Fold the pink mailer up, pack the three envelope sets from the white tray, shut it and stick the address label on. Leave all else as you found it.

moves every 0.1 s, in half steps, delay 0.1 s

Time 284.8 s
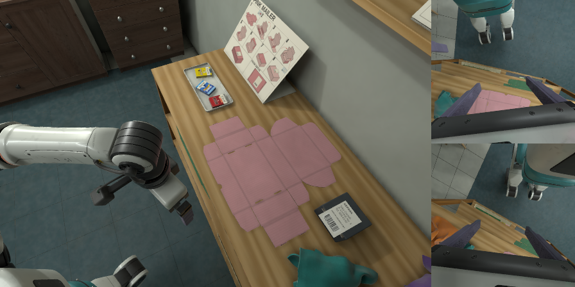C560 R497651225500600500427500569128e515595153 L476640288500600500427500568128e402586292

hold
B502500503
B508500512
B517500524
B526501536
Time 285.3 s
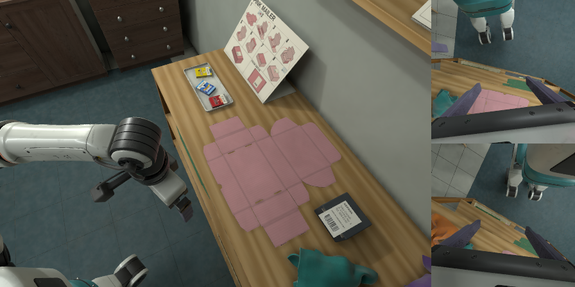C560 R498651231500600500425500566128e519595160 L475640293500600500425500566128e401586294

R501502504 L499502504 B533502546
B539502555
B544502563
R500500502 B548503570
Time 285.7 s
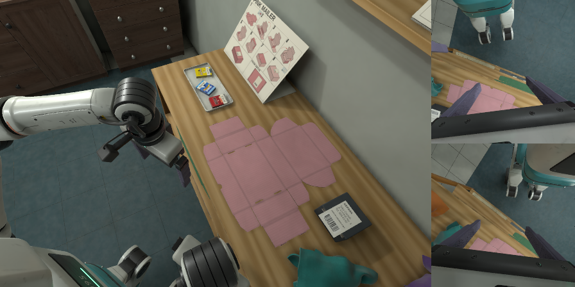C560 R503651259500600500415500553128e535595192 L469640316500600500415500552128e396586305

B551504574
B553504575
B553503575
B552503574
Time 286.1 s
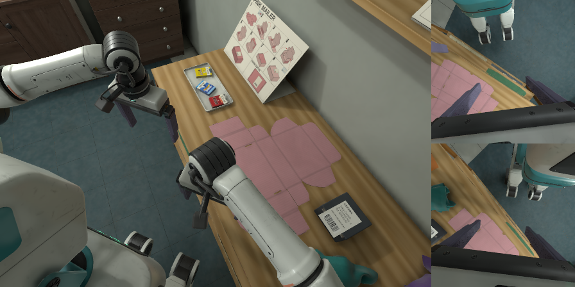C560 R501651299500600500405500532128e548595241 L455640346500600500405500532128e387586319

B549504571
B545503566
B540502558
B535502549
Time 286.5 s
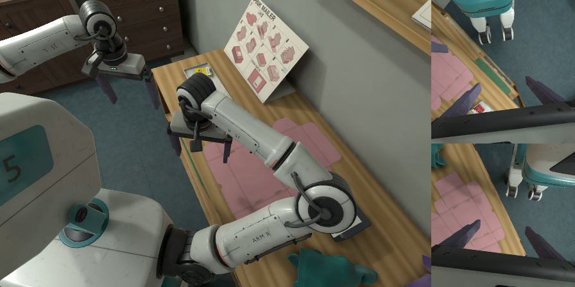C560 R492651332500600500401500512128e550595285 L437640370500600500401500512128e376586328

B528501539
B520501529
L501498498 B511500517
R501498496 L503498497
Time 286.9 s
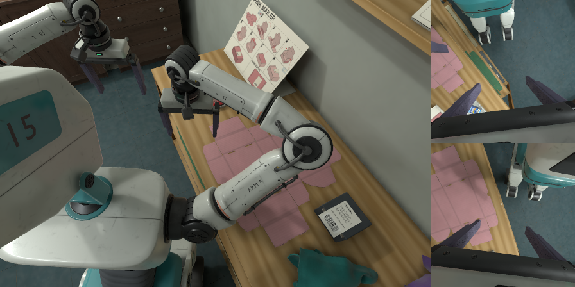C560 R485651347500600500400500503128e547595305 L428640379500600500400500502128e370586332

B500500494
R501500498 B500500485
B500500476
R502500501 B500500468
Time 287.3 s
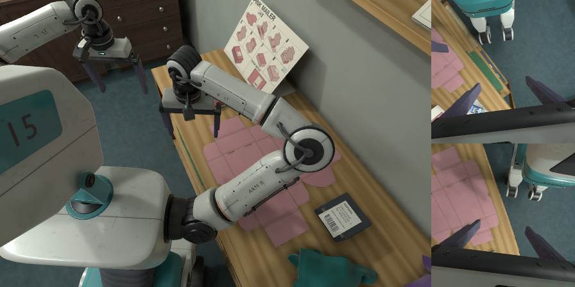C560 R489651344500600500400500507128e549595300 L432640379500600500400500506128e373586335

L502500500 B500500460
B501500452
B501500445
B500500439
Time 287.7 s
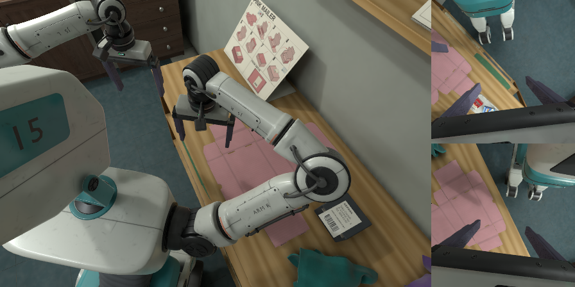C560 R501651334500600500403500523128e552595283 L451640378500600500403500523128e384586343

R501500498 B500500434
B500500429
L502500500 B500500425
B500500422
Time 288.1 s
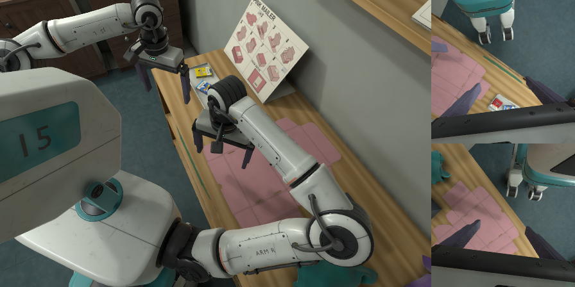C560 R512651319500600500409500542128e553595257 L472640372500600500409500541128e401586352

B500500420
B500500420
B500500420
B500500421
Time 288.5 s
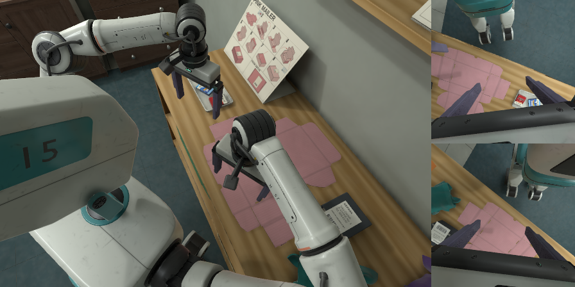C560 R522651299500600500422500563128e546595228 L496640360500600500422500562128e422586357

B500500424
B500500428
B500500432
B500500437
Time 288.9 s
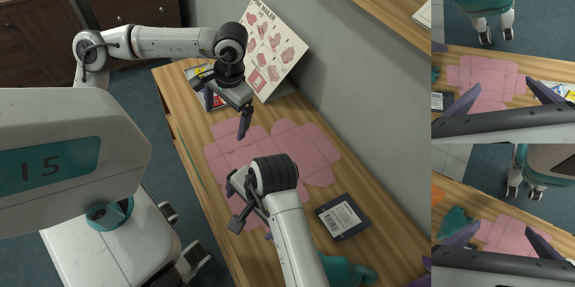C560 R527651278500600500438500578128e534595204 L515640343500600500438500578128e443586358

B500500442
L500500502 B500500449
B500500457
R500500502 L499500502 B500500465
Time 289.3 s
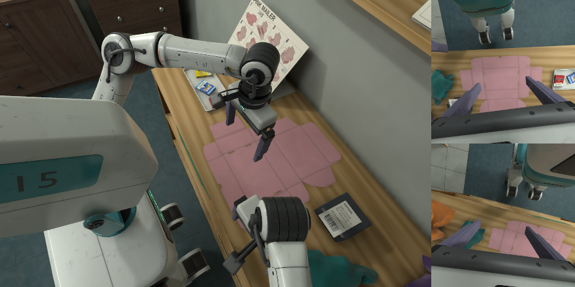C560 R527651263500600500451500587128e523595189 L526640329500600500451500587128e457586355

B500500473
B500500482
R499500502 B500500491
hold
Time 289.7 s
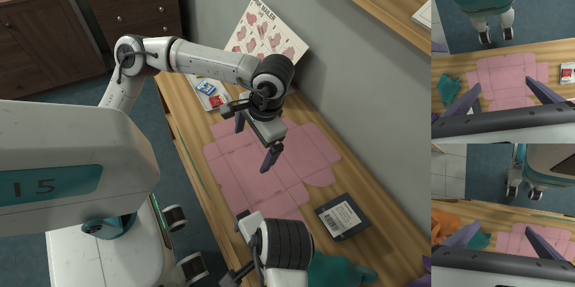C560 R526651258500600500457500590128e518595184 L529640324500600500456500590128e462586354

L499500502
hold
L500500500
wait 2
L504514507492478502460
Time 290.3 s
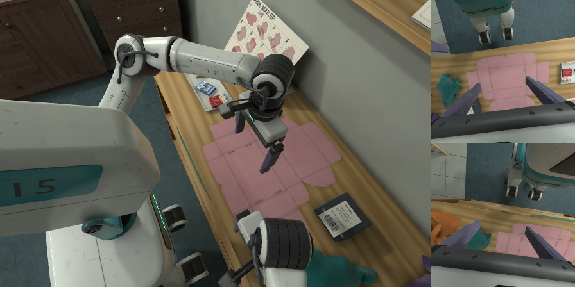C560 R526651258500600500457500590128e518595184 L529640324500600500456500590128e461586354

L510530514482454502460
L516548523474436504460
L521560528468424506460e489522554
L523570527467418506460e482524558
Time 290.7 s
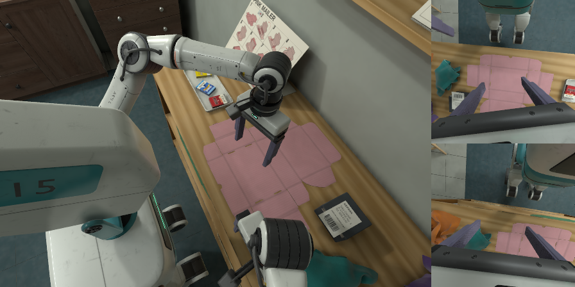C560 R526651258500600500457500590128e518595184 L532648328500599485426510566088e460590363

L524574529466418504460e478534567
L526578531468420504473e475544574
L527584533468422506500e478554576
L527592534470426505500e478560569
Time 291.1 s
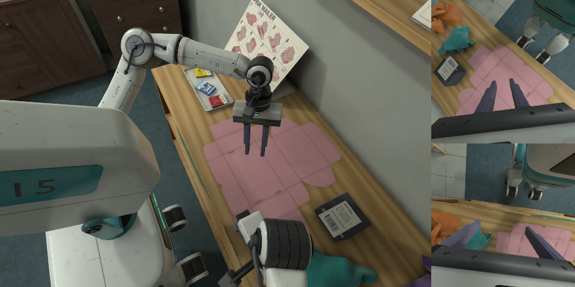C560 R526651258500600500457500590128e518595184 L537665334512593464401516507036e456600379

L527598534472428505500e476562562
L528606536472430505500e479568557
L528608536474432504500e482570550
L522592532480444503500e486558536
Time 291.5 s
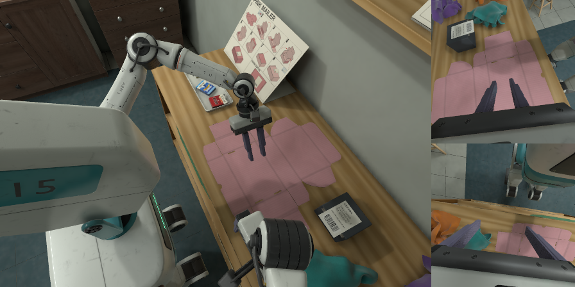C560 R526651258500600500457500590128e518595184 L544688342530585456412506452036e452615391

L516568521486460501500
L509554512492480500500
L503548503
L500538502
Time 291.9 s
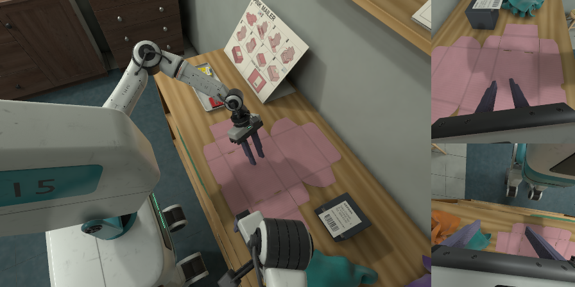C560 R526651258500600500457500590128e518595184 L546703346540581457427499432036e452622394

L500528500
L496526499
L493526498
hold
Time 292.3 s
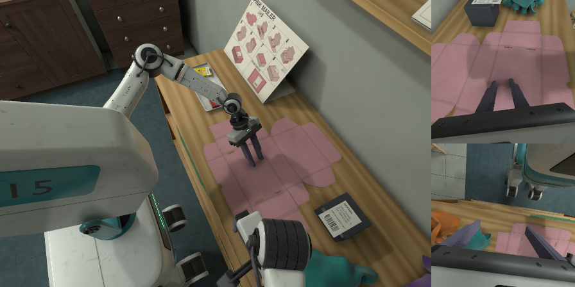C560 R526651258500600500457500590128e518595184 L547705346541580456427501432036e452623395

hold
hold
R504500499500502500500
R507498496502506500500
R513496493504510501500
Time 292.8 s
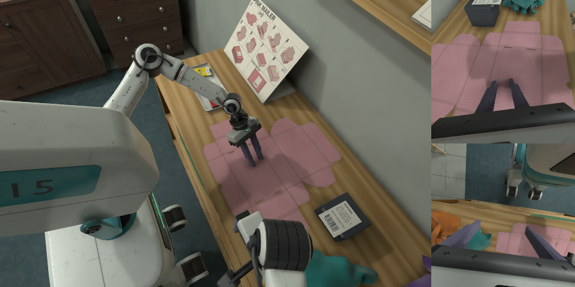C560 R527651257501600501459499591128e518596183 L547705346542580456427501432036e452623395

R517494487506516500500e486504479
R522492482508524500500e478504470
R525490477508528500500e479510464
R528490470511532501500e478516460
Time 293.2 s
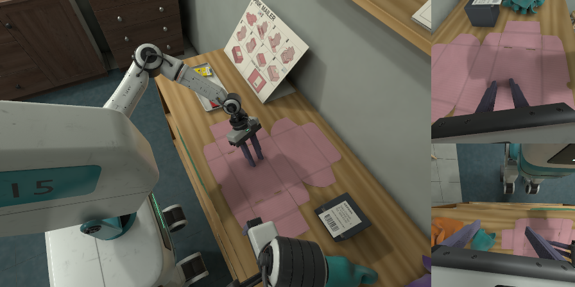C560 R531649253501600507474494596128e514597177 L547705346542580456427501432036e452623395

R529490468515538502500e474520453
R531490466518540506500e473528449
R532492463520542507500e473536449
R532496463523544509500e473542449
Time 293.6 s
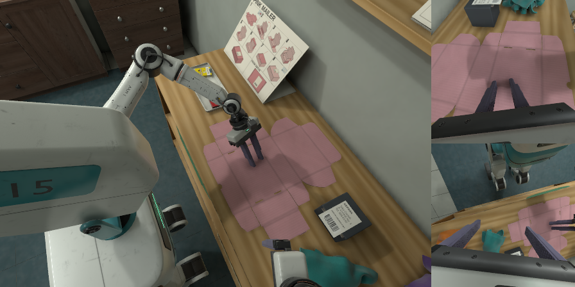C560 R537647245501598521505479598128e508604166 L547705346542580456427501432036e452623395

R531500466524544513500e475550451
R527504468525544517500e480558453
R527508475528542520500e485566456
R525514484529540524500e491570463
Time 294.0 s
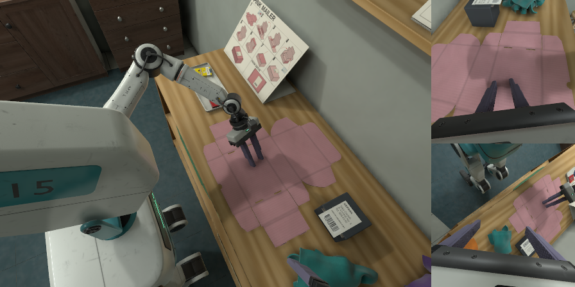C560 R543648238499590543544461581128e504617155 L547705346542580456427501432036e452623395

R521518493529536526500e497574472
R517520504528532528500e505578480
R515520517529526532500e516582490
R512522532527522534500e527578500
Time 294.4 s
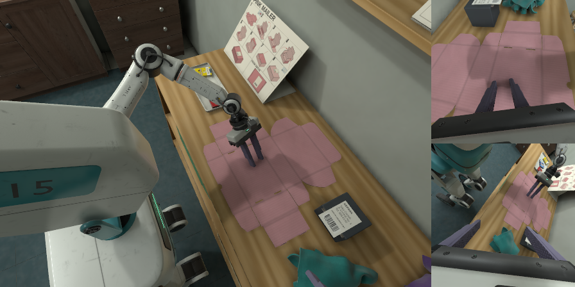C560 R546651239494579562567458561128e505635151 L547705346542580456427501432036e452623395

R507520544523516533500e534570512
R499518556519510534500e542566520
R494516565515504535500e549560531 Le504508501
R490510575512500532500e556548542
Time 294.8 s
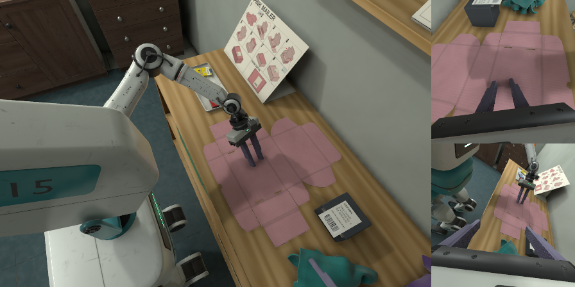C560 R546655250480564574582469549128e514650155 L547705346542580457427501432036e452624395

R483506581507498529500e555538546
R477504580503496528500e554524550
R472502579498492525500e555514556
R467500576495492520500e551504555
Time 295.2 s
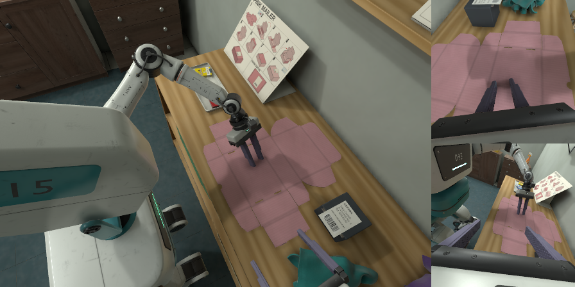C560 R541656268464557574585486552128e527657167 L547705346542580456427501432036e452624395

R465500573492492516500e547494554
R463502567489492515500e542488553
R464502561488492511500e538482552
R466504552487494507500e530478544
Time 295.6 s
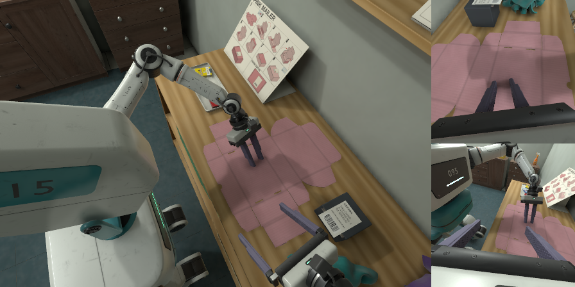C560 R532656284452559565581501558128e537654179 L547705346542580456427501432036e451624395

R467506543487494505500e525478541
R472506536487496505500e519478536
R477506531488498503500e516482531
R482506525490498500500e512482524
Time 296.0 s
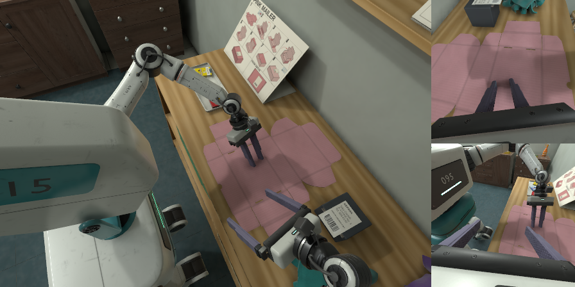C560 R526657291449563559580509560128e542649188 L547705346542580456427501432036e452623396

R486506518492498500500e509484520 Le507502496
R491504513494498501500e507486513
R496504507e502494508
R501500504500500500500e500500502
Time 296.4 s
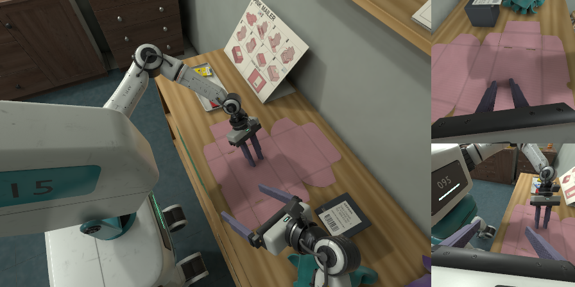C560 R523658294448565555579512560128e543646191 L547705346542580456427501432036e452624395

hold
hold
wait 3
R504502501
hold
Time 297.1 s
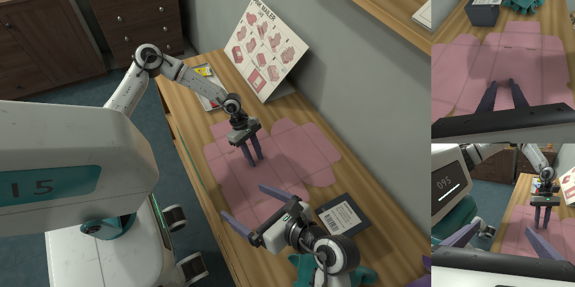C560 R524658294448565555579512560128e543647191 L547705346542580456427501432036e452624395

hold
R502502501
hold
R499506504498502499460
R487528516483506488460
R474554527463510476460
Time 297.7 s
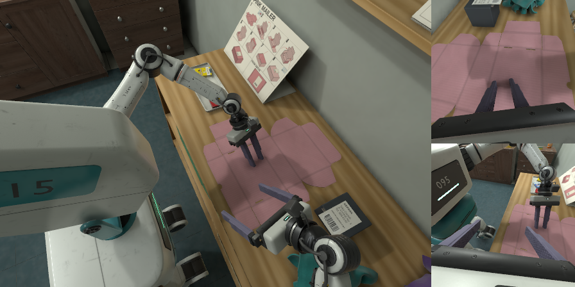C560 R523659295450567554580512559128e544645193 L547705346542580456427501432036e452624395

R460578537448516466460 L493526498501500504500
R454594540440520457460
R456600540444518458460
R458600539452516465460
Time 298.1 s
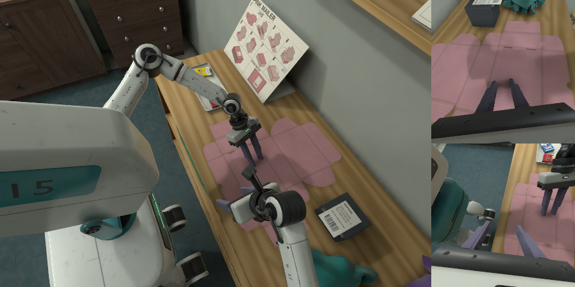C560 R514677303477594525589510545054e548632220 L547705346542580456427501431036e452624395

R465590532460514471460
R471576526468510477475
R483548515480506486500e477490572
R491524506492504494500
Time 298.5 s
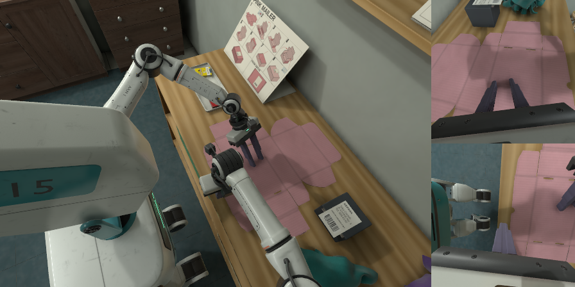C560 R506695309498600498594503534000e543628245 L547705346542580456427501431036e452624395

R499508502500502498500
R500502502500500500500
hold
hold
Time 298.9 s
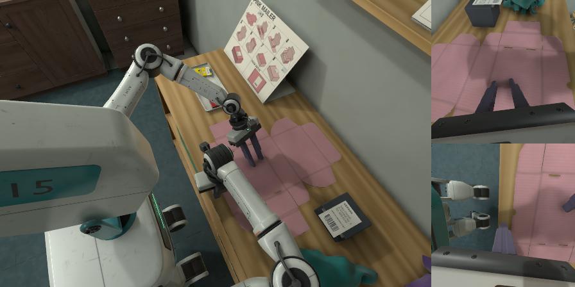C560 R506697310500600496594502533000e542628247 L547705346542580456427501431036e451624395

R509532504
R516562506
R514556507
R510532506
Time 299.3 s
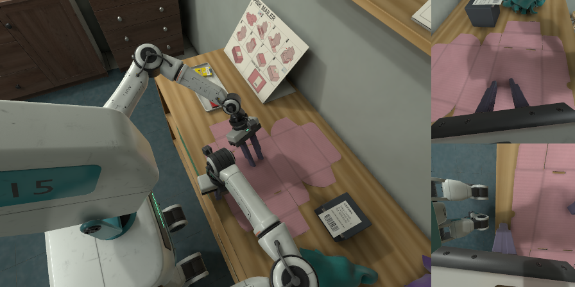C560 R508706311499600496594502533000e543633247 L547705346542580456427501431035e451624395

R515516509
R524506513504500501500
R526504512529502507500
R514500505550498512500
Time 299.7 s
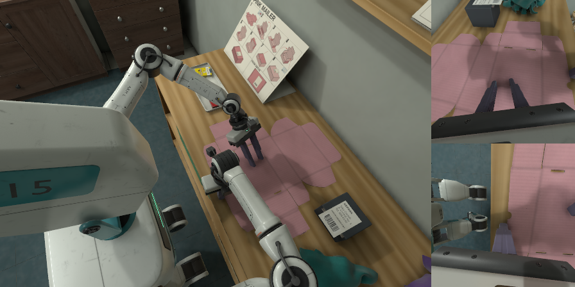C560 R510707312496600504594503534000e545635241 L547705346542579456427501431035e452624395

R516500504544484501500 L493526496
R516502504525470485500
R516500504517478471500
R516496504519492462500
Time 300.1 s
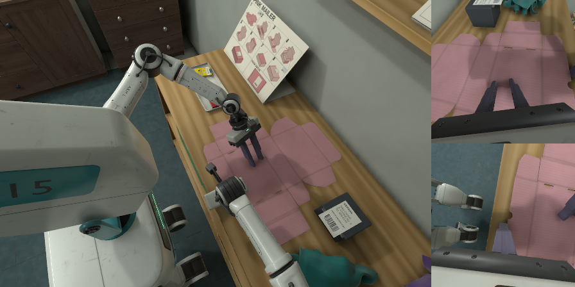C560 R511706312500596528587487547000e548638228 L547705346542580457428501431035e451624395

R516490506518498467500
R516484508517500477500
R519474510515500484500
R523468511510500489500
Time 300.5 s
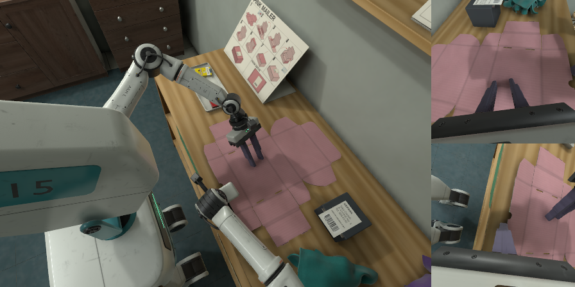C560 R512703312516591538583466545000e548635227 L547705346542579457428501431035e451624395

R527466516505500497500
R532466519502500501500
R541464525497500511500
R550466529489500521500
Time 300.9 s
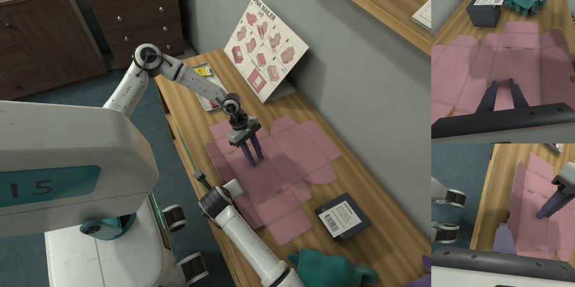C560 R517696314512592537584470546000e548632225 L547705346543579457428501431034e451624395

R560474533486500526500
R564486534486500526500
R561498530489500523500
R559508529492500518500
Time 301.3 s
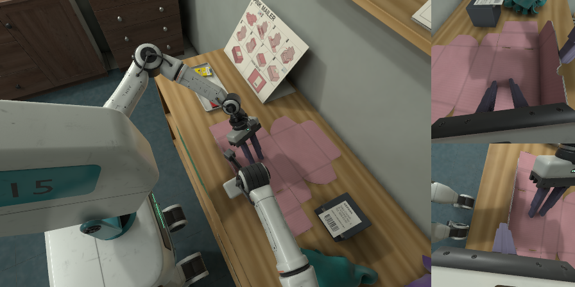C560 R528691320493596527587492548000e548634228 L547705346543579457428501431034e452623395

R551520524493502512500
R542526518496502507500
R530524511
R515518502
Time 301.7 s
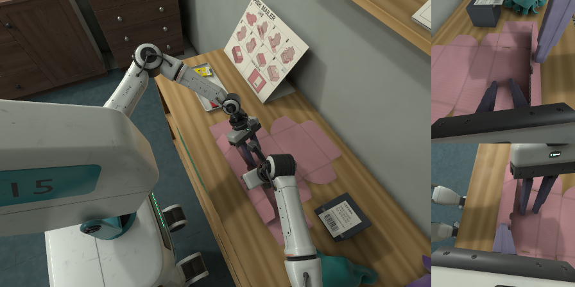C560 R537695324486596525588500548000e547638233 L547705346543579457428501431034e451623395

R482504476507506494500e505494462
R453492444516510492500e507486414
R446498417524506490500
R453514401527500491500
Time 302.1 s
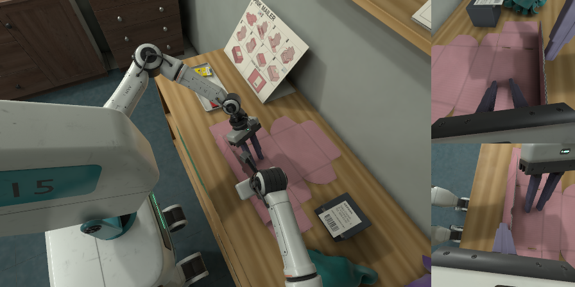C560 R529695314494593536590490543000e548637216 L547705346543579457428501431034e451624395

R475524391526498496500
R504530394521504503500
R535532417510536522500
R551532448498564540500
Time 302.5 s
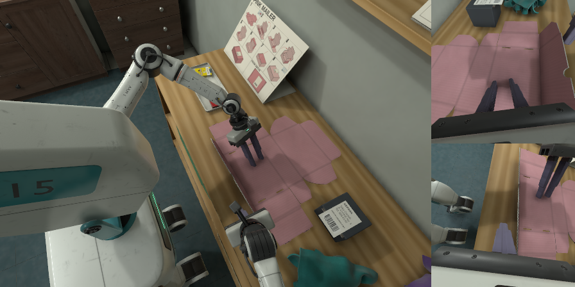C560 R529701292496586550594487531000e540645184 L547705346543580457428501431034e451624395

R537520476495548530500
R513508493497518511500
R502502500498504500500
hold
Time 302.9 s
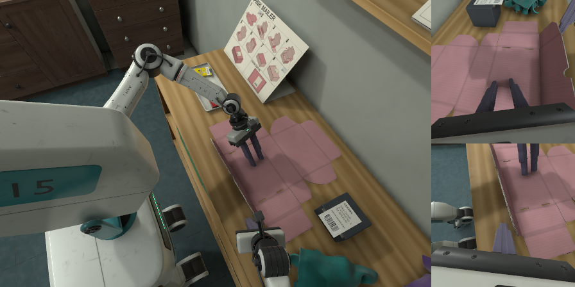C560 R534703289495587550600500509000e538646180 L547705346543579457428501431034e451623395

R502500501
R509498502500498500500
R539492501500492500500 L493526498
R571486505500486500500e507492511 L498526499
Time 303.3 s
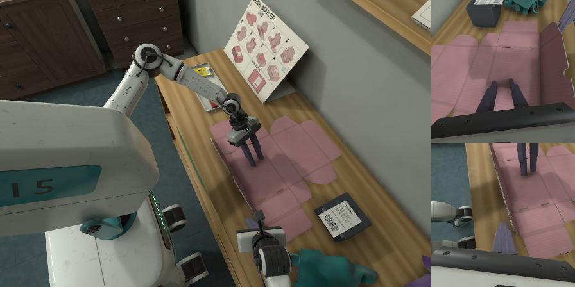C560 R537702289494587549599500512000e538646181 L547705346542580457428501431034e452624395

R573480527500488500500e519488534 Le513504495
R559478553500492500500
R534480570500494500500
R513484575500494500500
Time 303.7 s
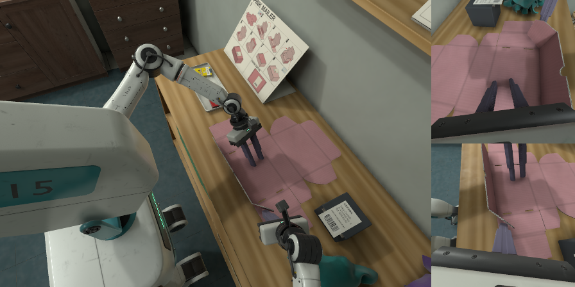C560 R549697298490587549598501520000e544644192 L547705346542580457428500431034e452623395

R489496573500492498500
R471506565500492498500
R456512548502492500500
R451518533502492500500
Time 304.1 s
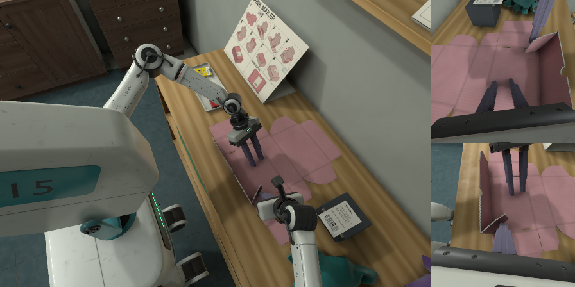C560 R544697312487587548597500526000e548644205 L547705346542580457428500431034e452623395

R459518518500494500500
R471514509500494502500
R484508502
R494500500500498500500
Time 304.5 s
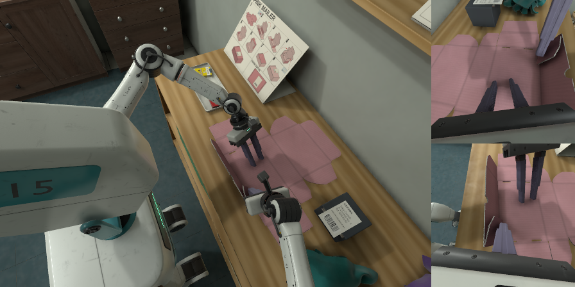C560 R537700315485587547595500530000e548645208 L547705346542580457428500431034e452623395

R510478491495496497500
R522454480489494497500e499462504
R523432468485492498500
R525428461483490496500
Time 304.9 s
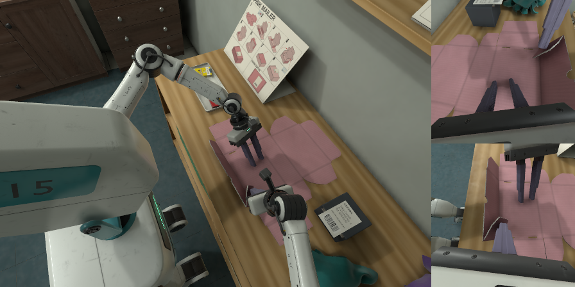C560 R539690310485590541594500534000e548639208 L547705346542580457428500431034e452623395

R554454470482490492500
R591486485479490491500
R619502497477490491500
R631508504477490489500
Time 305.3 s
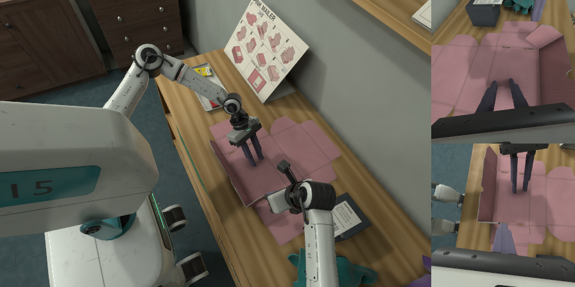C560 R561684306488596524591501542000e548633217 L547705346542580457428500431034e452623395

R628524501473488482500
R618542493469484477500
R600554487471484476500
R581560486476486479500
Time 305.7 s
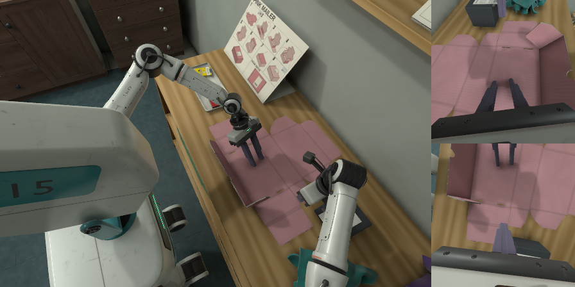C560 R581691304499600504586499551000e546633236 L547705346542580457428500431034e452623395

R553544491486492485500
R528524497494496491500
R513512501
hold
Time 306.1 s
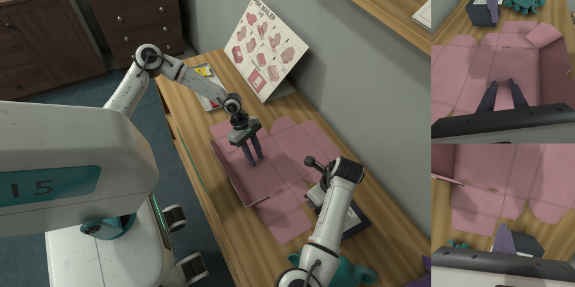C560 R589697303505600498583497555000e545635241 L547705346542580457428500431034e452623395

hold
hold
R504534499502500501500
R506560499505500505500
R506556499
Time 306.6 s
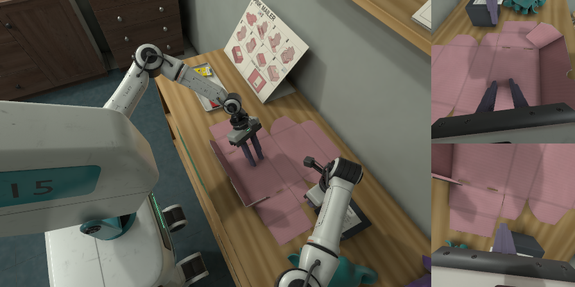C560 R589702302505600499583497555000e546638240 L547705346542580456428500431034e452624395

R503532503
R495516514
R490508525501500498500
R490506525511498487500
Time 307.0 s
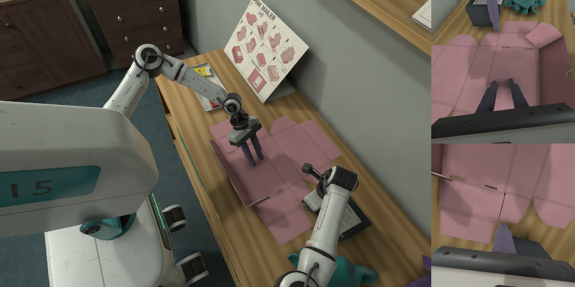C560 R589707303504600500584497555000e546640240 L547705346542580457428500431034e452624395

R494504516520498474500
R495500512528500472500e515490410
R490502511527514485500e508494432
R488504509525528502500
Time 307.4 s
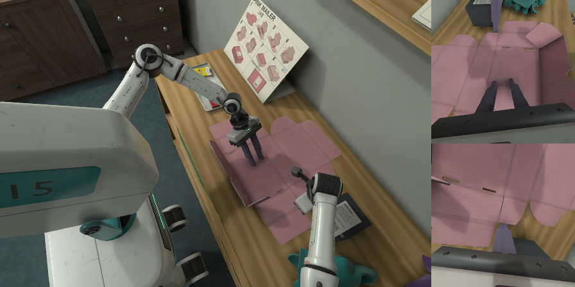C560 R589706305523596513582473551000e548638224 L547705347542580457428500431035e452623395

R488500511532522519500
R489494513540508527500
R488482517537498524500
R487470522530496519500
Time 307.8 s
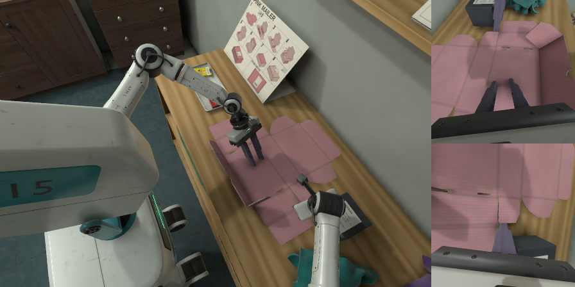C560 R588705305515593533591473532000e548643212 L547705347541580457428500431035e452623395

R483464531514496515500
R481464538499494513500
R475464549483494506500 L498526499
R470470555473496499500
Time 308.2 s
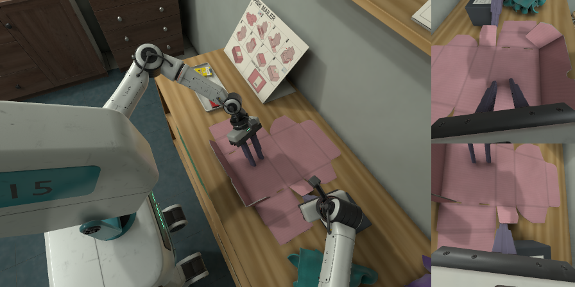C560 R585697310505592539592480534000e549640220 L547705347542580457428500431035e452623395

R466482564470498495500
R466500568470498497500
R468524564473498499500
R474540554479498497500
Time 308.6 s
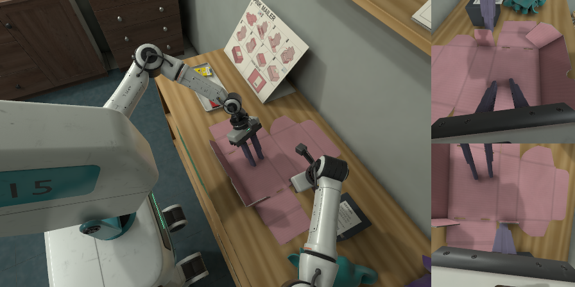C560 R577694324506598518591487539000e544635246 L547705347542580457428500431035e452623395

R483550537485500498500
R491550523489500497500
R499538511
R503522503
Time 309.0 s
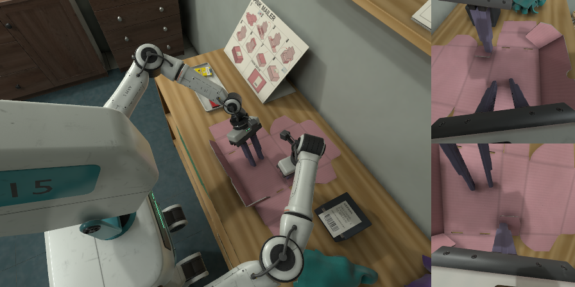C560 R574704331508599507591490541000e539638258 L547705347542580457428500431035e452623395

R509502504500496500500
R516488506500490500500
R519460501
R514436490500498500540
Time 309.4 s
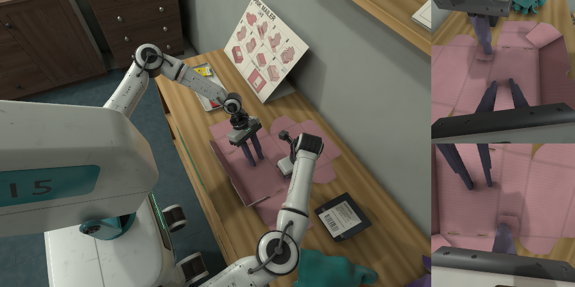C560 R575702332508599507589490545000e538637259 L547705347542580457428500431035e452623395

R517424484500500492540
R521426478500500485540
R523458469502500485540
R520494464504500491540
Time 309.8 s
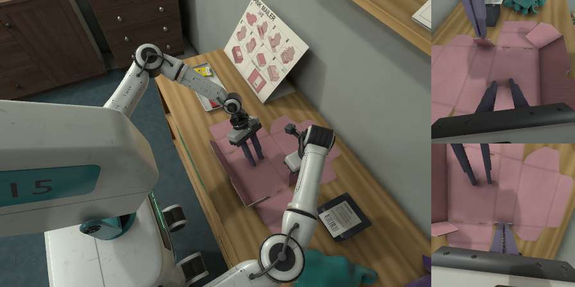C560 R579686326517598508587481545036e540629252 L547705347542580457428500431035e452623395

R513510476501500496540
R506506492500500500540
R500504502500500500540
R502504501500500500534
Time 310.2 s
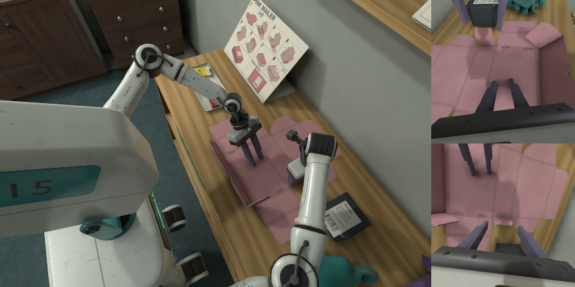C560 R581687323519598509587479545104e542629247 L547705347542580457428500431035e452623395

hold
R500506502
R500530502497500505500 L500526500
R499560502496498509500 L502526501
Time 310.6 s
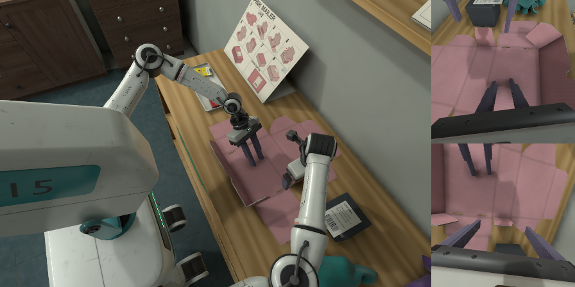C560 R581687323519598509587479545128e542630248 L547705347542580457428500431035e452623395

R491574498495498512500 L505526503
R486570493493500514500
R481540490493500512500
R478506487494500510500
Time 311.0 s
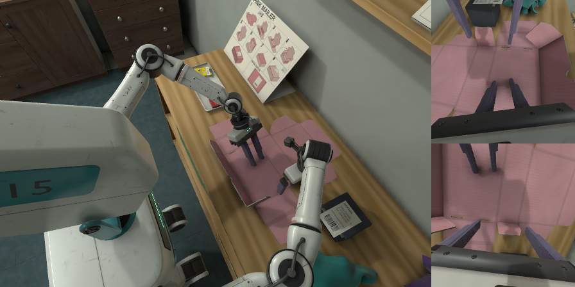C560 R578702322509599505588490546128e542636250 L547705347541580456427500431035e453624395

R478472487494500510500
R479452489493500512500
R468446487490500517500
R460450481489500521500
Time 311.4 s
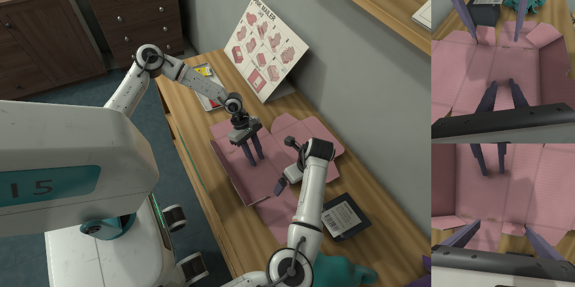C560 R573692319501600500589499546128e541632251 L547705347541580456427500432035e453624395

R455462478489498521500
R452474475490498517500
R452486475493500512500
R457498476
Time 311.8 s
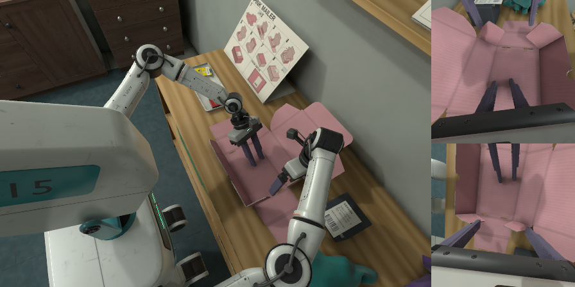C560 R565685315492600495588510546128e541629249 L547705347541580456427500432035e453624395

R462512481
R469524483500500500500e513498468
R476536487501500498500
R485542489501498498460
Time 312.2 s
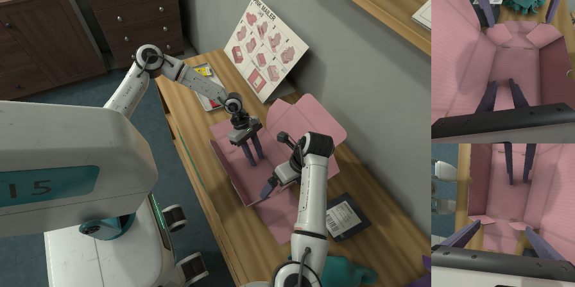C560 R557685312494600497588506546128e544627241 L547705347541580456427500432035e453624395

R492540494499498502460
R495536497496500507460
hold
R500534500497500503460
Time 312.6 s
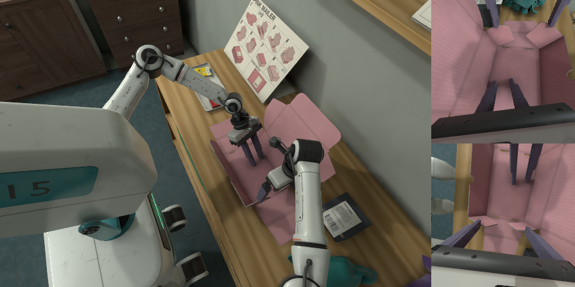C560 R556687310496600498588505547105e544628239 L547705347541580456427500432035e453624395

R498528500500500500464
hold
hold
R502520501
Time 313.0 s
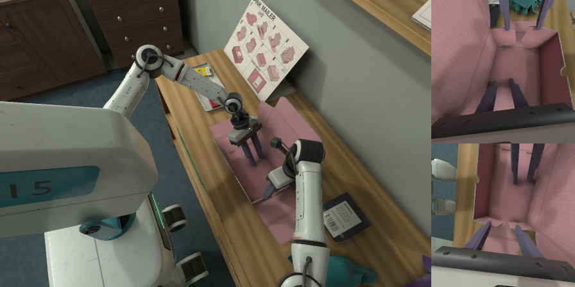C560 R556688310495600498588506546057e544629239 L547705347541580456427500432035e453624395

hold
R500520502500500498484
R510528506501500496500
R519532510504500493500
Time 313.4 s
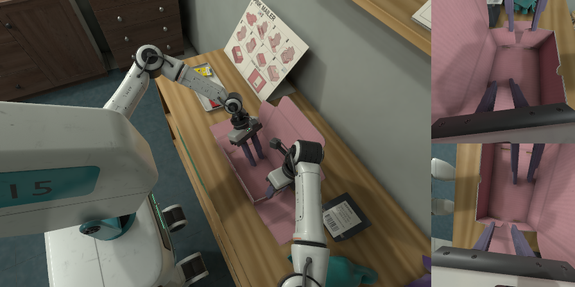C560 R556689311496600498588504547040e544629239 L547705347541580456427500432035e453624395

R517534510504500493500
R514532507
hold
hold
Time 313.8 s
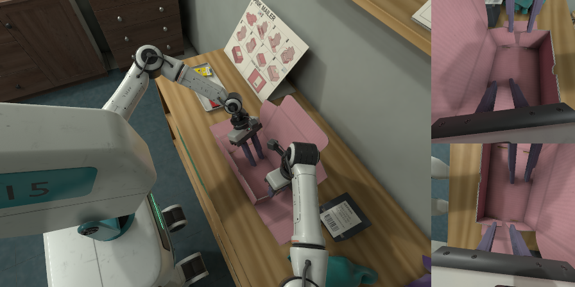C560 R557689311501600500589499546038e545629238 L547705347541580456427500432035e453624395

R509534504496500507500 L500526502
R507536502493500514492
R504538501492500518500
R504540499490500519488
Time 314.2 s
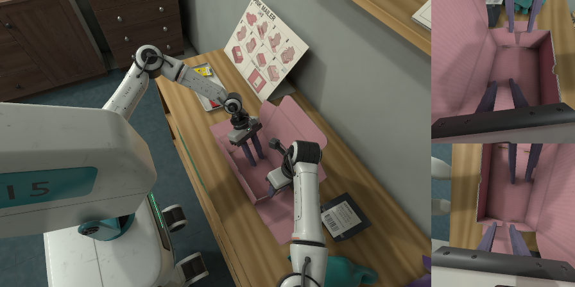C560 R557690311495600497588506546037e544630241 L547705347542580456427500431035e453624395

R504540499490500517500
R502532500491502515500
hold
hold
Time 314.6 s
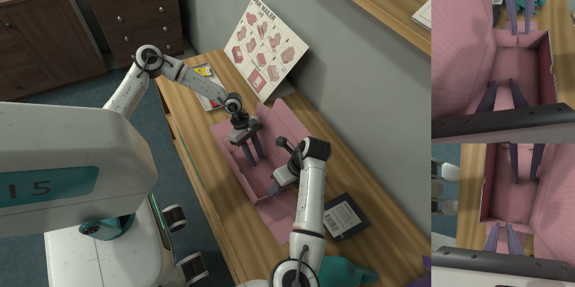C560 R556691311483598491587519545021e543632246 L547705347541580456427500431035e453624395

R504530501
hold
hold
L503502505503496503500
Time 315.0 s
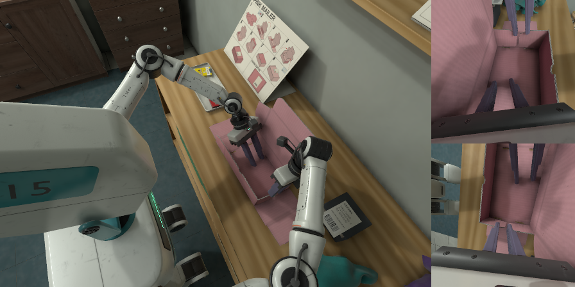C560 R556691311483598491587519545021e543632246 L547705347541580456427500431035e453624395

L499478511503496503465
L474444527500508500500
L445426545498522499500
L427430555496524499500
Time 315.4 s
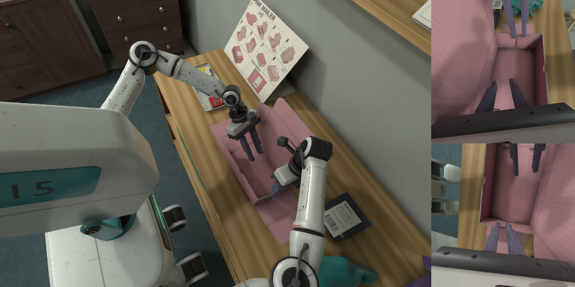C560 R556691311483598491587519545021e543632246 L539692354538580453422500437011e444622398

L418438553498522500500
L405444548500516502500
L395454541503510503500
L389476528503508503500
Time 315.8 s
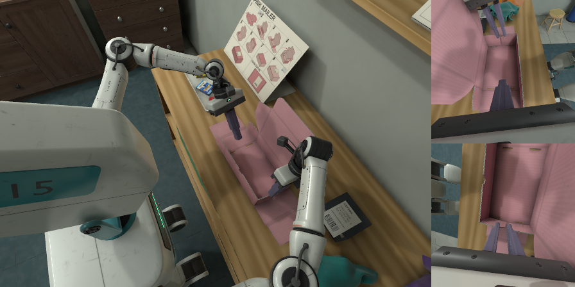C560 R556691311483598491587519545021e543632246 L521682363534580451417501444000e424624403

L392502514501508504500
L410540502
L436572491501506504500
L481584482
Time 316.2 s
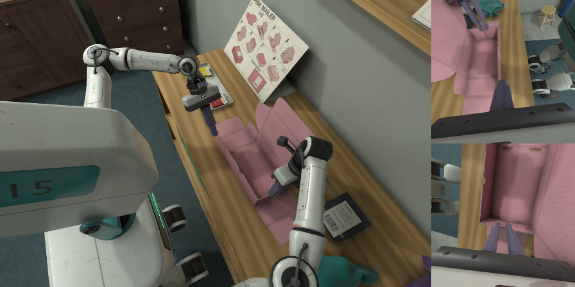C560 R556691311483598491587519545021e543632246 L501689364531581450415501448000e406634404

L520578481e529514507
L540548502500502502500
L548518529502504501500
L559504529502504501500
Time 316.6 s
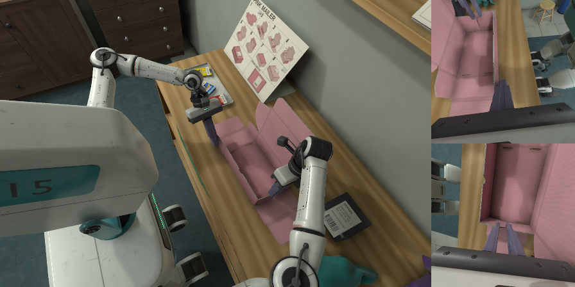C560 R556691311483598491587519545021e543632246 L508699364529582450413500450000e414634405

L567502514500504502500
L572502492500506500500
L568502469502506500500
L553502456501508498500
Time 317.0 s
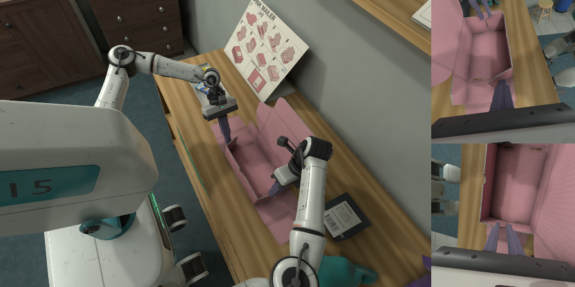C560 R556691311483598491587519545021e543632246 L522699362526582449411499454000e431632404

L537504450500508498500e545488489
L517506446500508500500
L503504446500508500500
L491504455500506500500
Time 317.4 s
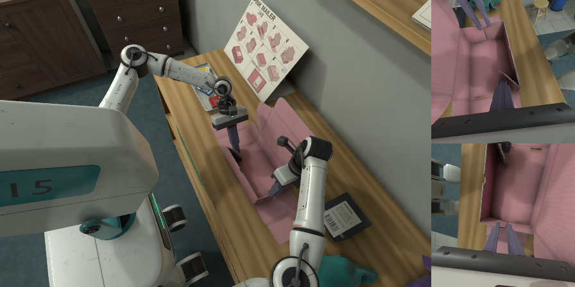C560 R556691311483598491587519545021e543632246 L526700350522582447408500461000e439630402

L485502467500504500500
L489502480
L494500493
L508482515494498500500
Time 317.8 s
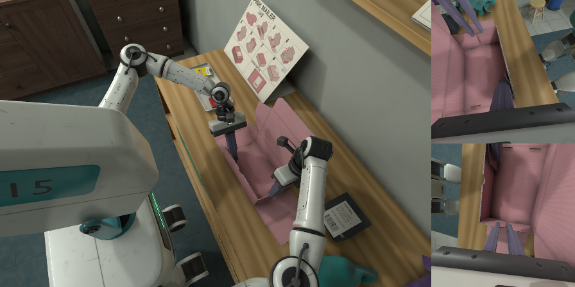C560 R556691311483598491587519545022e543632246 L524699346522582448408501462000e438629402

L519460536491494498500
L516446556491488496500
L510442564491486496500
L511462584491484496500e468502506
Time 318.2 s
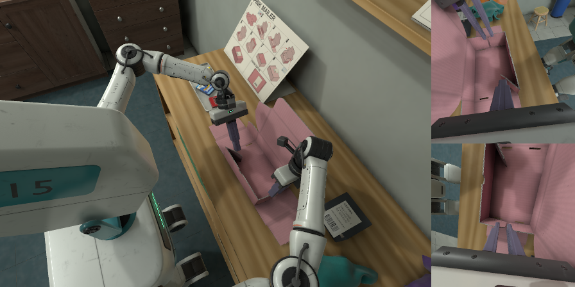C560 R556691311483598491587519545021e543632246 L526688357529578444411500455000e433629403

L516488605490484494500e479510505
L522504614490484494500
L525514615491486496500
L531532608493486496500
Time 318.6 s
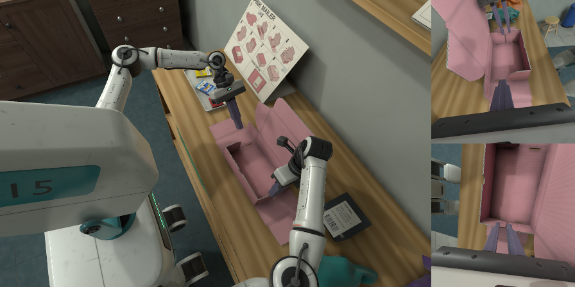C560 R556691311483598491587519545021e543632246 L530687380538572442417500445000e432633404

L540550595493488496500
L566556560495488497500
L586554516500490500500
L571536464502494500500
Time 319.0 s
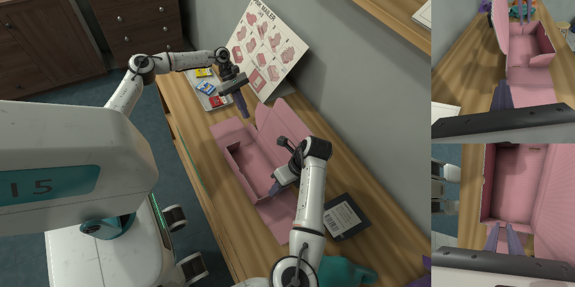C560 R556691311483598491587519545021e543632246 L543697393544569443421499438000e446641401

L537518433502496500500e504492499
L492506444502492500500e454478514
L459502467502486500500
L449504467500476500500
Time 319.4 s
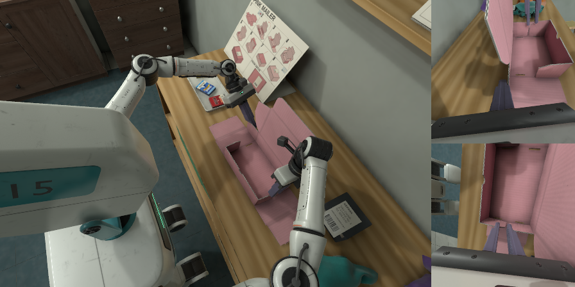C560 R556691311483598491587519545021e543632246 L542699382550570448427501431000e439638403

L456504455499468502500
L470504439499464502500
L489502433500462502500e461476499
L511502435498466500500e497476497
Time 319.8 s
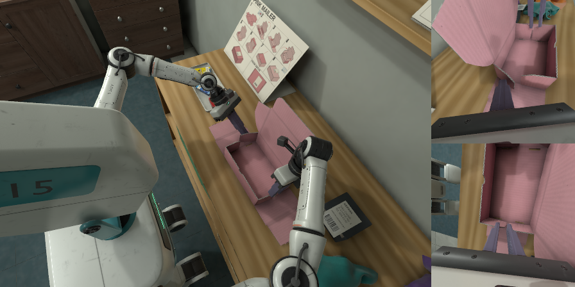C560 R556691311483598491587519545021e543632246 L536699371561570463447501415000e424633405

L529502443498470500500e533462490
L538504453498472500500e553452483
L543506467498472500500e559462481
L542506479498474500500e550486487
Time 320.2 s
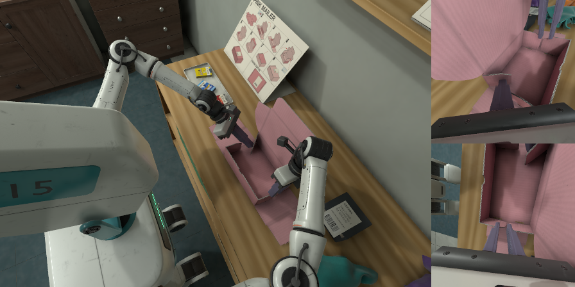C560 R556691311483598491587519545021e543632246 L543699360568570476467501406000e433624402

L537504491498478500500e536508495
L529502499498484500500e521520501
L519502503e511516501
L501490504500500502500e493508504
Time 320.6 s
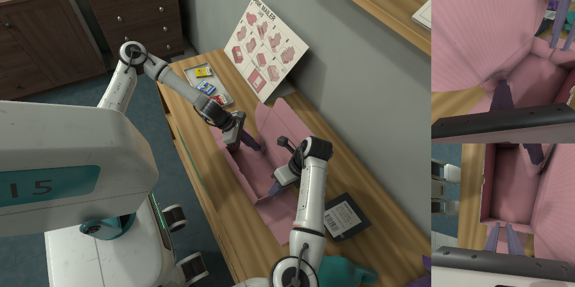C560 R556691311483598491587519545021e543632246 L549700359570570484478500403000e439627401

L477470506502506508500e472494505
L460452514504502516500e463474501
L454440524503492520500e466462494
L442444541503478528500
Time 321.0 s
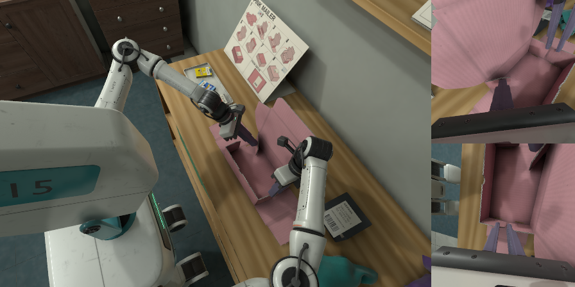C560 R556691311483598491587519545021e543632246 L541689362563576486479500402000e432622401

L424460568503462536500
L418480584502456543500
L419502588497460546500
L426522591494464549500
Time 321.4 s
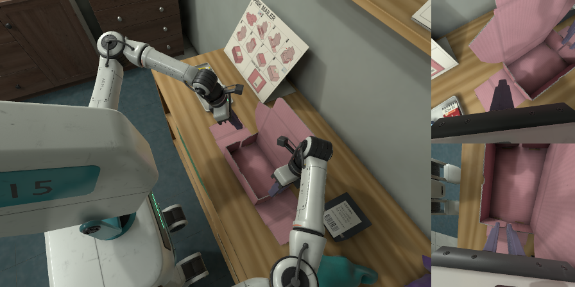C560 R556691311483598491587519545021e543632246 L524684378540592502507499400000e426617400

L435538596494464549500
L448550596493468547500
L460556586494472541500e548520501
L475548564495480530500e540526502
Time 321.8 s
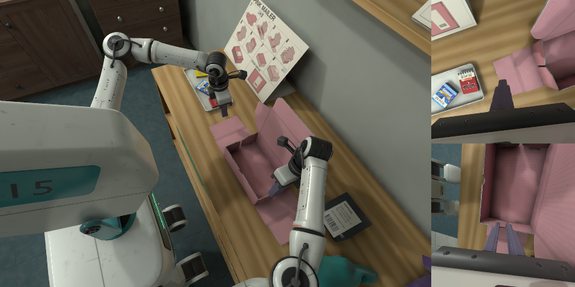C560 R556691311483598491587519545021e543632246 L512693398507600502531500405000e433619400

L488530536498490517500e525520502
L498514517502496508500e511512501
L501506506
hold
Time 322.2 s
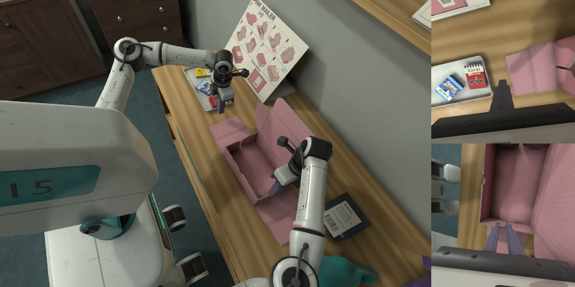C560 R556691311483598491587519545021e543632246 L510697403499600502536502407000e437622400

L502504501500500500500
hold
L502520500
L503548495
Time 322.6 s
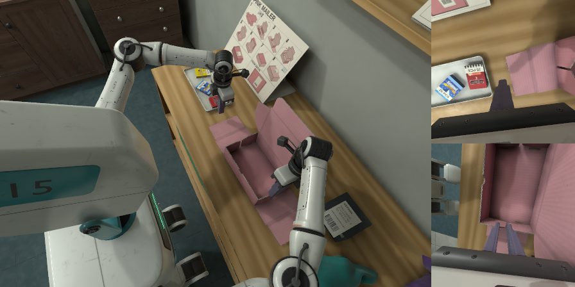C560 R556691311483598491587519545021e543632246 L510700403500600502536502407000e437623401

L503558495
L505544497
L510524489
L515510478
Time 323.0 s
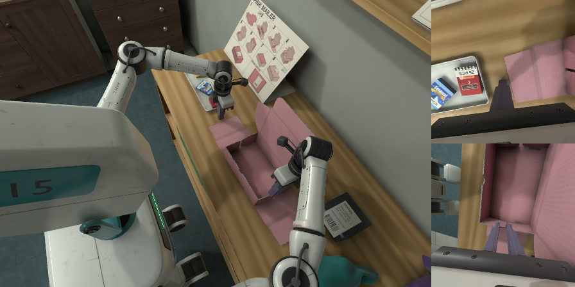C560 R556691311483598491587519545021e543632246 L511707401499600502536502407000e438626401

L515504478504500484500
L507500488513500460500
L507498488508492451500e398532521
L507498486494476467500e429534514
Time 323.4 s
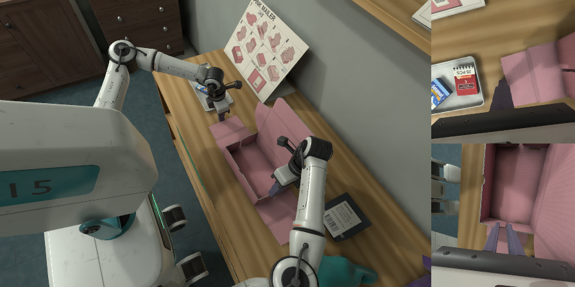C560 R556691311483598491587519545021e543632246 L512706400522597510539501408000e424629404

L507496486474474480500
L507488488460486479500
L507478488454496474500
L511470485452500471500
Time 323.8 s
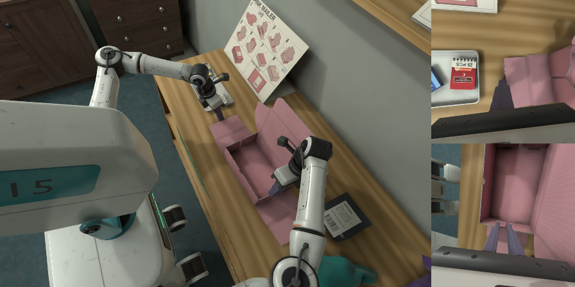C560 R556691311483598491587519545021e543632246 L512704398537592491549472417000e413636405

L518466473452504473500
L529464458454510474500
L535462444467510482500
L533458444485504491500
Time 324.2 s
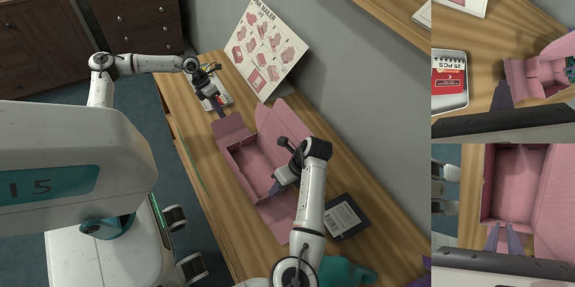C560 R556691311483598491587519545021e543632246 L516696390550577462537440429000e409640405

L534450440500502498500
L539446433509500504500e537462499
L540454428517500510500e557448496
L540462428526500514500e574436490
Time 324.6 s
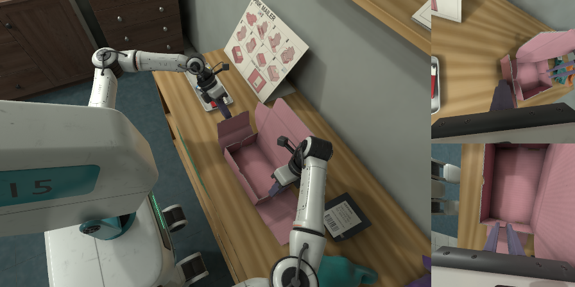C560 R556691311483598491587519545021e543632246 L524684376549581466538446425000e416632405

L533476442531500517540e578434483
L520490466531500517540e568438477
L514502480531500517540e564448474
L516508480531500517540
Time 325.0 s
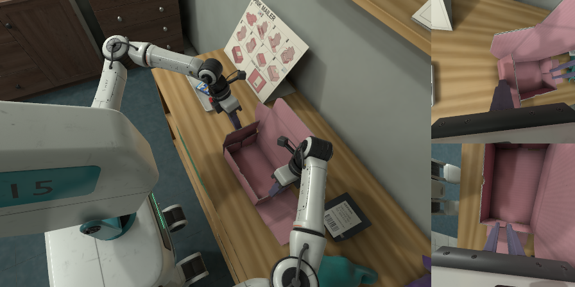C560 R556691311483598491587519545021e543632246 L528681367538592487544470415014e432619400

L518516475529500517530
L518526473526500514500
L516542473521500511500
L514560480517502510500
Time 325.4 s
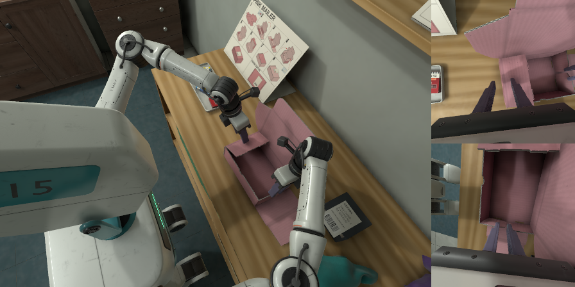C560 R556691311483598491587519545021e543632246 L531686362528596508546494411043e447611392

L510572489512502507500
L503578497
L499564504500500502486e515516500
L496538509
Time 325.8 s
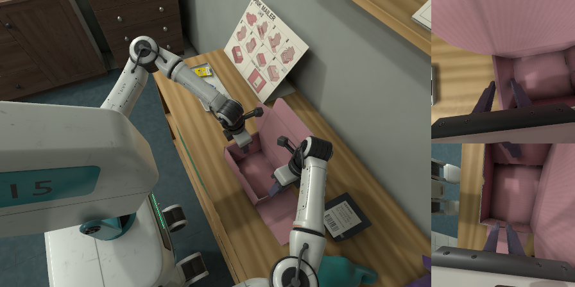C560 R556691311483598491587519545021e543632246 L532700360525596513545500411044e454614390

L497514511498500500474
L495504514
L495502514500500502463
L496502516
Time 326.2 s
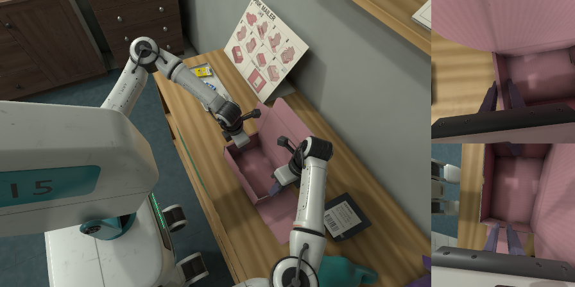C560 R556691311483598492587519545021e543632246 L531701362525596511545499411023e453615391

L495504514
L497506511
L498512507
L500522506
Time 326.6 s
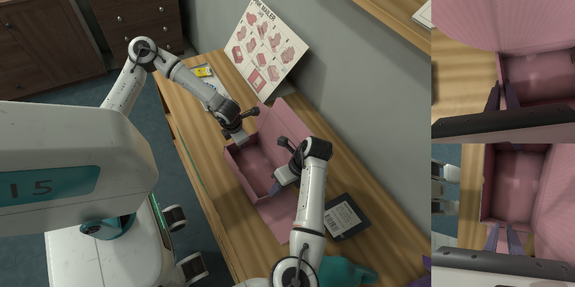C560 R556691311483598492587519545022e543632246 L530701363525596511546498411013e452615392

L500534506
L500546506
L498550507
hold
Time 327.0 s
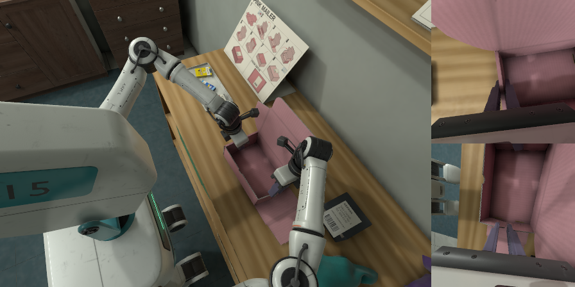C560 R556691311483598491587519545022e543632246 L530705363525596514546501411010e453616391

hold
hold
R500528506 L502512500498502500515
R498526509 L503510497
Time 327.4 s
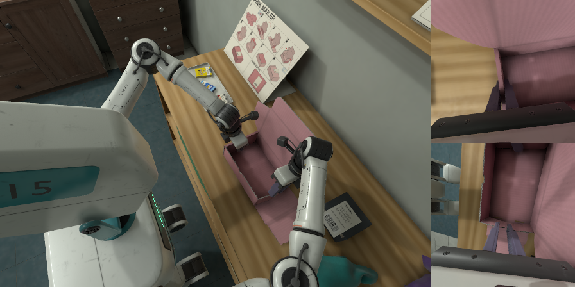C560 R556691311483598491587519545022e543632247 L530706363525596513546500411009e453617392

R497506511503500495500 L503500497
R501484504506502490479 L505484495498502500500
R509466477513514484500 L504450499
R516454449520530481500 L502422500500504500500
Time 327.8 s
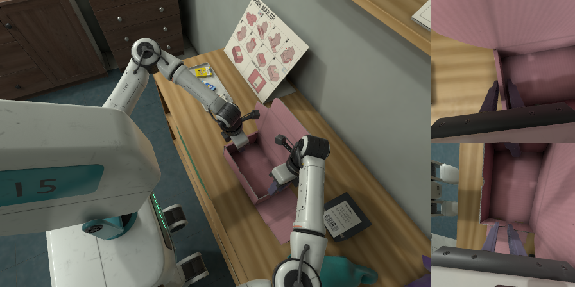C560 R556688310490599496590511541025e544629240 L531701363524596512546500411024e452615392

R526470430521558484500 L499414496501522504500
R534492423521584493500 L497422497501544512500
R543502423522594497500 L493450498503572520500e500494498
R547504424518594498500 L493478496504594524500e514506497
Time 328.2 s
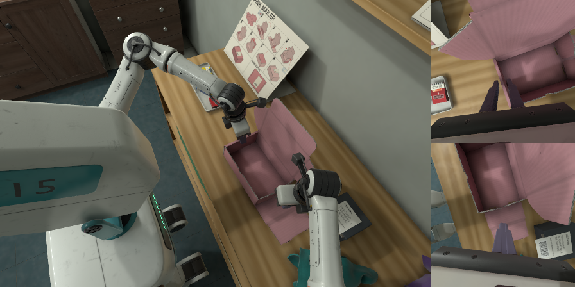C560 R565684291505599516597499478000e546627211 L530684362518598505504504400024e449612391

R551522423501592504500 L492502494502602526500e528518495
R553540423484588512500 L493516496502602524500e535524493
R549554430479578514500 L493526498503586520500
R539560443481564513500 L493530498502562516500
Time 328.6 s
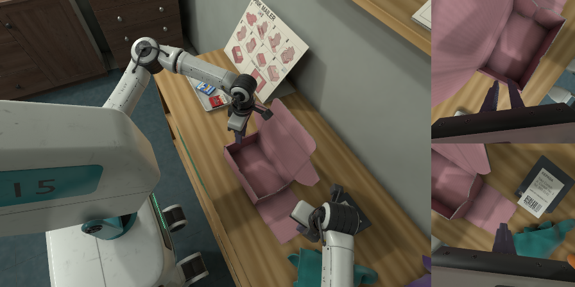C560 R574691277505600505570501429000e545629203 L528687362504600500444502417024e456616390

R526544463485540508500 L497530497502534508500
R512522483493518504500 L498532500500512502500
R505508495 L497532503
L497532503
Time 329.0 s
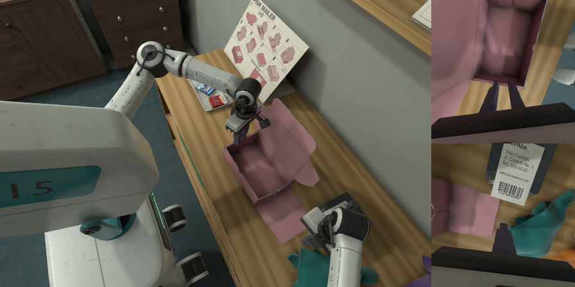C560 R578697272501600499555499416000e546631205 L528688361501600500432500427025e458618389

hold
R501502504
hold
hold
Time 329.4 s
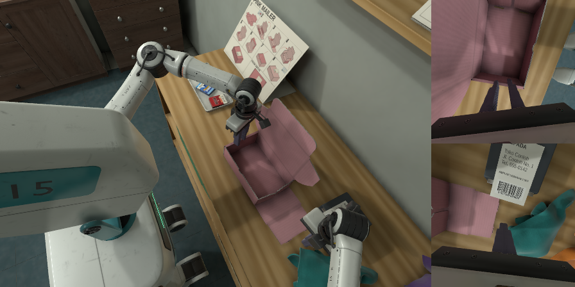C560 R578697272501600499555498417000e546631205 L528688361501600500432500427025e458618389

hold
R501502504
hold
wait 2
R503532514
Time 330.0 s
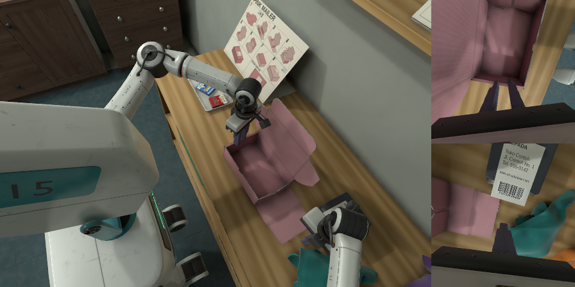C560 R578697272501600499555498417000e546632205 L528688361501600500432500427025e458618389

R505558521498498500500
R504554517
R499532513
R492516518
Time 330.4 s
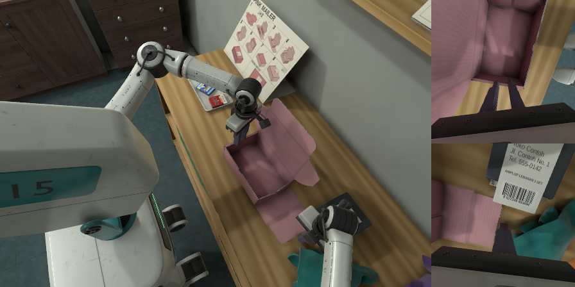C560 R578707275501600498556498417000e547636208 L528688361501600500432500427025e458618389

R488508526503500495500e499492504
R491506523519498477500
R492500518534500463500
R490500519535516477500
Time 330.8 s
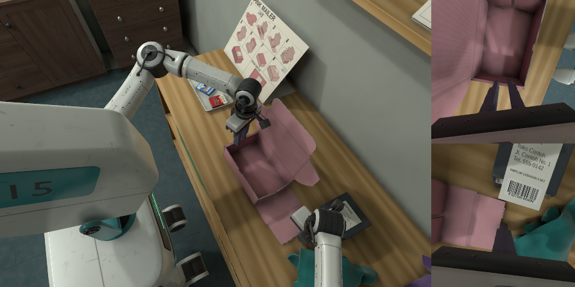C560 R577706277519598509554497416000e545634199 L528688361501600500432501427025e458618389

R488502519531528501500
R488496519537520516500
R488486517545506524500
R490474517550500527500
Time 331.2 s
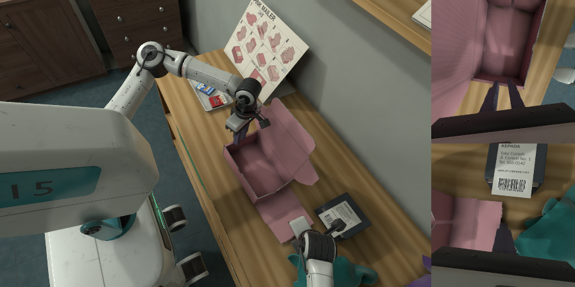C560 R576705278516594531541522412000e541639186 L528688361500600500432500427025e458618389

R487468524552498526500
R479466540547492523500
R471464557542488520500
R468460564526492514500
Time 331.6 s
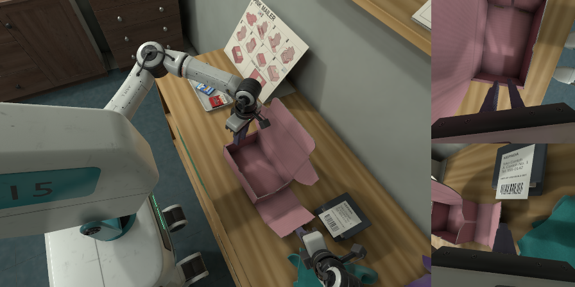C560 R572697285499579562538558428000e537645178 L528688361500600500432501427025e458618389

R471452559507498504500
R466448564495500497500e521460542
R464450571486500493500e528452563
R463456573477500489500e529442582
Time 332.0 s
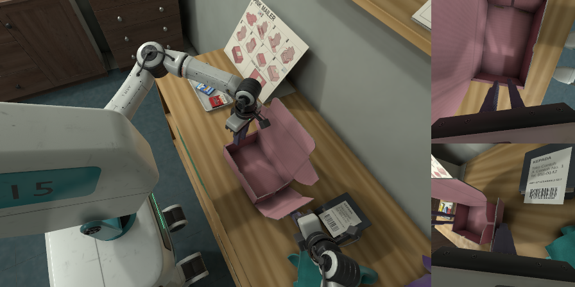C560 R565686298498580561539556427000e541638187 L528688361500600500432501427025e458617389

R464468569471500484540e525436599
R477484547468500481540
R490496525467500482540
R491504523469500483540
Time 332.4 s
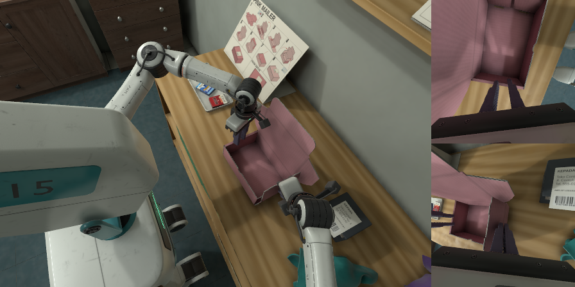C560 R560681308509591540545533417025e545626207 L528688361500600500432501427025e458618389

R489512530469500483519
R485520532471500484500
R485532532476500487500
R490552525481500490500
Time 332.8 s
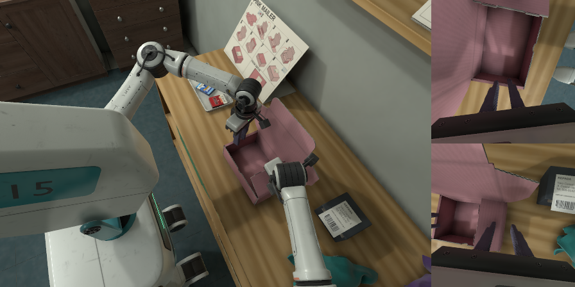C560 R557685314520596520547508412043e544619226 L528688361500600501432501427025e458618389

R494568516485500491500
R498576507491498496500
R500574502496498501486
R505552495
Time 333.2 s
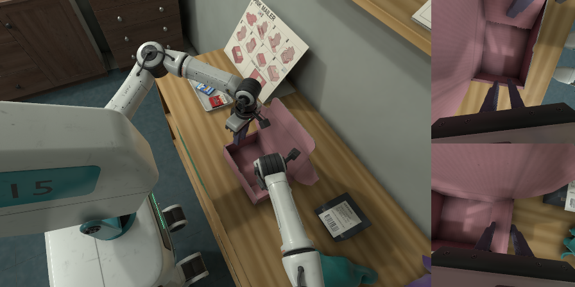C560 R556700316524596513547500412044e544624234 L528688361500600500432501427025e458618389

R508524490500500500474
R509508487
R508504490500500500490
R509504487498500499490
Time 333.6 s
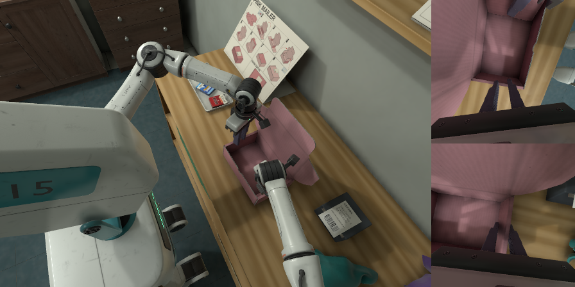C560 R556701315523596515547502412024e545625231 L528688361500600500432500427025e458618389

R511506487495500497490
R509506487495500497490
R510510489494500500490
R508520492494500500490
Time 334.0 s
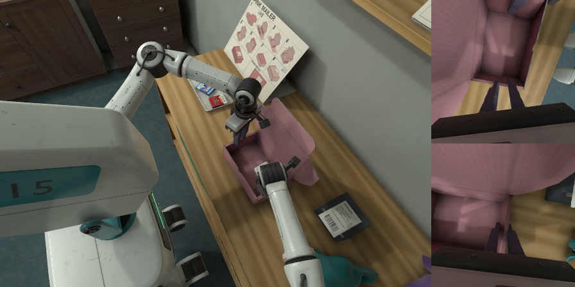C560 R557701314523596515547502412018e545625230 L528688361501600500431501427024e458618389

R508530492495500497491
R508542492
R508552492494500500508
hold
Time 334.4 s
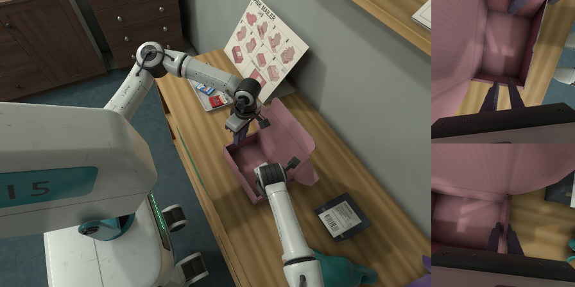C560 R557702314525596515547502412018e546626230 L528688361501600500431501427024e458618389

R506542492
R508510498e499494502
R507486496 L500528500
R506454499 L498506500500496502500
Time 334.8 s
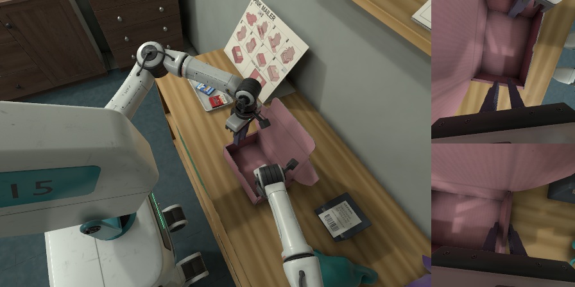C560 R557703313524596513547500412025e545626231 L528688361500600500432500427024e458617389

R506424499498496499500 L497482505498488499540
R501412498496478501500 L487462532494456485540
R496418499491456504497 L472452563491420471540
R491448498484428508500 L465464581488406468540e376498547
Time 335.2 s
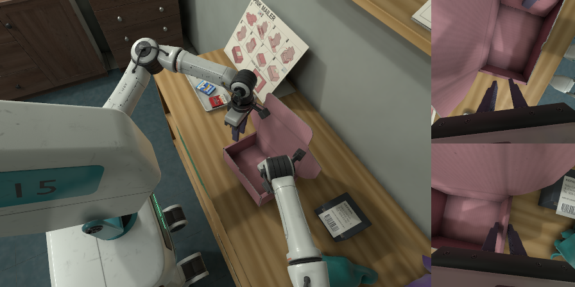C560 R557685313519597513567497426025e544619229 L524680371514599498468503405063e447616395

R491480498478406512508 L460478588489410472540
R493502496476396512500 L455492600495426481533
R491512496478398512500 L447502610501440489500
R491526496482414509500 L442506624504444493500
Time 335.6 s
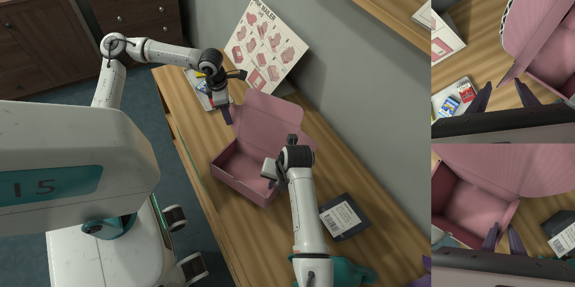C560 R556685312504600505598497482031e544623234 L515679390527596505516500401086e423620402

R491532496487432507500 L440510630505446495500e430530509
R493532498493460504500 L438512631505446495500e439530505
R500528498 L437516629505446495500e447532503
R502518500 L438520625505446495500
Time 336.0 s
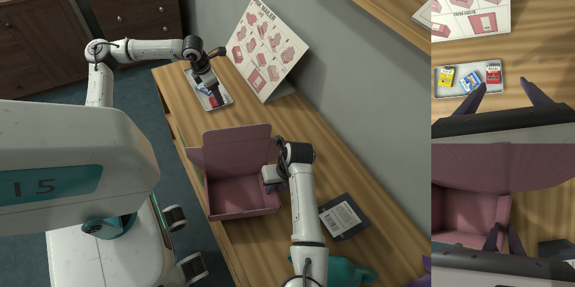C560 R554692312500600499599500514025e544627238 L501681418527595518555500416097e409628403

R500510500 L442524615505448495500
L454538596505458497500
L465548573506468499500
L478538545504480499500
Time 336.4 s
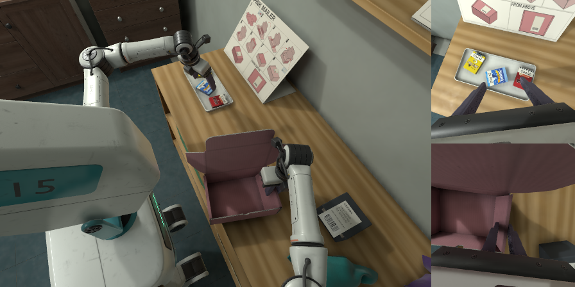C560 R554693312500600499599500514024e545628238 L491689440523593529579500438097e403634404

R502496500 L489520521502492500500
R502476500 L496508507
R503452497502502500512
R518438473510510500500
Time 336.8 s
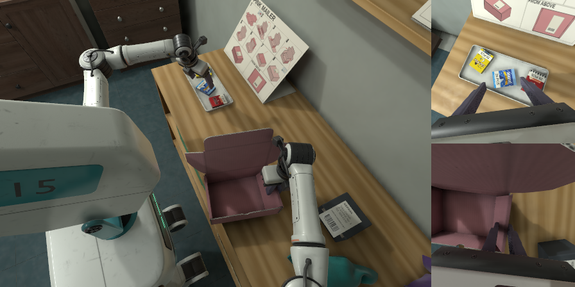C560 R555688311500600500599500513025e544625237 L490692443522593530581500441097e402635404

R540434445521522501500
R549432430525526502500
R545434433525526500500e498486393 L502500500500498500500
R534446448518522500500e492488418
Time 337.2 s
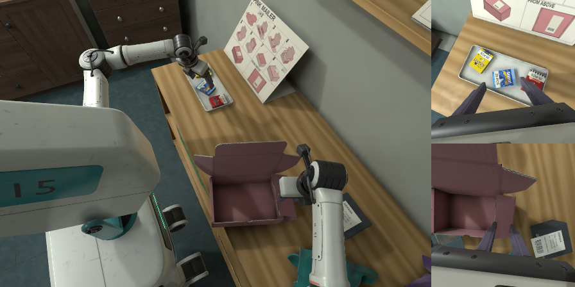C560 R564673298502598518600499495036e545622215 L490692442522593530581500442097e403635404

R526462463513516501500 L500500500
R514482480507508502500
hold
hold
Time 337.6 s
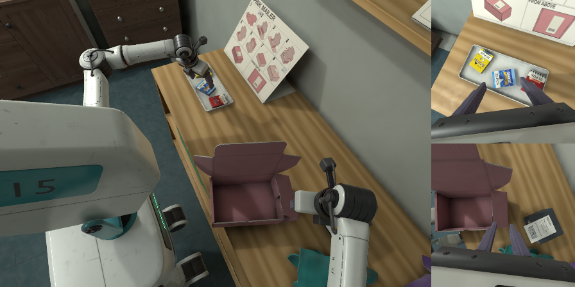C560 R567667293502597524599501488036e544621207 L490692442522593530581500442097e403635404

hold
hold
R502500500
R493504498500486498500
R478512495497460495500
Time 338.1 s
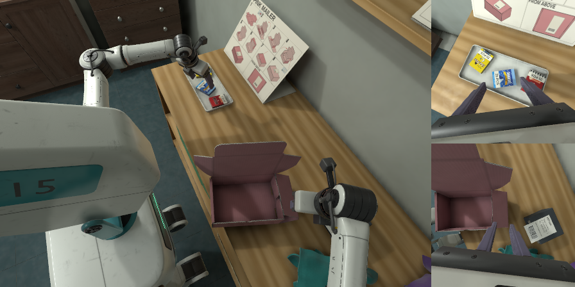C560 R567668293502597524599500489036e544622207 L490692442522593530581500442097e403635404

R465520492492434492500
R454526489489412490500
R447530486489400490500
R447532486487396491500e505510511
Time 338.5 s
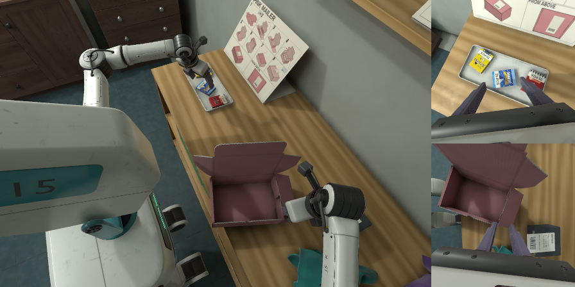C560 R559672291497598517590495543036e545625208 L490692442522593530581500442097e403635404

R449530486487396489500e504506516
R451530485487396489500e504508516
R453528487489402490500e504510516
R460524489490416492500e503508514
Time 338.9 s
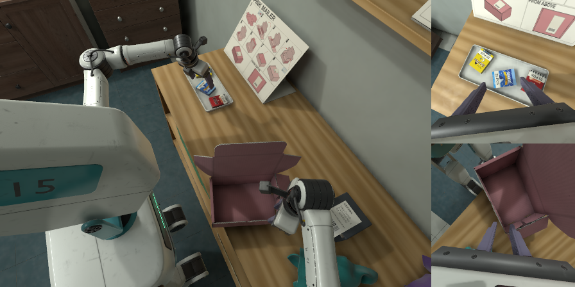C560 R546680287498600504523497597036e546627211 L490692442521593530581500442097e403635404

R473518492493440496500e502506510
R484510496495466497500
R493504498498486499500
R498502499500496500500
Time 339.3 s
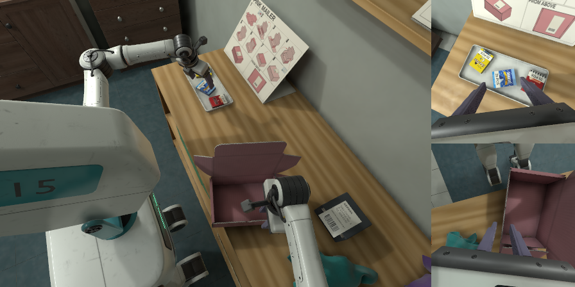C560 R542682286500600500493500600036e546627213 L490692442521593530581500442097e403635404

hold
R500500500
hold
hold
hold
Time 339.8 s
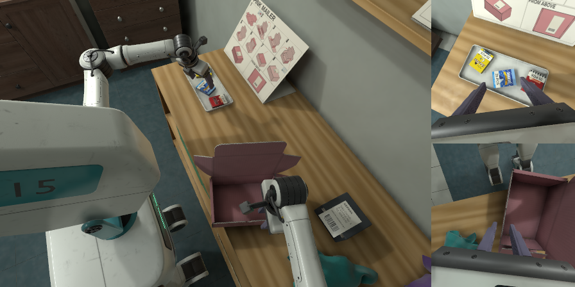C560 R542683286500600500492500600036e546628212 L490692442522593530581500442097e403635404

R500498498
hold
R500498498
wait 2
R495526505500502500497
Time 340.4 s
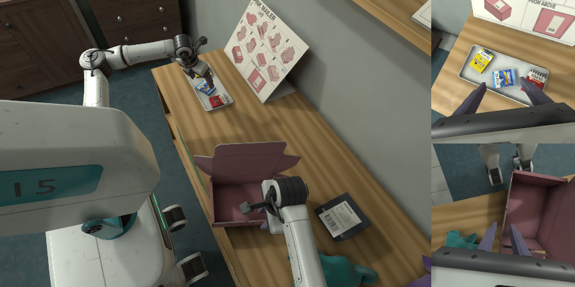C560 R542682286500600500492500600036e546628212 L490692442522593530581500442097e403635404

R492550508500502500494
R495558505
R499552502
R500536500
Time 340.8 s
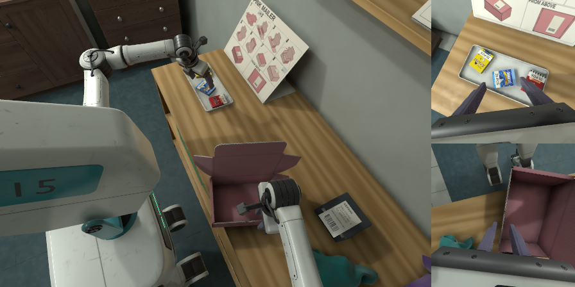C560 R541692287500600500493500600030e547633213 L490692442522593530581500442097e403635404

R500518500500500500470
hold
hold
hold
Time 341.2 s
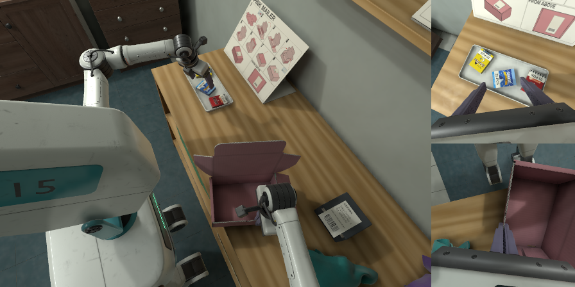C560 R541696287500600500493500600003e548634213 L490692442522593530581500442097e403635404

R500498502500502500500
R496496507500512500500
R492494516500522500500
R489494523500532500500
R486496528500540500500
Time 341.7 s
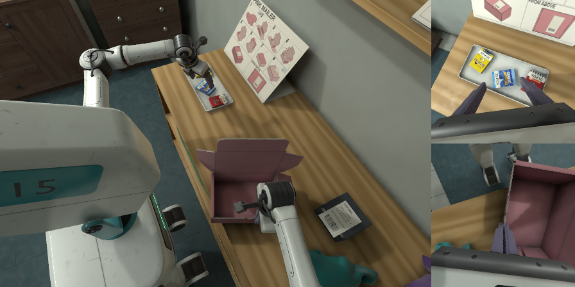C560 R540695290500600499505501600003e548633216 L490692442521593530581500442097e403635404

R485498531502542500500
R485500531502542500500e497488530
R487500530502542500500e497486528
R487500530502542500500
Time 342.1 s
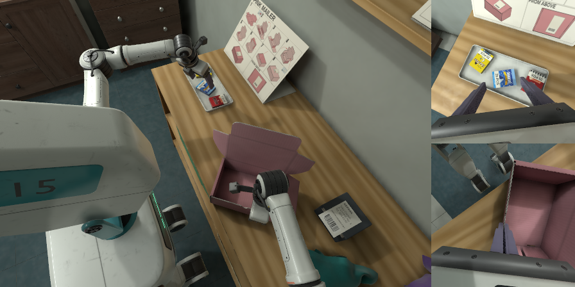C560 R537695296500600499537501593003e547631223 L490692442521593530581500442097e403635404

R485500531502542500500
R485500531500544500500
R485500531500544500500
R484500529502542500500
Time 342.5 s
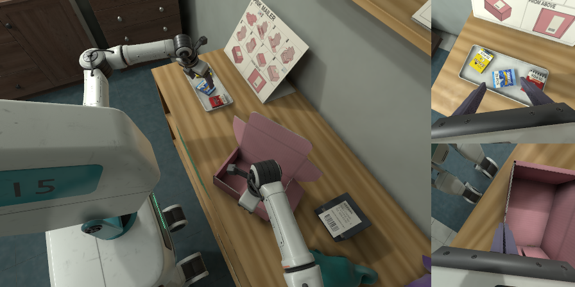C560 R533695303500600499566500575003e546629230 L490692442521593530581500442097e403635404

R487500530502542500500
R487502530500542500500
R489504523500534500500
R492506516500524500527
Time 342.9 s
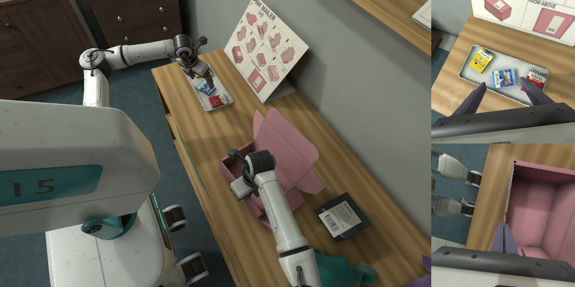C560 R530695310500600500586500551003e545628236 L490692442521593530581500442097e403635404

R498504509498514500500
R499502502
R500500498500500500500
R500496498 L501496496500502500460
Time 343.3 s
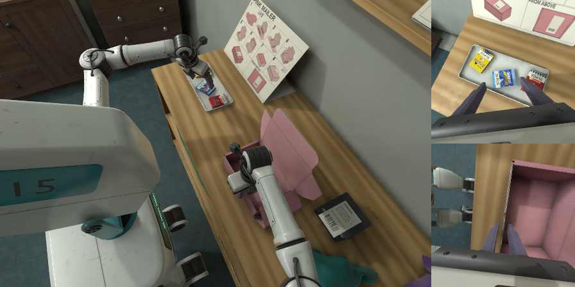C560 R530696311500600499590501543030e545628238 L490692442521593530581500442097e403635404

R500470500 L509476477500514502460
R503444497500504500540 L519458454499526504460
R519428479509524502540 L531456426498542507500
R541428459518548506522e505470414 L540466405496554509460
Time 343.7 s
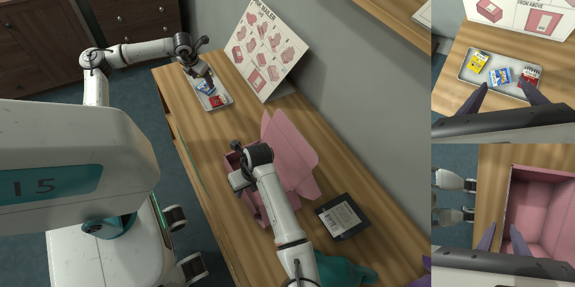C560 R530688310500600501592500540061e545624233 L493686435524593527572502431068e404633404

R560452450524566504500 L545476392497560511466
R570480450527576500500 L546484387495562512500
R575494453528580497500 L547490383495564512500
R572498457529580501500 L546490379494564510500
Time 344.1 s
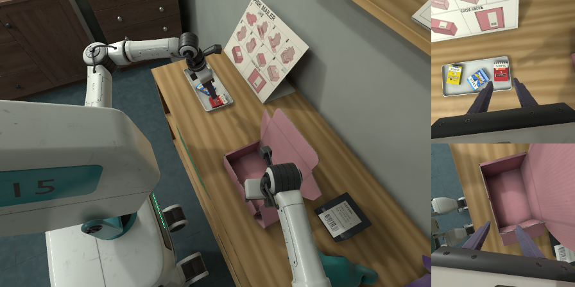C560 R544679299504598520599498489073e545623209 L502681411525596513534504406052e413627404

R556500469531574517500 L546492379494564510500e562466493
R541504482535568534500 L549496381496564509500e573464488
R532510488538564544500 L551498382497562511500e582468484
R529512491538562544500 L550500385497562513500e593472477
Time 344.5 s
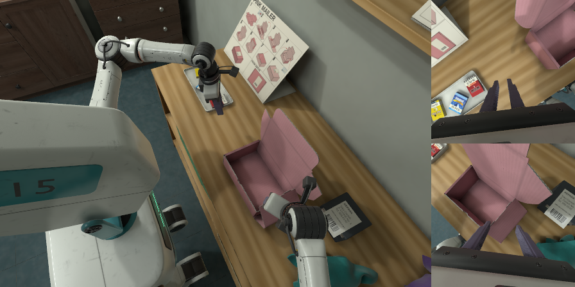C560 R555679293504591541576523440073e542632190 L512679385520598500485503401024e429620401

R522514499532554539500 L549506391502560516500e605472466
R513512503529544532500 L549514397508556516500
R507510502517528520500 L544520411508548516500
R502504501509514510500 L537518427507540513500
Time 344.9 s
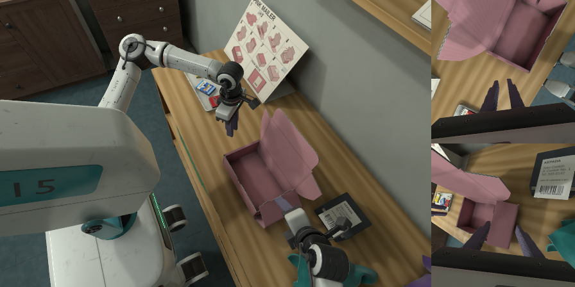C560 R560682293500579561539556427073e538638180 L523681361506600497443501418024e453615391

L524512455504526507500
L511506479503512503500
L504502493500504500500
R500500500500500500500
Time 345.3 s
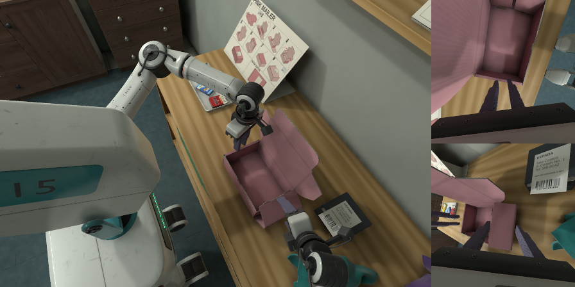C560 R560682293500578563535559427073e537639180 L527684352499600500430500429024e461615386

hold
hold
R503524495512500505490 L500518500
R505544495523500511486 L502534500
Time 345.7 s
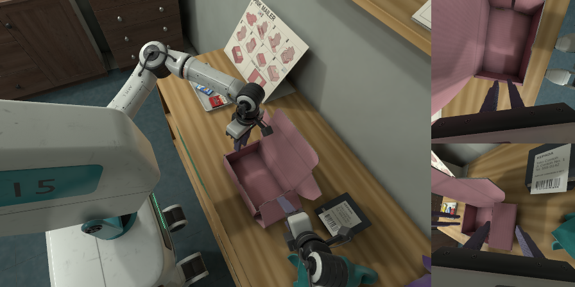C560 R560682293500577564535560428073e536641178 L528684352500600500430500429024e461616387

R500542508521500511500 L503540497
R490526525514500507500 L500534500
R484510535502500500500 L499532502
R484500535488500495496
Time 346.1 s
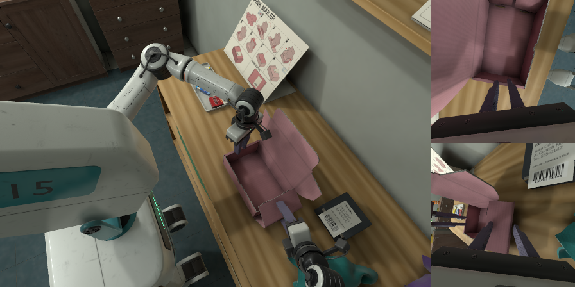C560 R559690296495568573531571436059e536645177 L528688351501600500430501429024e461617387

R484496535479500491500e526464547
R485500532475500490493 Le502504500
R488502528468500485500
R493508522460500481496
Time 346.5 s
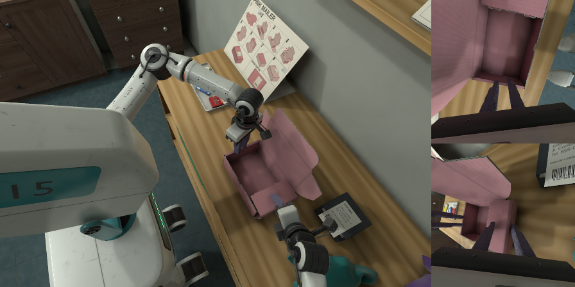C560 R555690303501579561535557426048e542637190 L528688351501600500430500429024e461617386

R496514516453500477500
R501518506448500474500
R502524501446500474500
R502528501451500477500
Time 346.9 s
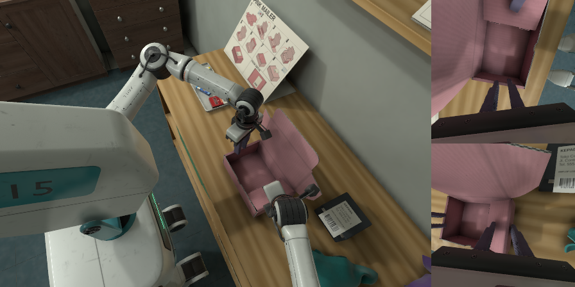C560 R554692305516594529543520412044e546625214 L528688351501600500430500428024e461617386

R502540501471500484500
R502550500490500494490
R505538495498500500486
R506516492500500502474
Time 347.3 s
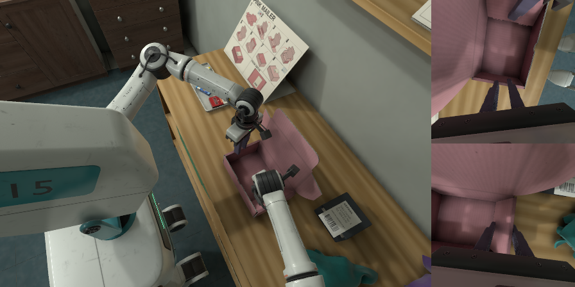C560 R554701305525596511543499410044e546625223 L528688351501600500430500428024e461617386

R508506490
R508502490500500500477
R507502494
R507502494498500500491
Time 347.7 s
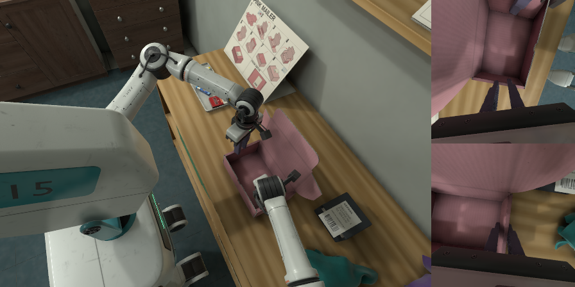C560 R555701302525596512543500410016e546626220 L528688351501600500430500428024e461617386

R505502497498500500492
R504506499498500499494
R502514501498500499495
R502524501500500500495
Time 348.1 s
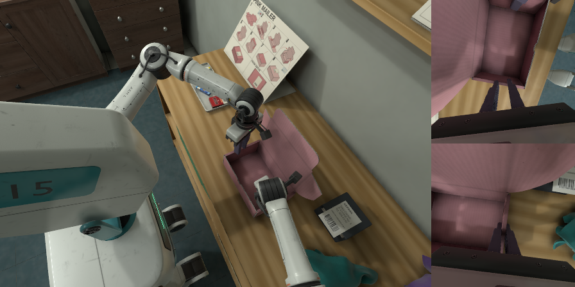C560 R556701302525596512544500410009e546626220 L528688351501600500430500428024e461617386

R502536501
R502548501
R502546500
R500540500497502505490
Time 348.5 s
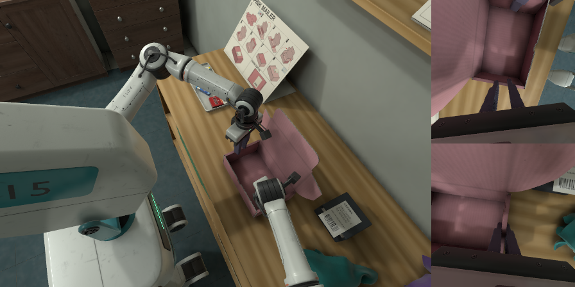C560 R556703302526596513544500410010e547627220 L528688351501600500430501428024e461617386

hold
hold
R500518500499500502500
R500508500499500502517e499494502
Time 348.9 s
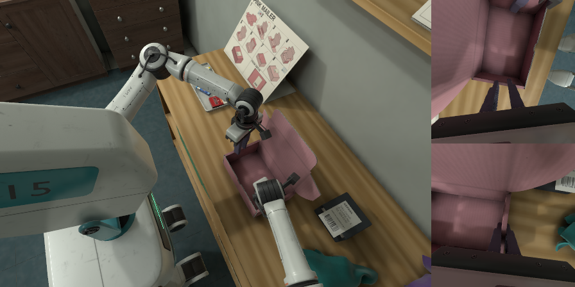C560 R556704302526596512544500410009e547627220 L528688351501600500430501428024e461617386

R500506500
hold
hold
hold
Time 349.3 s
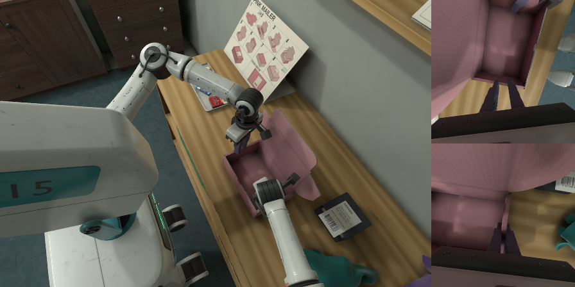C560 R556704302525596512544500410017e546626220 L528688351501600500430500428024e461617386

hold
hold
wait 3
R505504503
hold
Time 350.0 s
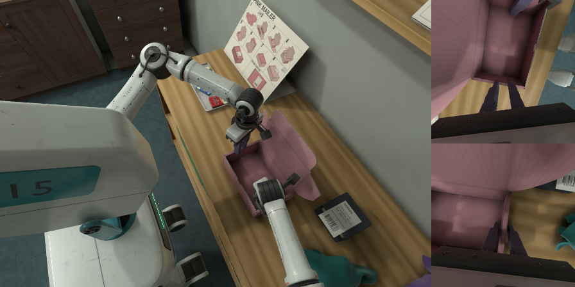C560 R556704302525596512544500410026e546626220 L528688351501600500430500428024e461616386

hold
hold
R502464501 L499506502
R502428501498496500500 L498482507500492500540
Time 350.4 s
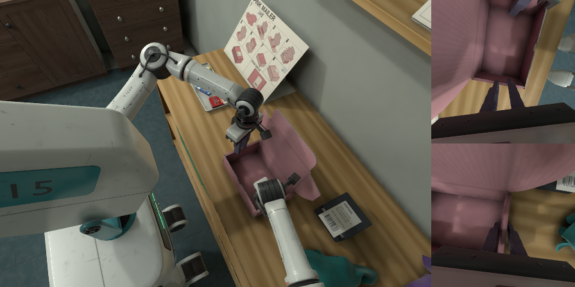C560 R556701302525596512544500410026e546625220 L528688352500600500430500428024e461616386

R498414500495478503500 L487462530495460487540
R494420500491456506500 L475454558489426474540
R492446500484428508500 L469464576486410470540
R491480498478406512500 L467476584489412472540
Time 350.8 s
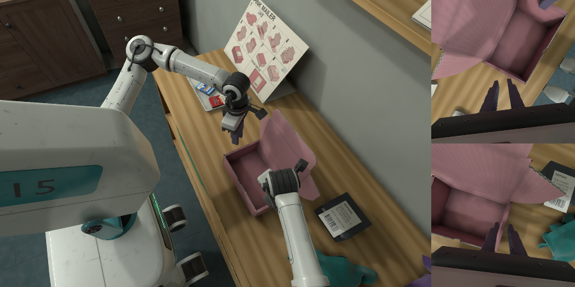C560 R555685302517598512571496429026e544620219 L523680363516599497471502404043e444615395

R491504496477398514500 L462490594495428481540e399512531
R491514496479398514500 L456500604500444490534
R493524498484414510500 L452504613503452495500
R495532497487438507500 L448506620503454495500
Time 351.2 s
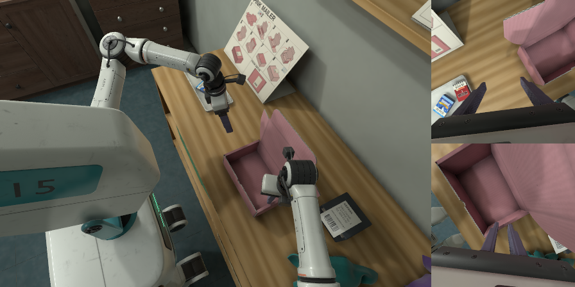C560 R553688301500600502600500500026e546625224 L513679389527596507522501403097e424620401

R498532499492466502500 L446508623505454495500
R499534496496488501500 L445510625505454497500e442530506
R499538496 L447514627503454497500e449528502
L450516624503454495500e455530501
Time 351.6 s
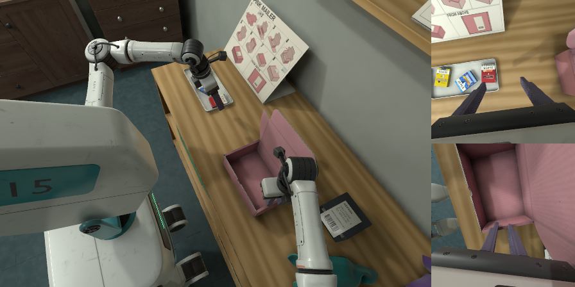C560 R553688301500600501599500510026e546626226 L502680413527595517551501414097e410627403

R499538496 L451520619505454495500
L455524610505454497500
L463538590503462497500
R500534494 L472548569504472499500
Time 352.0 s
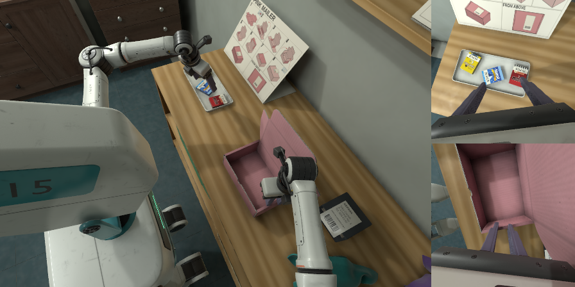C560 R553688301500600501599500510026e546626227 L492686436524593527576499435097e403634404

R500514494 L484538543504484499500
R503488489500502500510e498486490 L495520520502492500500
R518460467510512500500e497480447 L500506506
R535434444520522499500
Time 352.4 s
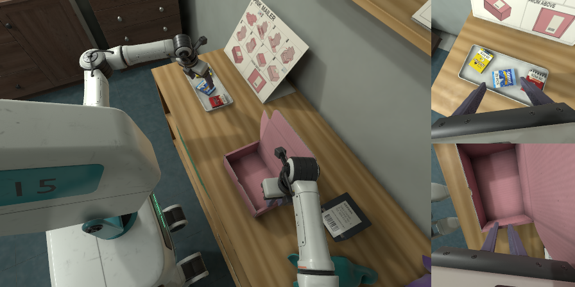C560 R555684298500600503600499507026e546624222 L490692443522593530581500442097e402636404

R543430432525526500500
R543434434525526500500
R536446446521522501500
R525462461515516500500
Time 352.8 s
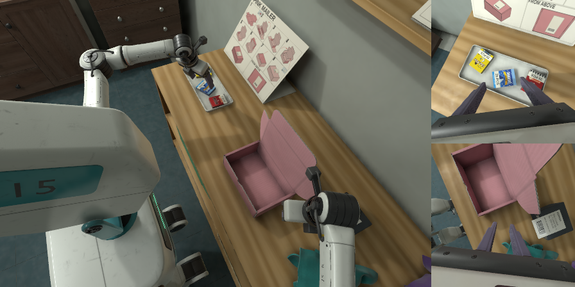C560 R563670284503598521599500488036e543623200 L490691442522593530581500442097e403636404

R513482478
R502494493500502500500
R500500500
hold
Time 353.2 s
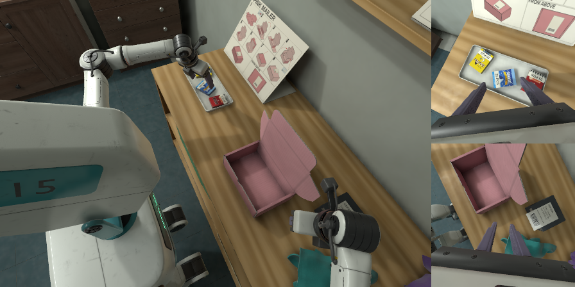C560 R565668281504597523599500484036e542623196 L490692442522593530581500442097e403636404

hold
hold
R500500500
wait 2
R498500500 L506516507
L512532514
L515538517
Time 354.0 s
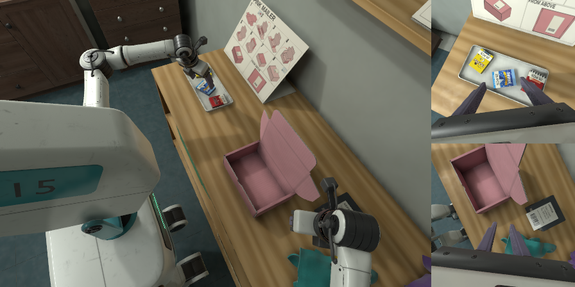C560 R565667281504597523599500485036e542623196 L491694443522593530581500442097e404636404

L514536515
L511536510
L506534507
L501524504
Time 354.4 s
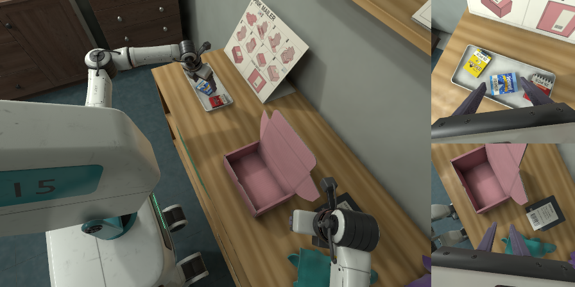C560 R565667281504597523599500485036e542623196 L493702446521593530581500442097e407636405

L500514502
L500506500
hold
hold
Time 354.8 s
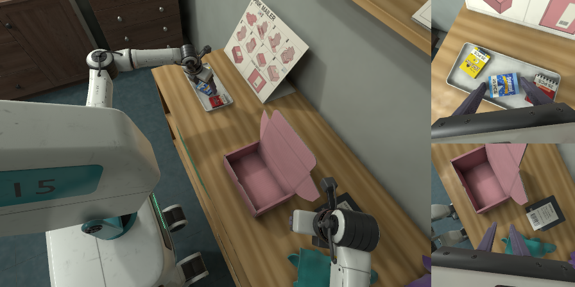C560 R565667281504597523599500485036e542623196 L493705447522593530581500442097e407637405

L500500500500500500460
L500500500500500500460
L500500500500500500460
L500500500500500500460
L500500500500500500490
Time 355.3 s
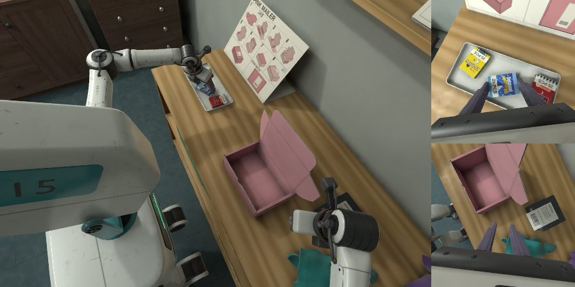C560 R565667281504597523599500484036e542623196 L493705447522593530581500442078e407637405

L500500500500500500490
L500498500500500500490
L500486498
L500470498
L497446495
L494428493
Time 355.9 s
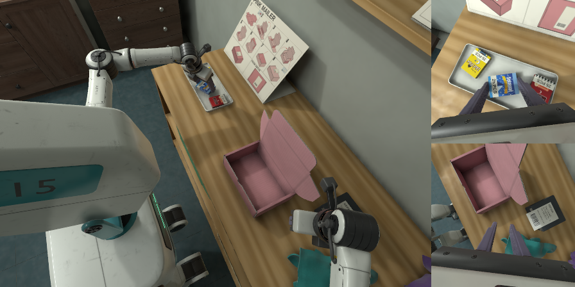C560 R565667281503597523599500485036e542623196 L493698446522593530581500442078e406636404

L493422489
L493432489
L496460493
hold
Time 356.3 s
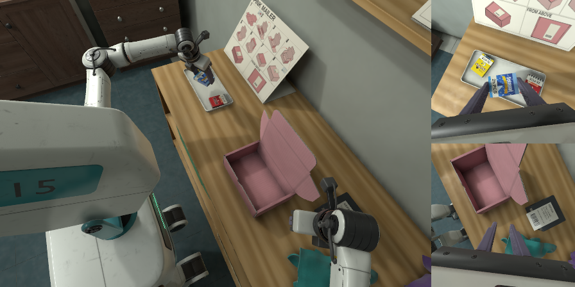C560 R565667281503597523599500485036e542623196 L492684444522593530581500442078e405634404

hold
hold
L516496463500508500500
L534492421500518500500
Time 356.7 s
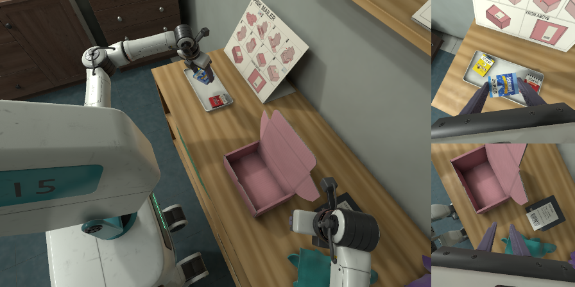C560 R565667281504597523599500485036e542623196 L492684443522593530581500441078e406633404

L548490393500524500500e516484500
L554492379498526500500e527474500
L557490374498528500500e537470499
L557490374498528500500e545468497
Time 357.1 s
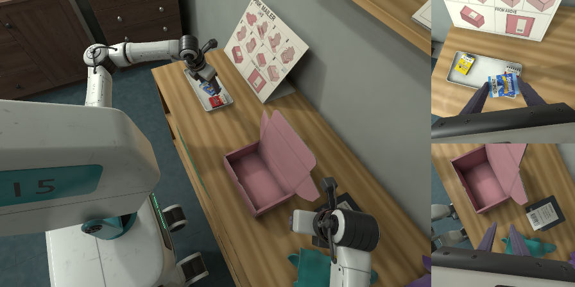C560 R565667281504597523599500485036e542623196 L503682419527593526569501428078e411628404

L559492374500528498500e552468495
L559492374500528498500e562466491
L559494374498528500500e569464487
L561494373498526500500e578462481
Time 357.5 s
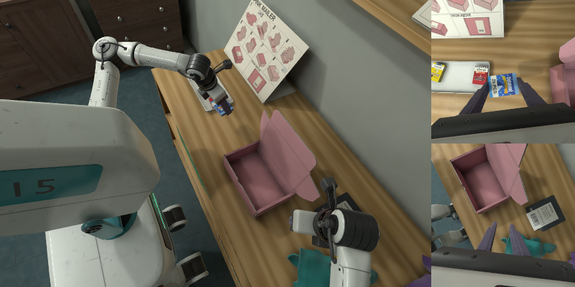C560 R565668281504597523599500484036e542623196 L515680391532593520552501415078e425621402

L559494374498516500500e588462472
L560494376498506499500e596462462
L560496378e599462451
L562496377e600468440
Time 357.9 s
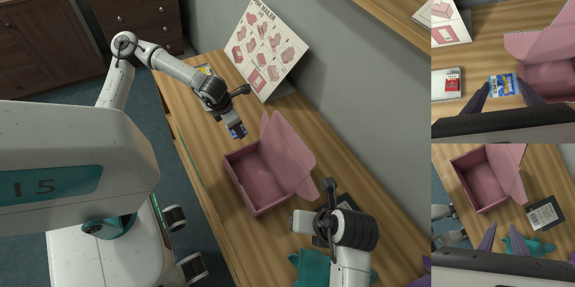C560 R565667281504597523599500484036e542623196 L528679363533593517544501410078e447612392

L566508376e604478429
L567522378e602490421
L557544399
L542566428
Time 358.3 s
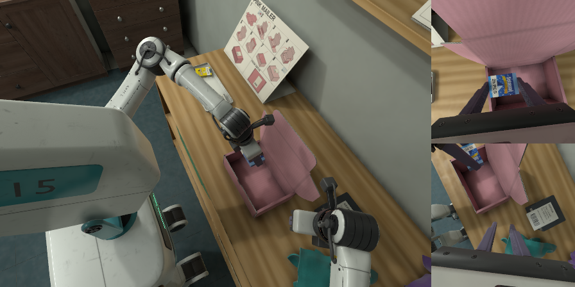C560 R565668281504597523599500484036e542623196 L542682336533593516544501410078e469609376

L525588461
R500500500 L511598485
L503576497
L500544500500502500513
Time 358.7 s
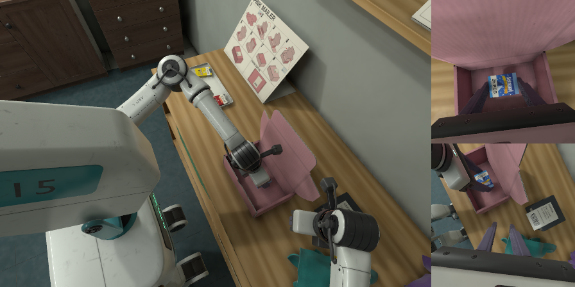C560 R565667281504597523599500485036e542623196 L546701328533593516544500410078e477618372

L498518500
L499504502500500500500
hold
L500496502
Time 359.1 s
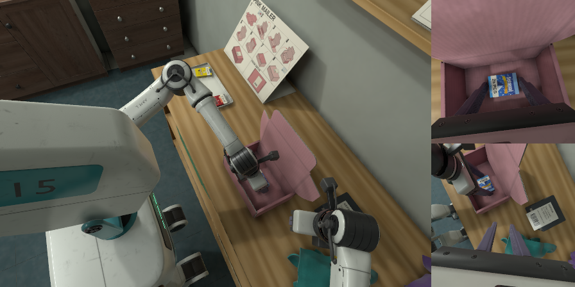C560 R565667281504597523599500485036e542623196 L546705328533593516543500410091e477619372

L500480500
L499454502
L488414509e470454505
L476388518
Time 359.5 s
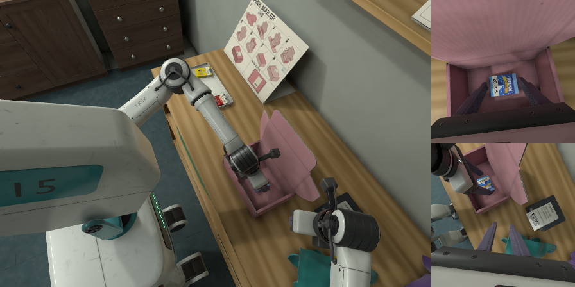C560 R565668281503597523599500485036e542623196 L546698329533593516543500410091e474613373

L459406549
L446444581500500500482
L440474608
L437488619
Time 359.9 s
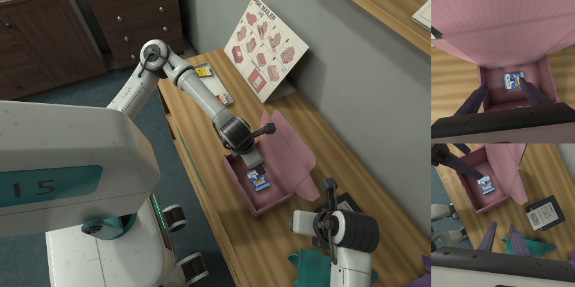C560 R565668281503597524599500485036e542623196 L536680342535593516543499410091e457609386

L438500623e397524565
L439504620
L441506620
L444506621502502501500
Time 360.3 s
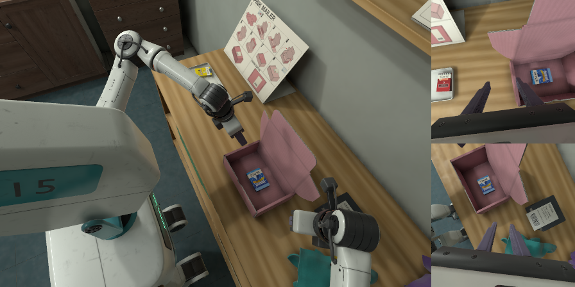C560 R565667281503597524599500485036e542623196 L523679369535593515543499410073e433617399

L448506622502506500500
L449504624503508497500e403548518
L449504626503508495500e409546508
L451502626503508495500
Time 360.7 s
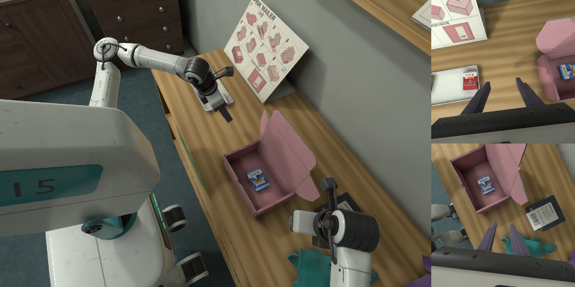C560 R565667281503597524599500485036e542623196 L512680396537592515538499408073e412628404

L451504626503510495500
L453504627503510495500
L453504627503508497500
L455504625503508497500
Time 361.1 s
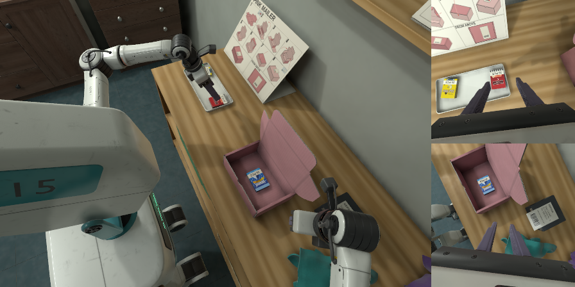C560 R565667281503597524599500485036e542623196 L501681424542590512531498405073e400637403

L456506622503510495500
L458508620505510495500
L461508615505510495500e511494501
L463512606503508495500e524486504
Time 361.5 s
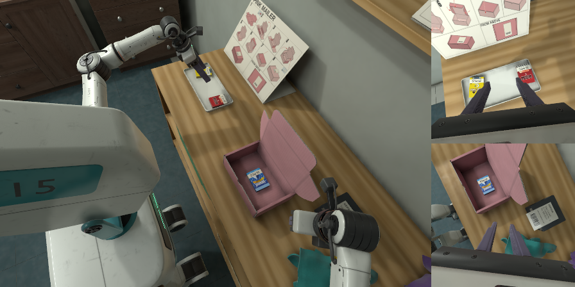C560 R565667281504597524599500485036e542623196 L492683451546588510524499403073e400638403

L467528593503506497500
L473546573503506497500
L484538545
L495518520
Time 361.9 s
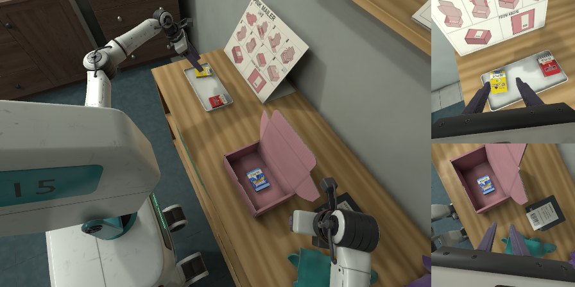C560 R565668281504597523599500484036e542623196 L485690470549587508519499402073e406638405

L501504506
hold
hold
L500500500
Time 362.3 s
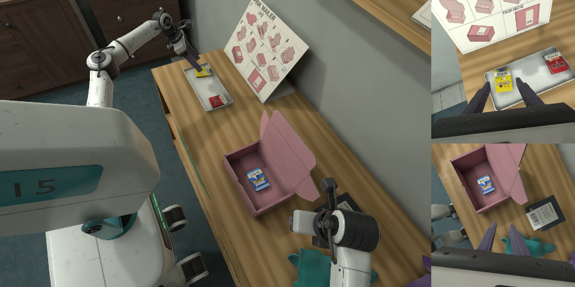C560 R565667281504597523599500485036e542623196 L485691471549587509519500402073e407638405

L500502500
L509516502
L517530504
L522536505
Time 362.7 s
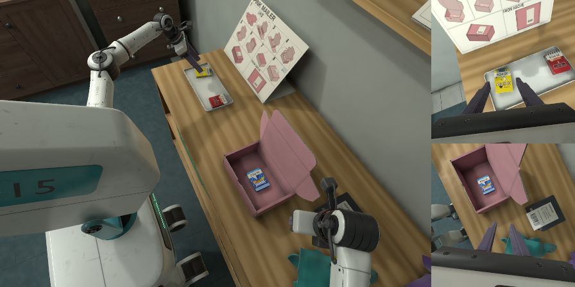C560 R565667281504597523599500484036e542623196 L487695471549587509519500402073e409638405

L520536505
L516536504
L509534504
L504524501
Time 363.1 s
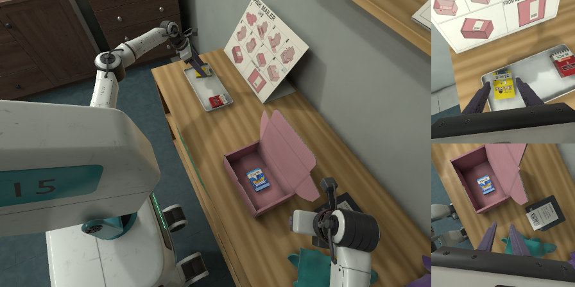C560 R565668281504597523599500485036e542623196 L490703472549587509519499402073e413640406

L502512500
L500504500
hold
hold
L500500500500500500460
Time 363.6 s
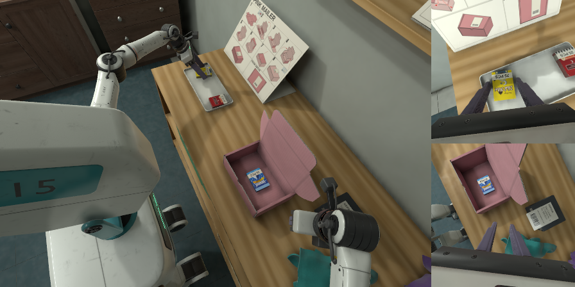C560 R565668281504597523599500485036e542623196 L490704472549587509519500402073e413641406

L500500500500500500460
L500500500500500500460
hold
L500500500500500500460
L500500500500500500490
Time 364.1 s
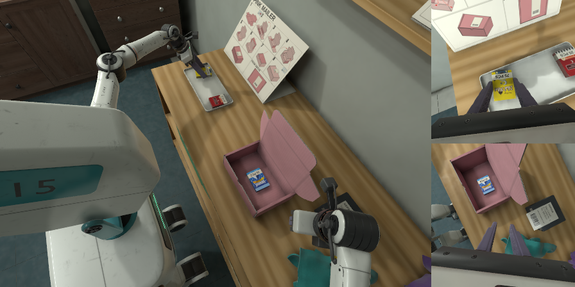C560 R565668281504597523599500485036e542623196 L490704472549587509519500402057e413641406

L500492500500500500490
L498480500500500500490
L496458501
L492434500
L489424499
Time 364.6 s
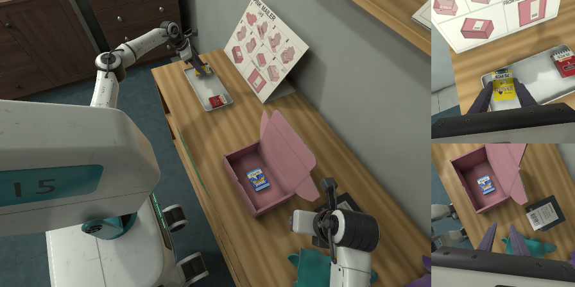C560 R565668281503597523599500485036e542623196 L489698473549587509519500402057e412638405

L487424497
L491444498
L496476499
L500496500
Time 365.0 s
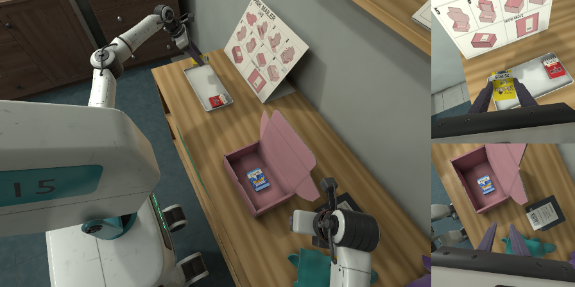C560 R565667281504597523599500485036e542623196 L487684472549587509519500402057e411635405

hold
hold
L511498462500496500500
L524496422500494500500
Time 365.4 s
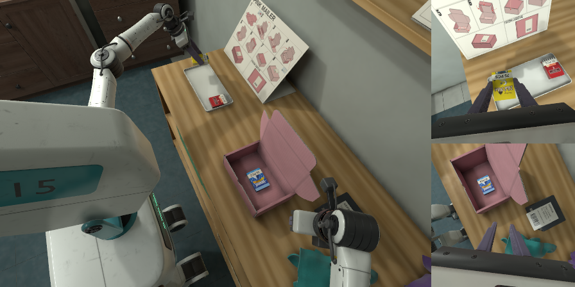C560 R565668281503597523599500485036e542623196 L488684469549587510520500402057e408636405

L531492393500492500500
L538494379498492500500
L543494374498492500500
L545492373498492499500e486500495
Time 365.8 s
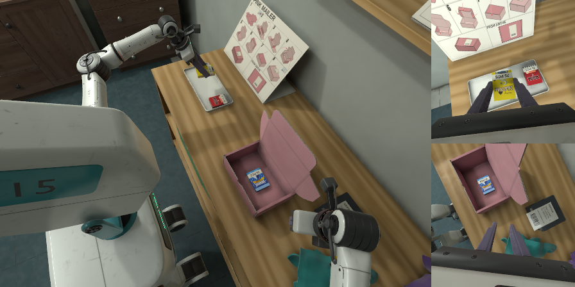C560 R565668281503597523599500485036e542623196 L496682444548587514527501404057e397640403

L545494373498492499500e498492499
L545494375498492500500e515482502
L545496375498490500500e530472505
L548494377498490500500
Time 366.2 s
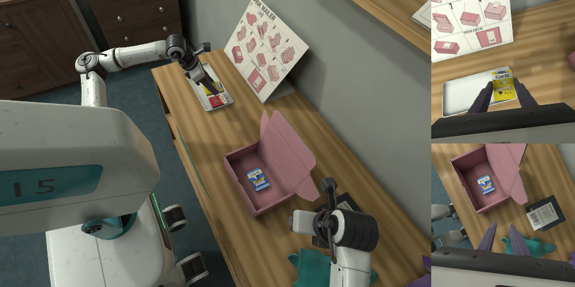C560 R565668281503597523599500485036e542623196 L506681416547587517534500406057e400636403

L550494378498492500500
L552496378498492500500
L552496378500490498500
L552494380500490498500e596440486
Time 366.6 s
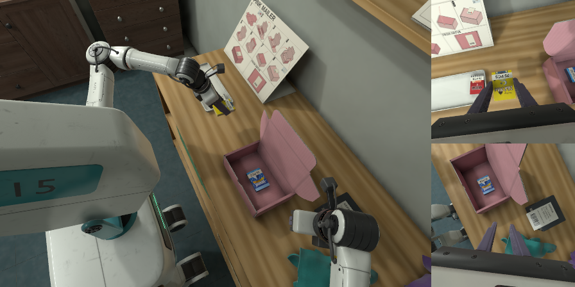C560 R565668281504597523599500484036e542623196 L517680389545587521541501409057e417626403

L552494380e605438474
L554494379498498500500e608442463
L556496379e612450453
L561498380e612458443
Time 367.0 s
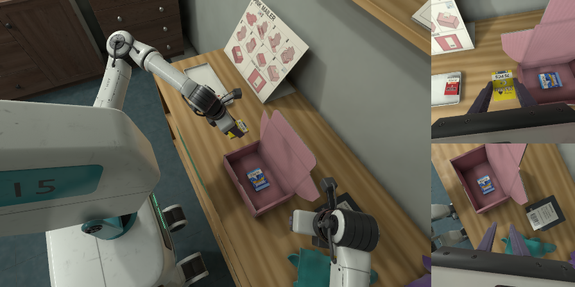C560 R565667281504597523599500484036e542623196 L528678362544587522544501410057e441612395

L565504379e613468431
L565512381e609482423
L560532394e597498426
L550554413
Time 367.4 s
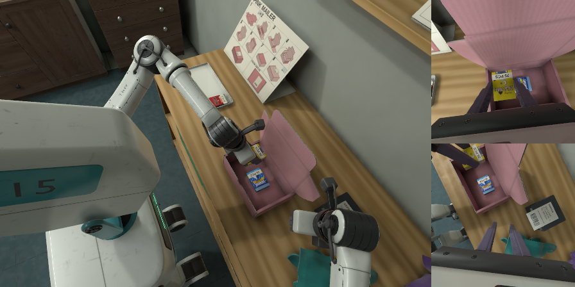C560 R565668281504597523599500484036e542623196 L542682336544587522544501410057e465608378

L532578445
L516588473
L506570492
L500542498500502498513
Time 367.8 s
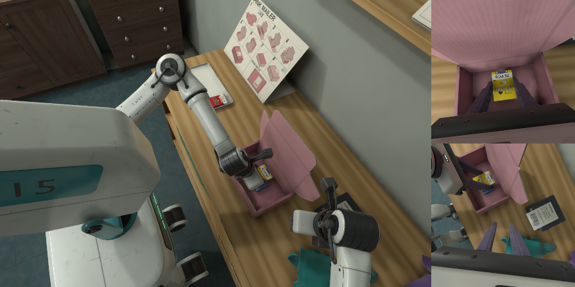C560 R565668281504597523599500485036e542623196 L546699328545587522543500410057e476615372

L499518502
L500506502
hold
L500496500
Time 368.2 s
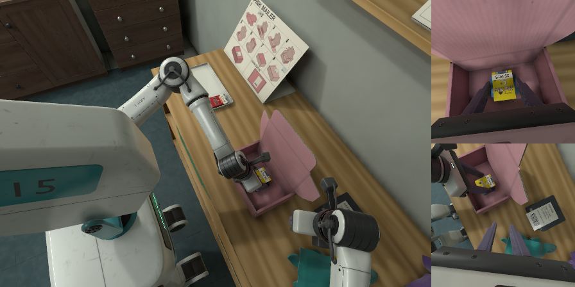C560 R565667281504597523599500485036e542623196 L546701328545586522543500410070e476617372

L500478500
L497454503
L484424512e466458511
L467404527
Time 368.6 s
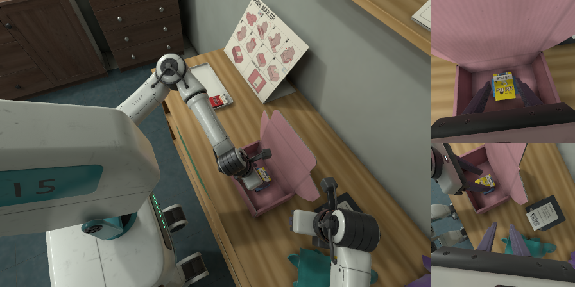C560 R565668281503597523599500485036e542623196 L545691329546586521543500410070e472612373

L451420562
L442452597500498502521
L438480616
L435494621e385524576
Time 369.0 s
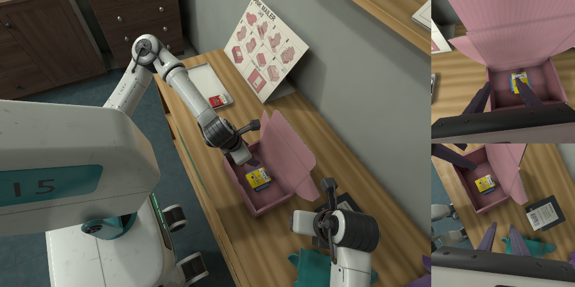C560 R565668281503597524599500485036e542623196 L533679348545586522543500410070e452609388

L435502621e382532564
L439506620500498502500e385544553
L449508616499486502500e408540535
L457508608499468502500
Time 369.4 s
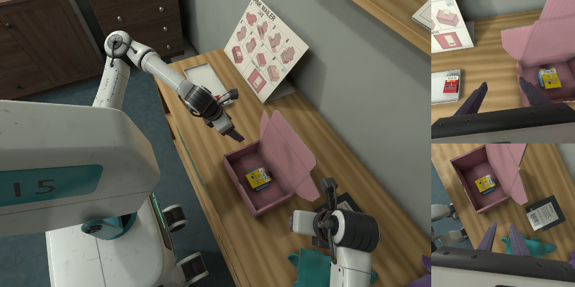C560 R565668281503597523599500485036e542624196 L521679374544587522547499412091e428618400

L467508601497440503500
L475508597493418504500
L482510593493410506500e541484490
L483512589493408506500e550484487
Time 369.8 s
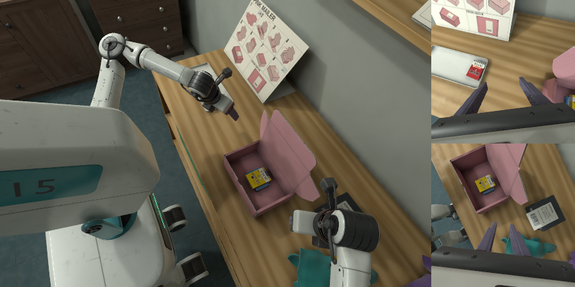C560 R565667281504597523599500484036e542623196 L515681396525589537586497449091e429618400

L484516584493408504500e552490487
L482524583493410504500
L483536572495422503500
L485544557497436503500
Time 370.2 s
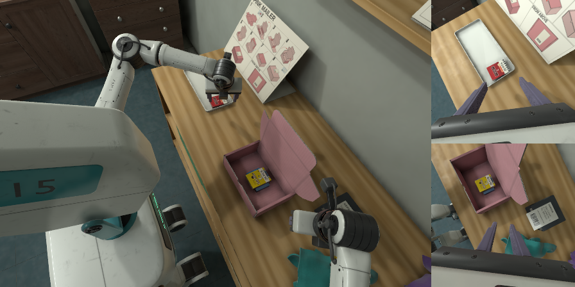C560 R565668281504597523599500484036e542623196 L511687413496592538599499513091e440619398

L491534537499458502500
L494518518498480500500
hold
L500500502
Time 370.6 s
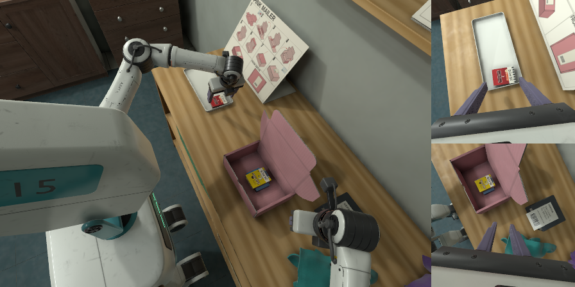C560 R565667281504597523599500485036e542623196 L510692419487593535594501534091e444621398

hold
hold
L498516509
L494532516
L491538521
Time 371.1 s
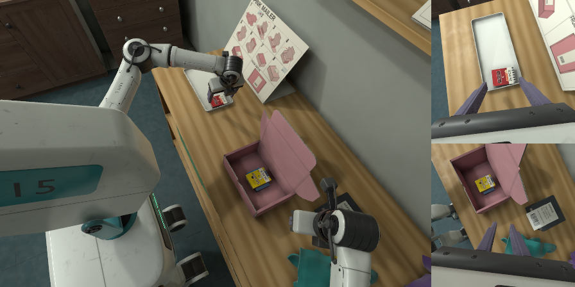C560 R565667281504597523599500485036e542623196 L509694420487593535594500533091e443623399

L492536518
L493536514
L496534509
L499524502
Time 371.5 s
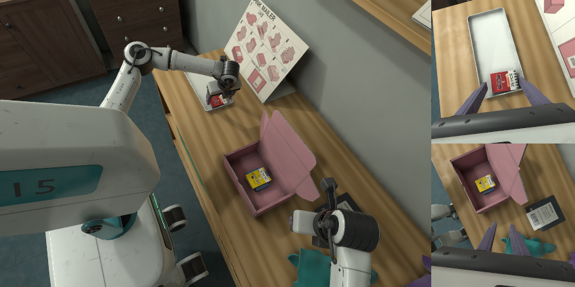C560 R565668281504597523599500485036e542623196 L508702424487593535594500533091e442626400

L500514500502498500493
L502504501
L504500501500500500500
L504500501
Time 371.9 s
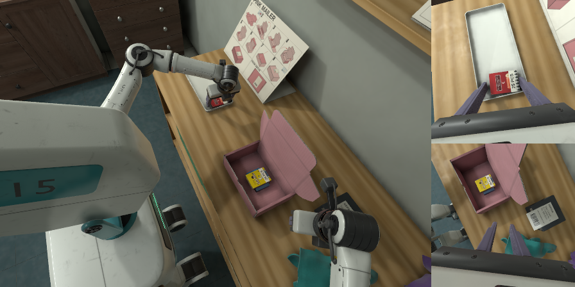C560 R565668281504597523599500485036e542623196 L508705424487593536594500534084e443627400

hold
hold
L500500500500500500460
L500500500500500500460
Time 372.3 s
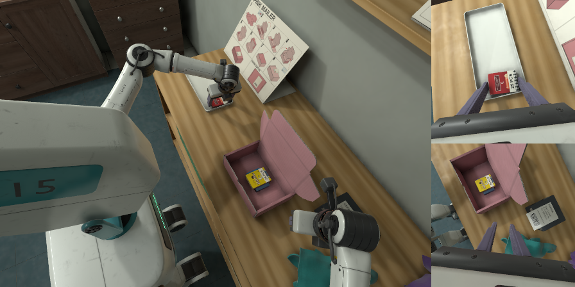C560 R565667281504597523599500484036e542623196 L509705424487593535594500534078e443627400

L500500500500500500490
L500500500500500500490
L500498500500500500490
L500486500
L500468498e499482496
L502444493e498472492
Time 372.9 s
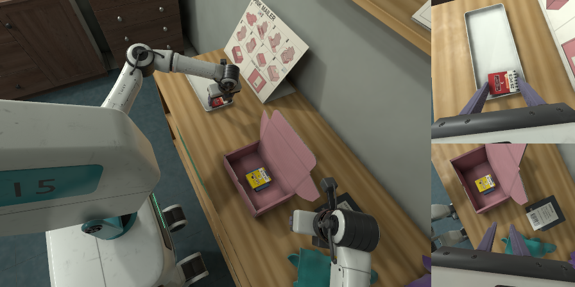C560 R565668281503597523599500485036e542623196 L508703424487593535594500534078e443625399

L503428489
L503424489
L503432489
L504458493
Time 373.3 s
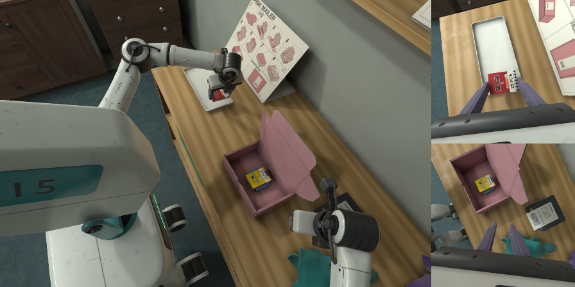C560 R565668281503597523599500484036e542623196 L509687422488593535594500534078e443619397

L501486498
hold
hold
L500496477500528500500
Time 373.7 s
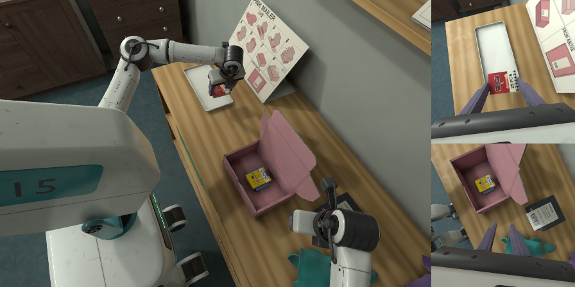C560 R565667281504597523599500485036e542623196 L509684421487593535594500534078e443619397

L502492450500558500500
L507488428500578500500
L512490417498588500500e451498510
L520490406498592500500e458496506
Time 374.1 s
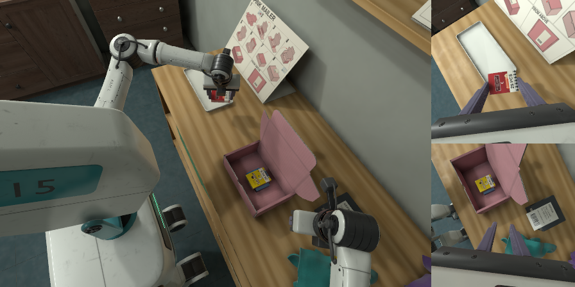C560 R565667281503597523599500485036e542623196 L511682407508592537598500479078e432618400

L524490399498594500500
L530492396498594500500
L535492392498590500500
L540494389498568500500e527488491
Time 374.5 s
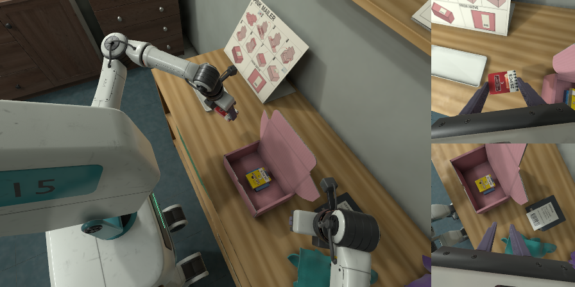C560 R565668281503597523599500485036e542623196 L517680384530593523560501420078e429619401

L544494388498542500500e555474480
L553494382498520500500e582466465
L560498378e601464450
L567500378e608468436
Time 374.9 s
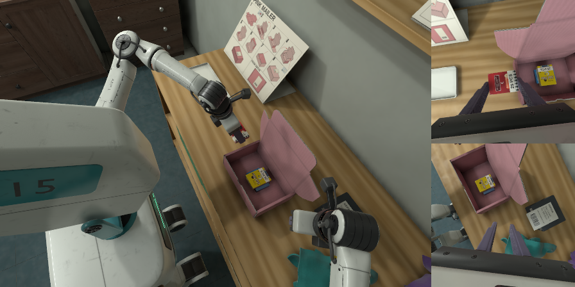C560 R565668281504597523599500484036e542623196 L528679358533593517544501410078e446612393

L567504378e606476428
L564524385e601492425
L561544396e591508428
L542566428e567522448
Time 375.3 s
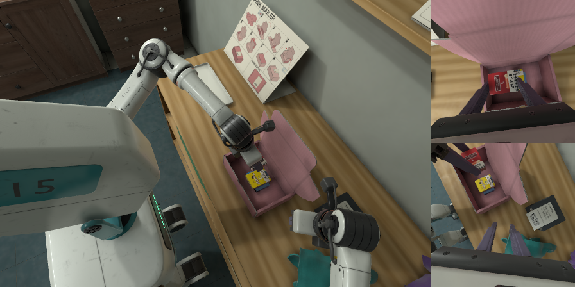C560 R565668281504597523599500484036e542623196 L542684332533593516544501410078e469609375

L521578462
L509562487
L502540500500502498513
L500518502
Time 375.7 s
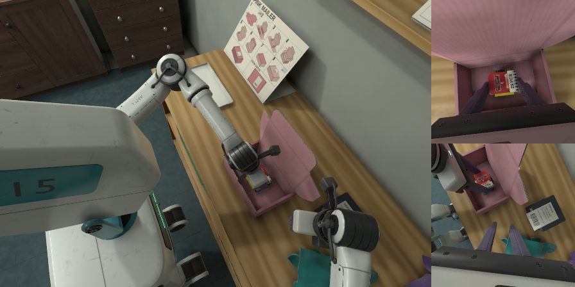C560 R565668281504597523599500485036e542623196 L545697327534593516543500410078e475615372

L499506502500500500500
hold
L500496500
L500478500
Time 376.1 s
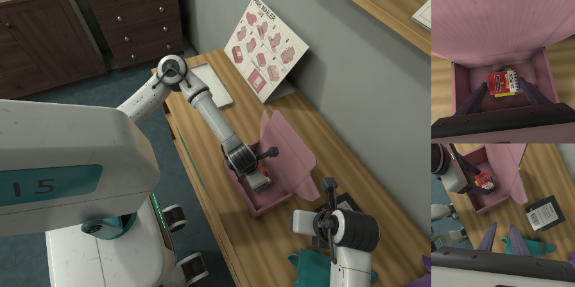C560 R565668281504597523599500485036e542623196 L544698327534593516543500410091e475615372

L499456502
L483432513
L466416527500502500460
L453414543500514502460
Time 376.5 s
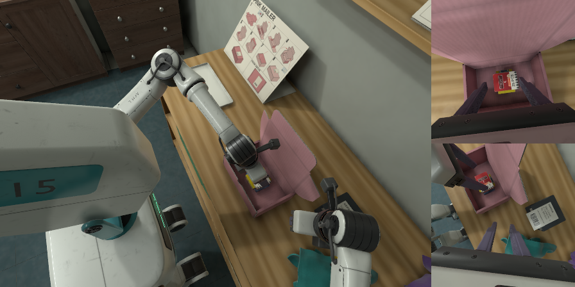C560 R565668281503597524599500485036e542623196 L541684330534593516543500410091e469609375

R497496505500500500504 L451418553500530506460
R482476525498496500500 L454418565500552510500
R468452547498492500500 L459416574501570512500
R470440563496486499500 L467418582501578512476e435518545
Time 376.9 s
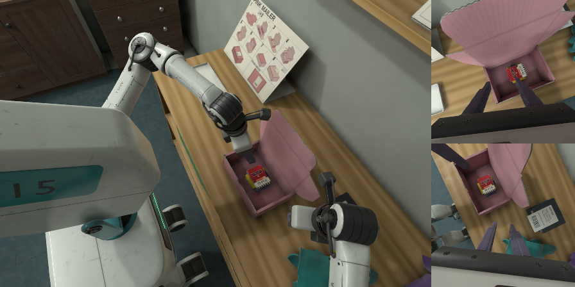C560 R561662286502597523599500487039e542620202 L531665344533594504507502400051e451609389

R489444565494480500500 L479424581501580512500e461514526
R521464552487462499500 L498436573503580514500
R552484536483444496500 L515452562507578513500
R571496521483442496500 L535468551519574510500
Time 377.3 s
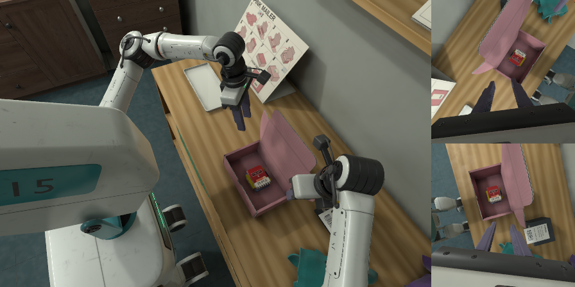C560 R565653298498599514599500516040e542614223 L530650360521597489449502414046e449612391

R579498509484448496500 L548478546532568506500
R562500501489464497500 L559484537536560505500
R537502499493482498500 L561492530534552504500
R518502498497494497500 L548498519523536502500
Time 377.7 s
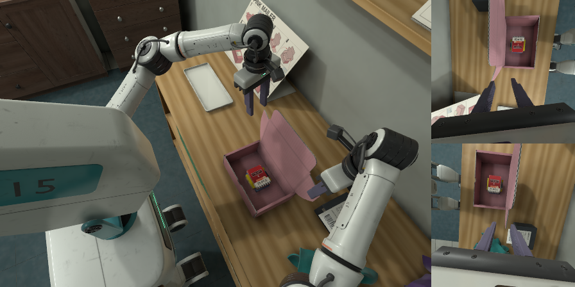C560 R578653299496600504590502543040e539614240 L543646369515599504414515452046e463609380

L527500510512518499500
L512500505506508499500
L505500503504502499500
hold
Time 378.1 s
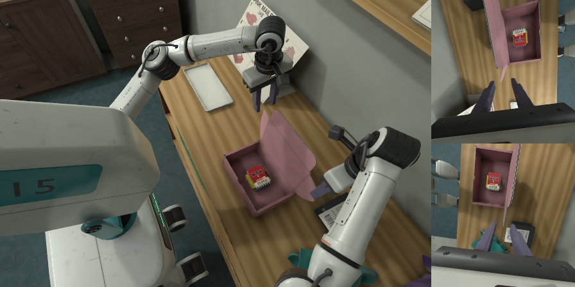C560 R578653299497600504590501543040e539614240 L545646370515599507411517457046e466609377

hold
hold
hold
R501524504500498500496 L513502476500500500497
R501548506502498500478 L525504452500500498488
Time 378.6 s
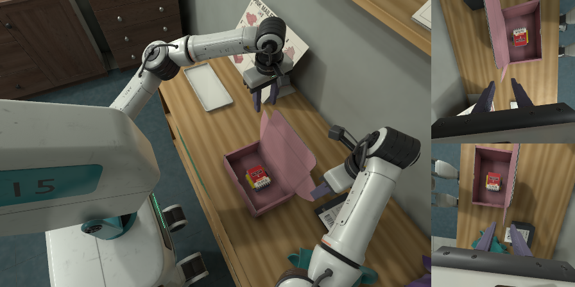C560 R578654299498600504590500543040e540615239 L545646370515599507411517457046e467608376

R503554503 L530506437
R500542502500500500500 L526506438502498500485
R499526502 L515504453
R500512500500500500482 L506502474500500500470
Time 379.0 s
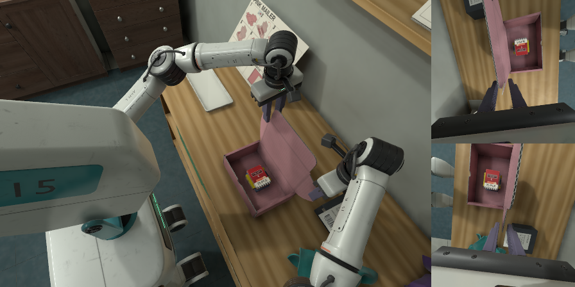C560 R578664300498600504590500544018e543619236 L551648356516598508412518457030e473608369

L500500490
L499500496
hold
L501500498501500496500
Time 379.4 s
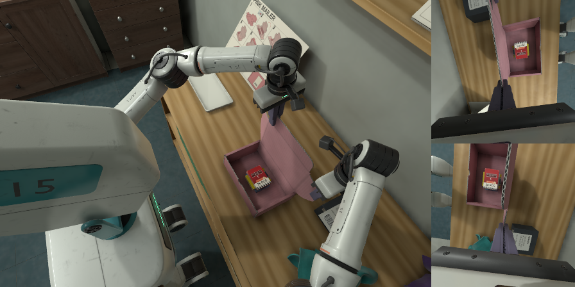C560 R578665300498600505590500544002e543620235 L551648354516598508412518457002e473608369

L500500498508500482500e467490531
L497502497516500465500
L495504497523500453500
L497504497526502448500
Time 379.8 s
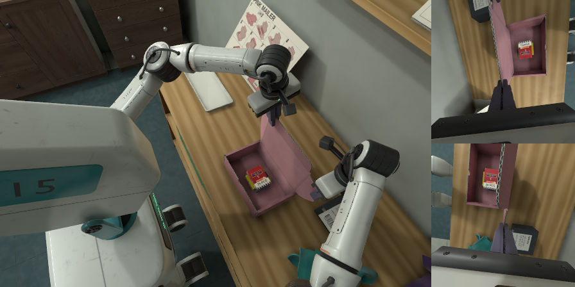C560 R579665300498600505590499544002e543620235 L550648354533593517417537458002e463606379

L495504497526502448500
L495506497528502448500
L495506495527502450520
L497504495515502469500
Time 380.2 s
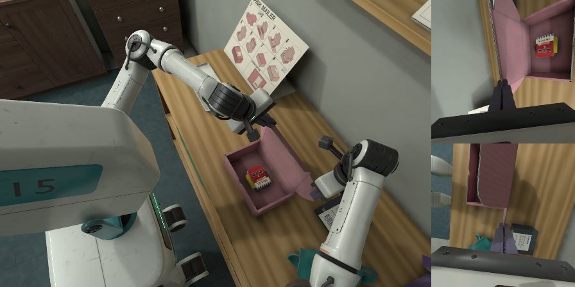C560 R579665300499600504590499544002e543620235 L549649354567566533441575471002e452606386

R500500500
hold
L500504502498500507505
L500502508487498530500
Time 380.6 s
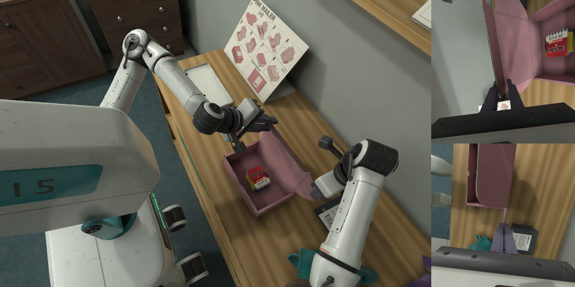C560 R579665300499600504590499544002e543620236 L549649353573558535447581474028e452607387

L498496515474498554500
L491494531470500561500
L483494548469502559500
L480502550470502553500
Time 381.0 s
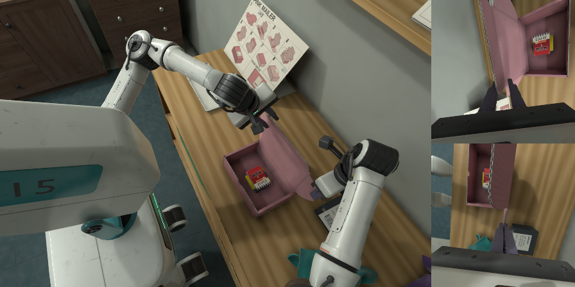C560 R579665300498600504590500544002e543620236 L548648358544587523422550462028e458606383

L483514548472502544500
L485524547475500539500
L486528545474500537500
L491534531482500527500
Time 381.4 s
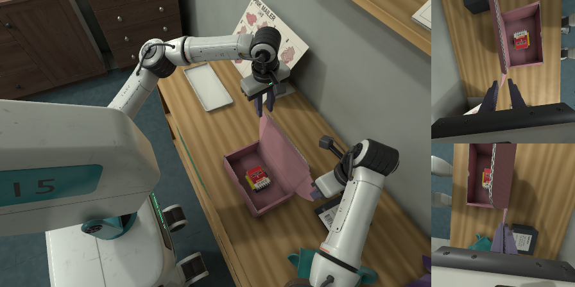C560 R579665300498600504590500544002e543620236 L544652369512599501411511456028e468611377

L497546513493500512490
L499548502
L500546500
L504540499
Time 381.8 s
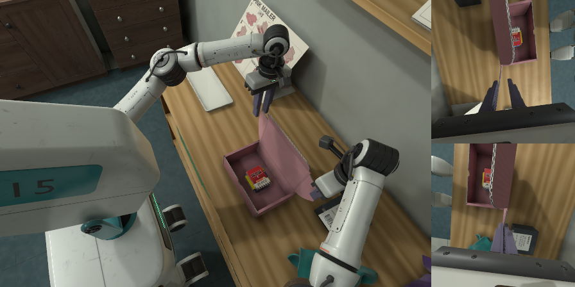C560 R578665300498600504590500544002e543620236 L543661371502600495410500456018e470616379

L502516500502500500482
hold
hold
hold
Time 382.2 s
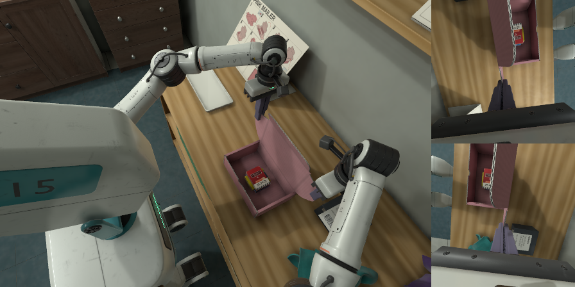C560 R579665300498600504590500544002e543620236 L543664371502600496410500457002e470617380

R486496495501526498500 L487498491501472496500
R471494491505556495500e501480448 L475494482502442491500e454482530
R457494492508578492500e494464435 L468494471501420487500e444476532
R451498496512594491500e491464440 L468498461499408486500e447478526
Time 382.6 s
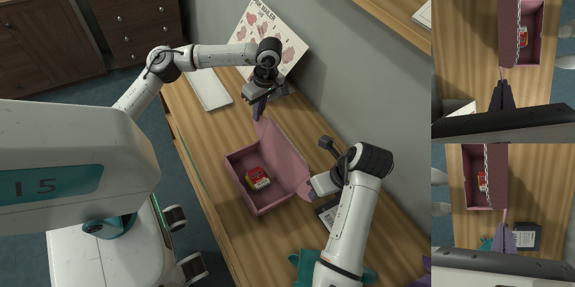C560 R575664299503600507598496517002e542615226 L540664369508600499426505432002e461614385

R450504504515600492500e489472457 L474506455496402483500
R454508514517600494500 L482508451495400481500
R460510522521600495500 L494510450493400479500
R466510529523600494500 L504512451490400476500
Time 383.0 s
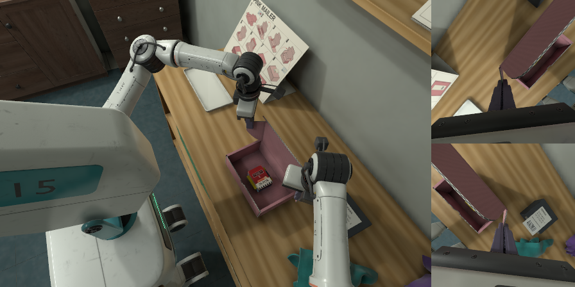C560 R564665300517598511583492444002e540610219 L534665360519598507494508401002e454609387

R478512536525594494500 L517514459487408474500
R488512536527582493500 L523514468489420474500e509476479
R500516525525550485500e499496504 L523516484497450472500
R509518512519516477500 L516520498507482469500
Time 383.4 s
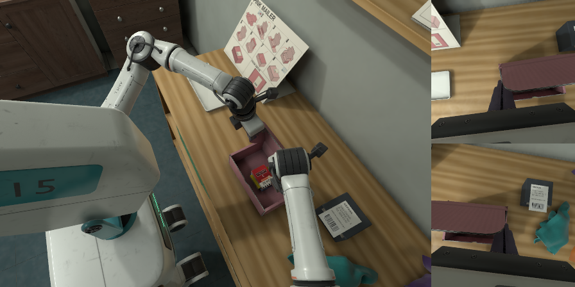C560 R560668307531594514531504405002e538607222 L538668351530594516556496417002e455605383

R512522507514500472500 L512524507513500470500
R514524507511496470500 L515526511516504471500
R517526504509492469500 L513528511518508475500
R518528500506488468500 L511530512523512476500
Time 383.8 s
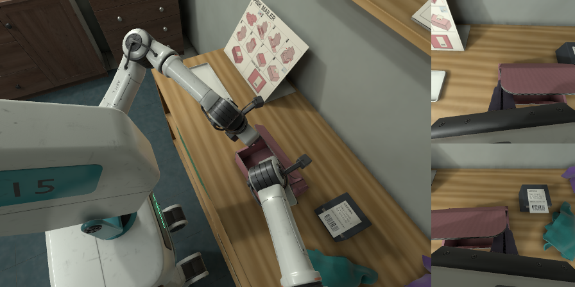C560 R563673309551583524532507406002e539608218 L541673353550583525555492417002e452606386

R516532496504486466500 L508534515525516477500
R512532497502484467500 L505534513526516479512
R508520498499490480500 L502524508516510488500
R502506500 L500510502505504497500
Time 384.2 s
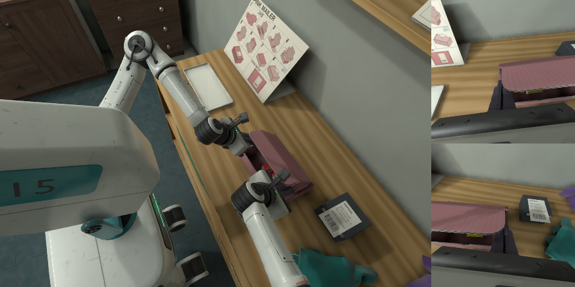C560 R566680308566568532543501410002e540611218 L542680356566568532544500410002e452609388

R500500500498500500500
hold
R502500500
L498494500
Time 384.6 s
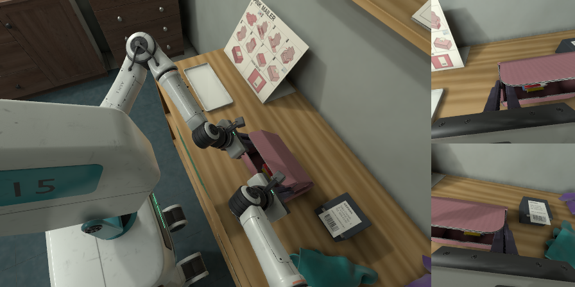C560 R566680308566568532544500410002e540611218 L542681356567567532544500410014e453609388

R500500500501500498500 L479476491e484482496
L456456482500500500486e466470496
L446440507497500505500e435474512
L453432543493498514500
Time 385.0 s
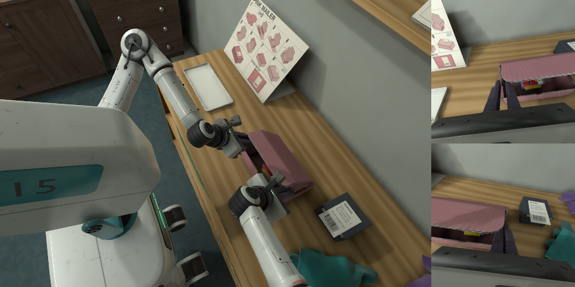C560 R566681308567567532544500410002e540611218 L536674354566567532543500410014e444605389

L493418547491498521500
L540406529489500523500
L565434482488500526500
L565480438487500524500
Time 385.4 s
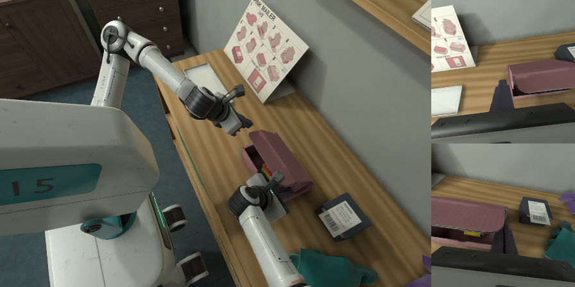C560 R566680308567567532544499410002e540611218 L538656361555579527544500410000e444600386

L549512424493500514500e578482441
R502500500500500500512 L529522433
L513514460
R500500502502500500500 L504506484
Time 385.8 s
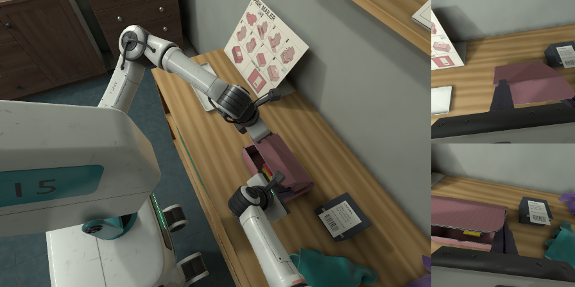C560 R566681308567568532544499410002e540611218 L547658346547585524544500410000e456598376

hold
R498498500
hold
R498498499e496492499
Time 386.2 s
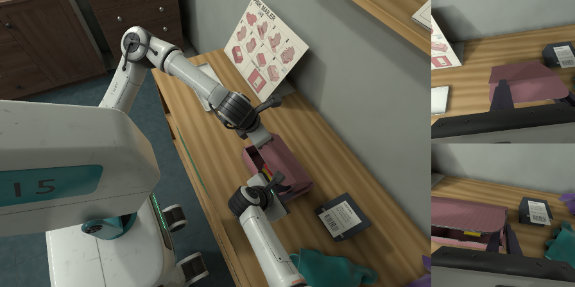C560 R566680308567567532544500410014e540611218 L547658345548585523544500410000e456598376

R476482487e490480492 L499504496
R454464472499500502500e484472477 L498508492
R478462446493500514500e485482440 L494514491
R517474426486498526540e487500408 L487520491
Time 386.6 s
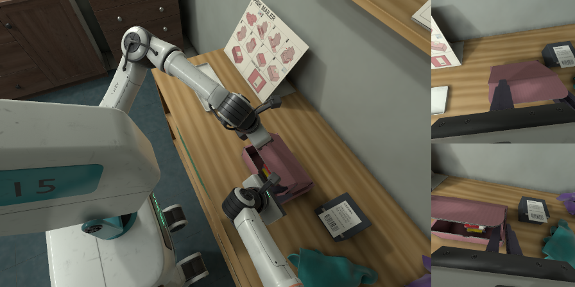C560 R560675304565569532544499410014e538606211 L546659344548585523544500410000e456598376

R536490437476482537540 L484528485
R534502465469464541540 L483534482
R531508482469450541540 L484542479
R524508498471434532540 L484552477
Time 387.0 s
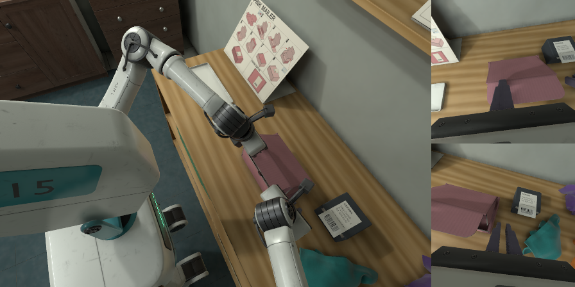C560 R567673292539588526560497420020e538611200 L543666341548585523544500410000e457598376

R517508512476420520526 L484556477
R512514524482408511500 L489544482
R513520528488400503500 L496522491
R512524532492398500500 L507482496
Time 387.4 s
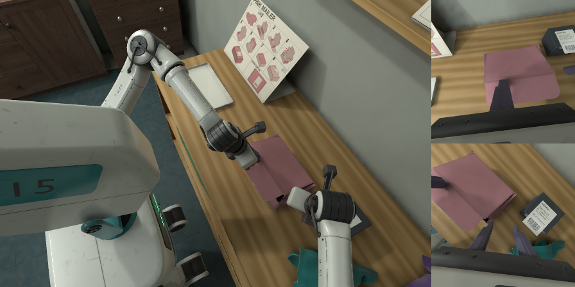C560 R571676295508597525596499471057e543619209 L540675337548585524544500410000e460600376

R511528534492402500500 L516444496
R506526533494420500500 L517416494
R504520526496444499500 L511406487e486470477
R501510512498470499500 L491414471504500491500e477460473
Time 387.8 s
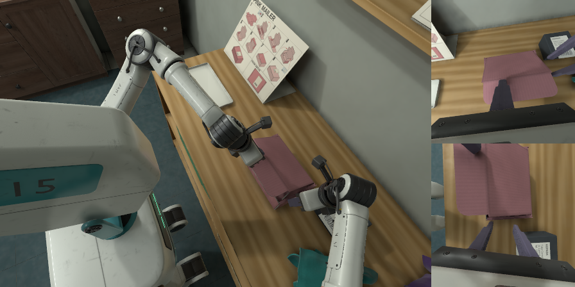C560 R573681302492598520593500536057e546625223 L543662335547585523544500410000e458595372

L471430458508500484500
L463466458510500483500
L469500467507500486500
R502502501500500500500 L484512483
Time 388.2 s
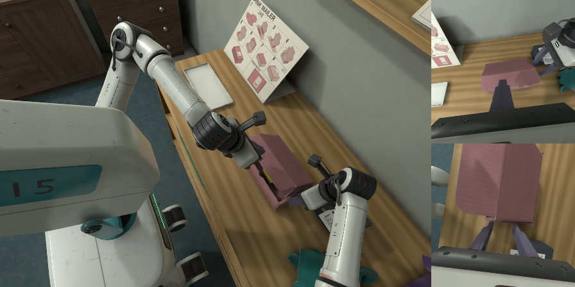C560 R573682303491598518590500544057e546625224 L537651327556578528544500410000e453588367

L495506495
R500500500
hold
hold
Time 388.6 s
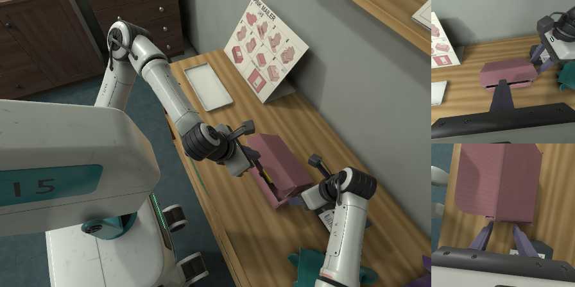C560 R573682303491598518590500544057e546625224 L535652326558577528544500410000e453588367

hold
hold
R500498500
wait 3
R501518504 L504504499
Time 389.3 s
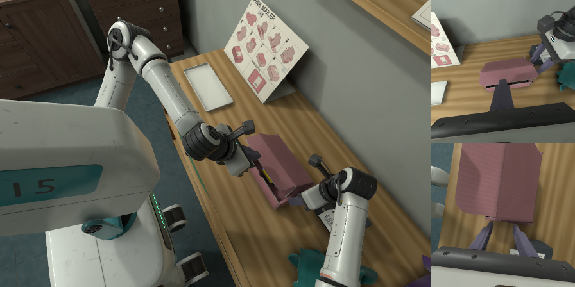C560 R573682303491598518590500544057e546625224 L535652326558577528544500410000e453588367

R504536507500498500500 L506508499
R502540508e501510506 L508512498
R500532506 L510514498
R499524502 L508514498
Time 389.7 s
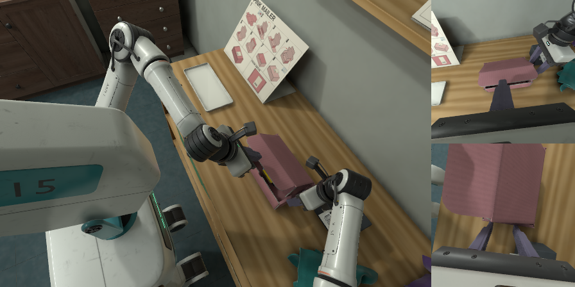C560 R573689305490598518589500545056e546627225 L537654326557577528544500410000e455589367

R500528500 L508514500
L511522503
L511530503500498500500
L504534501
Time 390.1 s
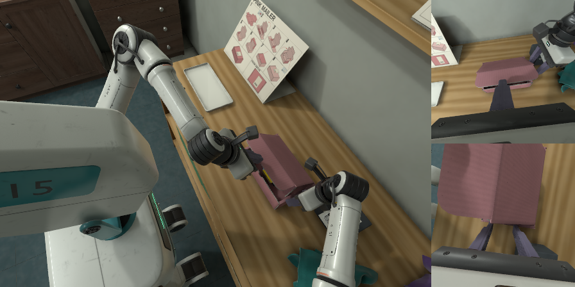C560 R573689305490598520589500545056e547628225 L538658326558577528544500410000e458590366

R500528500 L500534500
L502540501501502498500e509504496
L507544504e513506495
L515546509499500502500e518514500
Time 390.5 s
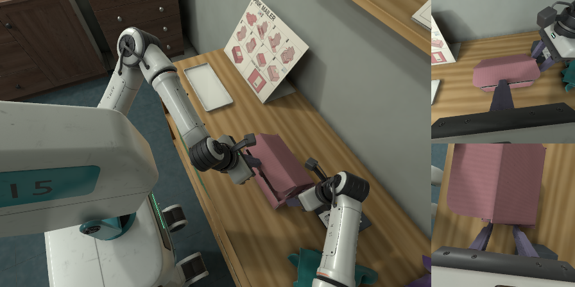C560 R573689305490598520589500545056e547628225 L538665325559576529544500410000e460591366

L521546511494498510500
L526540514487498524500
L529536516481500540500
L522526515472500554500
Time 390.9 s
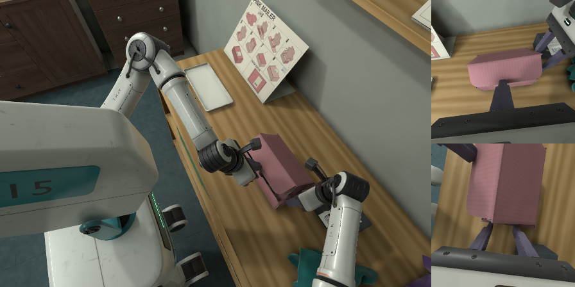C560 R573689305490598520589500545056e547628225 L542674327548584524545500411000e466598368

L512522514468500562500
L508530516475502548500
L509544520484502529500
L507550519493500512500
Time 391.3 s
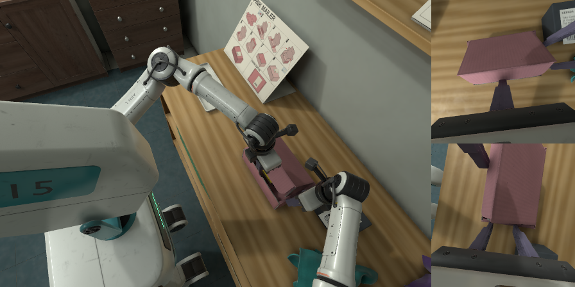C560 R573689305490598520589500545056e547628225 L544680330513599506544500410000e475610369

L504550516
L502542510
L501534504
L502520501
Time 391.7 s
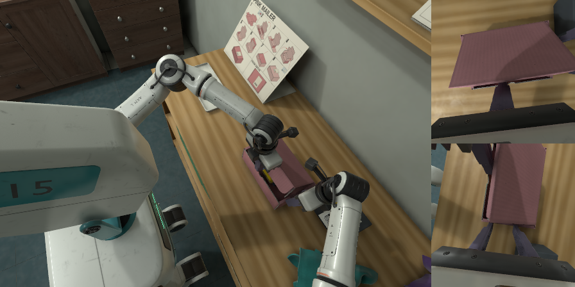C560 R573689305490598520589500545056e547628225 L544688332510599505544500410000e475613371

hold
hold
R502518501500500502500
R505506503505500503460 L502520501
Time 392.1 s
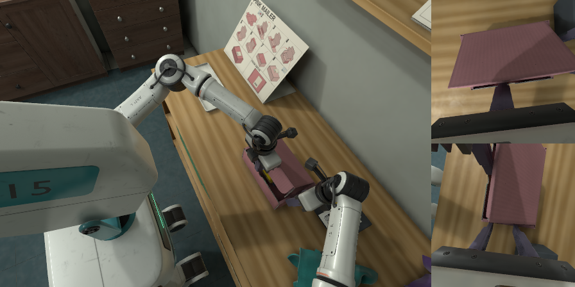C560 R573689305490597521589500545056e547628224 L544688332510599505544500410000e475613371

R509488496510500506460
R517464485516506508460
R529426476520538507500
R535396477520568505500
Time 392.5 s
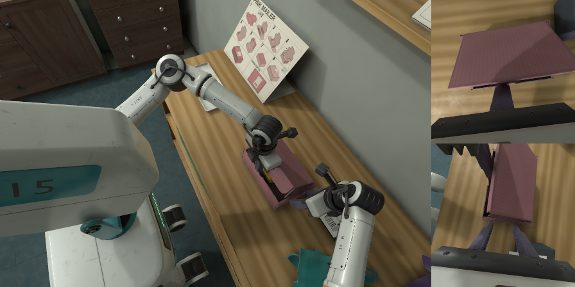C560 R577680302489594533594499533038e546627216 L544688332510599505544500410000e475613371

R519392501516568504462
R498410532511552503500
R479452557507528502500
R469494567
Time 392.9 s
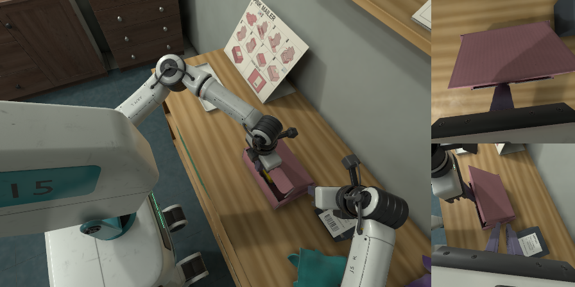C560 R577661307502590544600500495016e544619212 L544688332510599505544500410000e475613371

R471526559e501494537
R477542541500500500500
R480544517 L503522503501500498500
R482540502 L505522505503500495500
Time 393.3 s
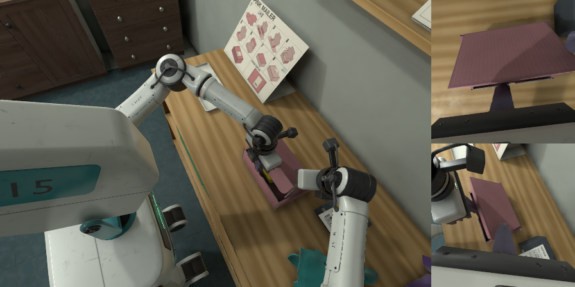C560 R571668316503590543600500494000e544619217 L544688332511599505544500410000e475613371

R482534494 L505522505504500493500
R479542491 L505522505504500493500
R481542490 L503522503504500491500
R485540491 L500518502506500490500
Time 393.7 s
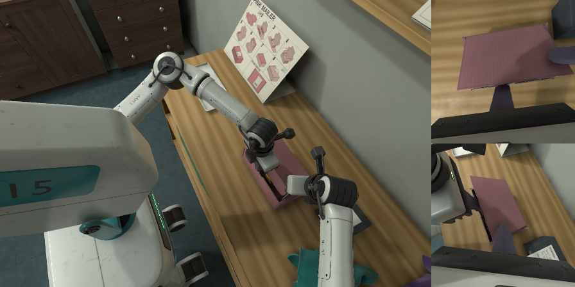C560 R567675314503590544600499494000e545621213 L544688332517598508544499410000e474611372

R491530496 L494508501503498497500
R493524498 L489496499499500502500
R495524497 L466476488
R493528496 L444458481501500498500
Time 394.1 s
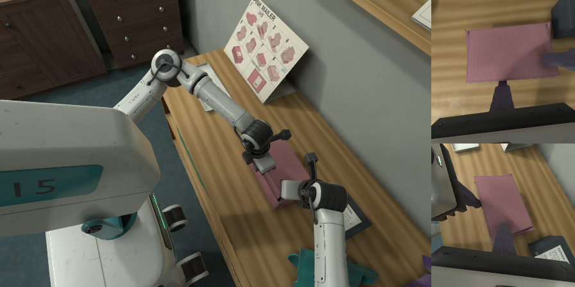C560 R565680314502590544600500494000e545624211 L540686331518598508544500410000e471609373

R493534496 L442452490
R495542495 L454456507500502500500e457472517
R497540497 L468470529500516500500e456488530
R500528498 L479484547500532500500
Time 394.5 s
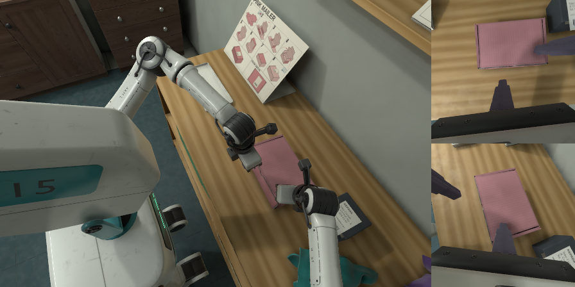C560 R564688313502590544600500494000e546627210 L530677333520598509540500408000e461604378

L481486563500548498500
R500508500 L479486571500558498500
R500490500 L483488564501552498500
R506466492501498498530 L487492547501538498500
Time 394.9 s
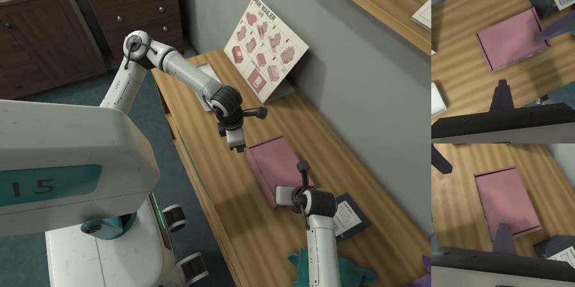C560 R563687313502590543600500494000e546626210 L526674347524597500502499400000e449610391

R532428453513484476500e483484430 L491494523502520500500
R556414412524470455500e467500368 L498498507
R559456407533462442500e456540348
R547508424534458438500
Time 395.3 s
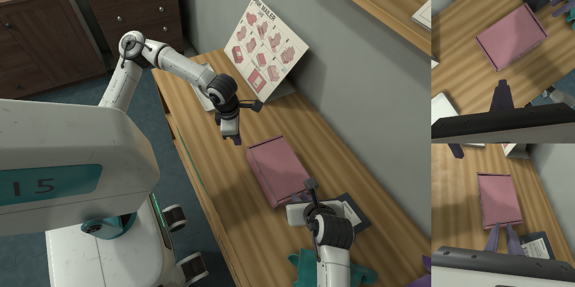C560 R573674297518579559595470511030e539628186 L525673350524597499493500400000e446612393

R534526440531460443500
R528522448527464452500
R525520452524468457500
R521518460521474462500
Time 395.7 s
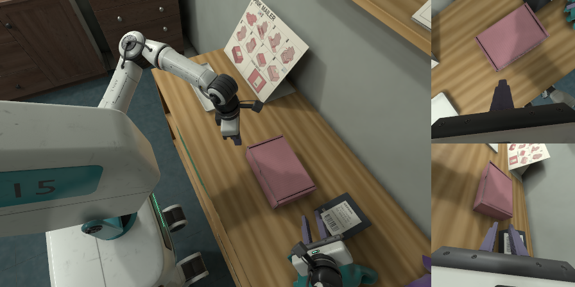C560 R580679285525555580570433524030e527643166 L525673350524597499494500400000e446612393

R517516463518478467500
R515512469516482471500e473530476 Le500498500
R511508479509488479500
R505506488503492489500
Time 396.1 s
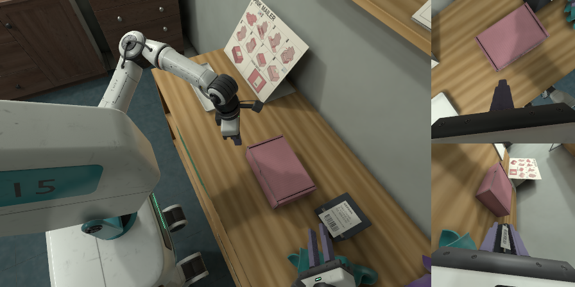C560 R583681278524540588552418523030e520649160 L525673350524597499494500400000e446612393

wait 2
R500500500500500500500
hold
R504504501
R518518508
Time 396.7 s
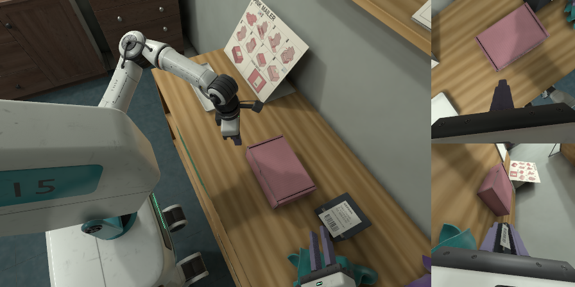C560 R583681278524539589550416524030e520649160 L525673350524597499494500400000e446612392

R532526515
R540524519500498500500
R540518519
R532512515
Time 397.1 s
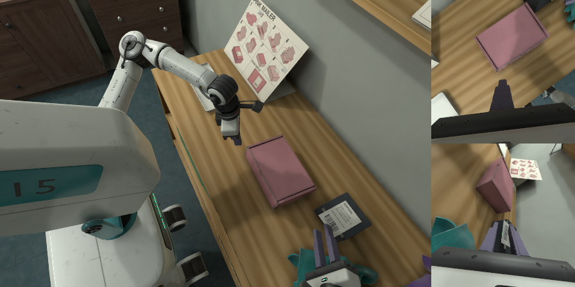C560 R590686281523539589550417524030e527652166 L525673350524597499494500400000e446612392

R521506509500502500470
R511502503
hold
hold
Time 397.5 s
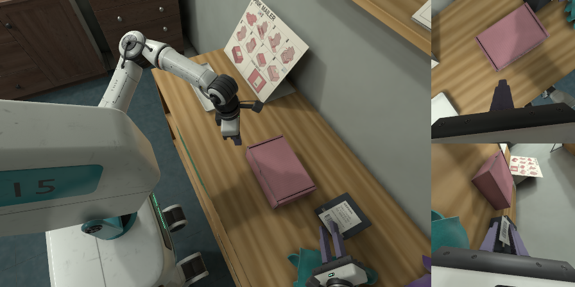C560 R594688283523539589550417524008e528653168 L525673350524597499494500400000e446612392

hold
R502514501
R502512501 L509502502498506500500
R502502500 L529502507498526499500
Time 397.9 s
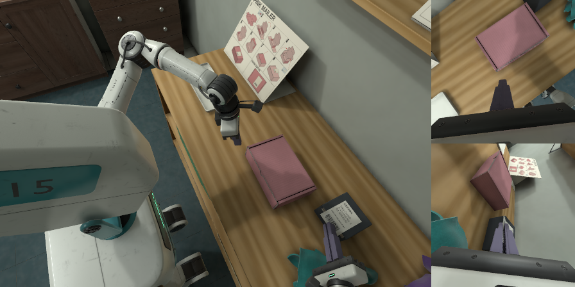C560 R594686283524538590549416523004e528653167 L525673350524597499493500400000e447612393

R500490500 L550502512497548495500
R491476496497500503500 L567500514494568493500
R482458492 L579500518494580491500
R474444486 L581498519493586489500e561536481
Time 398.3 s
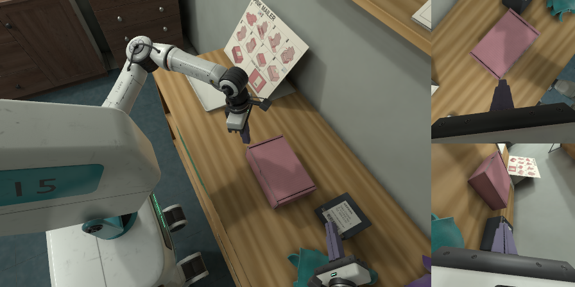C560 R593681283523539589549416524000e527650166 L537674353524596485454497411000e454620392

R474448486 L577500520493584489500e570530468
R474462488 L568500518495574489500
R477476489 L555500515498558490500
L533502508499534494500
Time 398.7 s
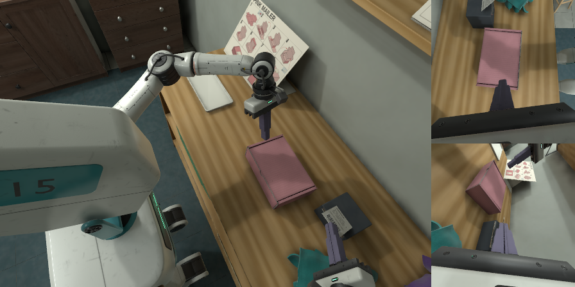C560 R588671280524539589549416524000e523647162 L553674356516593467412498452000e470626383

L513500503499516496500
L505498503
R498498500
hold
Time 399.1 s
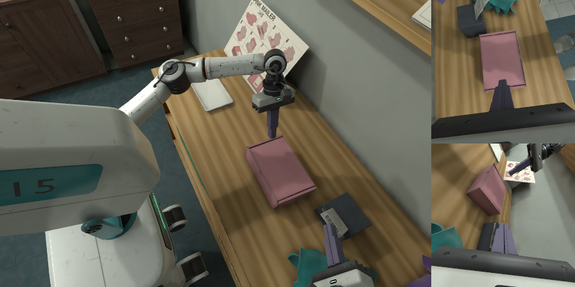C560 R587671279523539589549416524000e523647162 L556674357514592464407500463000e473626381

L500500502
R496496507501502498500
R478480528504508491500
R459470551505512486500
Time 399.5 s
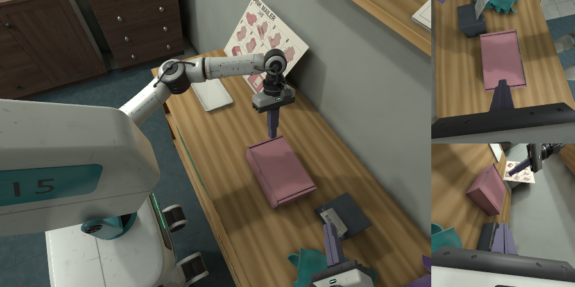C560 R586670281525538589549415522000e522647161 L556674357514593465407500463000e473626381

R450478566505508488500
R448494573504502493500e525486527
R449502577
R450502582501500498500
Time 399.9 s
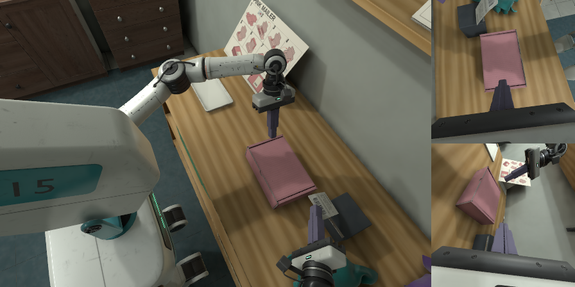C560 R574666298532533589542411518000e528644167 L556673357514593465407500463000e473626381

R454506588501500498500e551532564 Le500500498
R451508595501502498500
R448510597501502498500 L500500500
R453508584
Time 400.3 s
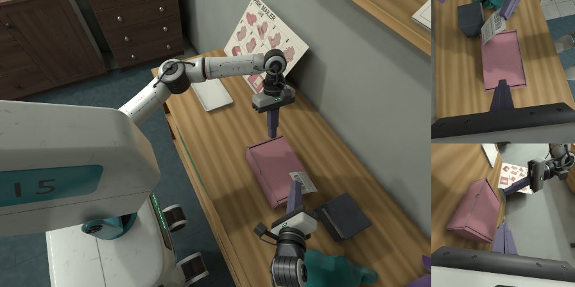C560 R564668316533532589541410517000e540652184 L556674357514593465407500463000e473626381

R466512560
R481524532502500500500
R490538509501500498500 L501500496
R491542498501500498500 L510506475
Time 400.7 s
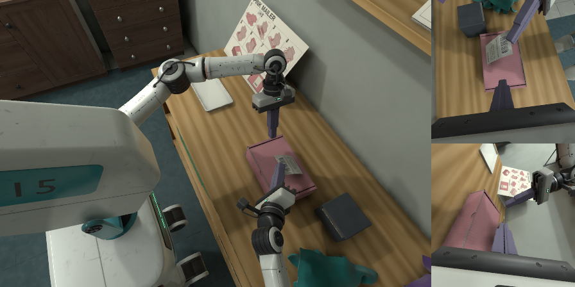C560 R558672327533531589541410516000e543659193 L556674357514593465407500463000e473626381

R488538495 L520512450
R488536493e492520492 L527516434
R488538493e492520492 L531516426
R488536495e490530494 L533516424
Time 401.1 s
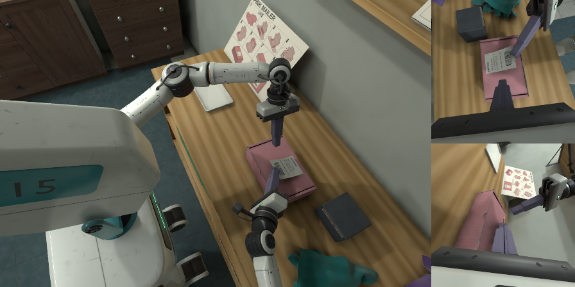C560 R555680326534530589540410516000e541665191 L560676345514593465407500463000e478627375

R493532498e488536495 L533520424500502500500
R498518499e491524498 L523534436
R500508500 L516548455
L507548478
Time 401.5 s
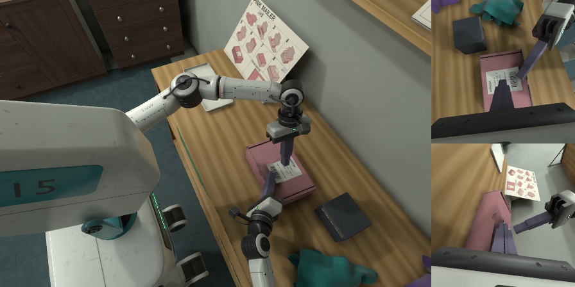C560 R554685326534530589539409515000e539670191 L566682330513593465407500464000e484630367

R500506500498500500514 L502538491
R500502500 L502520500
R500498500499500502500 L500514502
R500496500
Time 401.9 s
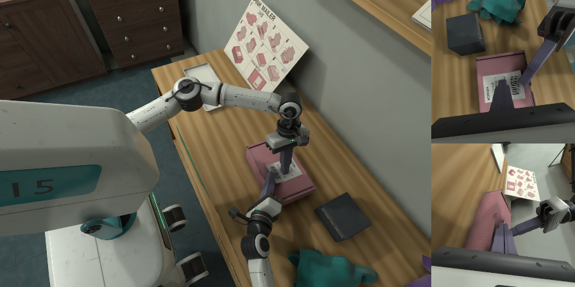C560 R554684326534529589538409515013e539670191 L566687328514592465407500463000e484632368

hold
R491502496
R484500494
R477496491497500505500
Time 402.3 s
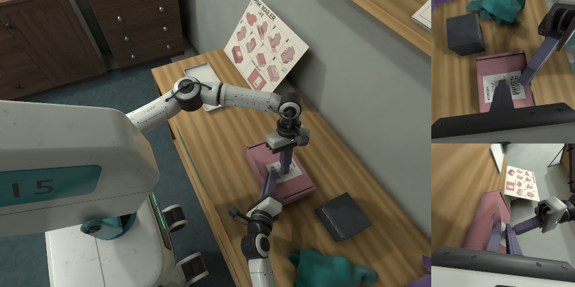C560 R553684325534530589539409516014e539670190 L566687328514592464407500463000e484632368

R475490490496498509500 L500512502
R484480496498490517500 L500506500
R496470499502480524500e507430480 L498496500
R501464498503478530540e507412478 L498488500500500502540
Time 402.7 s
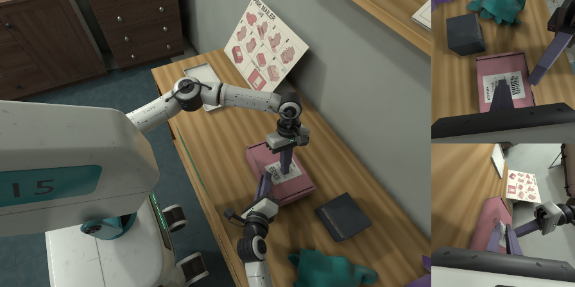C560 R548681324526534590547414519014e540661188 L567687328514593465407500463000e484632368

R514462464492496535540 L498482500500500500540
R527470417471520540540 L500484498500500500540
R526476390458532546540 L500494498500500500540
R522480383454536547540 L500510500500500500528
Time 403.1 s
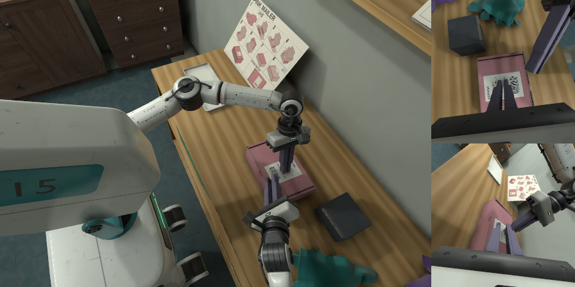C560 R553674312518550585570433525022e537644179 L566684328513593465407500463027e484630367

R522480381451536545540 L500522502
R521478377451536545540 L500526500
R519476378452538547540e497456505 L500508500
R519476378452538547535e501456514 L498490500500500502540
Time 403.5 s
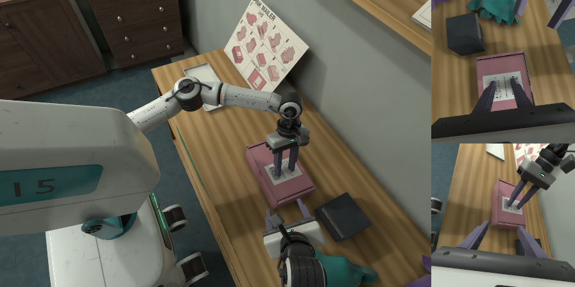C560 R557668285515580558593470519103e534635176 L566687328514592465407500463045e484632368

R515478395458532539500 L500482500500500502540
R509482421468524529500 L500482500500500500523
R507490453479514516500 L500496500
R503498481489506507500 L500512500
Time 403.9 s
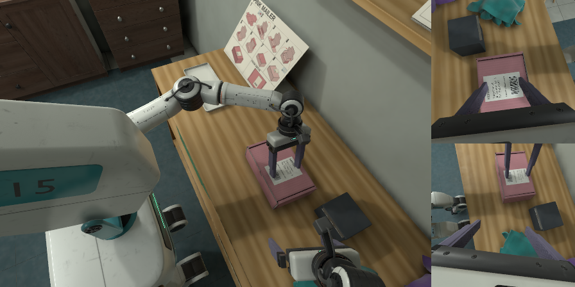C560 R559663265500594534600499502128e535630179 L566684328513593465407500463088e484630368

L500522500
L500524500
L500510500
L500498500
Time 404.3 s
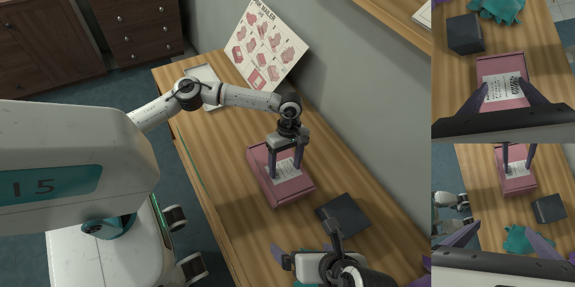C560 R559663264499595531600500501128e535629179 L566687328514593465407501463088e484632369

L500476500
L498452500500500500540
L470450520502492500500
L432464548502482501500
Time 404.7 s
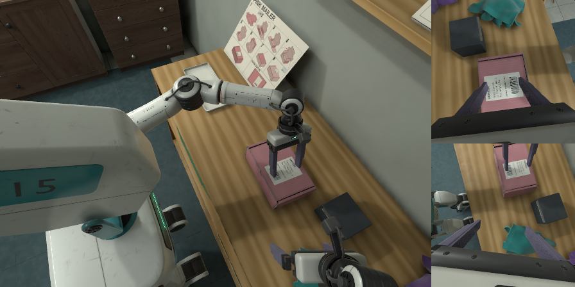C560 R560663264499595531600500501128e535630179 L565681329514593465407500463088e482627371

L408472568501478504500
L402474570501476504500
L403474567503476503500
L401472568503476503500e400484560
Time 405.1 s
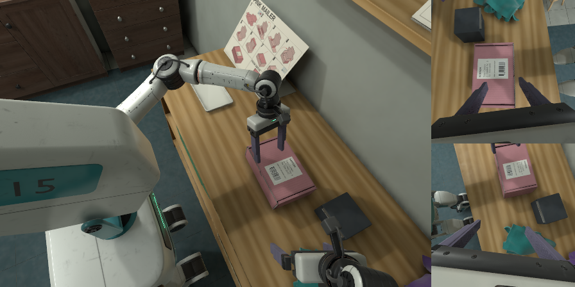C560 R560663264499595531600500501128e535630179 L546674343519593470415500447090e461623390

L402472570501476504500e399486550
L402474570501478504500e397494542
L401474568501478506500e401500533
L401474568503476505500e403506526
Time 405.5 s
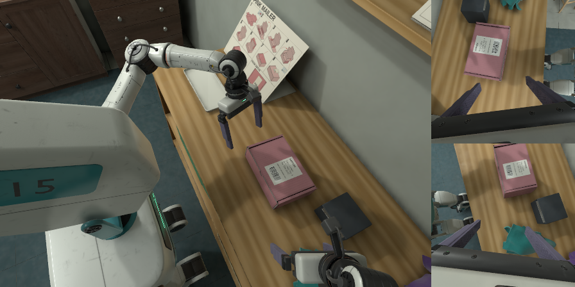C560 R559663264499595531600501501128e535630179 L525668358523594475426500433128e438622400

L416478558503480503500e420510518
L436484543501484504500e438506509
L463492526e468504504
hold
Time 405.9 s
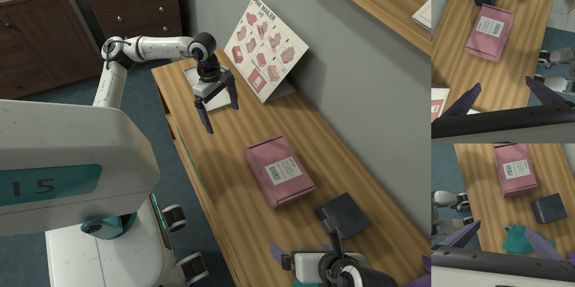C560 R559663264499595531600500501128e535630179 L509664369525595480436500423128e424623403

L498500500500500502500
L500500500
hold
hold
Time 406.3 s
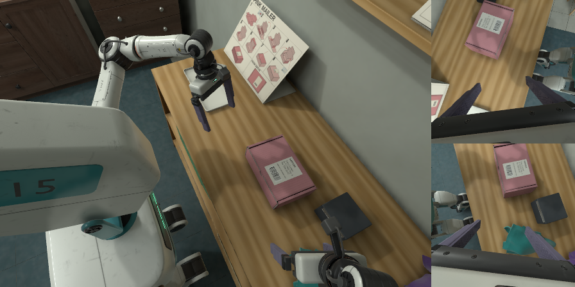C560 R559663264499595531600500501128e535630179 L509663370524595480437500423128e424623403

hold
hold
hold
hold
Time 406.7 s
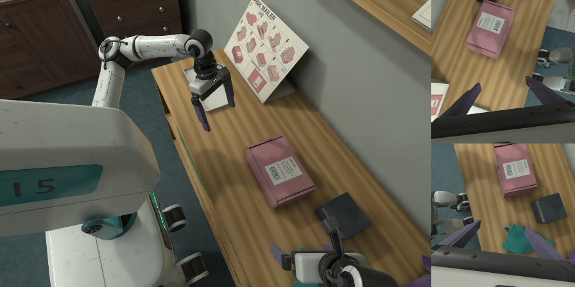C560 R559663264499595531600500501128e535630179 L509663370524595480437500423128e424623403

hold
hold
hold
hold
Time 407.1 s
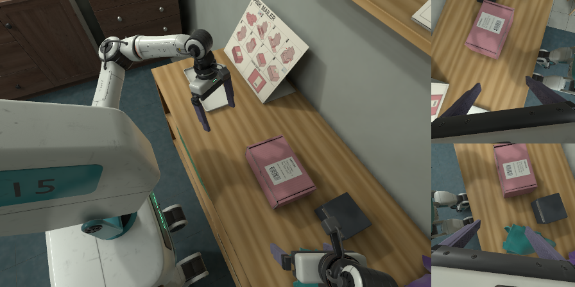C560 R559663264499595531600500501128e535630179 L509663370524595480437500423128e424623403

done
